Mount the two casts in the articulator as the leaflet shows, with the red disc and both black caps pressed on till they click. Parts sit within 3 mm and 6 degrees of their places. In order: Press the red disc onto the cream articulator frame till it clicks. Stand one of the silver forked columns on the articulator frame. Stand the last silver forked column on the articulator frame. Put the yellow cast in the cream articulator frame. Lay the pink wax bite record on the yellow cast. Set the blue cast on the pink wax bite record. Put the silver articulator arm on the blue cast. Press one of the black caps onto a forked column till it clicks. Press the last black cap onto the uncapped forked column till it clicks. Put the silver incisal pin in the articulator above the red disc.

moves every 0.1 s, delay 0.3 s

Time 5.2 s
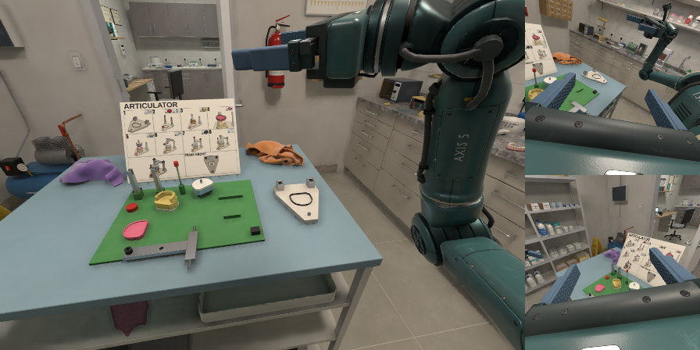C532 R500501333415507553551483584110e576566312 L420526288580507560560494421110e384594234 E494531

hold
R500497500 L500497500
R500490500e500490500 L500490500e499490500
R500482500e500482500 L500482500e500482500
R500476500e500477500 L500477500e500477500
R500477500e500477500 L500477500e500477500
R500480500e500480499 L500480500e502480500
R500488500e501487499 L500487500e503487499
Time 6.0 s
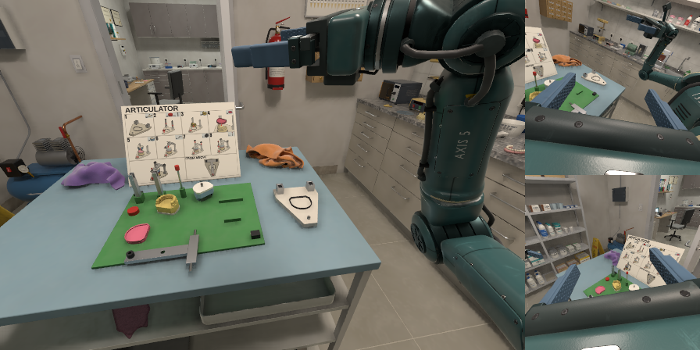C532 R500500333415507553551483584110e575566312 L420525288580507560560494421110e384595235 E494531

hold
R500500500 L500500500
hold
hold
hold
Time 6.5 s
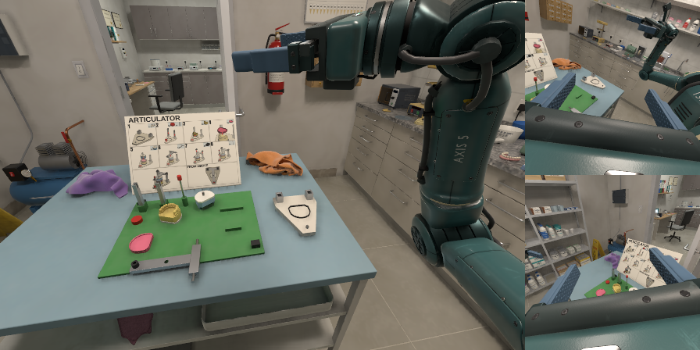C532 R500501333415507553551483584110e576566312 L420527288580507560560494421110e384595234 E494531

B501501503
B506505513
B513510527
B520516543
B526521556
B530525566
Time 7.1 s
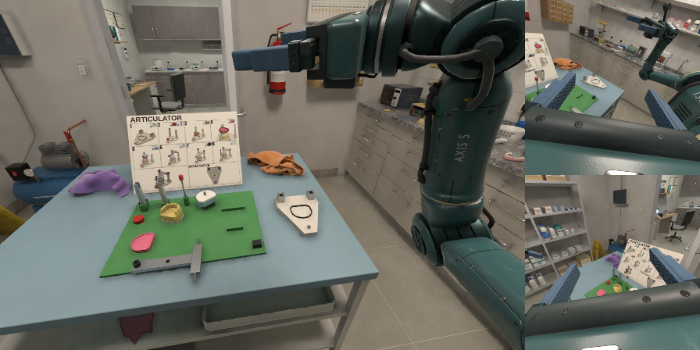C532 R500501333415507553551483584110e575566312 L420526288580507560560494421110e384595235 E494531

B533527571
B534529574
B533528573
B530526568
B527523560
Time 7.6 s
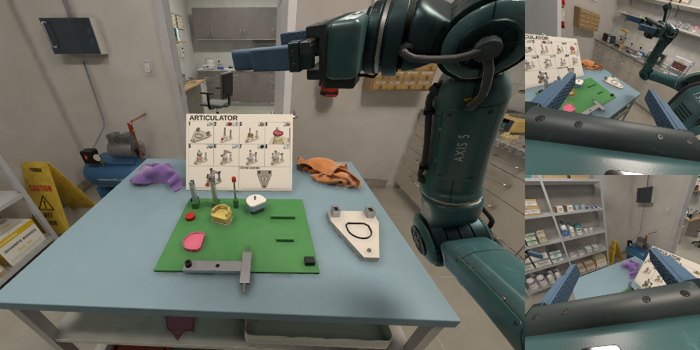C532 R500501333415507553551483584110e576566312 L420526288580507560561494421110e384594234 E494531

B523519549
B516513535
B509507520
hold
hold
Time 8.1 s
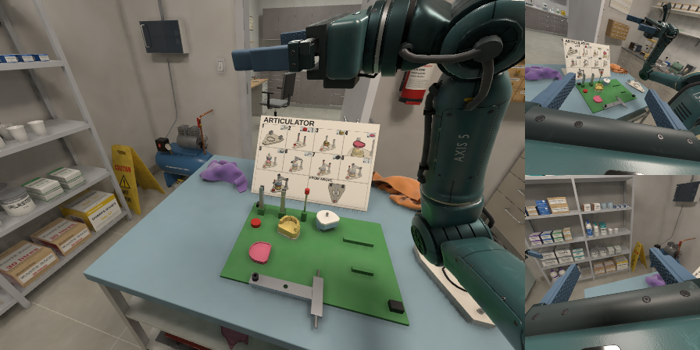C532 R500501333415507553551483584110e576566311 L420527288580507560560494421110e385594234 E494531

hold
hold
hold
E493502
E470507
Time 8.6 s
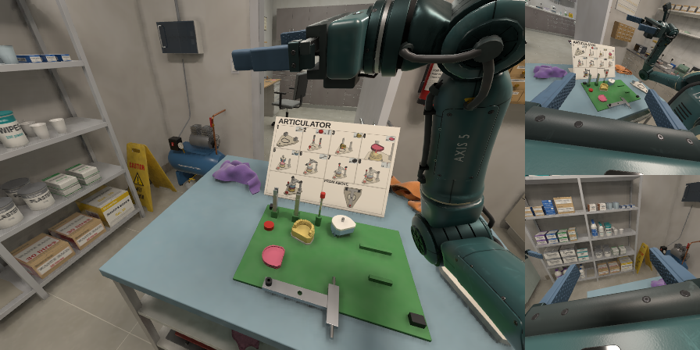C532 R500501333415507553551483584110e576566312 L420526288580507560560494421110e384595234 E494531

E438515
E408523
E393527
E398526
E424519
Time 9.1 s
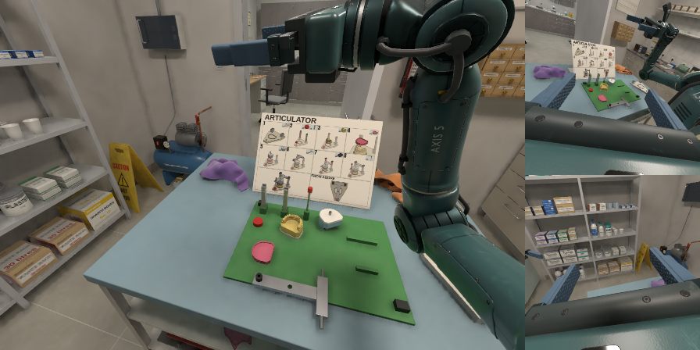C533 R489501333411507544542483589110e567565319 L415526280573507568568494427110e384594223 E488532

hold
hold
hold
hold
hold
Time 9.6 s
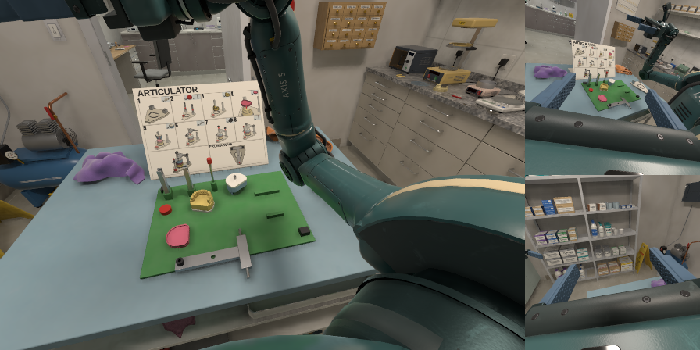C540 R444498318400507499498483599110e519563340 L401523237535507593594494465110e399591172 E461539

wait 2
R498512504500503496460
R496525509499506492460
R493538513498508489460
R492546516497510486460
R492550517497512485465
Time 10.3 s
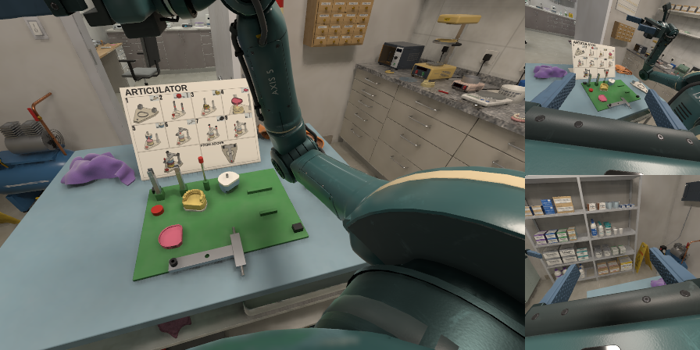C540 R441500317400509498497483598107e517563341 L400523235533507594594494467110e400591170 E460539

R492550517496512485500
R492551517495512485500e502512496
R493551517495512485500
R493551516494512485500
R493550516494511485500
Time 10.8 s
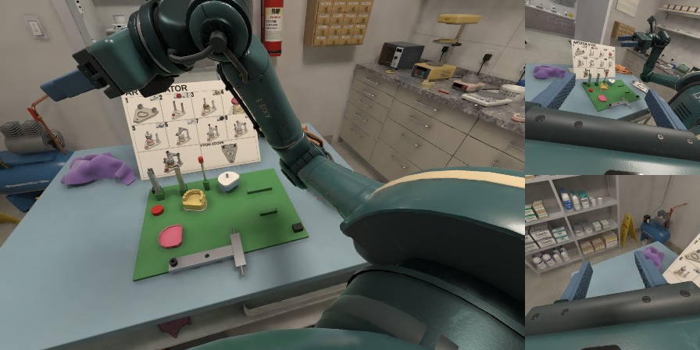C540 R437523325407533515512487598062e522568341 L400523235533507594594494467110e400591170 E460539

R493550516493511485500
R494549516493512486500
R494549515493512486500
R494549514492511487500e498501499
R494549514491511487500e498500500
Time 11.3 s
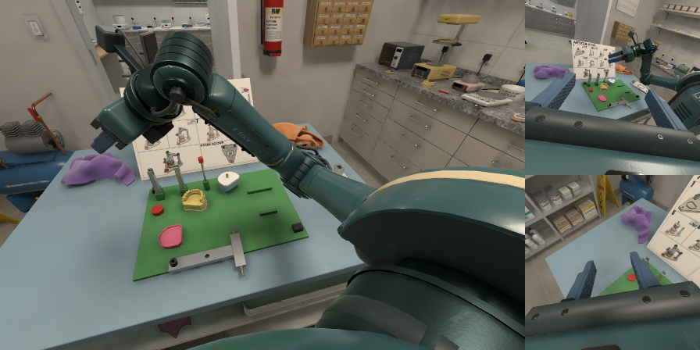C540 R434550333424558528529492595054e522573338 L400523235533507594594494467110e400591170 E460539

R495548515491512488500
R494548513491511488500e493502497
R494546512491510489500e493498498
R495540511492509491500e493500497
R495534509493508493500
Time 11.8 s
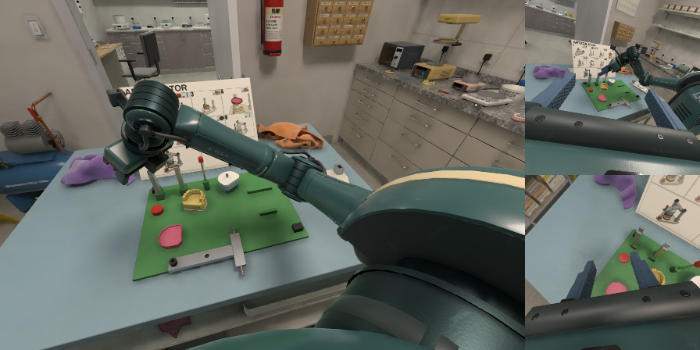C540 R430575341447579532547497588054e520575337 L400523235533507594594494467110e400591170 E460539

R495528507495506495500
R496522505496504497500
R498513503498502498500
hold
hold
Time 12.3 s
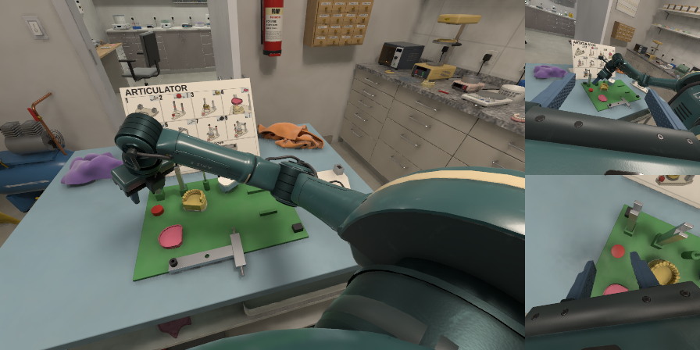C540 R427596346465590527560500580054e516576335 L400523235533507594594494467110e400591170 E460539

hold
R500500500
hold
R499505501
R497513504
R496521507500499500500
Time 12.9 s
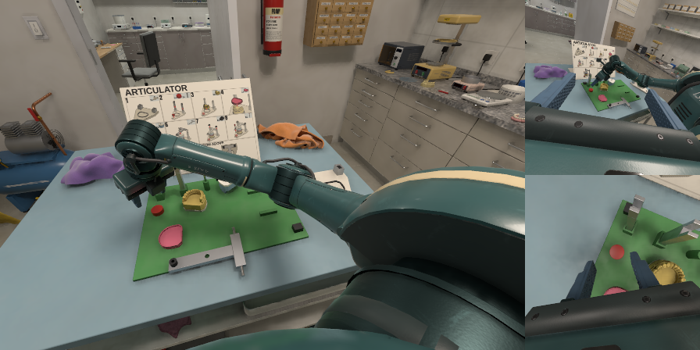C540 R427599347467591526562500579054e515576334 L400523235533507594594494467110e400591170 E460539

R495526509
R496526508
R496521505
R498516503
R499515502
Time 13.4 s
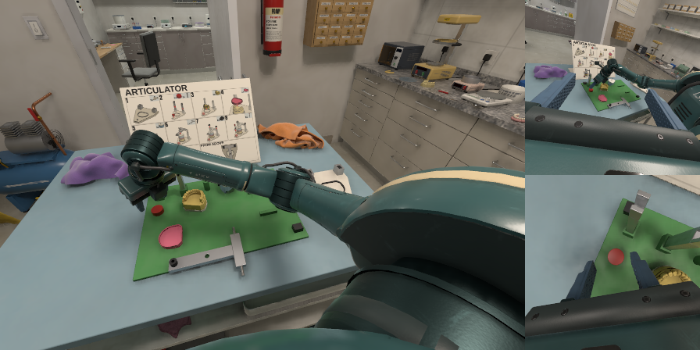C540 R425607350467591526561500579054e516579333 L400523235533507594594494467110e400591170 E460539

R500512501
hold
hold
hold
R500500500499499500460
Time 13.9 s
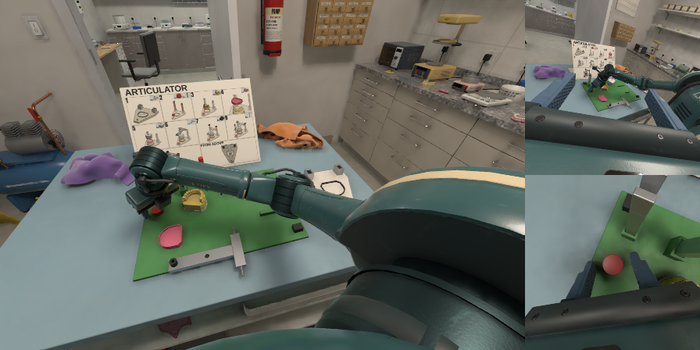C540 R424616351467591526561500579054e516581331 L400523235533507594594494467110e400591170 E460539

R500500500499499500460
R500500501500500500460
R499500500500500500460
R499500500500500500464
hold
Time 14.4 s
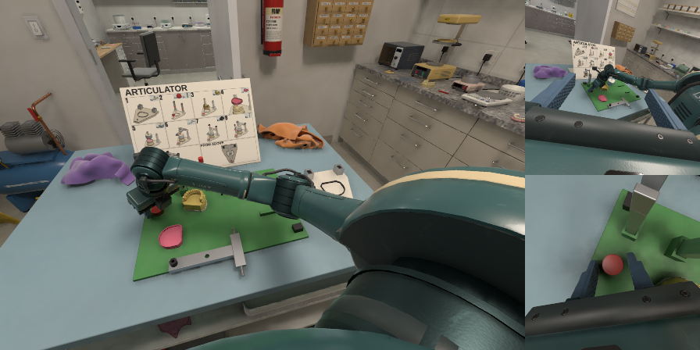C540 R424616351466591525560501580040e516581331 L400523235533507594594494467110e400591170 E460539

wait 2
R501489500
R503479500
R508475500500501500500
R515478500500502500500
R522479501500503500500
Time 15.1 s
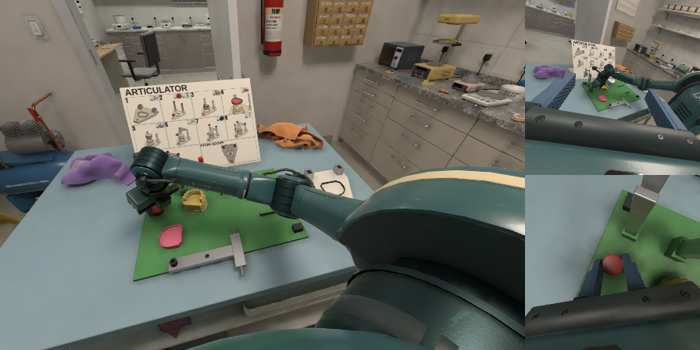C540 R424615351466591525560501580031e516581332 L400523235533507594594494467110e400591170 E460539

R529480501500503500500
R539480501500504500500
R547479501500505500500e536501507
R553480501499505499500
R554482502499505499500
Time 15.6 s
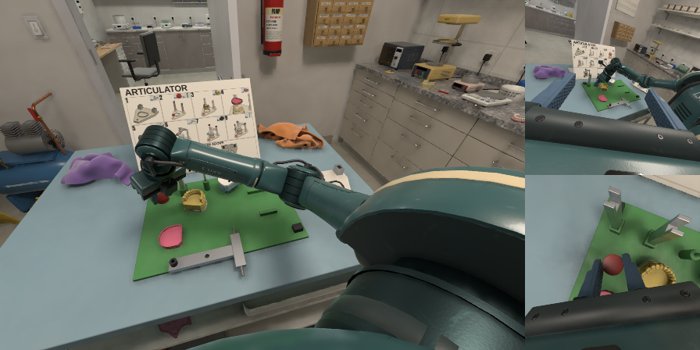C540 R433603352467591526563501577031e522578336 L400523235533507594594494467110e400591170 E460539

R554483502500506499500
R554483501500506499500e548484505
R554484501500505499500e553479503
R556486502499505500500
R556491501499506500500
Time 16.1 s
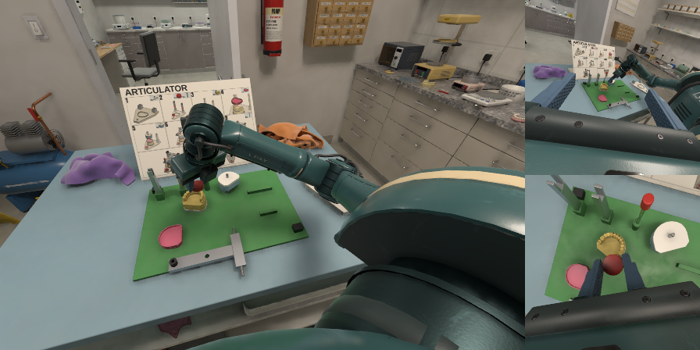C540 R460592353469590530570501571031e544577339 L400523235533507594594494467110e400591170 E460539

R556495502500506500500
R556499502500506499500
R556501502499506499500
R550504501500505500500
R542505500500504500500e547415464
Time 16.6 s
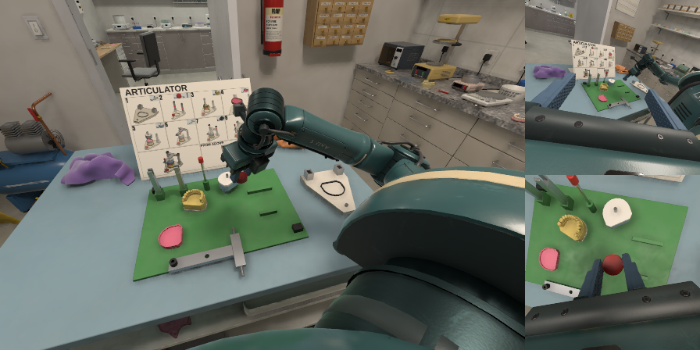C540 R489586353472590533577501564031e573566336 L400523235533507594594494467110e400591170 E460539

R541507500500503500500e530415460
R547511502500505500500
R554514503500506500500
R556515502500506500500
R555516502500505500500
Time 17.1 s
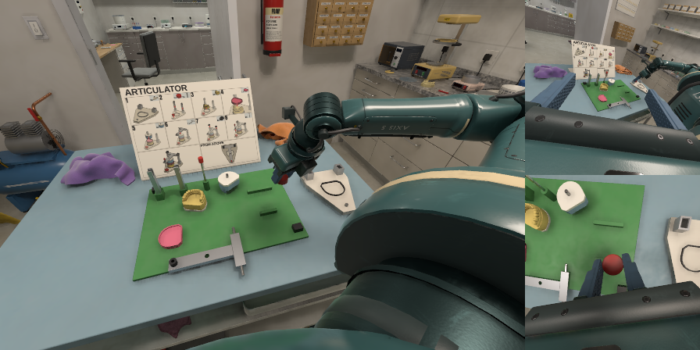C540 R514589354476591535582500557031e600530319 L400523235533507594594494467110e400591170 E460539

R554517502500505500500
R552518501500505500500
R546518501500505499500
R537519501500504499500
R526519501500503499500
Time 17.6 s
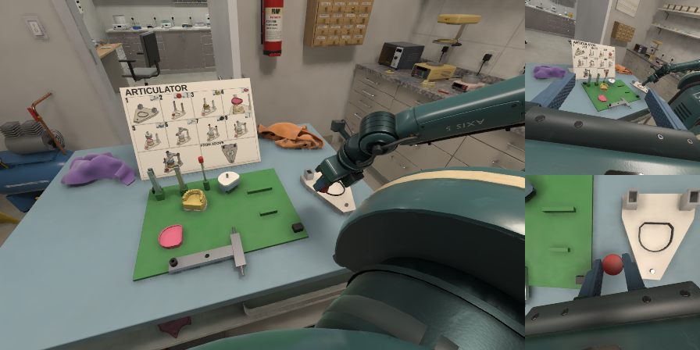C540 R542597355479591537587501548031e605506297 L400523235533507594594494467110e400591170 E460539

R517517500500503500500
R508510500
hold
hold
R499504501500500499500
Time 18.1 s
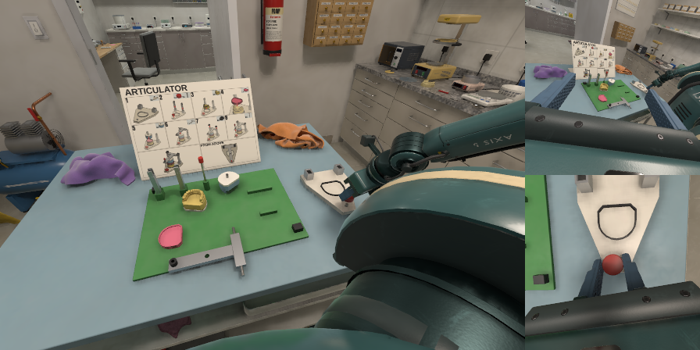C540 R560607355482591538591500542031e605504293 L400523235533507594594494467110e400591170 E460539

R499509501
R499511502
R499510501
R500508500
R500508500
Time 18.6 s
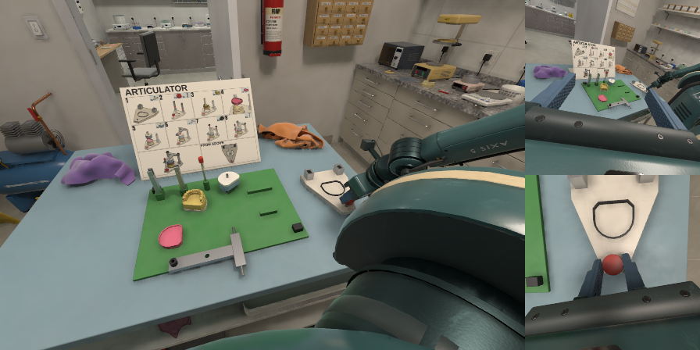C540 R560609355483591538591500542031e606507294 L400523235533507594594494467110e400591170 E460539

R500508500
R500508500
R500509500
R500511500
hold
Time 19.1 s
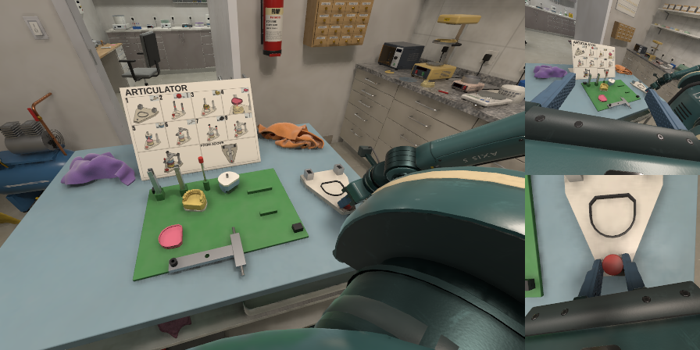C540 R560614356483591538591500542031e607511297 L400523235533507594594494467110e400591170 E460539

R500511500
hold
hold
R500505500499500500500
R500500500500500500515
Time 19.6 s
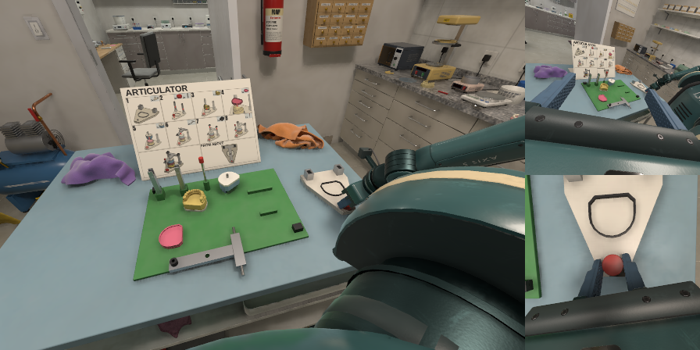C540 R560614356483590540591499542031e608512297 L400524235533507594594494467110e400592171 E460539

R499499500
hold
hold
R500498500
R498488501
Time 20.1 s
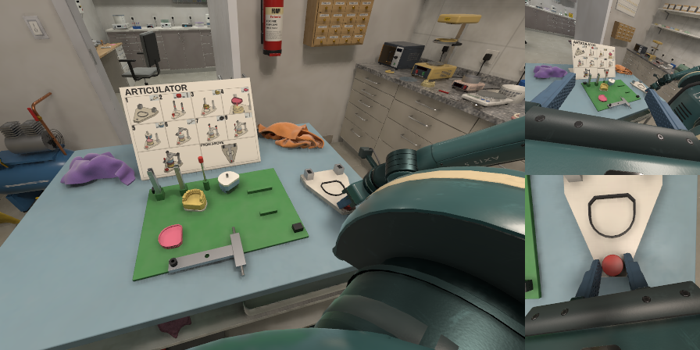C540 R560614356483590540591499542040e608512296 L400523235533507594594494467110e400591170 E460539

R494477501500500500488
R481472501
R468474502500501500500
R456479503500502500500
R451484504500502500500
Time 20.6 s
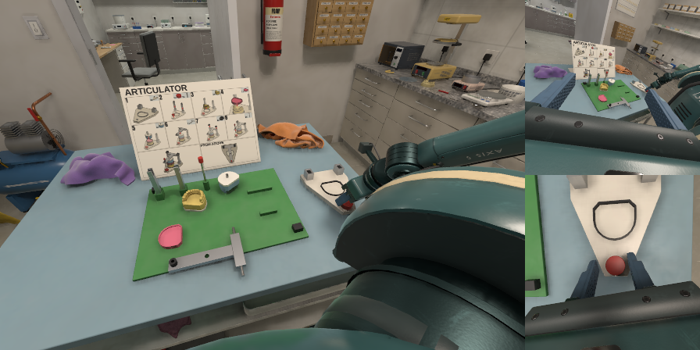C540 R559609356483590540591499541041e607508294 L400523235533507594594494467110e400591170 E460539

R448487504500502500500
R447488504
R447489504500502501500
R448490504
R448490504500502500500
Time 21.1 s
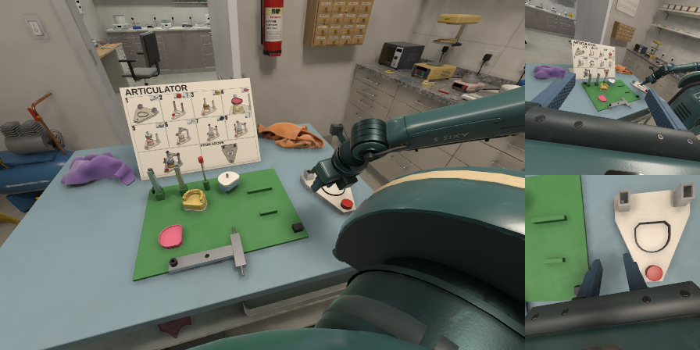C540 R537599357484590540592499539034e606517304 L400523235533507594594494467110e400591170 E460539

R447490504500502500500
R447490504500502500500
R447490504500502500500
R447489503500502500500
R447490503500502500500
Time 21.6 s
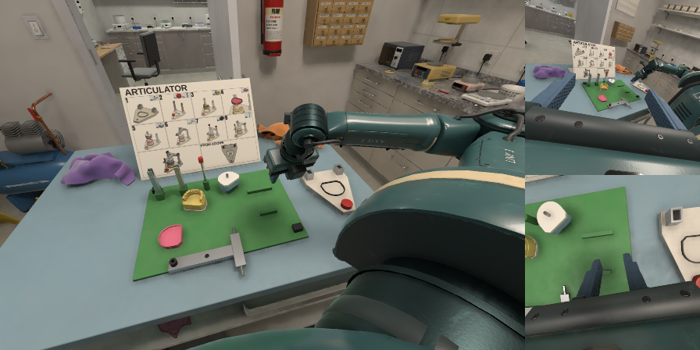C540 R509593359485590541593500536034e592548328 L400523235533507594594494467110e400591170 E460539

R446490503e439508518
R447489503501501500500e445491516
R447488503501502500500e448481514
R447489504500502501500e450478510
R447491504500502501500e451482505
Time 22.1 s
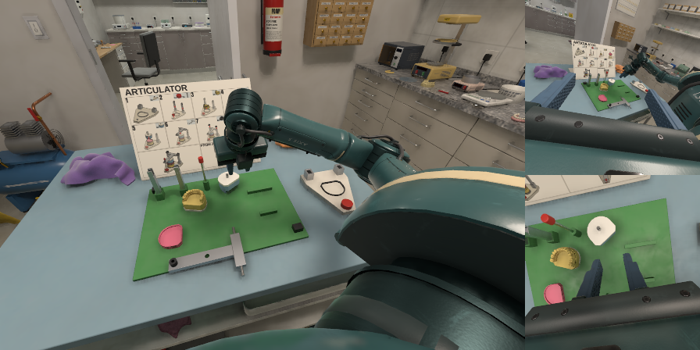C540 R481587361486590541594500533034e559566341 L400523235533507594594494467110e400591170 E460539

R448492505e449489499
R453496505500501501500e455492496
R460500506500501501500e463495494
R472506507500501501500
R481511507
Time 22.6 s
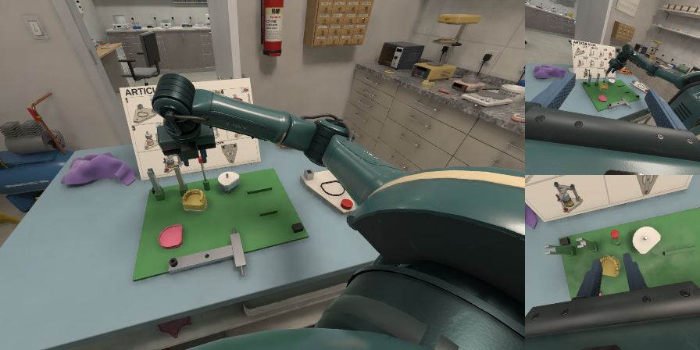C540 R453582363488590542596499529034e531557345 L400523235533507594594494467110e400591170 E460539

R491510505
hold
hold
R501500500500501500500
hold
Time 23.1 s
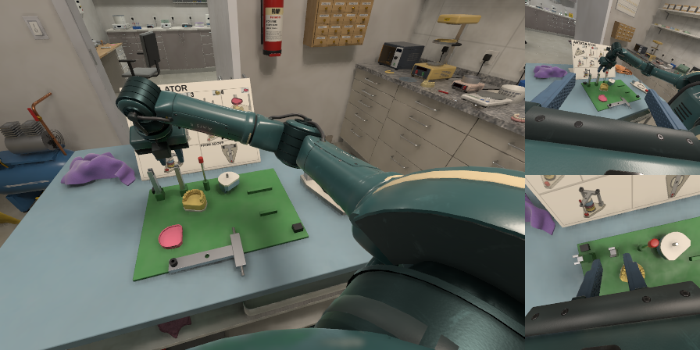C540 R439584366488590542596500528034e518556343 L400523235533507594594494467110e400591170 E460539

R500500500500500500500
R500501501
R499508506
R497515511
R497519512
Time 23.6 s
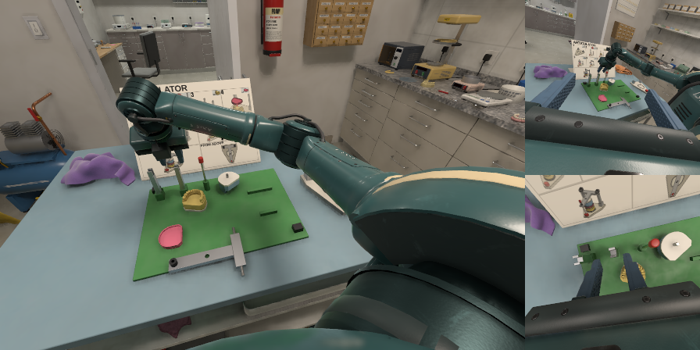C540 R440585366488590542596500528034e518556343 L400523235533507594594494467110e400591170 E460539

R497518510
R498517507
R499515504
R500514501
R500512500
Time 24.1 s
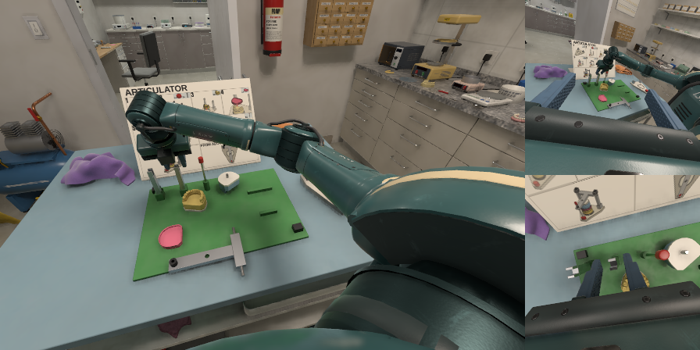C540 R438592371488590542596500528034e518558342 L400523235533507594594494467110e400591170 E460539

R500508500
hold
hold
R500500500501499500466
hold
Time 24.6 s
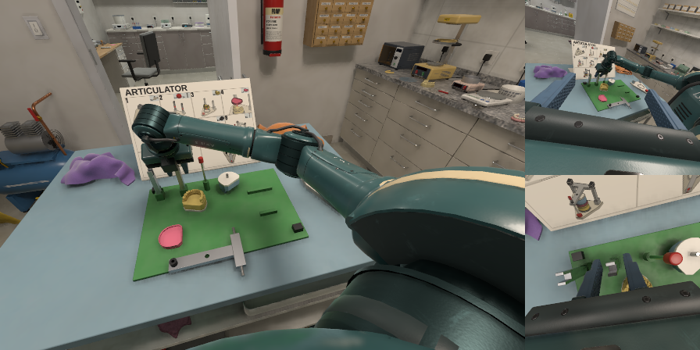C540 R438598372488590542596500528034e519561342 L400523235533507594594494467110e400591170 E460539

R500501500500500500500
hold
hold
hold
hold
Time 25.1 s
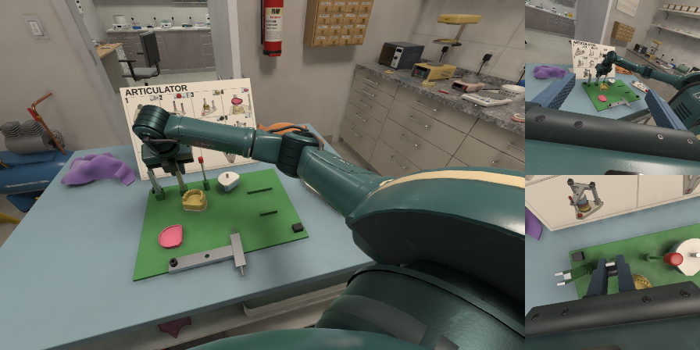C540 R438598372488590542596500528012e519561342 L400523235533507594594494467110e400591170 E460539

hold
R500489500
R500478500
R502472499
R505474498
R513478498
R521483497
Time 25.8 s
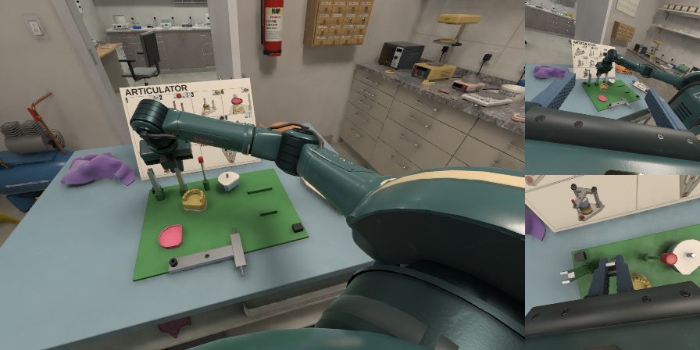C540 R438594372488590542596500528012e518559342 L400523235533507594594494467110e400591170 E460539

R533488494
R542492492
R549495490
R553498490
R555500489499501499500
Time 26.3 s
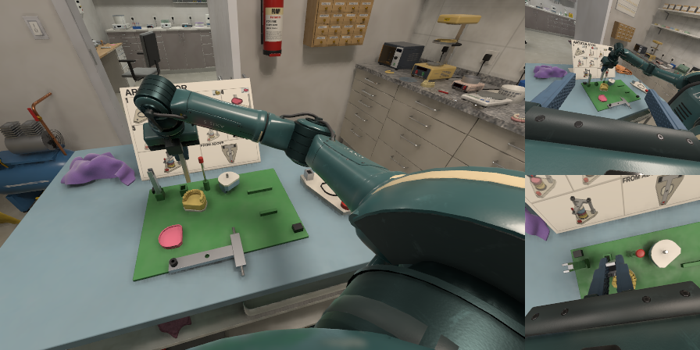C540 R447584370488590542596500528012e526556345 L400523235533507594594494467110e400591170 E460539

R556500489
R556500491500501500500
R557500494
R556500497
R556500501
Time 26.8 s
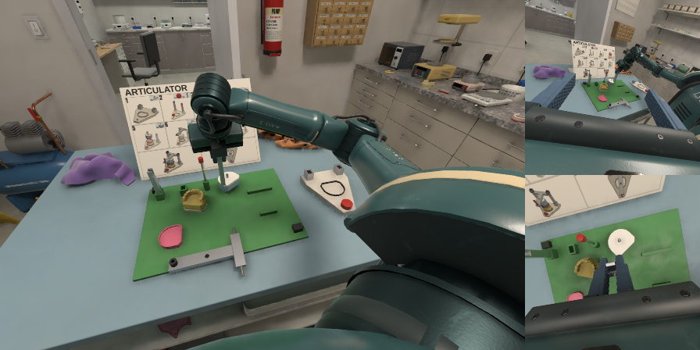C540 R474582365488590542596500528012e552557345 L400523235533507594594494467110e400591170 E460539

R556500506
R556499510
R554499514500501500500
R553499518
R551499523
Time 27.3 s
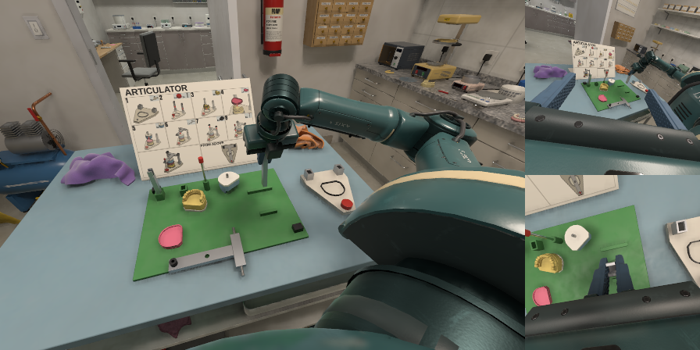C540 R504582365488590542596500527012e584549334 L400523235533507594594494467110e400591170 E460539

R550499526
R549499528e516483474
R548499530
R547499530500501500500
R548501529
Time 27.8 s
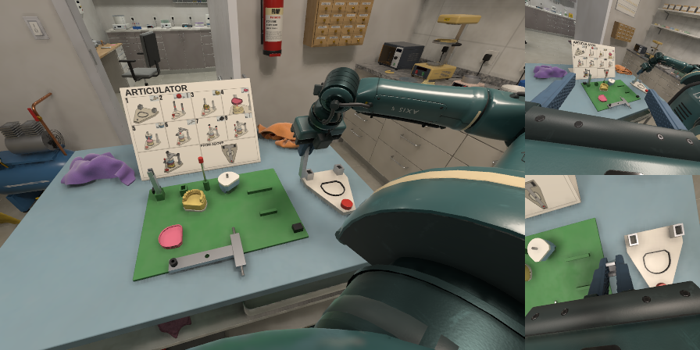C540 R531582375488590542596500526012e603533315 L400523235533507594594494467110e400591170 E460539

R544503526
R538506523
R527509517
R518512511501501499500
R508509505
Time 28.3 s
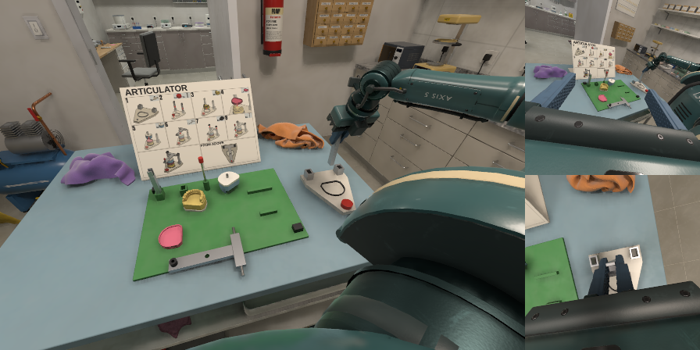C540 R556582390488590542597501525012e608528307 L400523235533507594594494467110e400591170 E460539

hold
R500500500
hold
hold
R499502500
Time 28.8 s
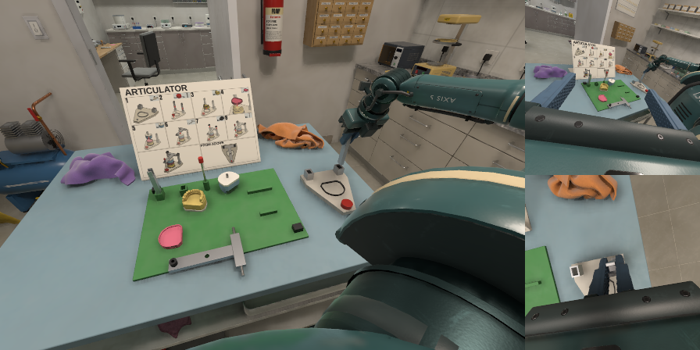C540 R564587395490590543597500525012e608528307 L400523235533507594594494467110e400591170 E460539

R499504500499500500500
R499506499
R500506499
R500505500
R500505500
R500506500
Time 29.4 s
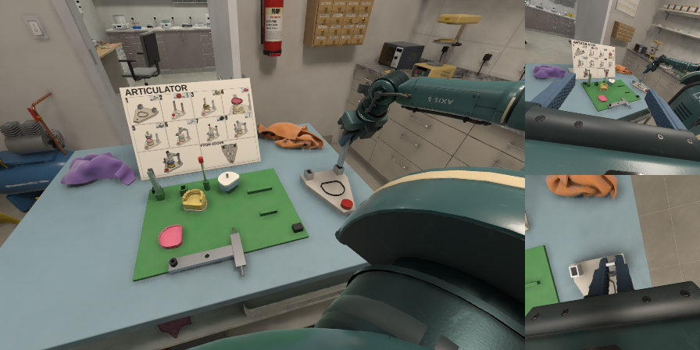C540 R564588395489590542597500525012e607528307 L400523235533507594594494467110e400591170 E460539

R500506500
R500506500
R500505500
R500506500
R500506500
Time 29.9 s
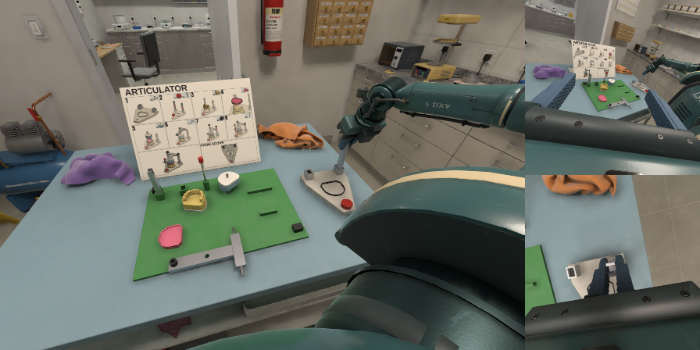C540 R564592395490590542597500525012e607528308 L400523235533507594594494467110e400591170 E460539

R500506500
R500505500
R500505500
R500505500
hold
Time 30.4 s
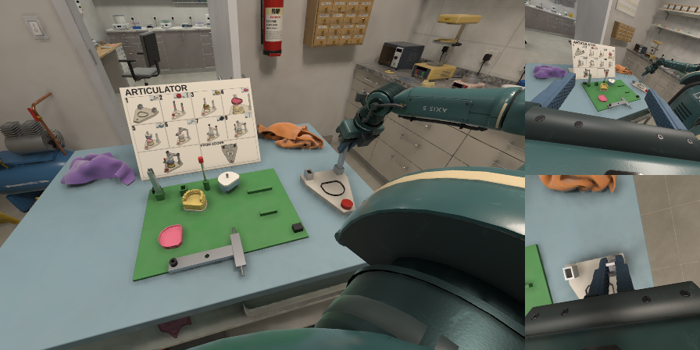C540 R564595395490590542597500525011e607529308 L400523235533507594594494467110e400591170 E460539

hold
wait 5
R500500500500500500514
hold
hold
hold
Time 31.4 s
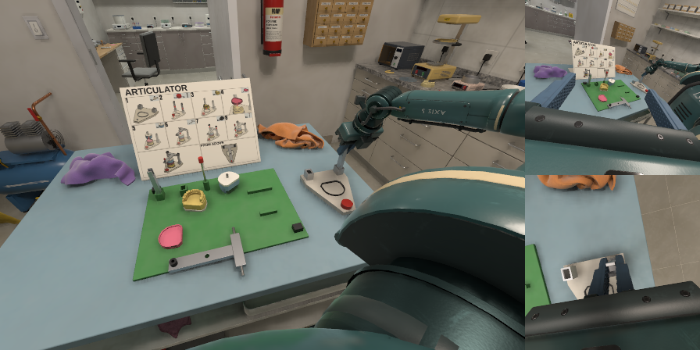C540 R564596395490590542597500525011e607529309 L400523235533507594594494467110e400591170 E460539

R500493499
R500481499
R496470499
R487466497e501502499
R473470493500499500508e499507504
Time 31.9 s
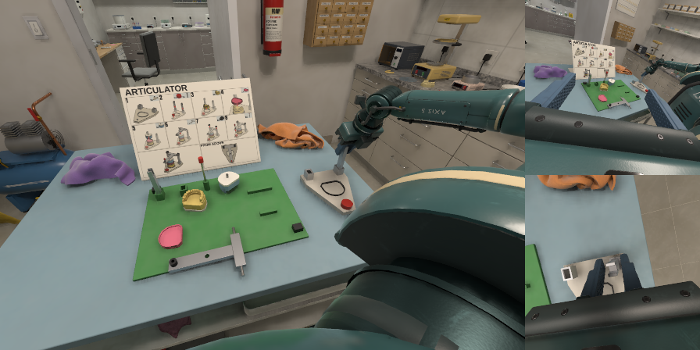C540 R564595395490590542597500525025e607529308 L400523235533507594594494467110e400591170 E460539

R459480490
R450490488
R447497487
R447499487
R445500486
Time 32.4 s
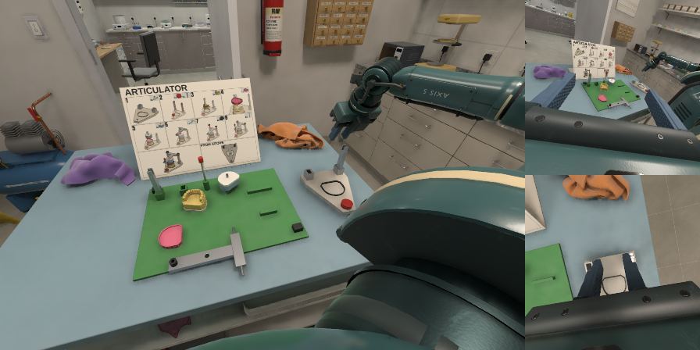C540 R554580393489590542597500526033e606530310 L400523235533507594594494467110e400591170 E460539

R445500487
R445500487
R446500486499499501500
R446500486e458522529
R446500487e455518527
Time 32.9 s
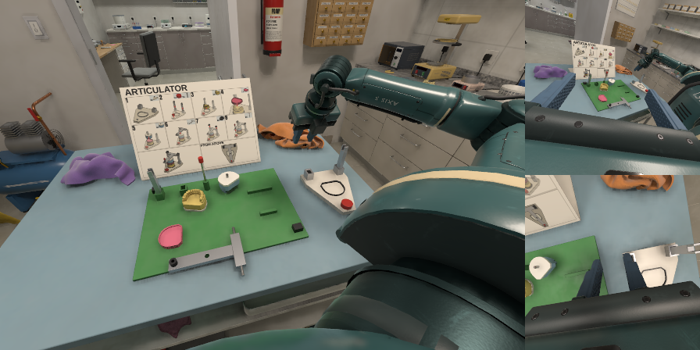C540 R526579385489590542597499525033e596541325 L400523235533507594594494467110e400591170 E460539

R445500487
R446500487
R446500486
R446500486
R446500486
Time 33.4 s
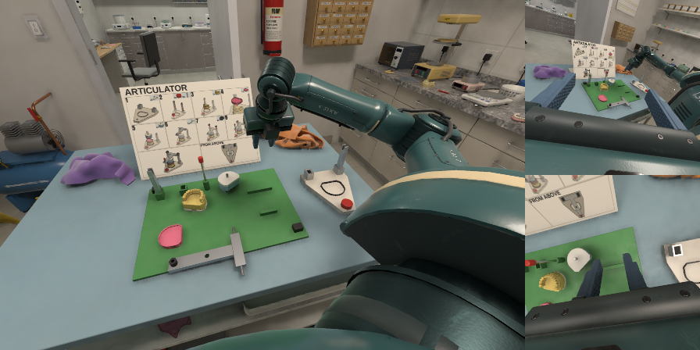C540 R497579378488590541597500526033e574552339 L400523235533507594594494467110e400591170 E460539

R446500487
R445500487
R445500486500499500500
R446500486e451489497
R446500487e453486494
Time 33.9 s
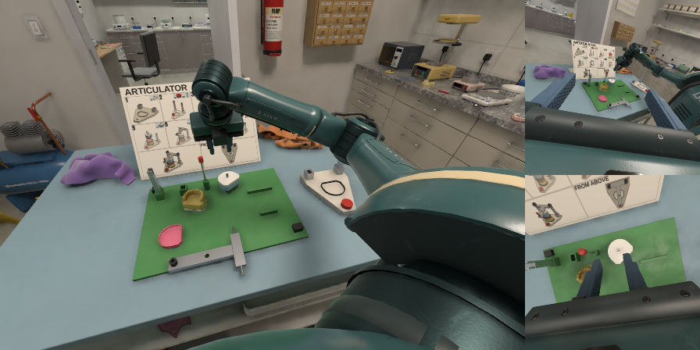C540 R469579371489590541597500526033e545556346 L400523235533507594594494467110e400591170 E460539

R446500487e452488490
R449503488
R454506491
R464510495501499501500
R475514500
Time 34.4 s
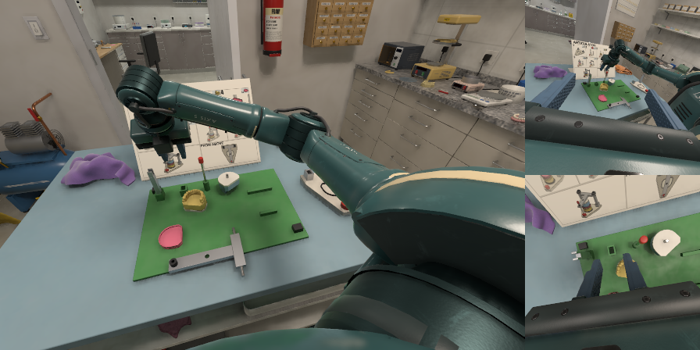C540 R440580364489590541596500527033e518553343 L400524235533507594594494467110e400592170 E460539

R486513503
hold
hold
hold
R499508505
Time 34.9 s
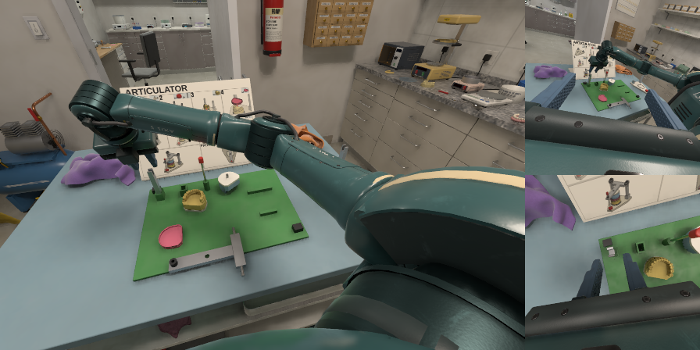C540 R423585362488590542596500527033e503552337 L400523235533507594594494467110e400592170 E460539

R497515510
R496519512
R497517510
R498516507
R499514504
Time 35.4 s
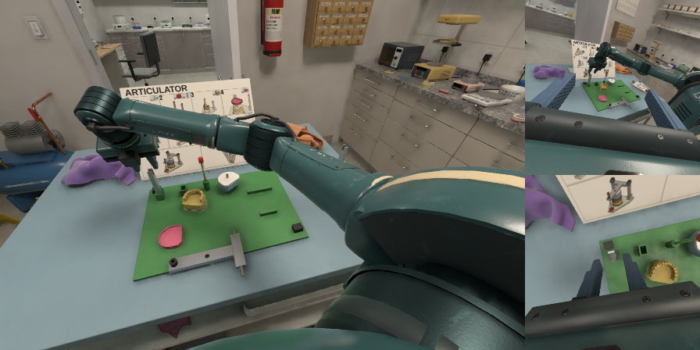C540 R422588364488590542596500527033e503553337 L400523235533507594594494467110e400592170 E460539

R500514502
R500513500
R500508500
hold
R500500500
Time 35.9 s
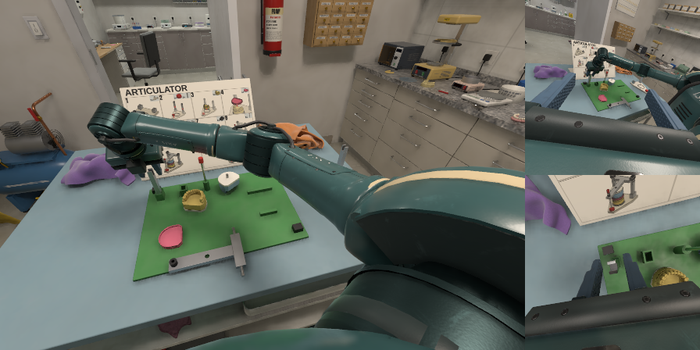C540 R421596367488590542596500528033e502556336 L400523235533507594594494467110e400592170 E460539

R500500500500500500466
hold
hold
hold
hold
hold
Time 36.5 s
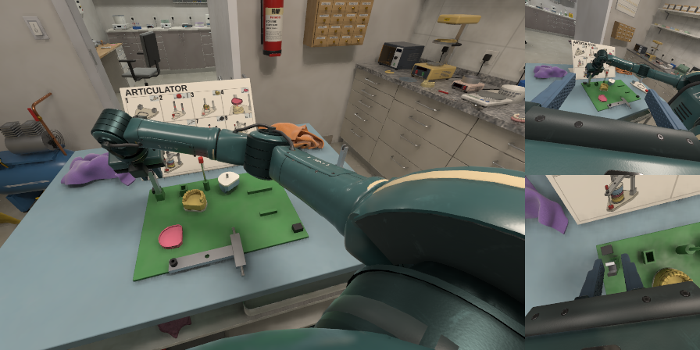C540 R421598367488590542596500527024e503557336 L400523235533507594594494467110e400592170 E460539

hold
hold
R500490500
R500479500
R502472500
R505474499
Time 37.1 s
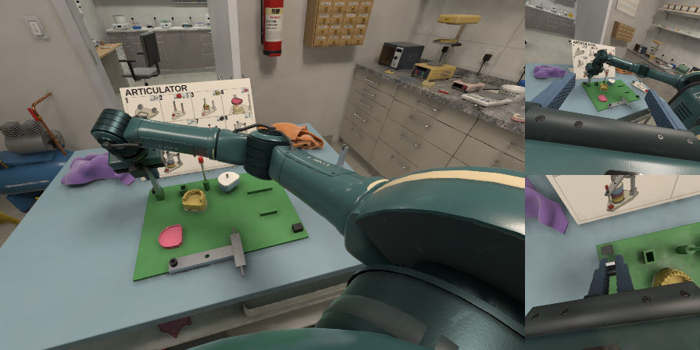C540 R421598367488590542596500528011e503557336 L400523235533507594594494467110e400592170 E460539

R513478500
R521484499
R531488499
R540491499
R548495499
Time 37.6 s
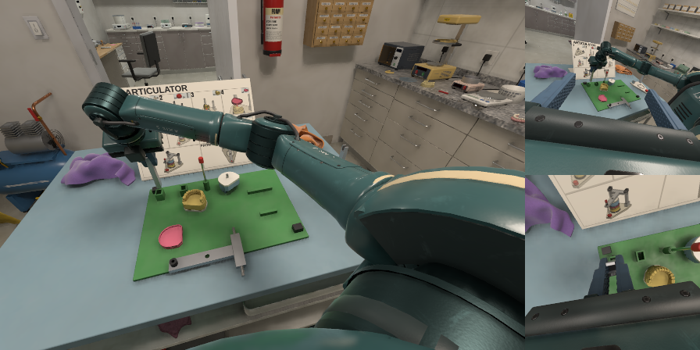C540 R425586367488590542596500528011e504552338 L400523235533507594594494467110e400592170 E460539

R553498499
R555499499
R556500499499501499500
R555500501
R555500503
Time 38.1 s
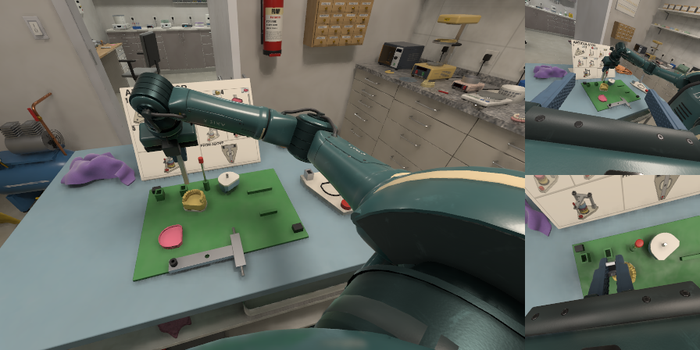C540 R448582366487590542596501528011e525554345 L400523235533507594594494467110e400592170 E460539

R555500505
R556500507500501500500
R555500510
R554500512
R553499514
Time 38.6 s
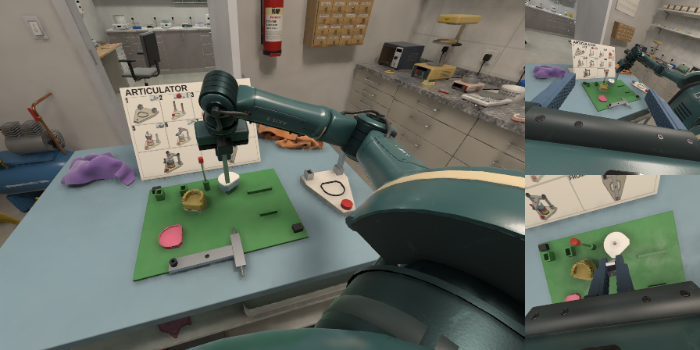C540 R477582368488590542596500527011e553554345 L400523235533507594594494467110e400592170 E460539

R553499516
R551499518
R551499520
R551500521500501499500
R550501520
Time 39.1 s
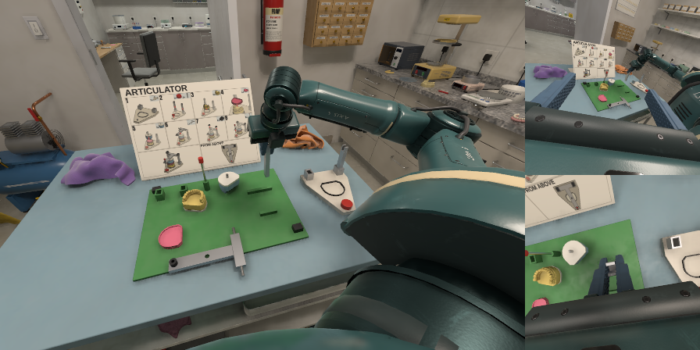C540 R505582375488590542596500526011e581549336 L400523235533507594594494467110e400592170 E460539

R546503519
R540505516
R530509512
R519512507
R509509504
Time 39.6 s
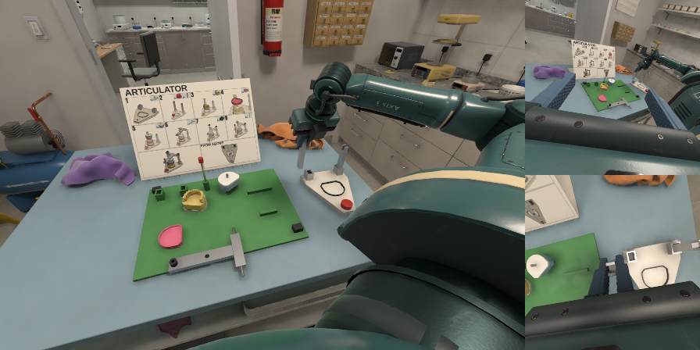C540 R531583385489590542597500526011e598539322 L400523235533507594594494467110e400592170 E460539

hold
hold
hold
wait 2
R500502500
R500504500500501501500
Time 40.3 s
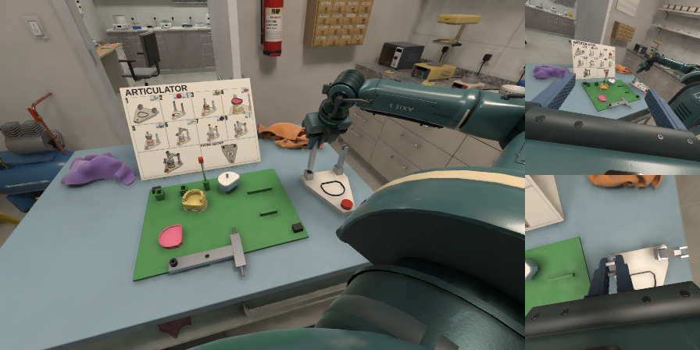C540 R538586388489590542597500525011e602536317 L400523235533507594594494467110e400592170 E460539

R500506500
R499505500
R500505500
R500505500
R500505500
R500505500
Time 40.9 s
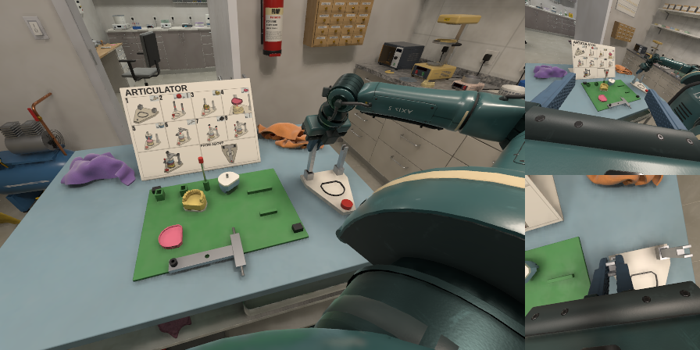C540 R538588388489590542597501525011e602536317 L400523235533507594594494467110e400592170 E460539

R500505500
R500507500
R499507500
R499505500
R499504500
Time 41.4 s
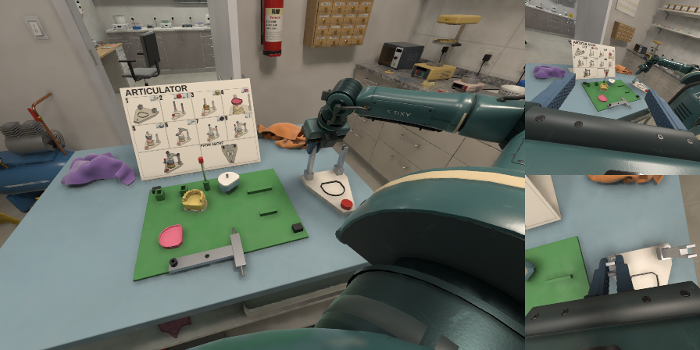C540 R538591388489590542597500524011e602536317 L400523235533507594594494467110e400592171 E460539

R500505500
R500505500
R500505500
R500505500
R499505500
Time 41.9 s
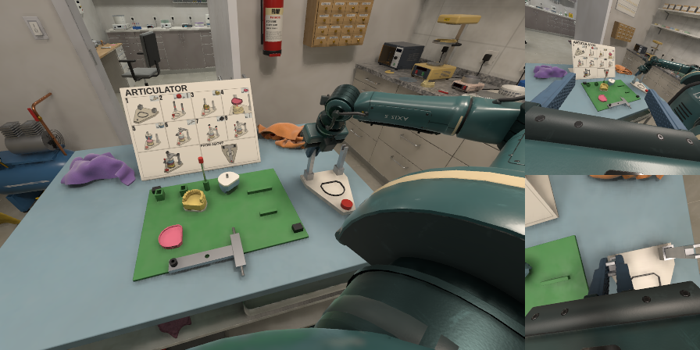C540 R538594388489590542597500525011e602536318 L400523235533507594594494467110e400592170 E460539

hold
hold
R500501500
hold
R500502500500500500515
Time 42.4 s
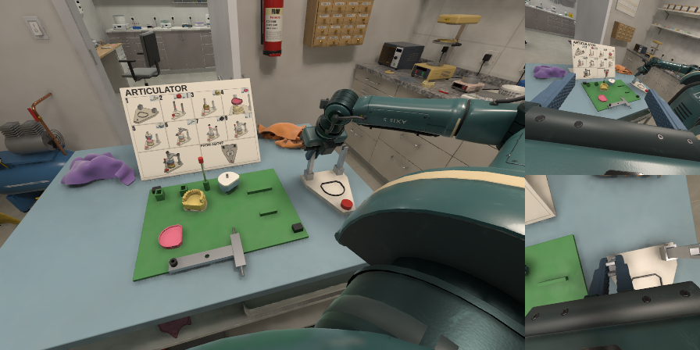C540 R538596388489590542597500525011e601536318 L400523235533507594594494467110e400592170 E460539

hold
hold
hold
R500497500
R500486500
R499475499500499500500
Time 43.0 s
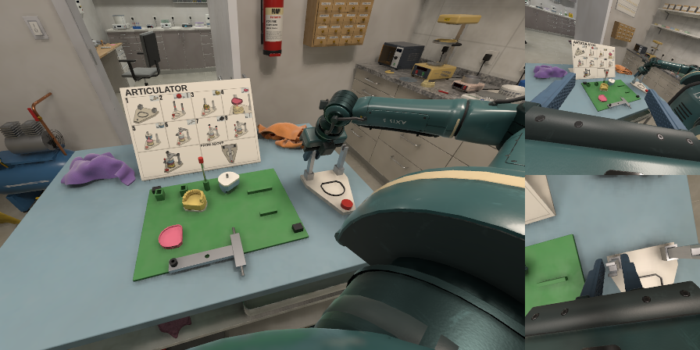C540 R538597388489590542597500525026e601536318 L400523235533507594594494467110e400592170 E460539

R494469496499495500500
R489471493498490500540
R483481489498485499540
R480491487498482499540
R479497486497481498540
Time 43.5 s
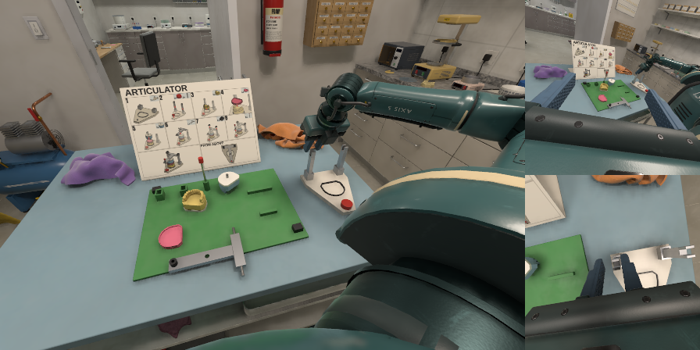C540 R536586387487590541596500529027e602536317 L400523235533507594594494467110e400592170 E460539

R479500486497481498534
R479501486497481499500
R480502485497481498500
R479503485498481498500
R479504486498481498500
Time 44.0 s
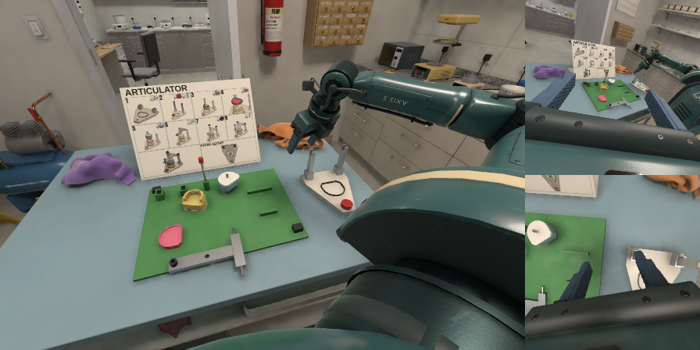C540 R526583380478593531581500558072e600537320 L400523235533507594594494467110e400592170 E460539

R480504486498481498500
R480504486498481498500
R480504486498481497500
R480504487499481497500
R480504488499481497500
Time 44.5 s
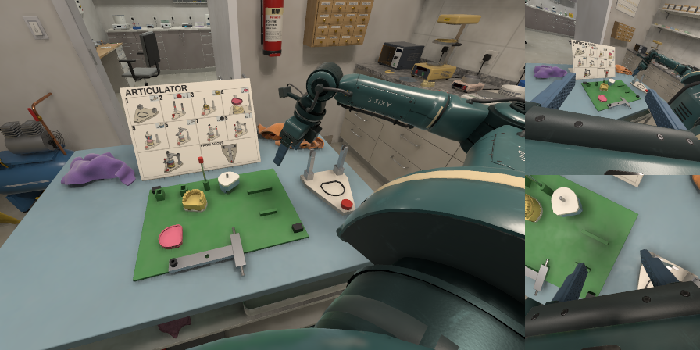C540 R515584373473594518556500583084e596541325 L400523235533507594594494467110e400592170 E460539

R480504488499481497500e484507513
R479504489499481497500
R479503490499481497500
R480504490499481497500
R480504491500481497500
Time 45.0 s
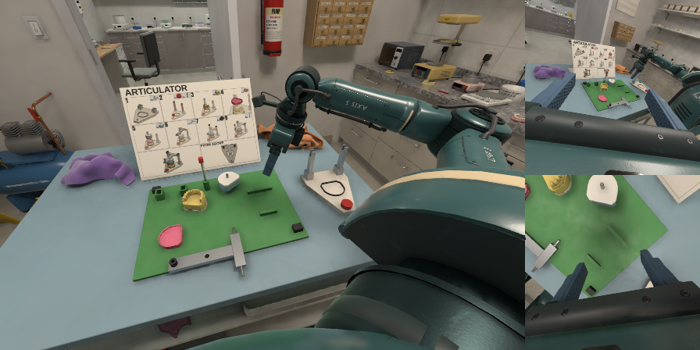C540 R504586366474596507524500597084e588546331 L400523235533507594594494467110e400591170 E460539

R480504492500481497500
R479504492500481497500
R479504493500482497500
R479504494501481497500
R479504495501481497500
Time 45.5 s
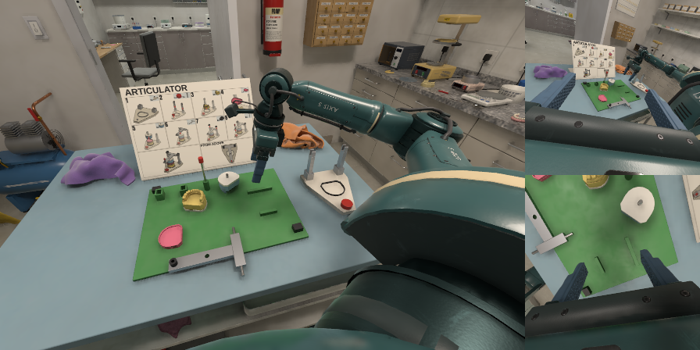C540 R494588361478598497489500599084e576551338 L400523235533507594594494467110e400591170 E460539

R478504495501481498500
R478504495501481498500
R479504497502481497500
R478504498502481497500
R478504498502481498500
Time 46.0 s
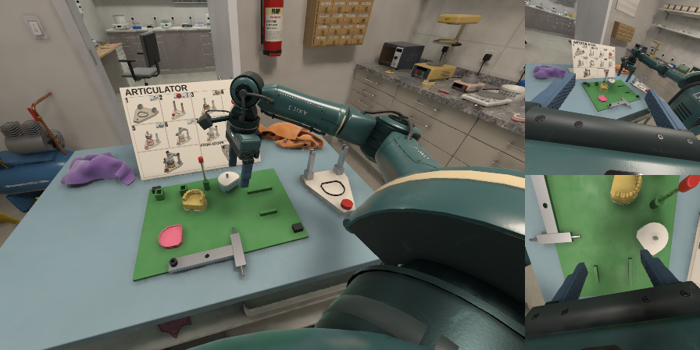C540 R482590358485599492456501590084e563554343 L400523235533507594594494467110e400591170 E460539

R478503498502481498500
R478504499502482498500
R478505499503482498500
R477505499503481498500
R478504499503481499500
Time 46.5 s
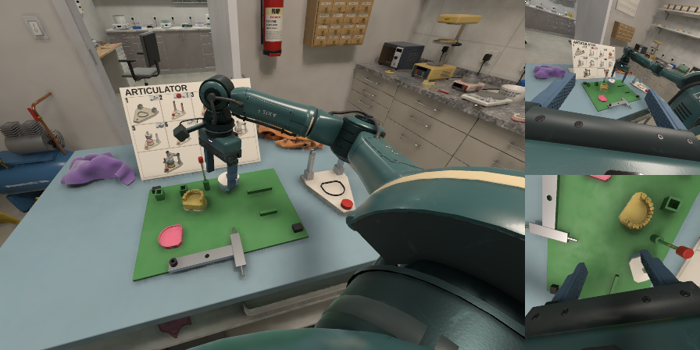C540 R471592357493599491428501569084e548555346 L400523235533507594594494467110e400591170 E460539

R479505500503481499500
R479507500503481499500
R479508499503481499500
R481510499503482499500
R484511500503483499500
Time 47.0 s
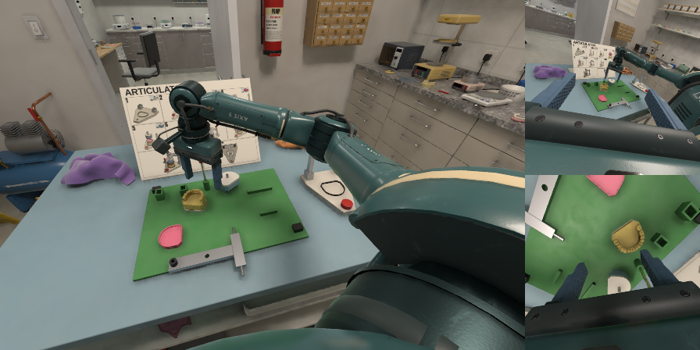C540 R460595356498600495408500540084e534555346 L400523235533507594594494467110e400591170 E460539

R488512501502486500500
R493511500502490500500
R497508500501495500500
hold
R500500500
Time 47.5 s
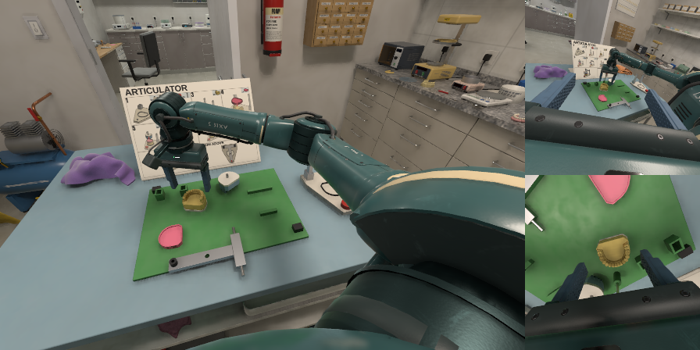C540 R451600356501600499401501511084e525555345 L400523235533507594594494467110e400591170 E460539

hold
R501501500
R500509500
R500517500
R500520500
R501518500
R501516500
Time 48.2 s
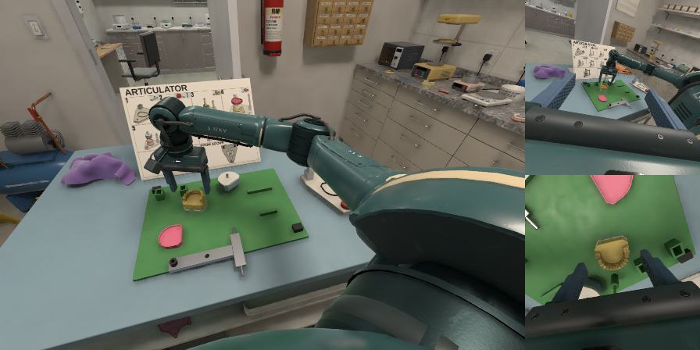C540 R451603356501600500400501509084e524557344 L400523235533507594594494467110e400591170 E460539

R501515500
R500514501
R500513500
R500508500
hold
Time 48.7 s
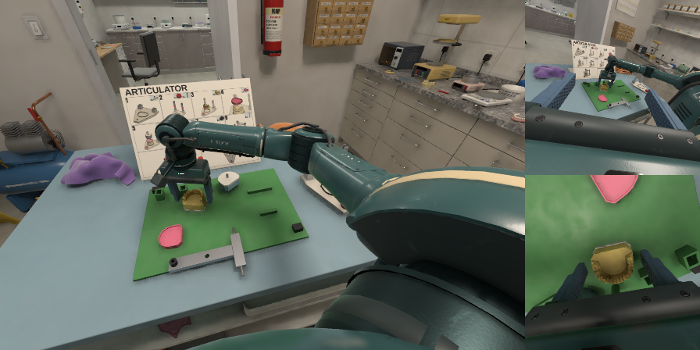C540 R451612356501600500400501509084e525560343 L400523235533507594594494467110e400591170 E460539

hold
R500499500501500500494
R500500500
hold
R500500500499500500494
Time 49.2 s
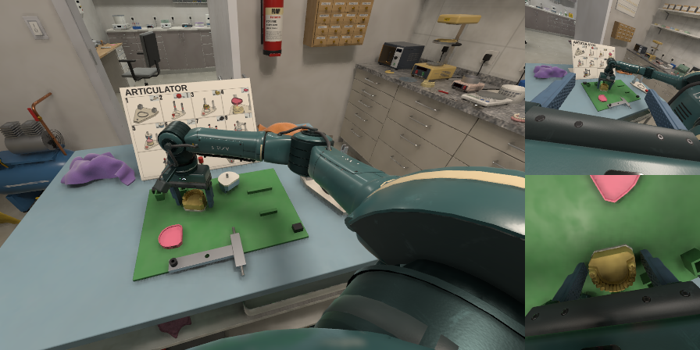C540 R451616356501600500400501509084e525562343 L400523235533507594594494467110e400591170 E460539

R500500500
R500500500500500500494
hold
R500500500500500500494
hold
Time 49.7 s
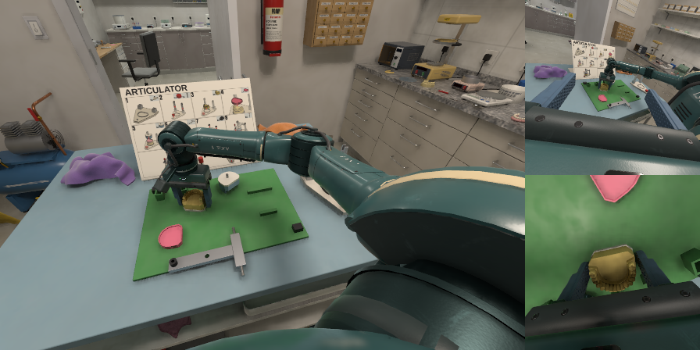C540 R451616356501600499400501509067e525562343 L400523235533507594594494467110e400591170 E460539

R500500500500500500494
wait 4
R501490500500501500500
R502479500500502500500
R508475499500507501500
R517480498500512500500
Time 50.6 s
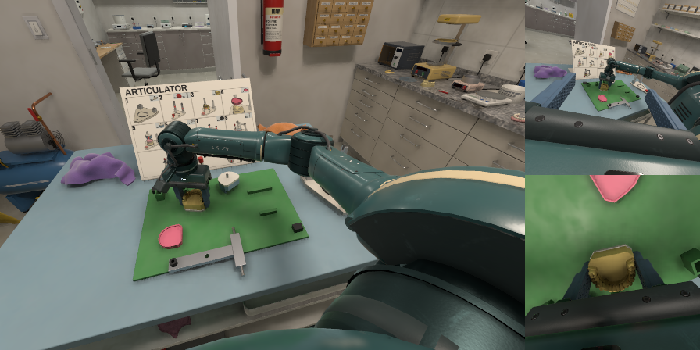C540 R451616356501600500400501509061e525562343 L400523235533507594594494467110e400591170 E460539

R523485499500516500500
R526488499500518500500
R527492498500520500500
R528495498499520500500
R528496498499520500500
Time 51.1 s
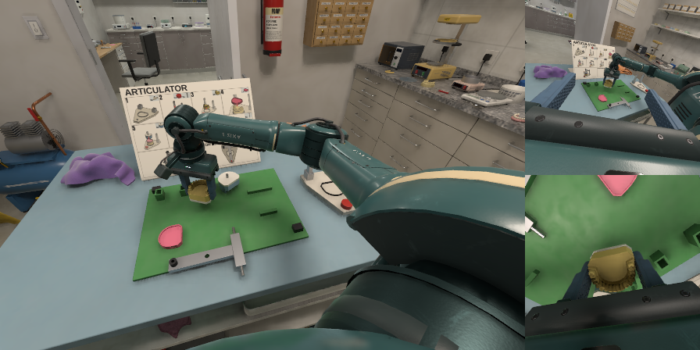C540 R459606356500600500404500528061e531558345 L400523235533507594594494467110e400591170 E460539

R527496498500519500500
R527497498500520499500
R527498498500520499500
R527498499500520500500
R527498499500519500500
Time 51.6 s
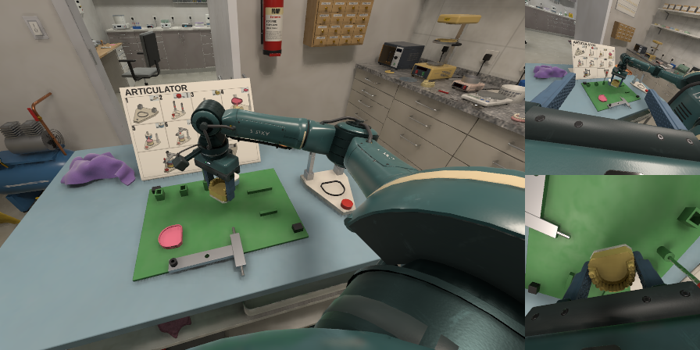C540 R473603355500600500420500560061e546558345 L400523235533507594594494467110e400591170 E460539

R528498499499520500500
R527498500500520500500
R527498501500519500500
R527499502500519500500
R527499502500520500500
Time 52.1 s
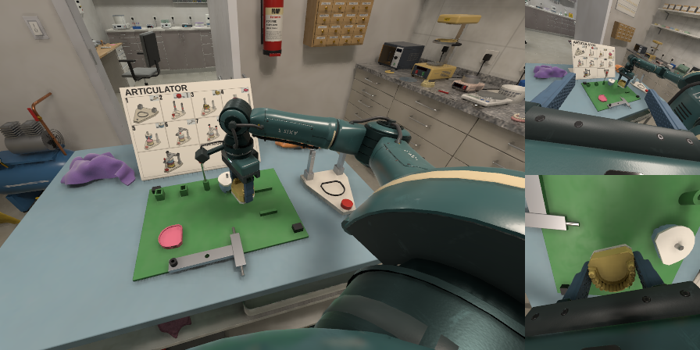C540 R488602354500600500447500585061e560557343 L400523235533507594594494467110e400591170 E460539

R527499502500520499500
R526499503500519500500
R526499505500520500500
R527499505499520500500
R526499505499520500500
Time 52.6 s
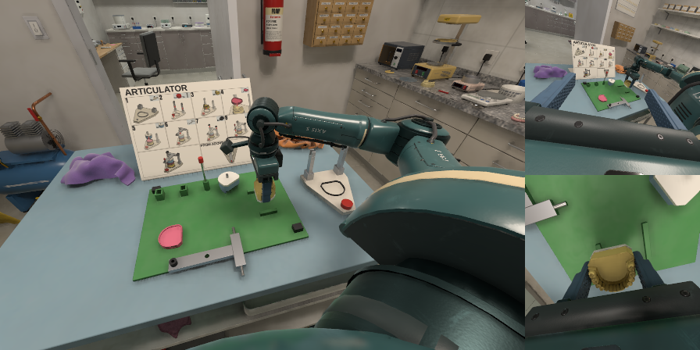C540 R502602355500600500481500598061e574554339 L400523235533507594594494467110e400591170 E460539

R526500506500519500500
R526500507501519499500
R526500508500520500500
R526500508500520500500
R526500509500520500500
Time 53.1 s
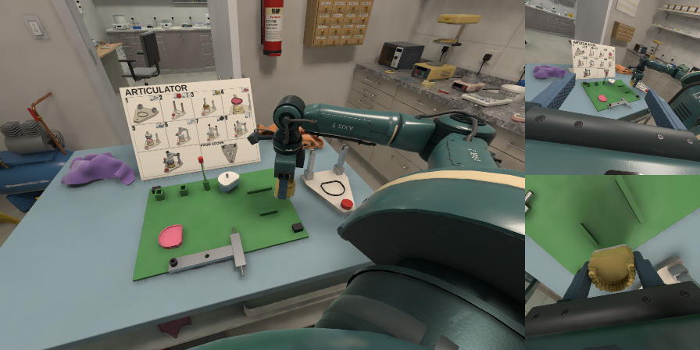C540 R516602358500600500517500599061e585549333 L400523235533507594594494467110e400591170 E460539

R526500509500520500500
R526501510500520500500
R525501511500519499500
R525501511500519499500
R525501510500520500500
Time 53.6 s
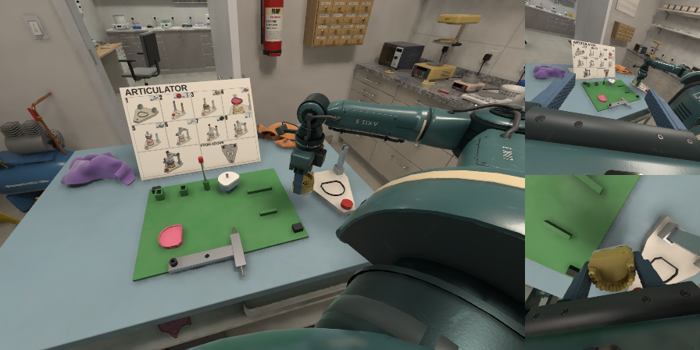C540 R529602363500600500551500586061e594544326 L400523235533507594594494467110e400591170 E460539

R525502510500520500500
R525502510500520500500
R525503510500520500500
R524504510500520500500
R523506510500519500500
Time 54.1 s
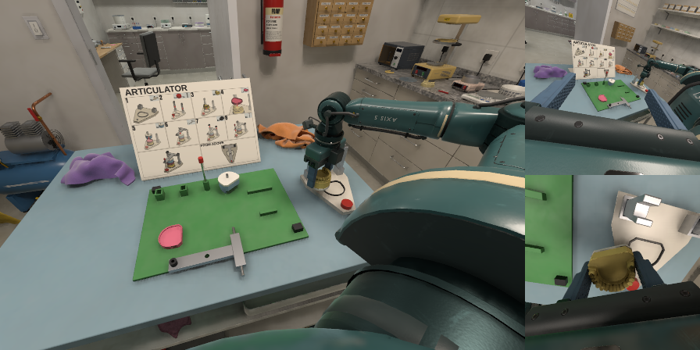C540 R542603369500600500578500562061e599539321 L400523235533507594594494467110e400591170 E460539

R520507509500518500500
R515509506501515500500
R509510503501510499500
R504506502500505499500
R501501501
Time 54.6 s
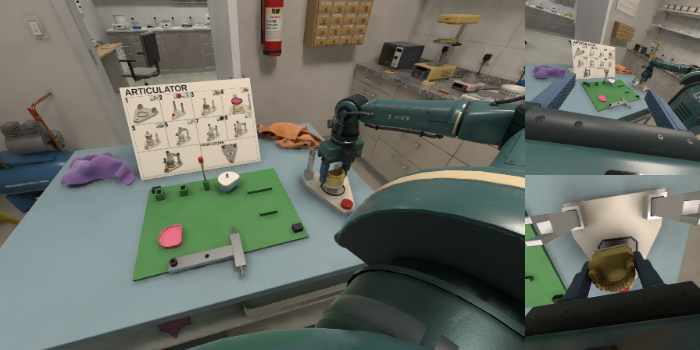C540 R554607374500600499595500531061e602536318 L400523235533507594594494467110e400591170 E460539

hold
hold
hold
R499504499500500501500
R499509499499500501500
R500510499
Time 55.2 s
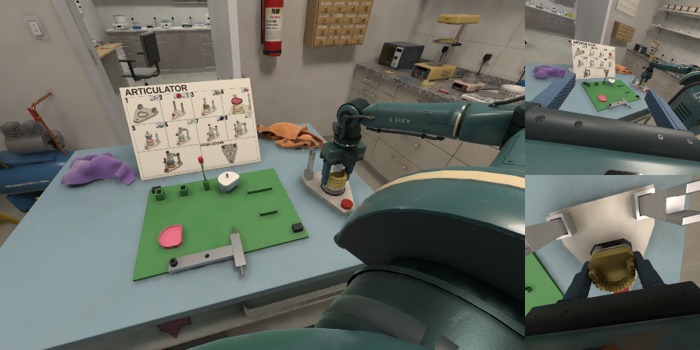C540 R556609374501600500597499525061e602536318 L400523235533507594594494467110e400591170 E460539

R500508500
R500507500
R500506500
R500504500
hold
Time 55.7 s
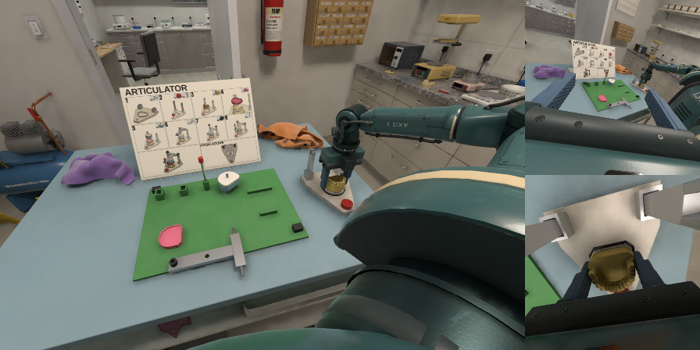C540 R556613374500600499597500525061e601537318 L400523235533507594594494467110e400591170 E460539

hold
R500501500
R500500500500500500514
hold
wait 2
R500498500
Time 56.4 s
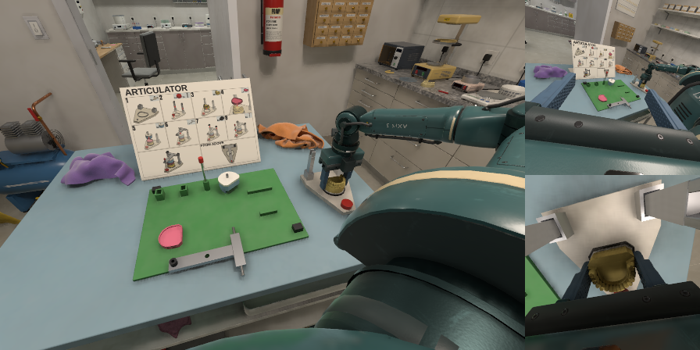C540 R555614374500600499597500525068e601537318 L400523235533507594594494467110e400591170 E460539

R500487500
R498474499
R491466496
R482467493500500500503
R468477488
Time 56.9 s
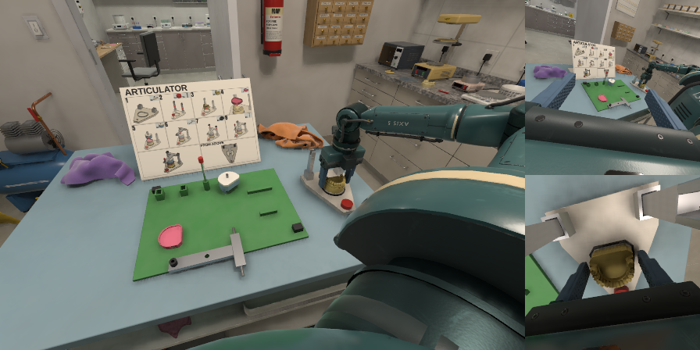C540 R555610374500600499597500525075e601536318 L400523235533507594594494467110e400591170 E460539

R456488483
R449497480
R447501480
R447503480
R447503479500501500500e471519525
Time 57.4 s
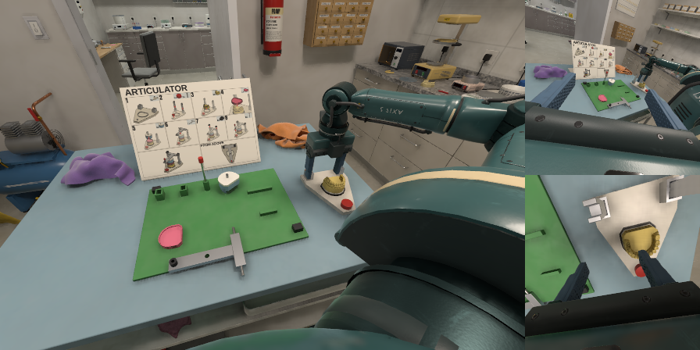C540 R540598368500600499597500525078e600538320 L400523235533507594594494467110e400591170 E460539

R448504479
R448503480
R448505479
R447504479
R447504479
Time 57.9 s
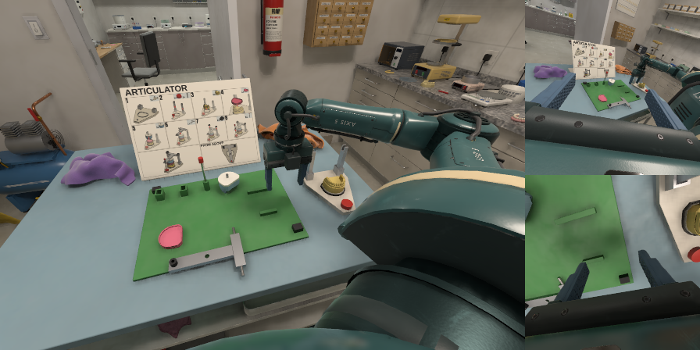C540 R513599357501600500597499524078e586548333 L400523235533507594594494467110e400591170 E460539

R447503480
R448504480
R448503480500501501500
R447503479
R448504479
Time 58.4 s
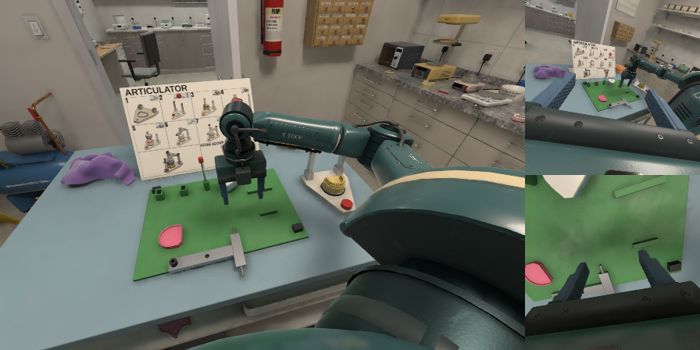C540 R485601346501600500597499524078e561559343 L400523235533507594594494467110e400591170 E460539

R448505480
R449506480
R453507482
R461511485
R473515490
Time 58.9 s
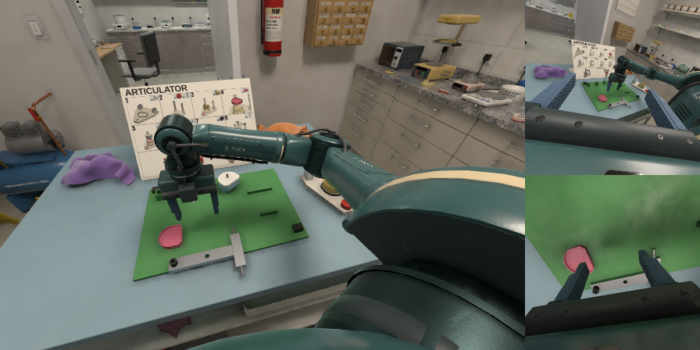C540 R457603335500600500597500523078e533564344 L400523235533507594594494467110e400591170 E460539

R483516493
R492511497
hold
hold
hold
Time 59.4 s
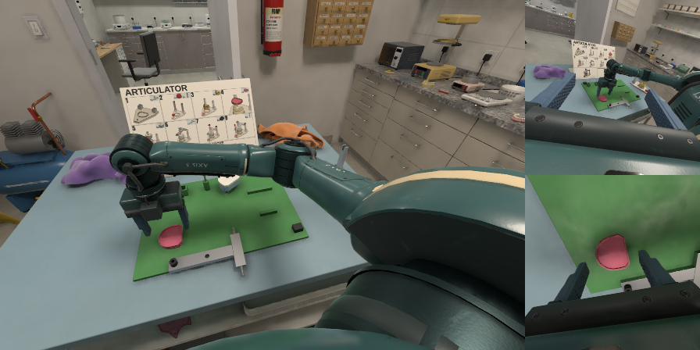C540 R442610329500600500597500523078e516566339 L400523235533507594594494467110e400591170 E460539

R501508500500498500500
R501516499500497500500
R501519500500497499500
R501515500
R500509500
R500503500
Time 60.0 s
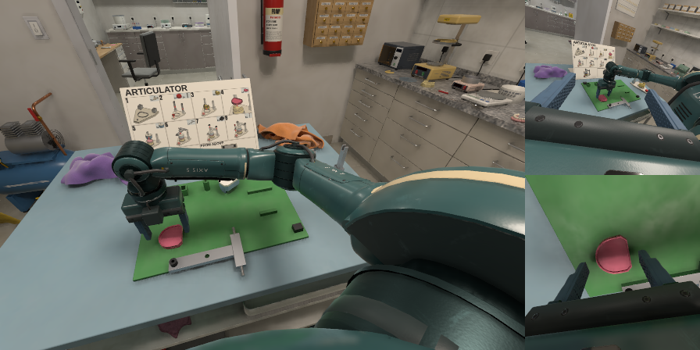C540 R442614329500600500597500525078e516568339 L400523235533507594594494467110e400592170 E460539

hold
R500499500500500500497
R500500500
R500500500500500500497
hold
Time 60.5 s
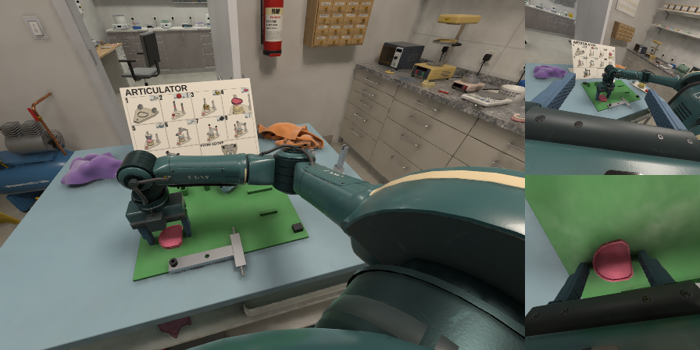C540 R442618329501600500596500527078e516569338 L400523235533507594594494467110e400591170 E460539

R500500500500500500497
hold
R500500500500500500497
hold
R500500500500500500497
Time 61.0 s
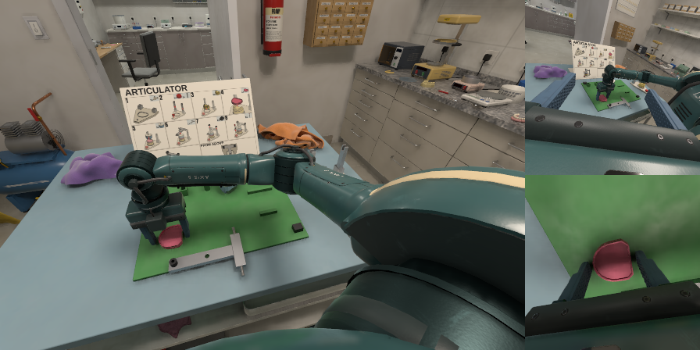C540 R442618329501600500596500527070e516569338 L400523235533507594594494467110e400591170 E460539

hold
R500500500500500500497
hold
R500500500500500500497
hold
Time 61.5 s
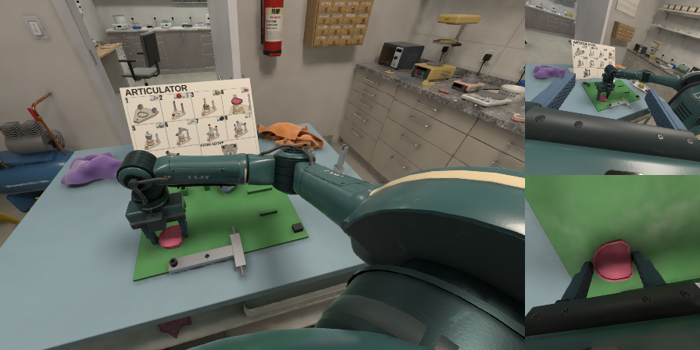C540 R442618329501600500596500527064e516569338 L400523235533507594594494467110e400591170 E460539

R500500500500500500497
hold
R500500500500500500497
hold
hold
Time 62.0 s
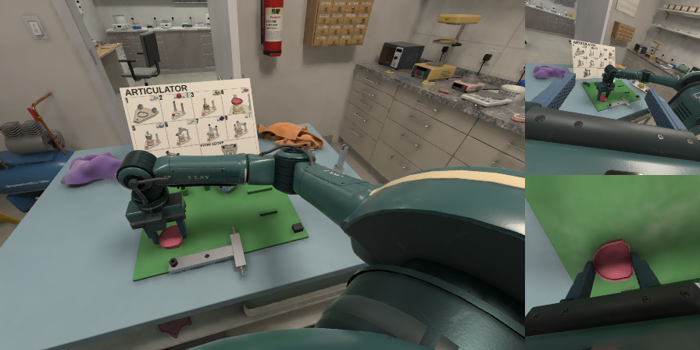C540 R442618329501600500596500527056e516569338 L400523235533507594594494467110e400591170 E460539

R500500500500500500497
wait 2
R501490500
R502480501500499500500
R507477503500497501500
R515481505500494500500
R523484508500491500500
R529487511500489500500
R537491515500486500500
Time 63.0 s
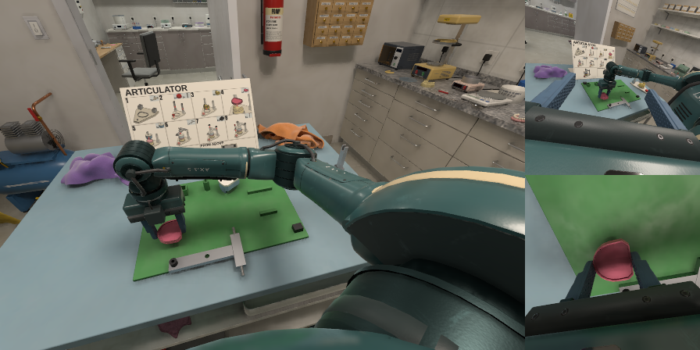C540 R443611329500600500596500529056e517567339 L400523235533507594594494467110e400591170 E460539

R544492517499483500500
R549494518499482499500
R550495518500481499500
R550496518500481500500
R549496519500481500500
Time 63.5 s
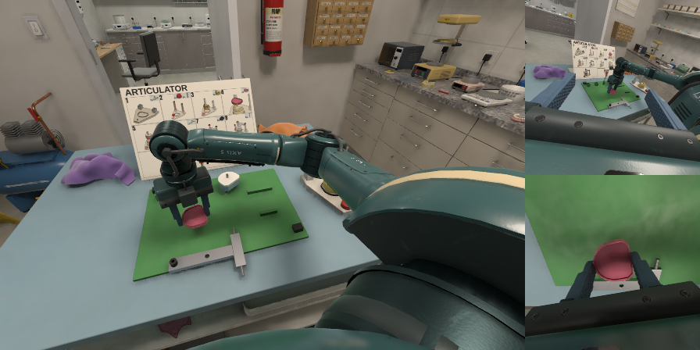C540 R460605336500600500587500549056e534563344 L400523235533507594594494467110e400592170 E460539

R549496519500481500500
R549495519500481499500
R549495518500482499500
R549496519500481500500
R549496518500481500500
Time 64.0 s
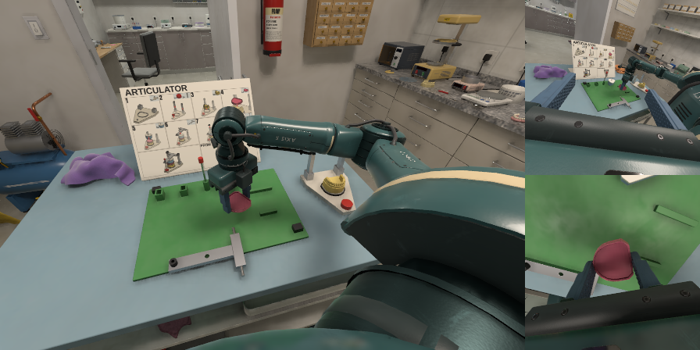C540 R486603346500600500565500576056e561558343 L400523235533507594594494467110e400592170 E460539

R549496519500481500500
R550495519500481499500
R550495519500481499500
R549496518500481500500
R549496518500481500500
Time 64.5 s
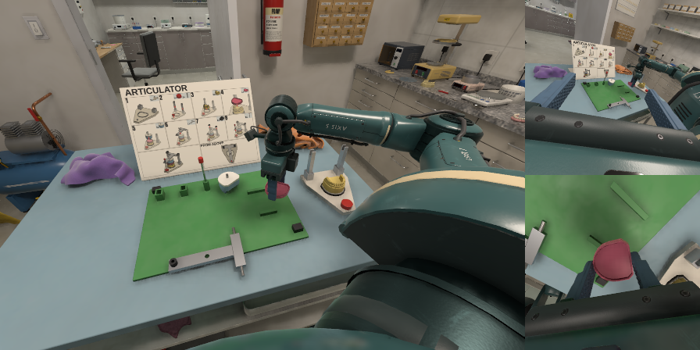C540 R512600356500600500536500593056e584549334 L400523235533507594594494467110e400592170 E460539

R549496519500481500500
R548497518500481499500
R544500516501483499500
R538503514501485500500e510493487
R527508511500487500500
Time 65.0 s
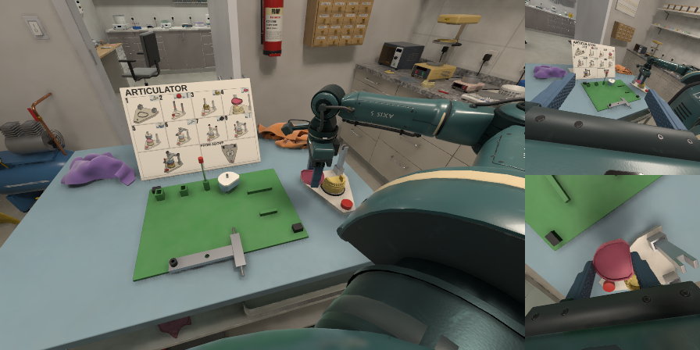C540 R538598366500600499502501600056e599539321 L400523235533507594594494467110e400592170 E460539

R517511507500491500500
R508509503500495499500
hold
hold
hold
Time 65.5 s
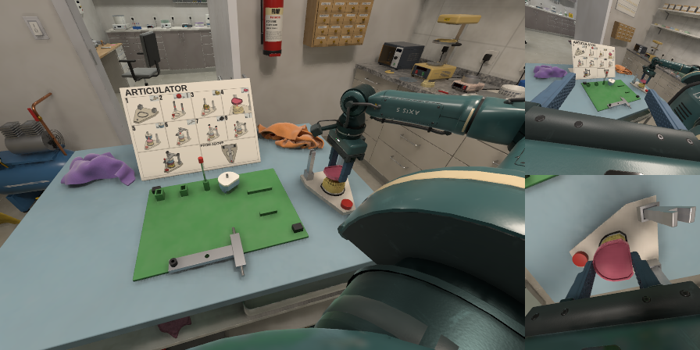C540 R555601372500600500477500597056e603535315 L400523235533507594594494467110e400591170 E460539

R500503500
R500506501
R500508501
R500507500
R500506499
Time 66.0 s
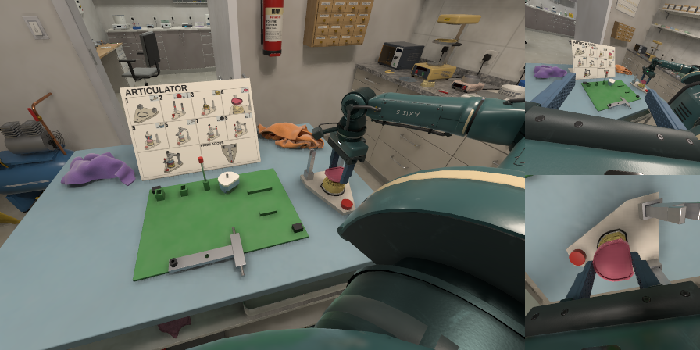C540 R556602372501600500475500597056e604535315 L400523235533507594594494467110e400591170 E460539

R500505500
R500503500
hold
hold
R500501500500500500514
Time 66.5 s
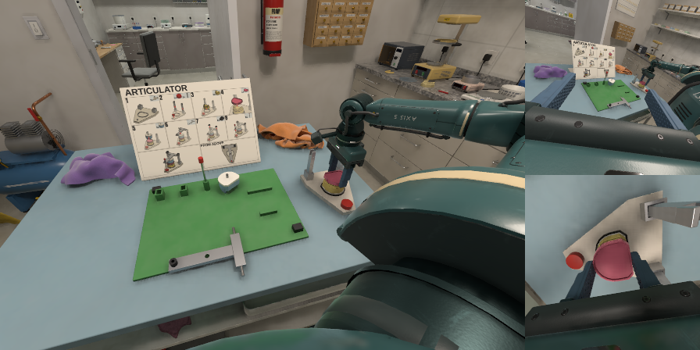C540 R556605372501600500475500597056e603536316 L400523235533507594594494467110e400591170 E460539

hold
hold
hold
R500493500
R499482499
R491474495500503500516
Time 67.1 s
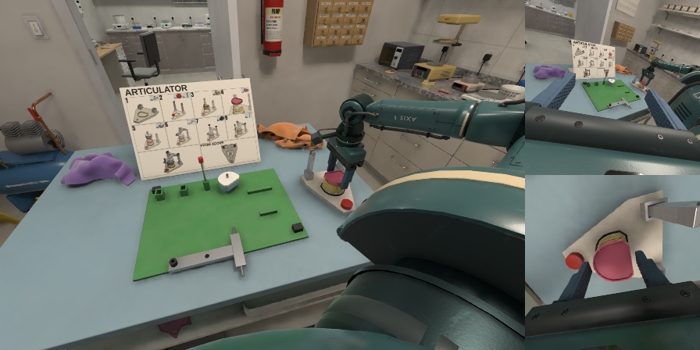C540 R556606372501600500475500597070e603536316 L400523235533507594594494467110e400591170 E460539

R478472488500508500500
R465477483500512500500
R457485482499514500500
R452493487499516500500
R449497494500517500500
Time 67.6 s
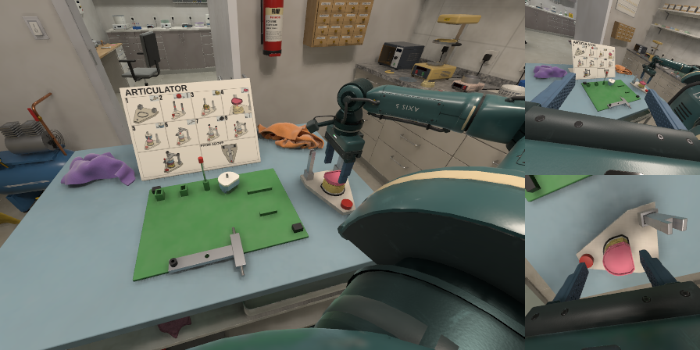C540 R550595369501600500483500599085e603535316 L400523235533507594594494467110e400591170 E460539

R447499500500517500500
R447500504500517501500
R447501508500517501500
R448502510500516500500e455515527
R448502512500516500500
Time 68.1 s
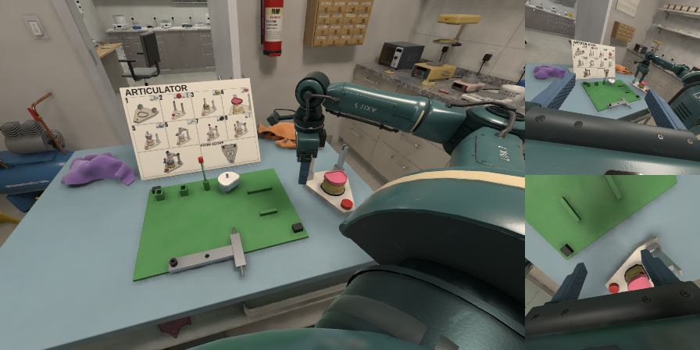C540 R524592365501600500512500599086e592544328 L400523235533507594594494467110e400591170 E460539

R449502513500516500500
R449504512500516501500
R449505512501516501500
R453507512501515500500
R460509511501513500500
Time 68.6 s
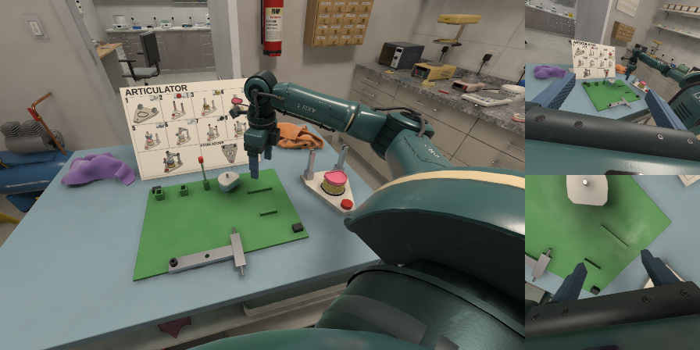C540 R497593371501600499541501591086e567552342 L400523235533507594594494467110e400591170 E460539

R469512508501511500500
R480515506501508501500
R490513503500505501500
R496508502
hold
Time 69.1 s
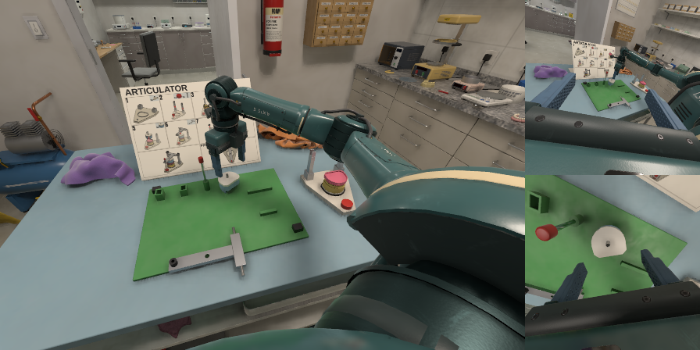C540 R475597376501600500562500579086e544555346 L400523235533507594594494467110e400591170 E460539

R500500500
hold
R501505500
R500515499500501499500
R500521499
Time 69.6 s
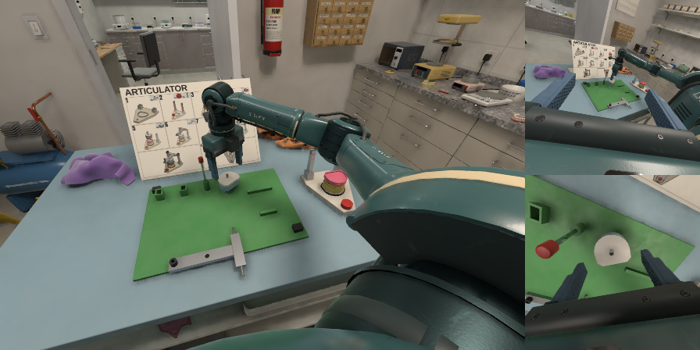C540 R474600376500600500564500577086e542557346 L400523235533507594594494467110e400591170 E460539

R500521499
R501518500
R501517500
R500512500
hold
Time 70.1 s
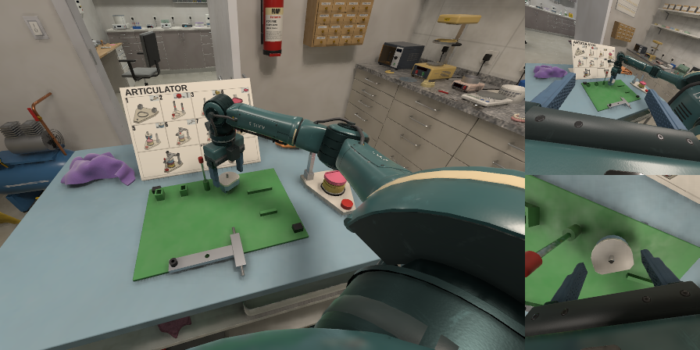C540 R474608376501600500565500576086e542559345 L400523235533507594594494467110e400591170 E460539

R500501500
R500500500501500500494
hold
R500500500500500500494
hold
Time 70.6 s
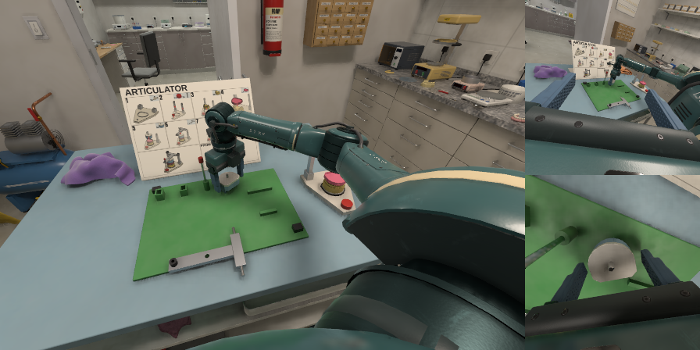C540 R474612376501600500565500576085e542561345 L400523235533507594594494467110e400591170 E460539

R500500500500500500494
hold
R500500500500500500494
hold
R500500500500500500494
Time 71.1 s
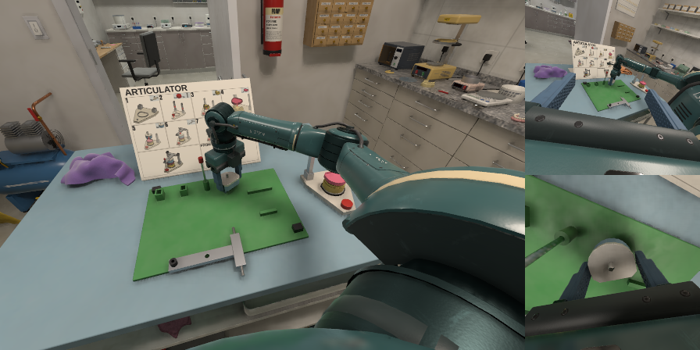C540 R474612376501600500565499576068e542561345 L400523235533507594594494467110e400591170 E460539

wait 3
R501490500
R502479499500498500500
R508475497500493501500
R514479495500487500500
R520484494500483500500
R521487493500481500500
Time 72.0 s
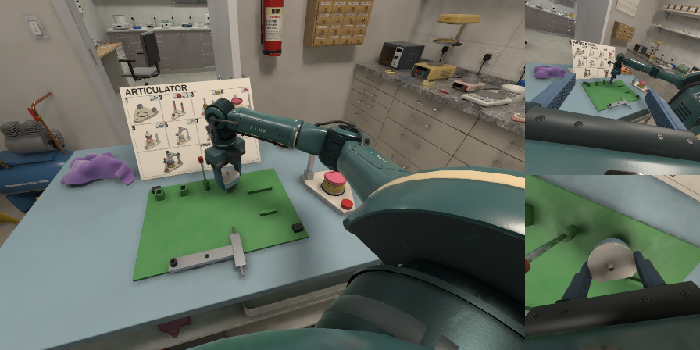C540 R475607376501600501563499578063e544559345 L400523235533507594594494467110e400591170 E460539

R523490492499480500500
R523492492499480500500
R523494492500481500500
R523495492500481500500
R523496493500480500500
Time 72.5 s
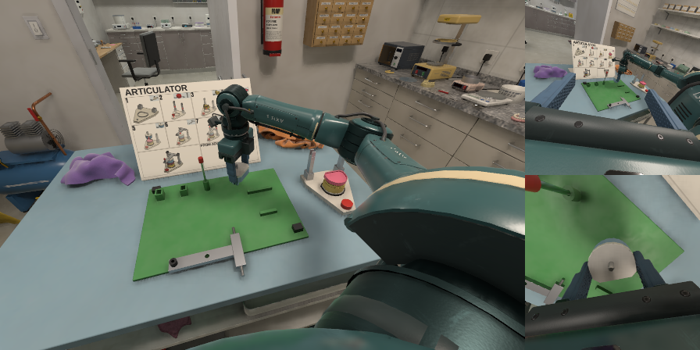C540 R484600373500600501538499592063e553556345 L400523235533507594594494467110e400591170 E460539

R523496493500480500500
R523496493500480500500
R523496494500480499500
R523496495500480499500
R523496496500481500500
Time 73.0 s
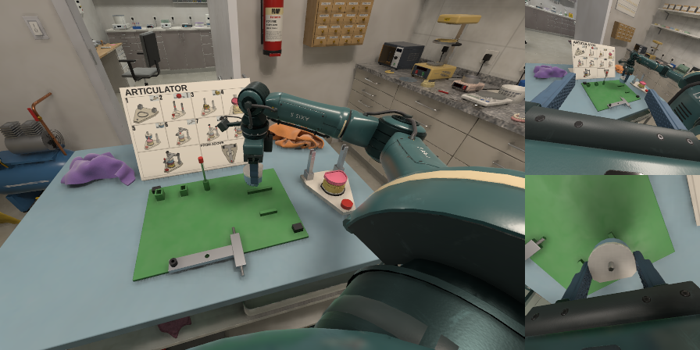C540 R496598369500600501503499600063e566554342 L400523235533507594594494467110e400591170 E460539

R523496497499481500500
R523496497499480500500
R523496498500480500500
R523496499500480500500
R523496500500480500500
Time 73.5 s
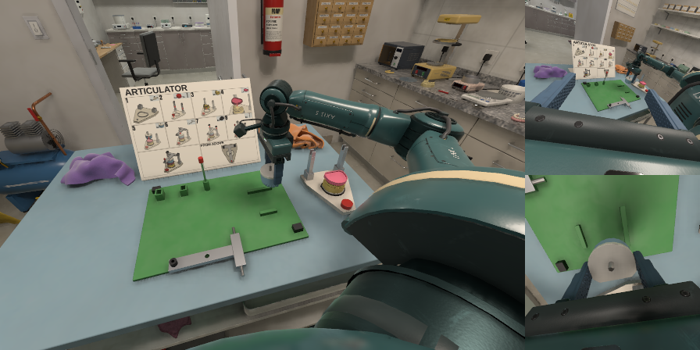C540 R508596366500600500467500594063e578550338 L400523235533507594594494467110e400591170 E460539

R523496501500480500500
R523496502500480500500
R523496502500480500500
R523496503500481500500
R523496504500481500500
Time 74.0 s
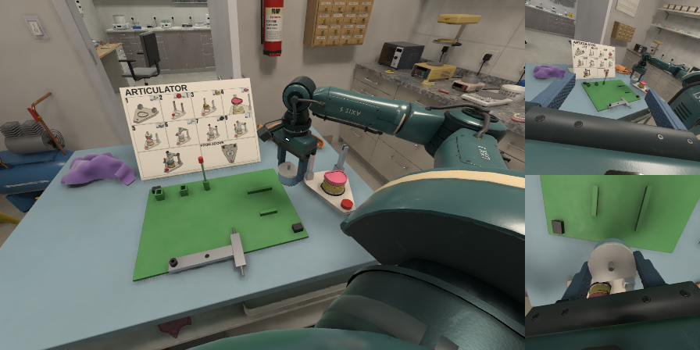C540 R521594366499600500435500576063e588546332 L400523235533507594594494467110e400591170 E460539

R524496505500480499500
R524496505500480499500
R523496506500480500500
R523497507500480500500
R523498506500480500500
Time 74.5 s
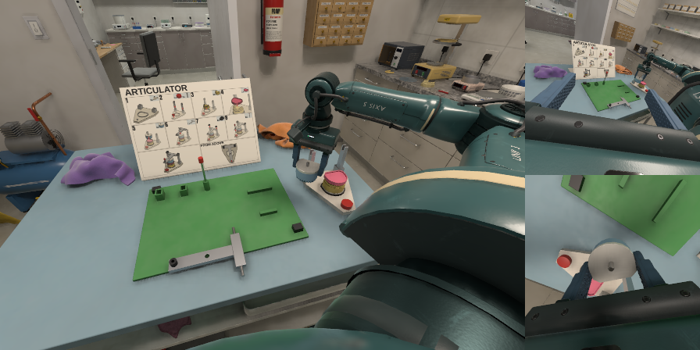C540 R533592368500600500412500548063e595542325 L400523235533507594594494467110e400591170 E460539

R523498506500480500500
R522498506500480499500
R521499506500480499500
R520502506500481500500
R519504505500482500500
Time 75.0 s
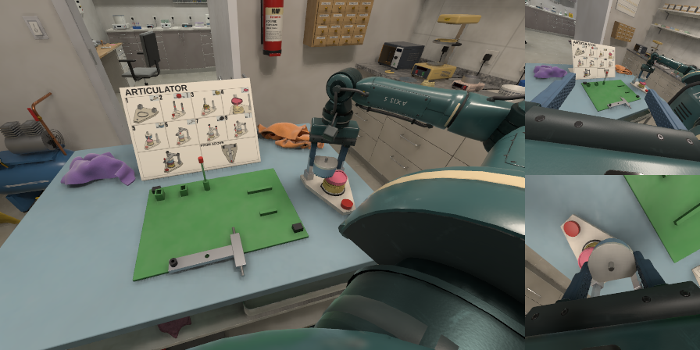C540 R545591371499600500401499514063e600538320 L400523235533507594594494467110e400591170 E460539

R514506503500485500500
R508507502500489499500
R504505501
R501502500500498500500
hold
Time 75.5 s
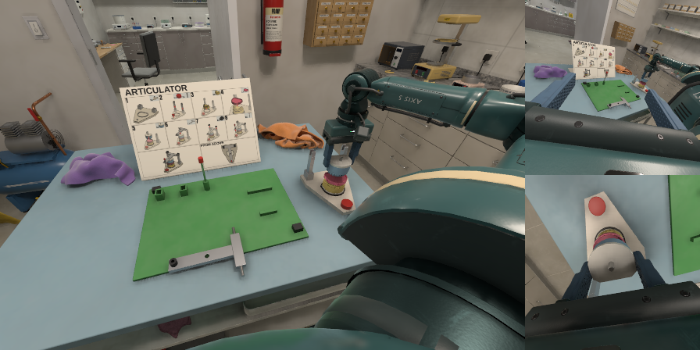C540 R555593374500600499402500481063e603535316 L400523235533507594594494467110e400591170 E460539

hold
R499503501
R499506501
R499507501
R500506500
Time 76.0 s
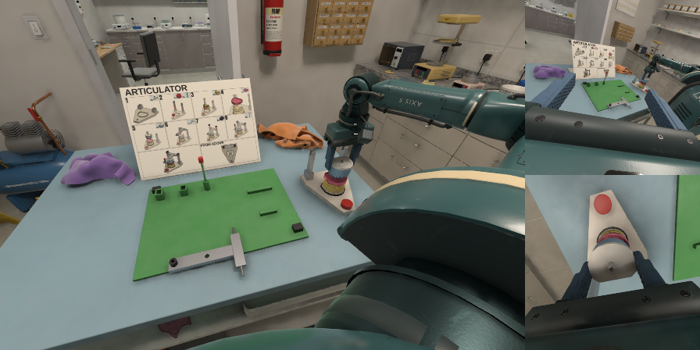C540 R556594374500600499403500475063e603535316 L400523235533507594594494467110e400591170 E460539

R500506500
R500505500
hold
hold
R500501500500500500514
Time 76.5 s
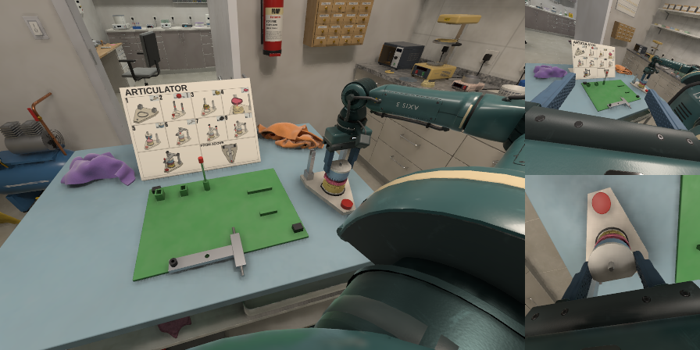C540 R556598374500600499403500475063e603536316 L400523235533507594594494467110e400591170 E460539

hold
hold
hold
R500498500
R500487500
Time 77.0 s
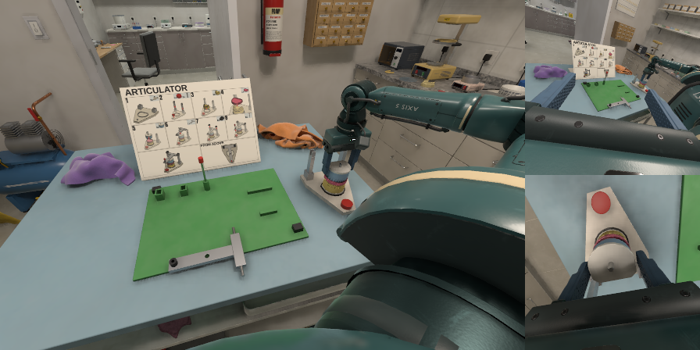C540 R556599374500600499403500475076e603536316 L400523235533507594594494467110e400591170 E460539

R498475498500501500494
R490471492500505500500
R480475486500510500500
R470486480500515500494
R465496476500518500500
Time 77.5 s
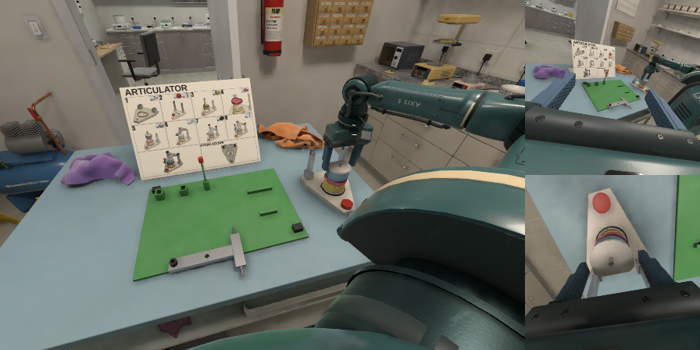C540 R555593374500600499403500476077e603535316 L400523235533507594594494467110e400591170 E460539

R462504474500519500494
R463507474499520500500
R463509474499520500494
R463509475500519501500
R462509475500519501496
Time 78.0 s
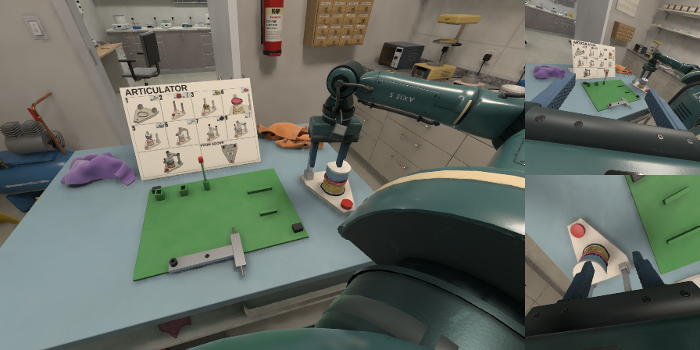C540 R540587364500600500400500502059e601537319 L400523235533507594594494467110e400591170 E460539

R462509474500520501500e479514520
R462509474500520500500e476512521
R463508475500519500500
R463509474499519500500
R463510474499520500500
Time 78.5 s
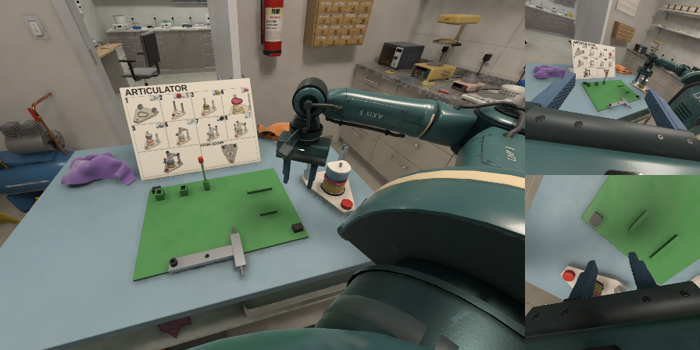C540 R520592350500600500407500537049e592544328 L400523235533507594594494467110e400591170 E460539

R463509474500520500500
R462508474500520501500
R463509474500519501500
R463510474500519500500
R463510475500520500500
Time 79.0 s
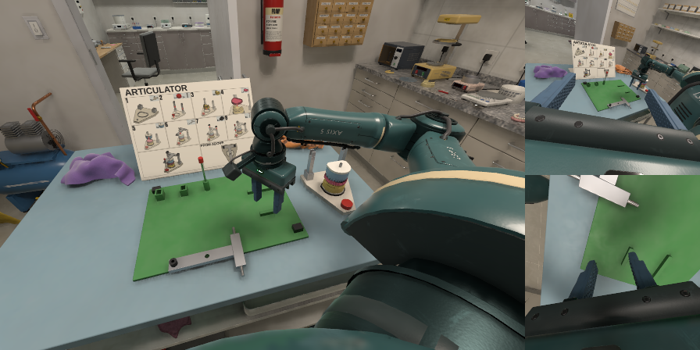C540 R501596336501600500426501567049e575552339 L400523235533507594594494467110e400591170 E460539

R464511476500520500500
R468513478500518500500
R472515480500516500500
R480517486500513501500
R489517492500509501500
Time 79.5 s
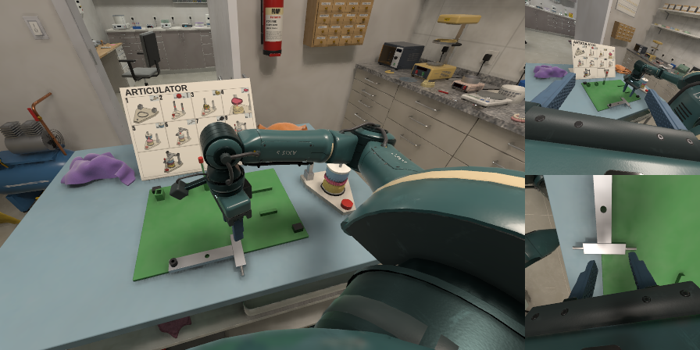C540 R482602323501600500454500589049e552561344 L400523235533507594594494467110e400591170 E460539

R496511497500505500500
R498504499
hold
hold
R501509501499500501500
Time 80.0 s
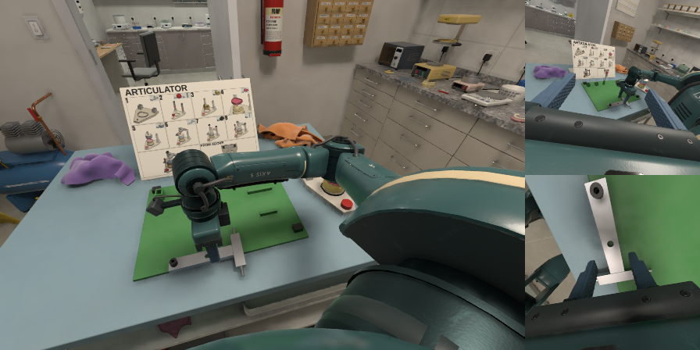C540 R473609317501600500473500596049e541567343 L400523235533507594594494467110e400591170 E460539

R502518502
R502520501
R500517501
R500510500
R500504500
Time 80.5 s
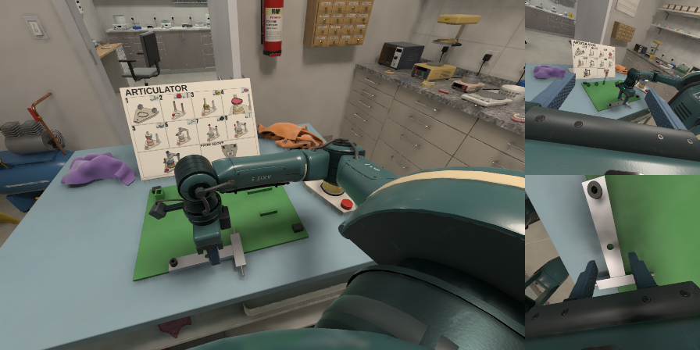C540 R473613317500600499473501596049e543568343 L400523235533507594594494467110e400591170 E460539

hold
R500500500500500500460
R500500500500500500460
R500500500500500500460
R500500500500500500464
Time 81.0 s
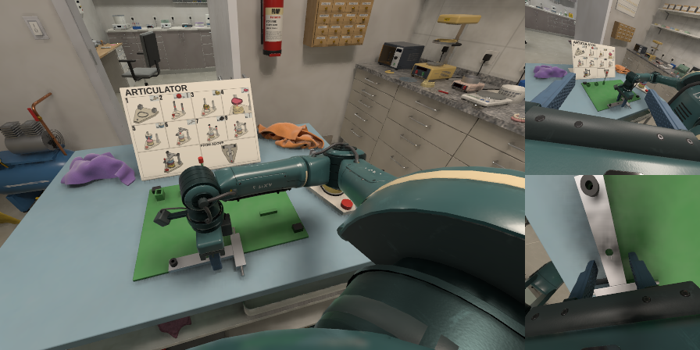C540 R473618317500600499473501596049e544570342 L400523235533507594594494467110e400591170 E460539

hold
hold
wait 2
R501490500
R502480501500499500500
R505475504500497500500
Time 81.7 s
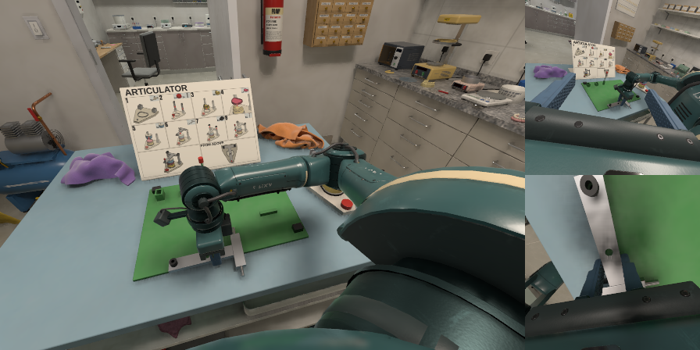C540 R473618317500600499473501596027e544570342 L400523235533507594594494467110e400591170 E460539

R509476507500494500500
R514477510500492500500
R519478514500490500500
R525478518500487500500
R530478522500484500500
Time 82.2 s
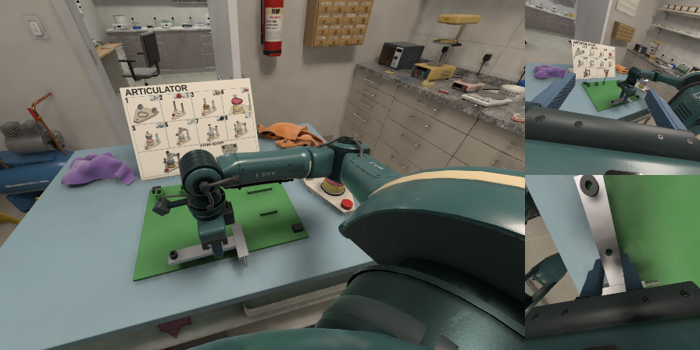C540 R475609318500600499469501595027e545566343 L400523235533507594594494467110e400591170 E460539

R533478524500482500500
R534479525500481500500
R534480525500481500500
R534481525500481500500
R534482525500481500500
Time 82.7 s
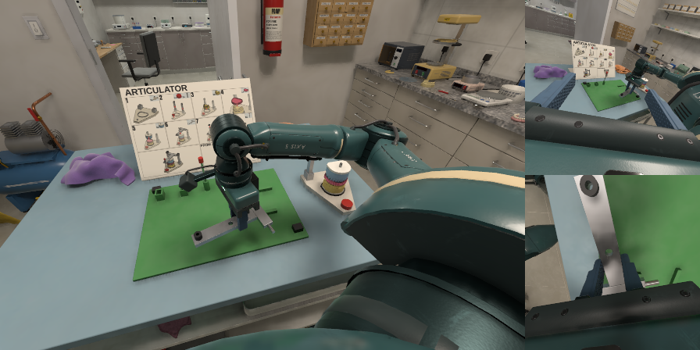C540 R488598328500600499446500584027e561557343 L400523235533507594594494467110e400591170 E460539

R535484525500481499500
R535486526501481499500
R535487526501481500500
R536489526500481500500
R537490526500481500500
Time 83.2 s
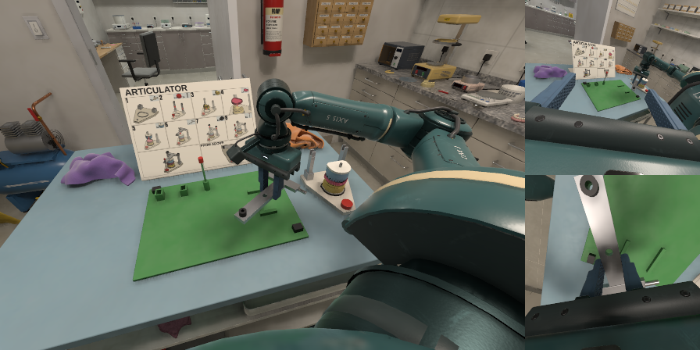C540 R507588342500600499420501561027e580548336 L400523235533507594594494467110e400591170 E460539

R536492526500481499500
R536493527500481499500
R537495527500481500500
R538497527501481500500
R538498527501481500500
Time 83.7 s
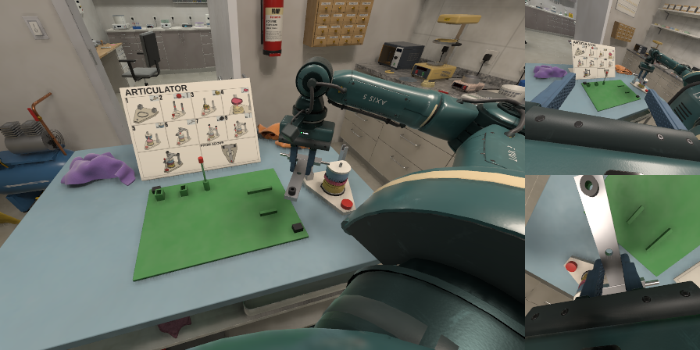C540 R525583355500600499405500530027e593542327 L400523235533507594594494467110e400591170 E460539

R536500527500481499500
R534502525500482499500
R530505521500483499500
R522508515501487500500
R513510510501491500500
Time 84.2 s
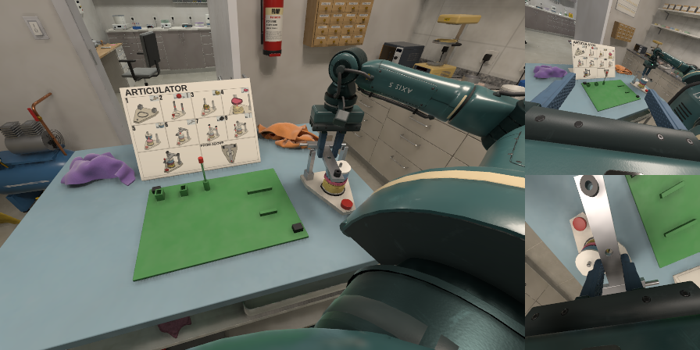C540 R545582370500600499400500496027e600538320 L400523235533507594594494467110e400591170 E460539

R506507505500495500500
hold
hold
hold
hold
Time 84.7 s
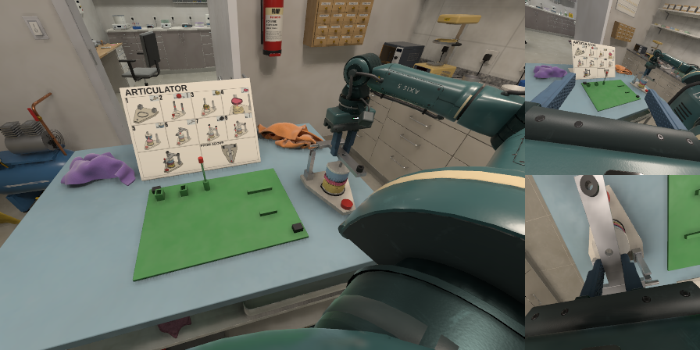C540 R555586377500600499403500475027e601537319 L400523235533507594594494467110e400591170 E460539

hold
R499499499
hold
hold
R500499500
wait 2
R500501500
R500504500
R500505500500500499500
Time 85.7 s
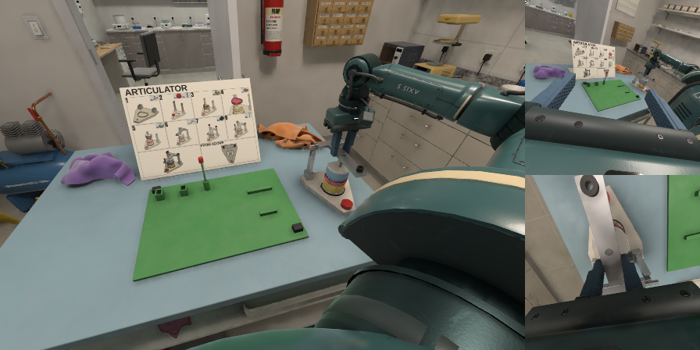C540 R555586377500600499403500475027e601537319 L400523235533507594594494467110e400591170 E460539

R500505500
R500505500
R500505500
R500505500
R500505500
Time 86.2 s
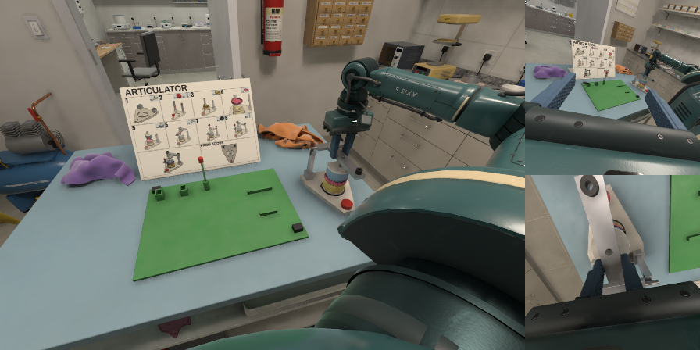C540 R555588377501600498403501475027e601537319 L400523235533507594594494467110e400591170 E460539

R500504500
R500504500
R500505500
R500505500
R500505500
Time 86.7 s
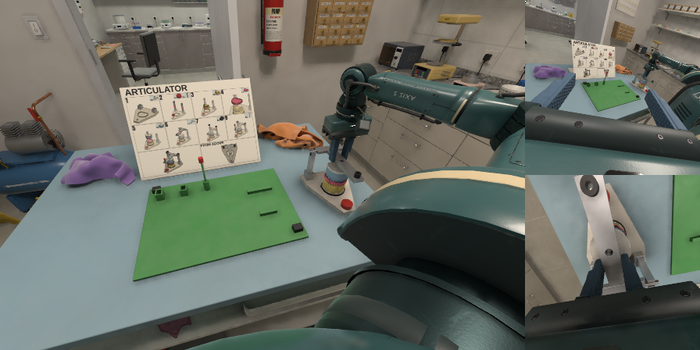C540 R555591377501600499403501475027e601537319 L400523235533507594594494467110e400591170 E460539

R500504500
R500502500
hold
hold
hold
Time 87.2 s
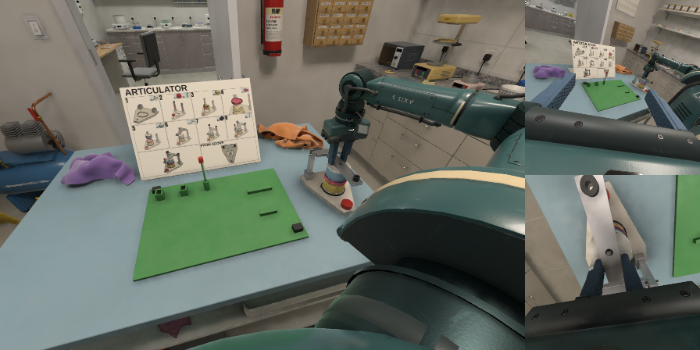C540 R555593377501600499403501475027e601537319 L400523235533507594594494467110e400591170 E460539

R500500500
R501501500
hold
hold
hold
R500501500499500500515
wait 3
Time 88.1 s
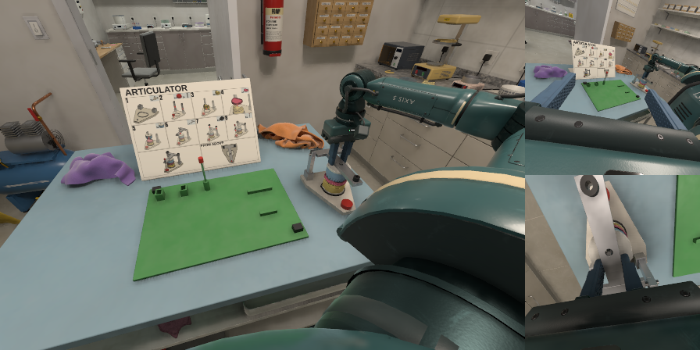C540 R555593377501600499403501475027e601537319 L400523235533507594594494467110e400591170 E460539

R500494499500501500500
R499482499
R497475494499505499500
R493479487497512499500
R490488482495517499500
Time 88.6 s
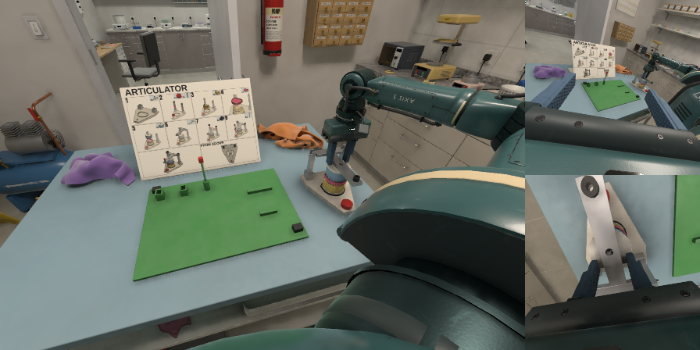C540 R555592377501600498403500476042e601537319 L400523235533507594594494467110e400591170 E460539

R489495480494518500500
R488500480495518500500e502503500
R488503480495519500500
R488505480495519501500
R489507480495519502500
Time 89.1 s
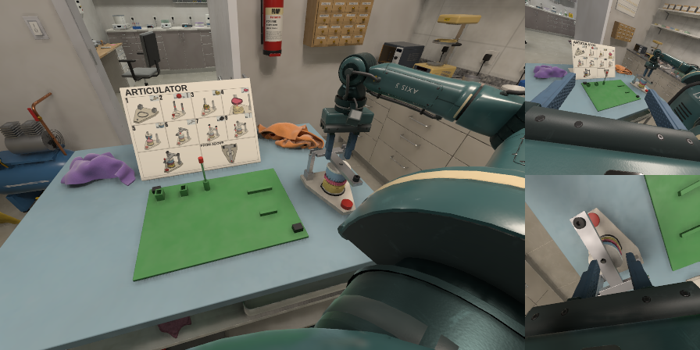C540 R551584369501600492400501500042e601537319 L400523235533507594594494467110e400591170 E460539

R489508481495518502500
R489508482495518502500
R488508482495518502500
R488509482495519502500
R489510483495518503500
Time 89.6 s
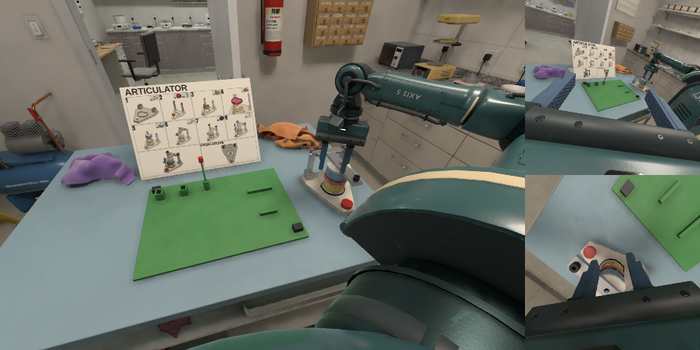C540 R545587359495599484406501533042e602536317 L400523235533507594594494467110e400591170 E460539

R489511483496518504500
R489511484496518504500
R489511484496519503500
R489512485496519503500
R489513485497518504500e506497490
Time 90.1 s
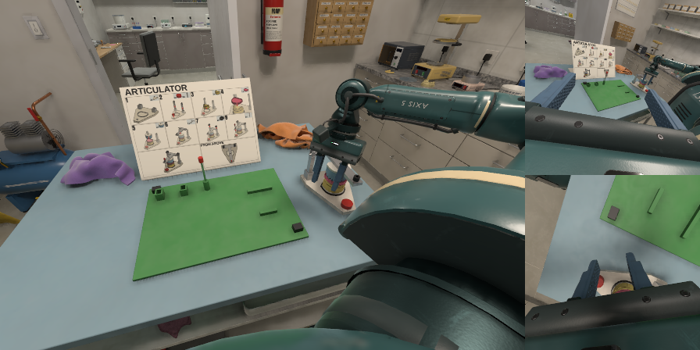C540 R539592350484596479422500563042e605534313 L400523235533507594594494467110e400591170 E460539

R489514485497518505500
R488514486498518505500
R488516487498518504500
R488517488498518504500
R489517491498515504500
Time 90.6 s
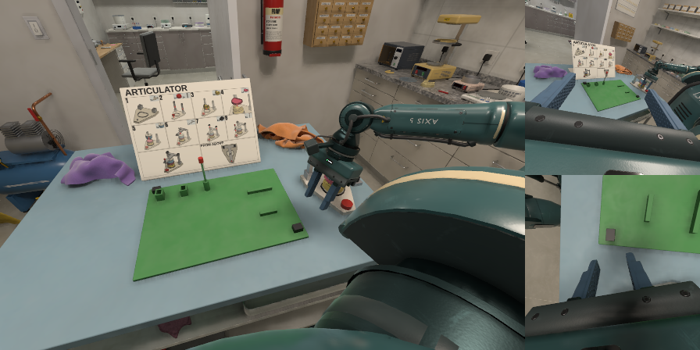C540 R533600342470594481448501585042e607532309 L400523235533507594594494467110e400591170 E460539

R491515494499511504500
R494511497499507502500
R497505499500504501500
hold
hold
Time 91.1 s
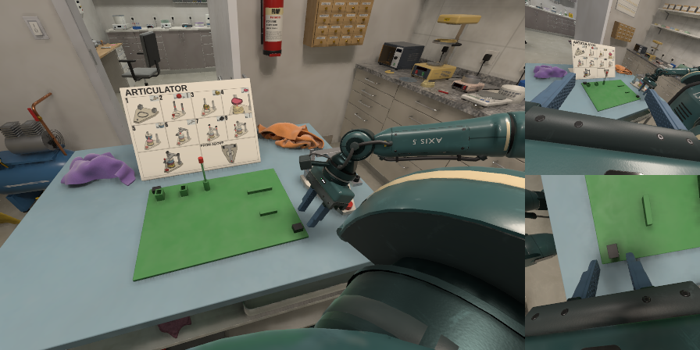C540 R527608337460591487472501596042e608530306 L400523235533507594594494467110e400591170 E460539

hold
R495505499500498500500
R490510497
R489513497499498499500
R492512498
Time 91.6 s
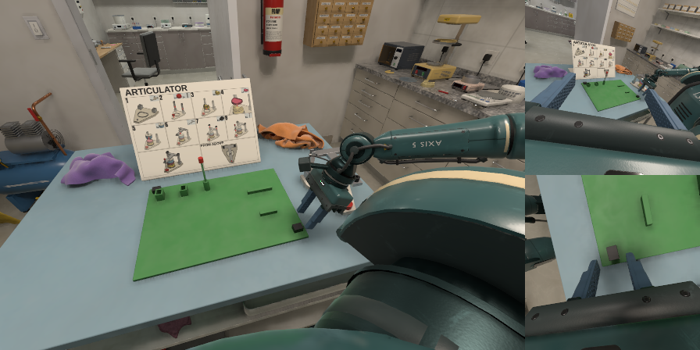C540 R526609337460591488474501596042e608530307 L400523235533507594594494467110e400591170 E460539

R496512499500499500500
R499511500
R500508500
hold
hold
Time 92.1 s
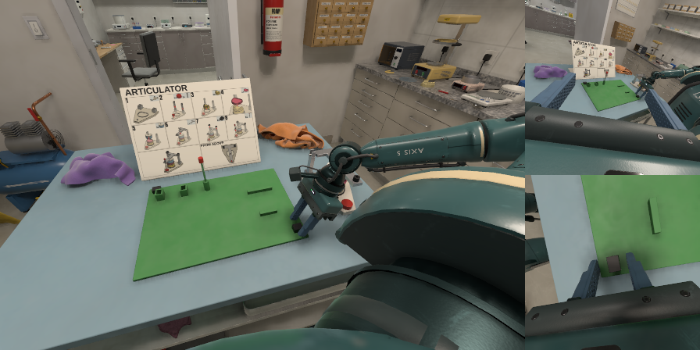C540 R522615335460591486471501596042e606533312 L400523235533507594594494467110e400591170 E460539

R500499500500500500460
R500499500500500500460
R500500500500500500460
hold
hold
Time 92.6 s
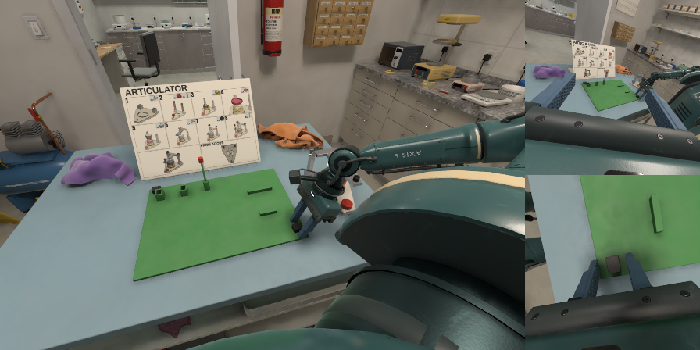C540 R522616335460591487471501596036e605534313 L400523235533507594594494467110e400591170 E460539

hold
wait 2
R500490501
R501480501500501500500
R503475504499504500500
R506476507499507501500
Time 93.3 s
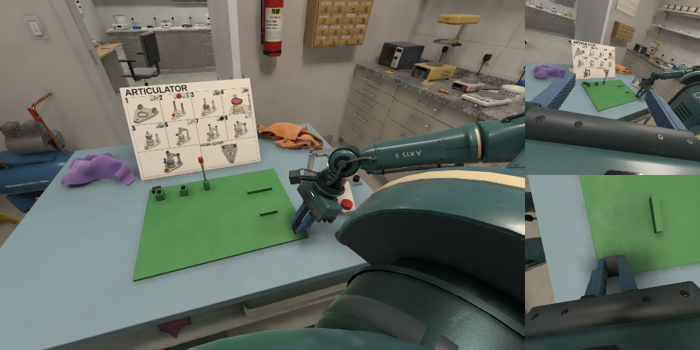C540 R522616335460591487471501596018e605534313 L400523235533507594594494467110e400591170 E460539

R509476512498510501500
R512477514498513501500e509496483
R514478518497516501500e509496483
R515478520497518502500
R516479520497519502500
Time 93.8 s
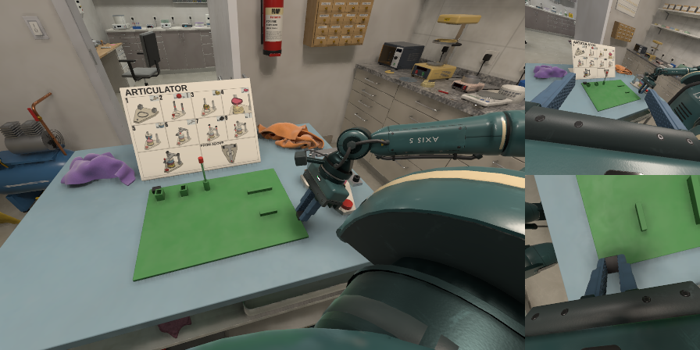C540 R525605338458590489480503598018e608530307 L400523235533507594594494467110e400591170 E460539

R516480521498519502500
R516482521498519503500
R517483521498519503500
R517484522498519503500
R518485522498519502500
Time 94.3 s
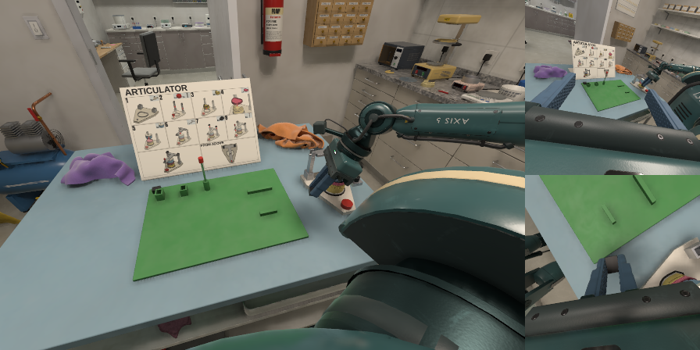C540 R533593349454589499512507599018e611527299 L400523235533507594594494467110e400591170 E460539

R518487522498519502500
R518488522499518503500
R519489523499519503500e502500494
R520490524499519503500
R520492524500519503500
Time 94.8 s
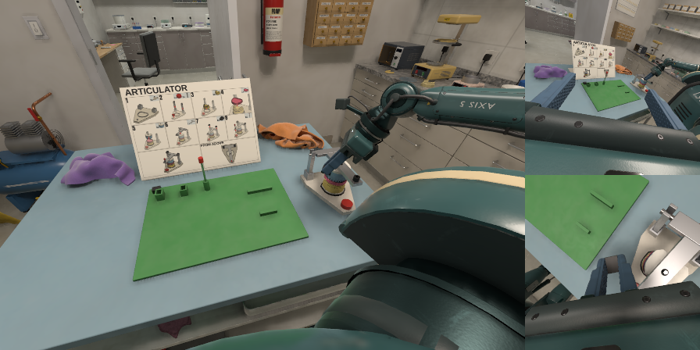C540 R542585360452587512545512589018e613525294 L400523235533507594594494467110e400591170 E460539

R520493525500519503500
R521495525500519503500
R521497525500519504500
R521498525501519504500
R521500525501519503500
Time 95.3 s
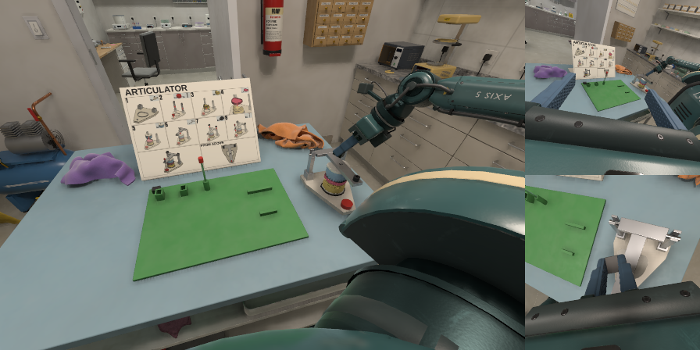C540 R552580373454584528571517568018e613523292 L400523235533507594594494467110e400591170 E460539

R520502523501518503500
R518505521501517503500
R514508515501514502500
R508510509501510501500
R503507504500505501500
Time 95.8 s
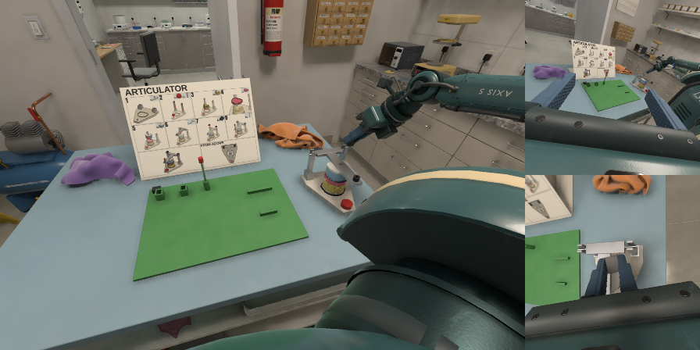C540 R563580386460581543589522541018e612522293 L400523235533507594594494467110e400591170 E460539

hold
hold
hold
R498503506500501500500
R496507512
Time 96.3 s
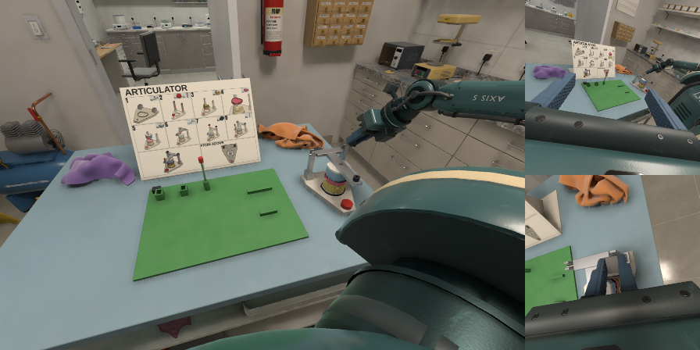C540 R567583390465580549593524527018e611521295 L400523235533507594594494467110e400591170 E460539

R496508510
R499506504
R501504500
R500504500
R498503501
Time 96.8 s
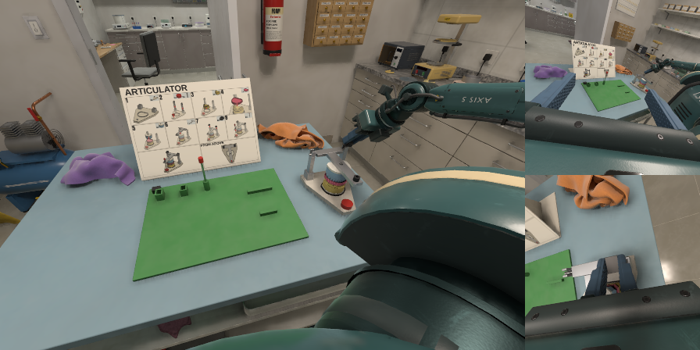C540 R566586393466580549593524526018e611522298 L400523235533507594594494467110e400591170 E460539

R497501502
R497499502
R497500502500500499500e500505503
R497501502498500492500
R497502501495500485500
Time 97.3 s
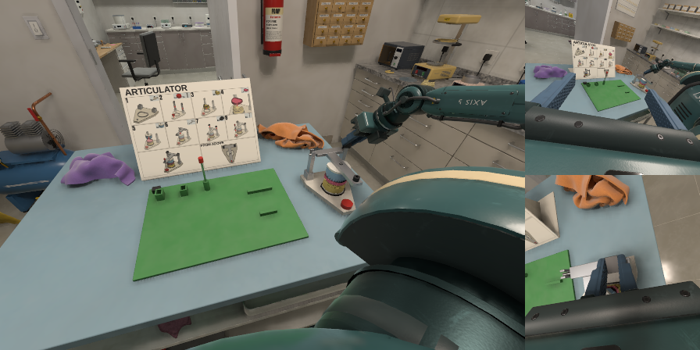C540 R565587394466580549594524526018e610522299 L400523235533507594594494467110e400591170 E460539

R498502501493500482500
R499502500493500483500
R501502499496500489500
hold
R501501499
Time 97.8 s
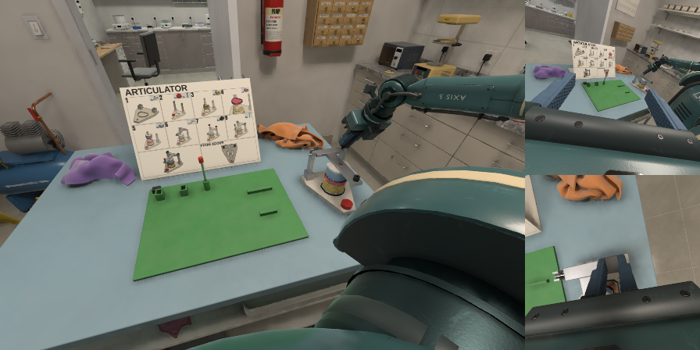C540 R564588395484589543597506525018e608523305 L400523235533507594594494467110e400591170 E460539

hold
hold
hold
R500503500
R500506500
R500508500
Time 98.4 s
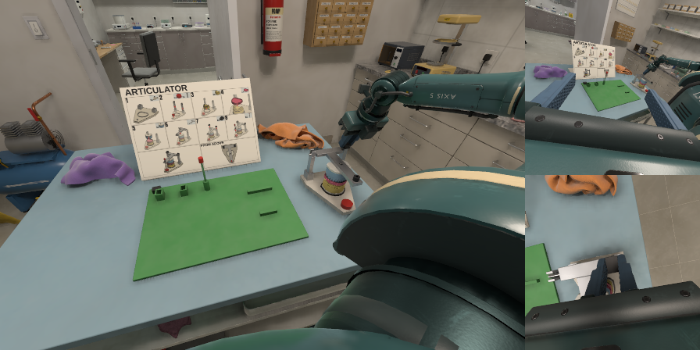C540 R564588394489591541597500525018e606523307 L400523235533507594594494467110e400591170 E460539

R500509500
hold
R500509500
hold
hold
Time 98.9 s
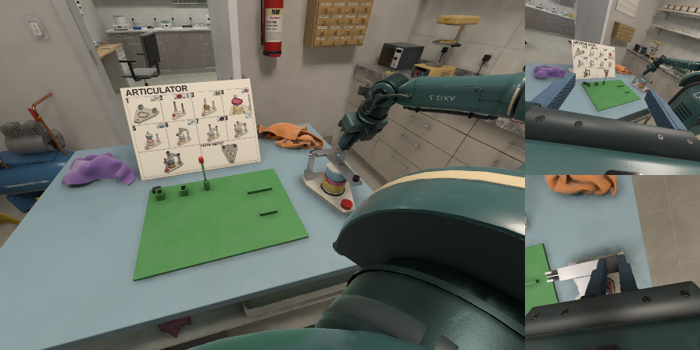C540 R565589395489590542597500525018e607523308 L400524235533507594594494467110e400592171 E460539

R500505500
R500501500500500500515
R500500500
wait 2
R500497500
R499487499
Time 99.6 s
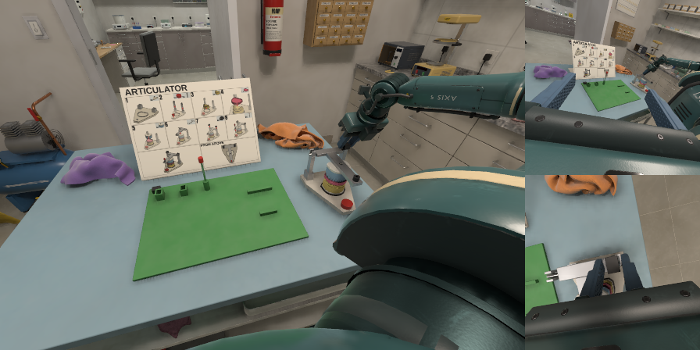C540 R564589394489590542597500525032e606523307 L400523235533507594594494467110e400591170 E460539

R494477497500500500514
R481478490
R467485483501499500500
R458495478
R454502476
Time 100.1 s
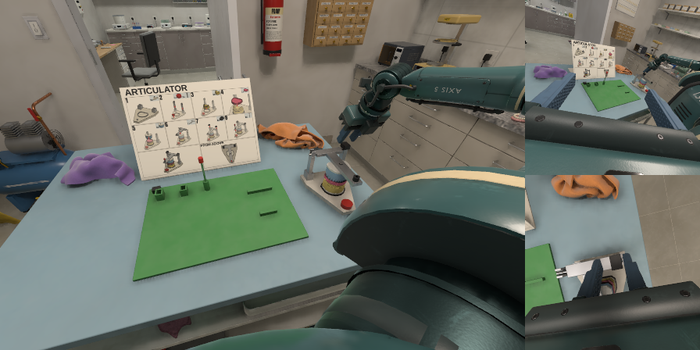C540 R563583393489590542597500525033e607522306 L400523235533507594594494467110e400591170 E460539

R452507475501500501500
R452508475501499501500e492518519
R452509475e490527524
R452509476
R452509476501499501500
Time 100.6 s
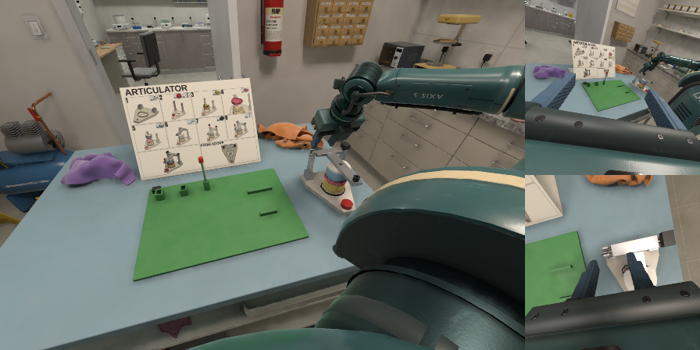C540 R540582381489589544597500526047e605523309 L400523235533507594594494467110e400591170 E460539

R452509476
R451509478501500500500
R449509481501500500500
R448509485501499500500
R448510487501499500500
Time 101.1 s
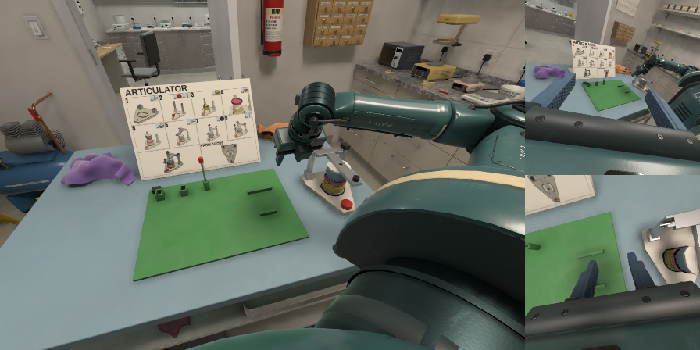C540 R515586368487589545596500527047e596541324 L400523235533507594594494467110e400592171 E460539

R447510491
R446509495501499501500
R445509498e445516511
R446509501501499500500e449504510
R447509504502499500500e451501507
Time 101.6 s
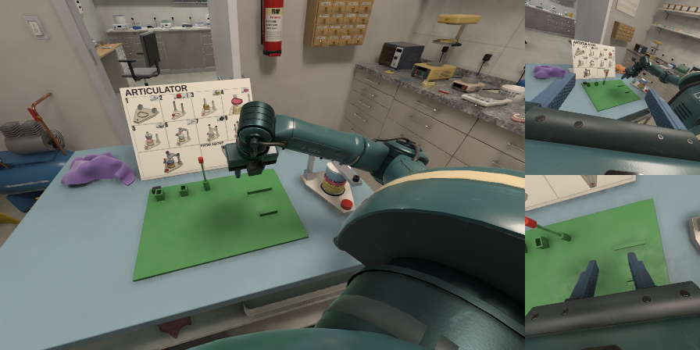C540 R487591361487588546596500528047e569565338 L400523235533507594594494467110e400592170 E460539

R447508507e454496505
R447509508e455492503
R447508509501499501500e454494499
R447509509e454497495
R447509510501499501500
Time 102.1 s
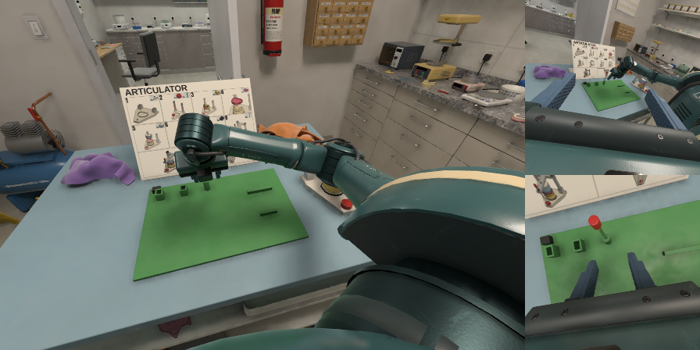C540 R459595363487587548596499529047e541569343 L400523235533507594594494467110e400592170 E460539

R447509510
R449511509501499501500
R455513509501499502500
R464514509
R476516509501499501500
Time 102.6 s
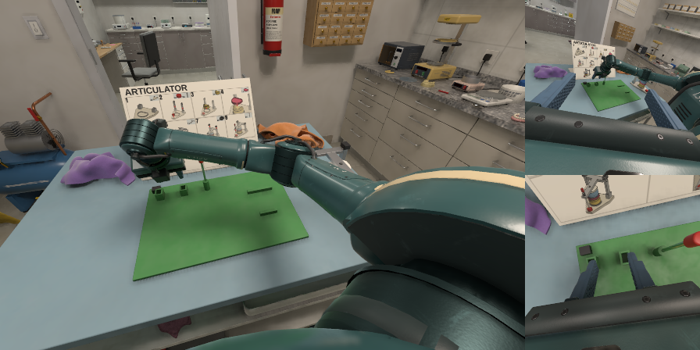C540 R431600368486586549596499530047e516565339 L400523235533507594594494467110e400591170 E460539

R485517508
R493512506
hold
hold
R500500500
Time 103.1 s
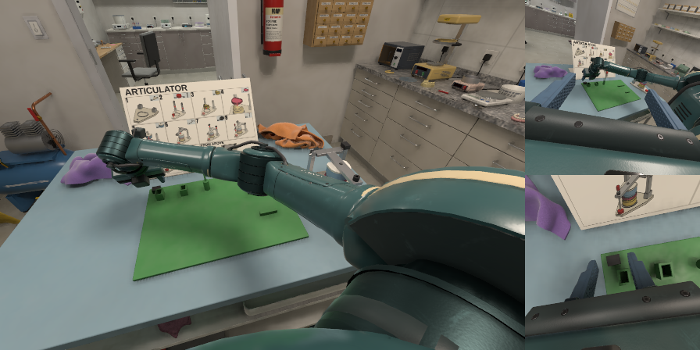C540 R416608371485585550595499531047e499564332 L400523235533507594594494467110e400591170 E460539

R500501501
R499506504
R498511506
R498514506501500500500
R499513505
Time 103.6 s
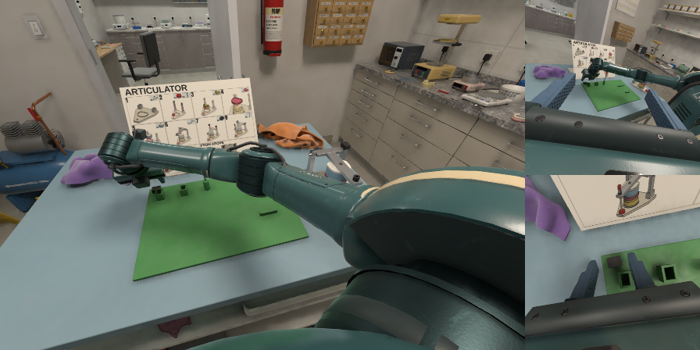C540 R416608372484585550595500531047e499564331 L400523235533507594594494467110e400591170 E460539

R500512503e500499500
R500511501e500498500
R500506501e500499500
R500503499
hold
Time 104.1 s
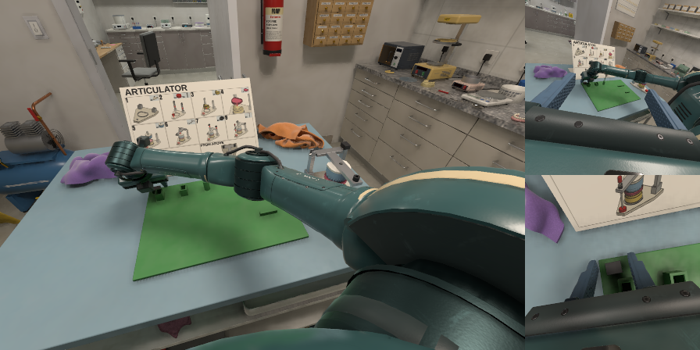C540 R415615374484585551595499531047e497565330 L400523235533507594594494467110e400591170 E460539

R500500500500500500460
R500500500500500500460
R500500500500500500460
R500500500500500500462
hold
hold
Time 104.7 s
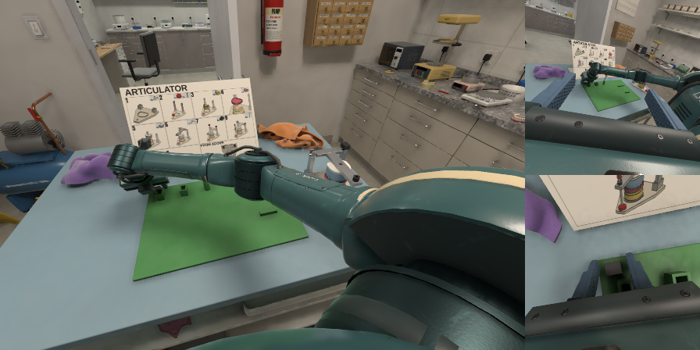C540 R415616374484585551595499531038e497565330 L400523235533507594594494467110e400591170 E460539

hold
hold
R500490500
R502481499
R508476498499503501500
R515479497499506501500
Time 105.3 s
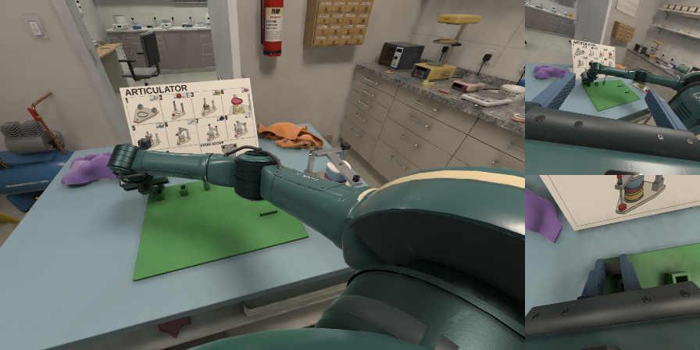C540 R415616374484585551595499531024e497565330 L400523235533507594594494467110e400591170 E460539

R521482494498508500500
R528485492498510500500
R538486489498514501500
R546487486497517501500
R550487485496518501500e534496515
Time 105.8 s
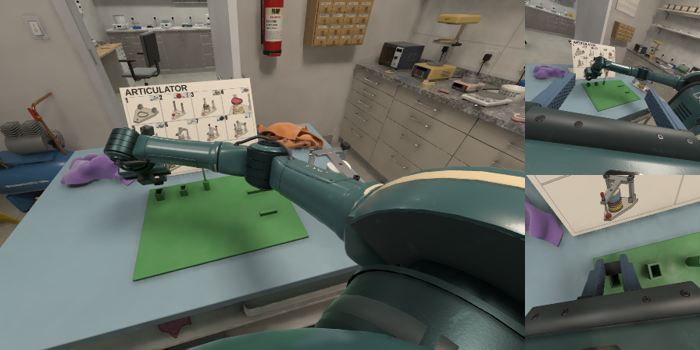C540 R422605372488585551597501522024e503563334 L400523235533507594594494467110e400591170 E460539

R551489485496519501500e535487516
R552490485497519501500e536482515
R551490486497519501500e535479513
R551490489497519502500e536477511
R550490492497519502500e539475509
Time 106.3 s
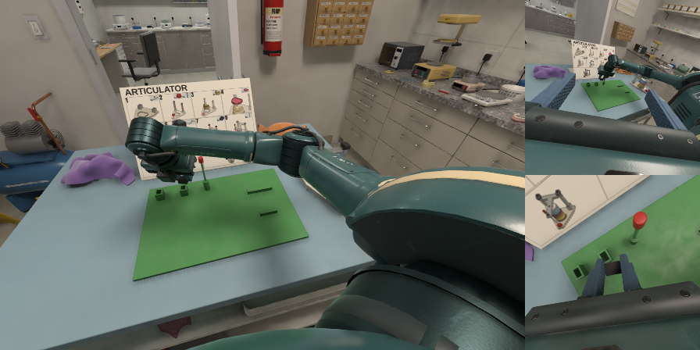C540 R447598365500587549600505492024e520561342 L400523235533507594594494467110e400591170 E460539

R550490495497519502500e538473506
R550489499497519502500e540473503
R549490503497519503500e539482499
R548490506498519503500e540490497
R548490510498519503500
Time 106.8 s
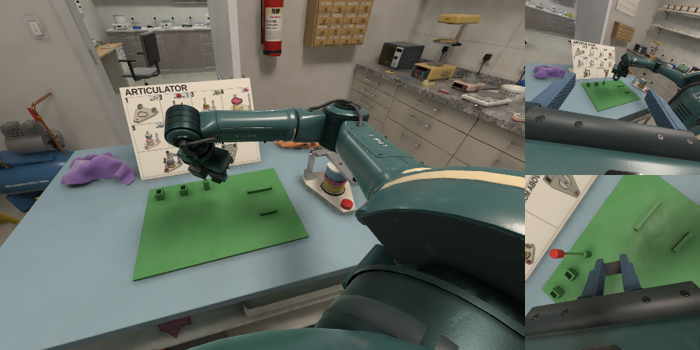C540 R473593361512589543591508460024e539549347 L400523235533507594594494467110e400591170 E460539

R547490513499519503500
R546488517499519503500
R546489520499518502500
R546489523500518503500
R545489524500519503500
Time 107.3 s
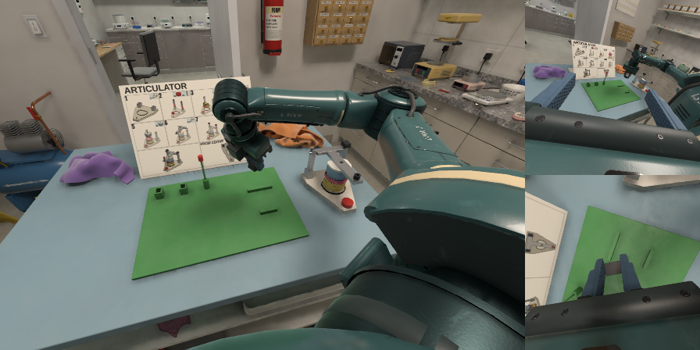C540 R498586366520592535572511431024e561542345 L400522235533507594594494467110e399590170 E460539

R545490523500519503500e527493487
R544492523501518503500
R540495521501517503500
R535499518501515502500
R525504513501512501500
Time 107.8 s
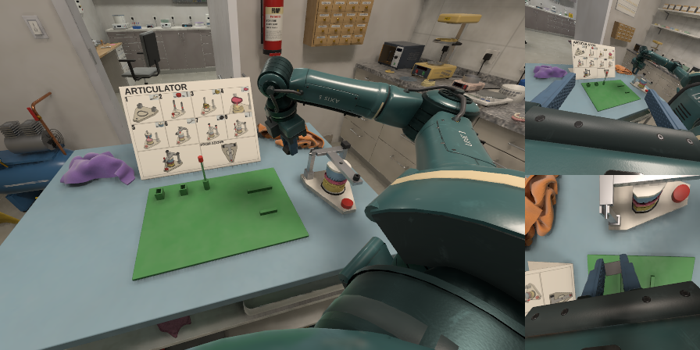C540 R522581378525593527544514411024e577541338 L400523235533507594594494467110e400591170 E460539

R516508508501509501500
R508506504
hold
hold
hold
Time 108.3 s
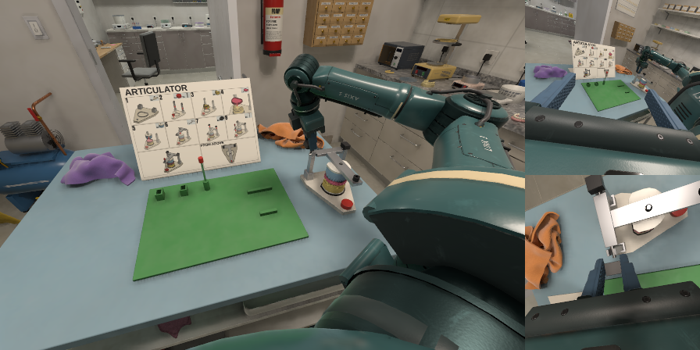C540 R536583385527594522522516404024e585541334 L400523235533507594594494467110e400591170 E460539

R505503502
R511505503
R514506504499500500500
R512505503
R507505502
R502504501
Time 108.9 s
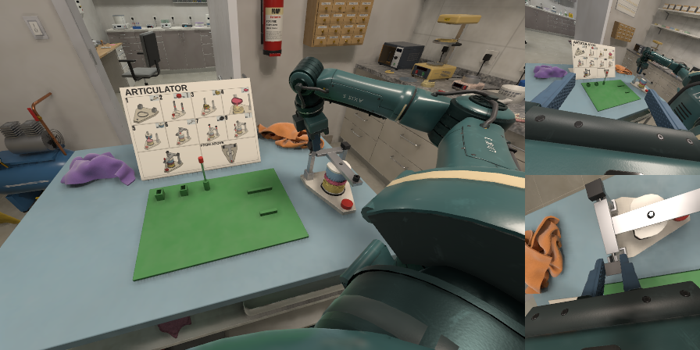C540 R539584386527594522522516404024e586541333 L400523235533507594594494467110e400591170 E460539

R500504500
R500504500
R499503501
R497501502
R496500502
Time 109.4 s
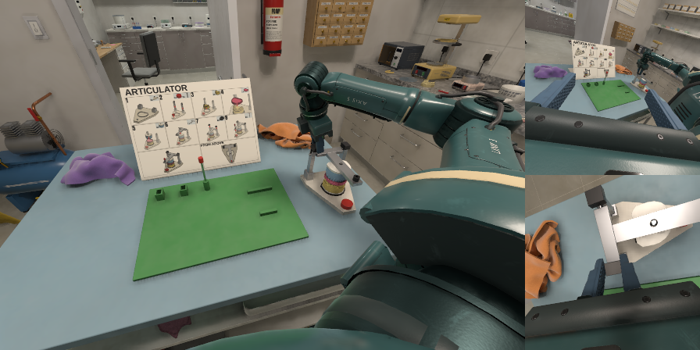C540 R542587387527594522523516404024e588541331 L400523235533507594594494467110e400591170 E460539

R496500502500500499500
R497500502497500492500
R498501501495500485500
R498501501493500482500
R499501500494500482500
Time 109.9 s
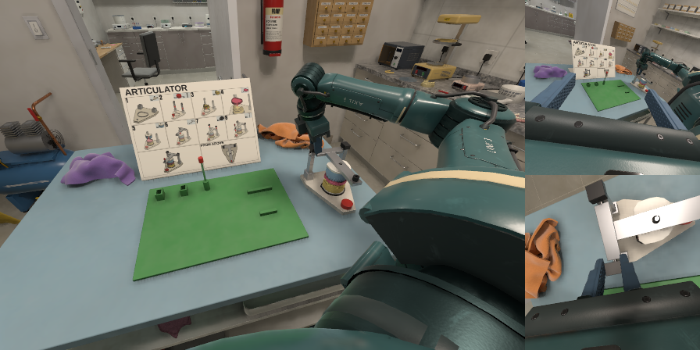C540 R540587388529593521523515404024e587542333 L400523235533507594594494467110e400591171 E460539

R500501499496500489500
R502501499
hold
R501500499500500500500
hold
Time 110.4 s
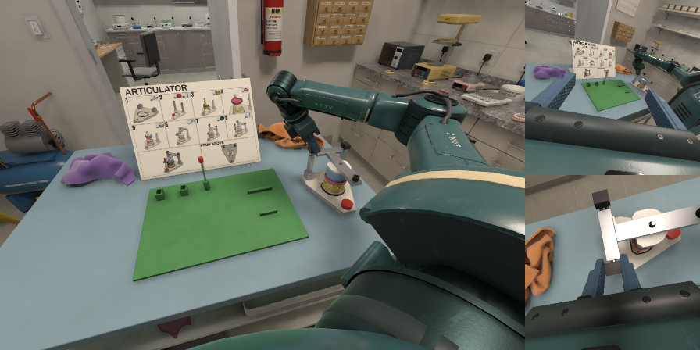C540 R540588387552584512525499403024e575543340 L400523235533507594594494467110e400591170 E460539

hold
R500503500
R500506500
R500508500
R500510500
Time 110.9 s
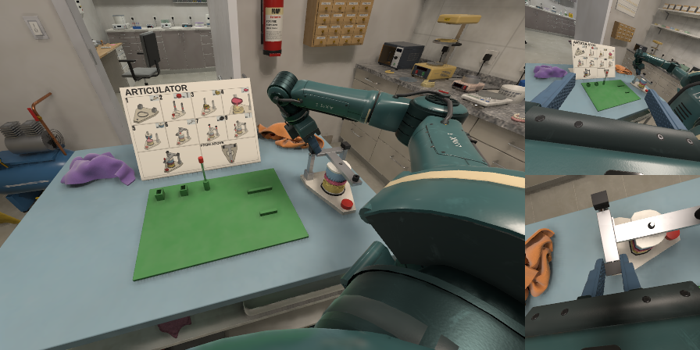C540 R540588387552585512525499403024e575543339 L400523235533507594594494467110e400591170 E460539

hold
hold
R500505500
R499501500500500500515
R499500500
hold
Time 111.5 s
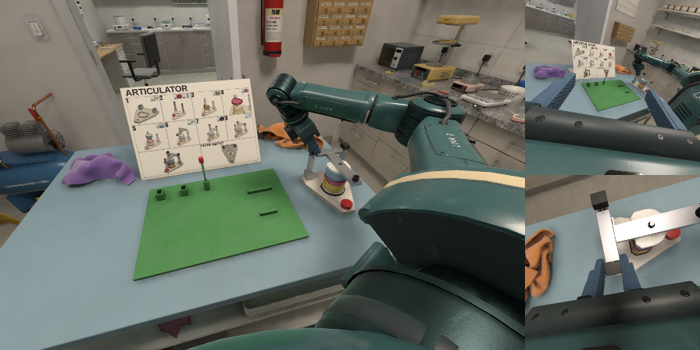C540 R540588388553584513524500403024e575544340 L400523235533507594594494467110e400592171 E460539

hold
R500498500
R499488500e501491501
R495477499500498501497e499481501 Le500499500
R483474497500492502500e495481502
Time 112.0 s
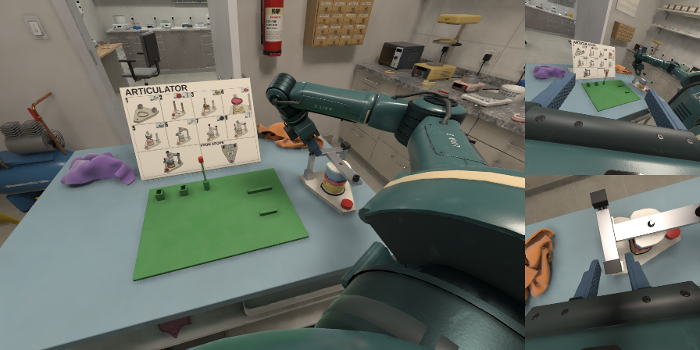C540 R540588387553584513524500403039e575544340 L400523235533507594594494467110e400591170 E460539

R470479495499485502500e490486504
R462486494499482502500
R460492493499482502500
R460496493498481503500
R460498493498481503500
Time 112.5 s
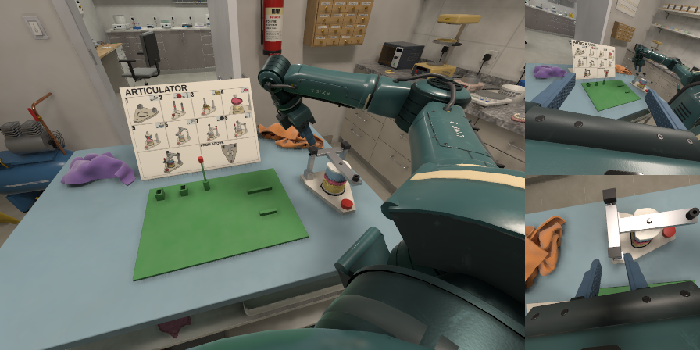C540 R531578386548585520538500408036e573537340 L400523235533507594594494467110e400591170 E460539

R460499493498481502500
R459499492498481502500
R460499492498481502500
R460499493498482502500
R460500493498482502500
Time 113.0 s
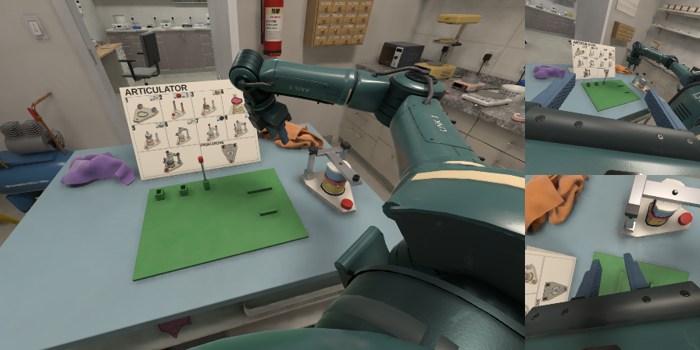C540 R510576382536588532567499426036e564535344 L400523235533507594594494467110e400591170 E460539

R460500492497481502500e481494503
R460499491497481502500e479496503
R460498492497482502500e477498503
R460499492497481502500e478498502
R461500492498481501500
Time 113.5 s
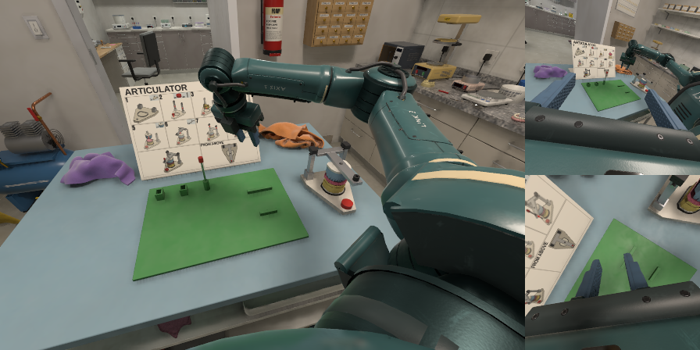C540 R489576378521590537588499453036e553533346 L400523235533507594594494467110e400591170 E460539

R461500492498481501500
R461501492497481501500
R464505494497482501500
R468508495498483500500
R477512498498487500500
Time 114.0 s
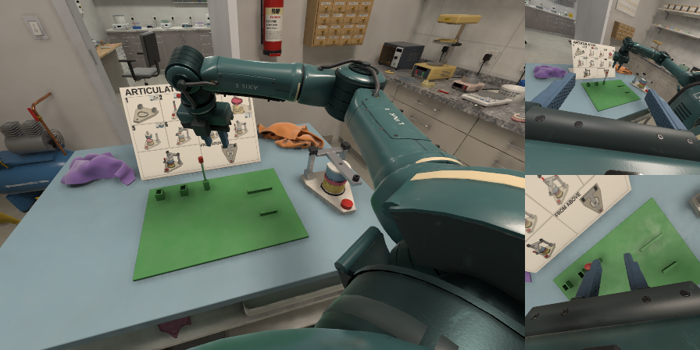C540 R468576373506593537599499486036e541533347 L400523235533507594594494467110e400591170 E460539

R487513501499491500500
R495509502499495501500
hold
hold
hold
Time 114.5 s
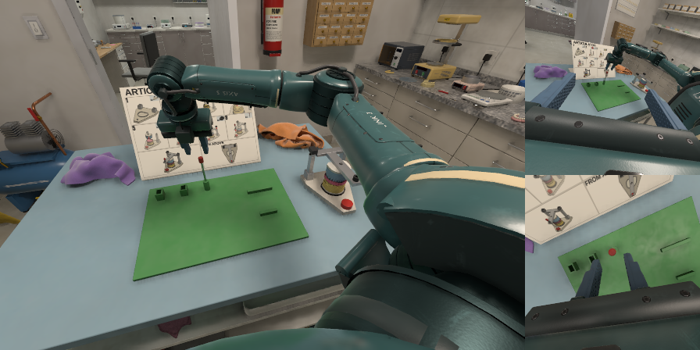C540 R456581372498594534600499510036e532535347 L400523235533507594594494467110e400591170 E460539

R499508506
R499517511501500499500
R500520510
R500518507
R500516504
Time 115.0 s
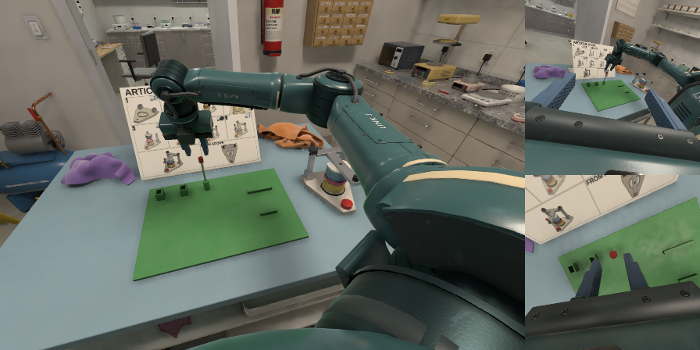C540 R455583374497594534599500510036e532536347 L400523235533507594594494467110e400591170 E460539

R500515501
R500510500
hold
hold
R500500500500500500464
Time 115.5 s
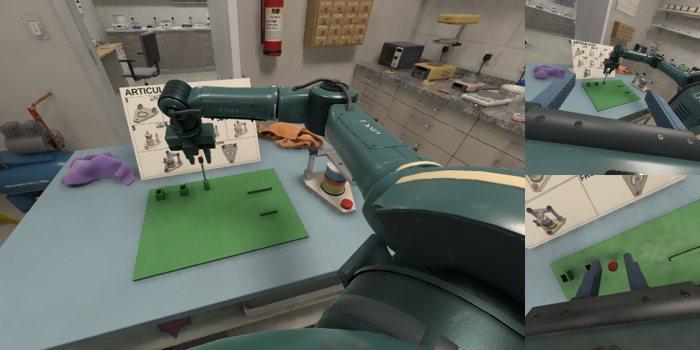C540 R455592376498594534599499510036e531540347 L400523235533507594594494467110e400591170 E460539

hold
hold
hold
hold
hold
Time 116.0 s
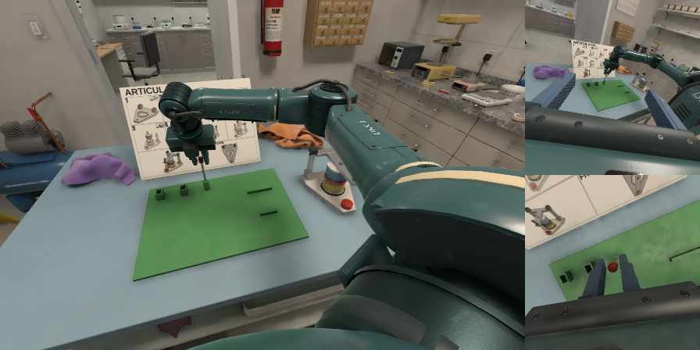C540 R455592376497594534599499510018e531540347 L400523235533507594594494467110e400591170 E460539

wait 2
R500490500
R500480500
R500473500
R501474499
R506475499
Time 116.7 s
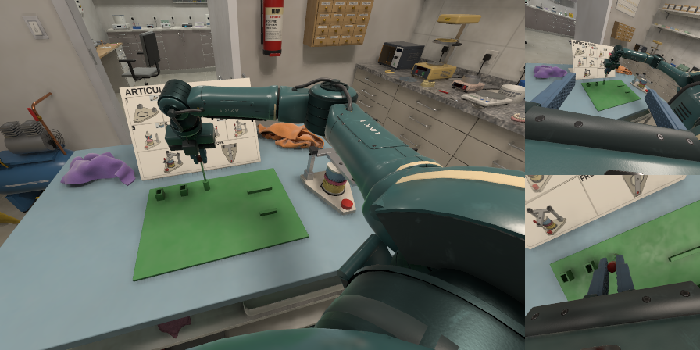C540 R455590376497594534599499510012e531540347 L400523235533507594594494467110e400591170 E460539

R512477498
R518481497
R523484495
R533486494e532494500
R542486492e541495498
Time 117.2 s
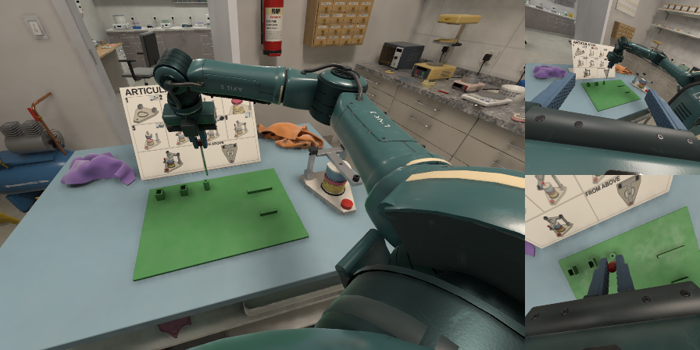C540 R459577375497594535599499510012e534534347 L400523235533507594594494467110e400591170 E460539

R549488491499501500500e548496495
R551489490
R552490490
R551491490
R551491490
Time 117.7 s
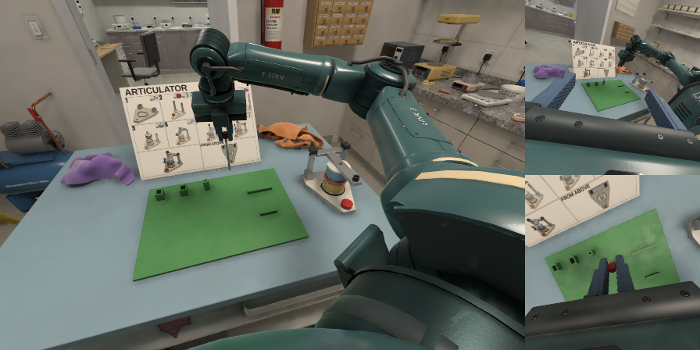C540 R479570372497594534600500510012e552532346 L400523235533507594594494467110e400591170 E460539

R552490491
R552490491
R552490490500501500500
R551490490
R551490490
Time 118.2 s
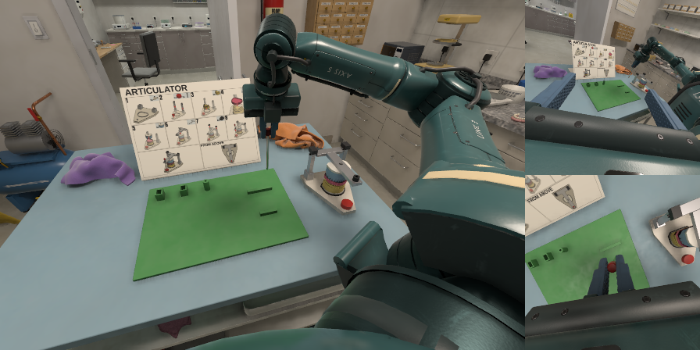C540 R506564367497594534600500510012e577534338 L400523235533507594594494467110e400591170 E460539

R551490490
R552491491
R551491491
R551492491499501499500e524517466
R547495491
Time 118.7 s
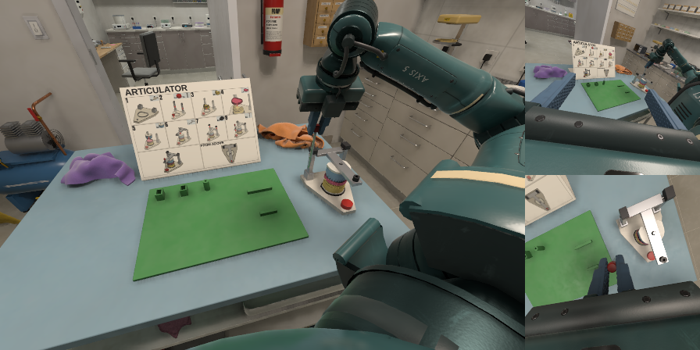C540 R533559361497594534600500509012e598539322 L400523235533507594594494467110e400591170 E460539

R540499492e517511469
R530504494e515503470
R520508496e512498474
R510507499
R503503500
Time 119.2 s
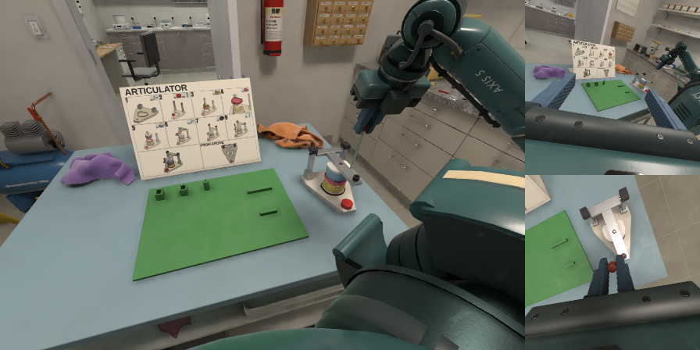C540 R557557357498594534600500508012e610546305 L400523235533507594594494467110e400591170 E460539

hold
hold
R499504500
R498508500501501500500e502495494
R499509500e503494492
R499508500e503496493
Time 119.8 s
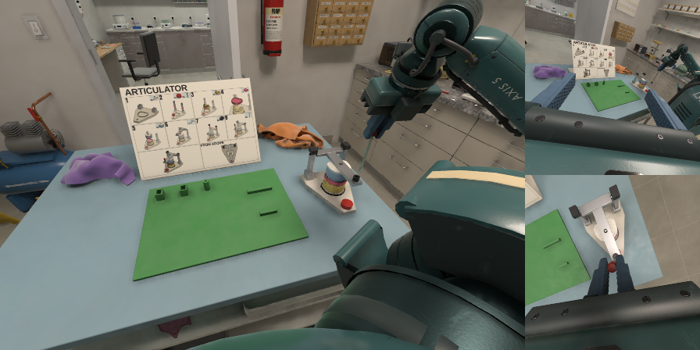C540 R561559356498594533600499508012e613545298 L400523235533507594594494467110e400591170 E460539

R500507500e502497494
R500507500e501499496
hold
R500502500
hold
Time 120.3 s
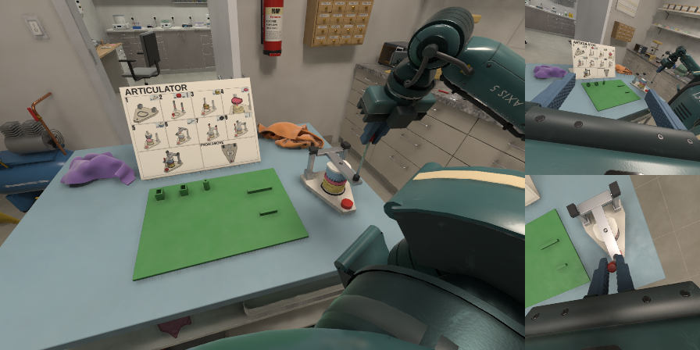C540 R560563356498594534600499507012e614543295 L400523235533507594594494467110e400591170 E460539

hold
R500510500
R500521500
R500527500
R500528500
R500529500
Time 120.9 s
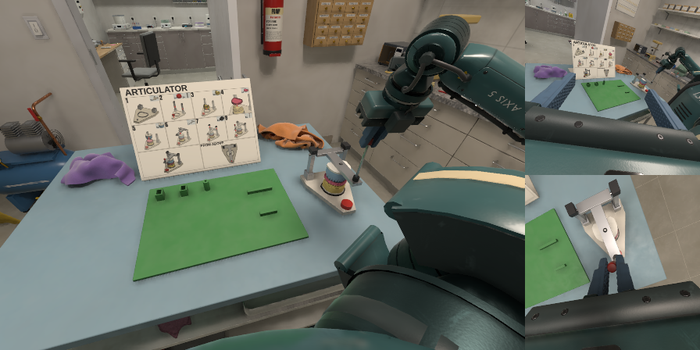C540 R560566356498594534600499507012e615544293 L400523235533507594594494467110e400592170 E460539

R500529500e501502493
R501526500
R500521500
R500512499
R500505499
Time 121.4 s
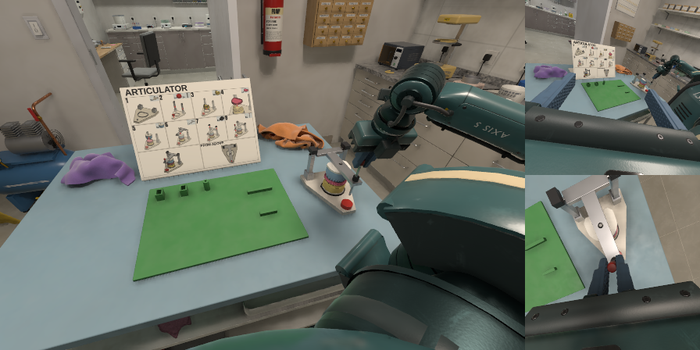C540 R560581356498594534600499507012e616543288 L400523235533507594594494467110e400591170 E460539

hold
hold
R500501500499500500515
hold
hold
hold
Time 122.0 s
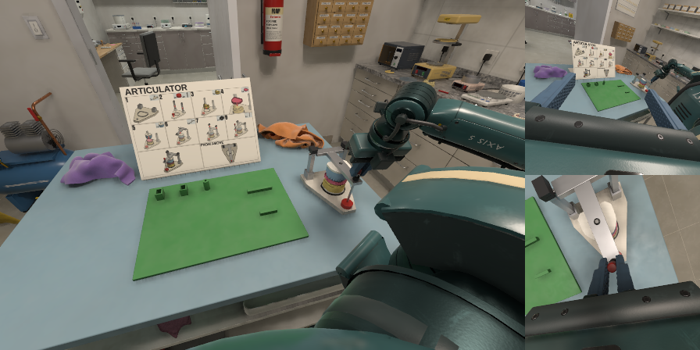C540 R560586356498594535600499507012e617543287 L400523235533507594594494467110e400591170 E460539

hold
hold
hold
hold
R501498500
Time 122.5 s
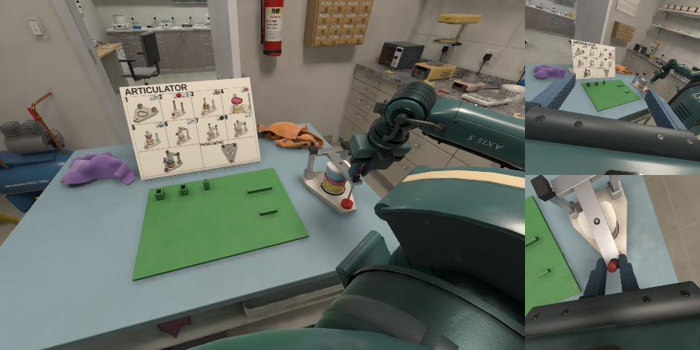C540 R560586356498594534600499507025e616543287 L400523235533507594594494467110e400591170 E460539

R501488500
R500476499500500500532
R499464495e498503507
R500456490e499504506
R501453487
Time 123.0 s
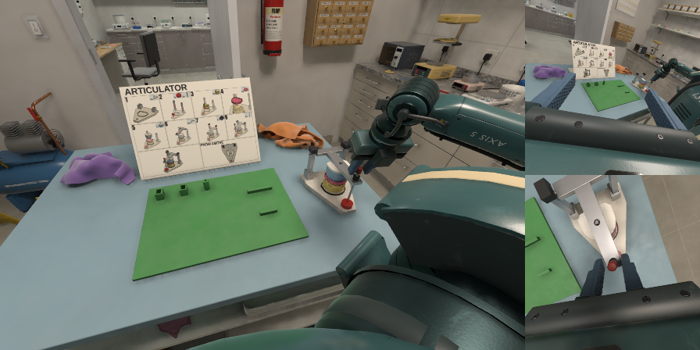C540 R560583356498594534600499507027e616543287 L400523235533507594594494467110e400591170 E460539

R501456485e500490505
R501466487e500486502 Le499501498
R500476491e500487500
R500487496e500491499
Re500496500
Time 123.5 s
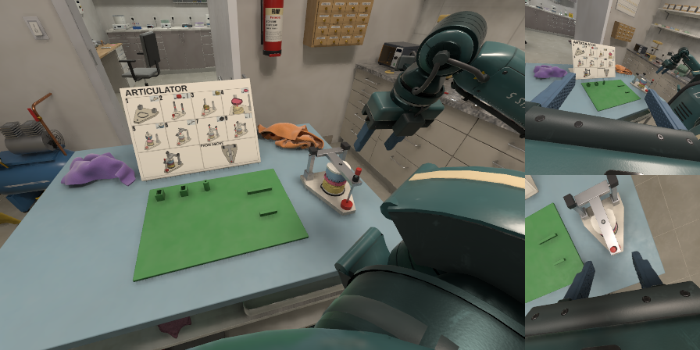C540 R561561350498594534600499507059e616543290 L400523235533507594594494467110e400592170 E460539

R500500500500500500500
hold
hold
hold
hold
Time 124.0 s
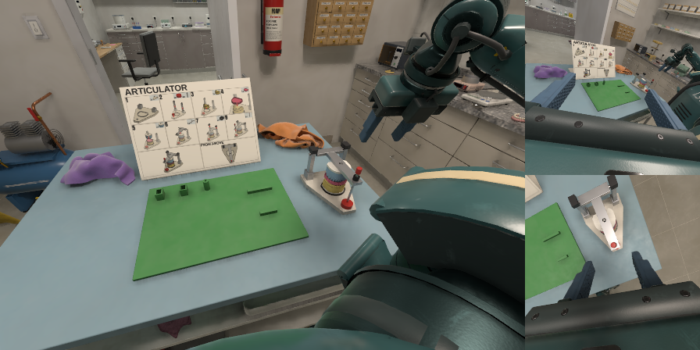C540 R561556349498594534600499507059e616539290 L400523235533507594594494467110e400591170 E460539

hold
hold
hold
hold
hold
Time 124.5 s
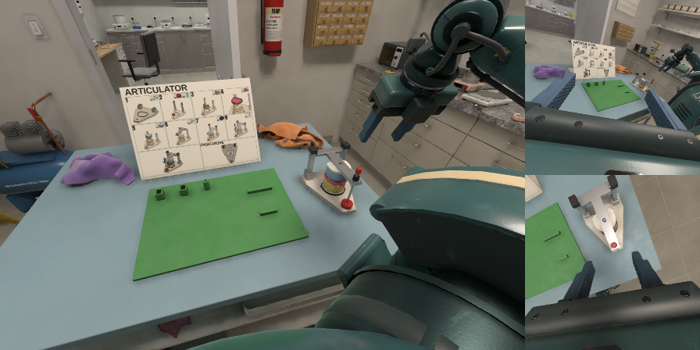C540 R561556349498594534600499507059e616539290 L400523235533507594594494467110e400591170 E460539

hold
hold
hold
hold
hold
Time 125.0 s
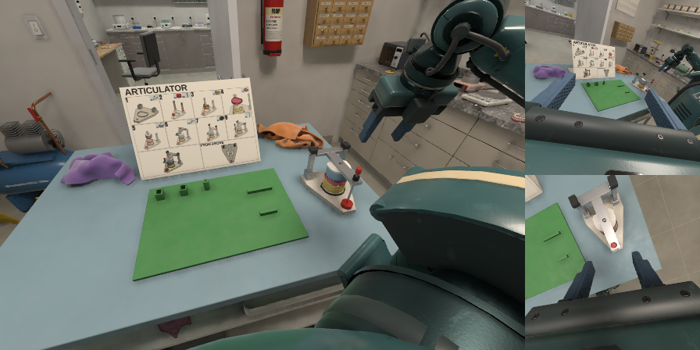C540 R561556349498594534600499507059e616539290 L400523235533507594594494467110e400591170 E460539

done
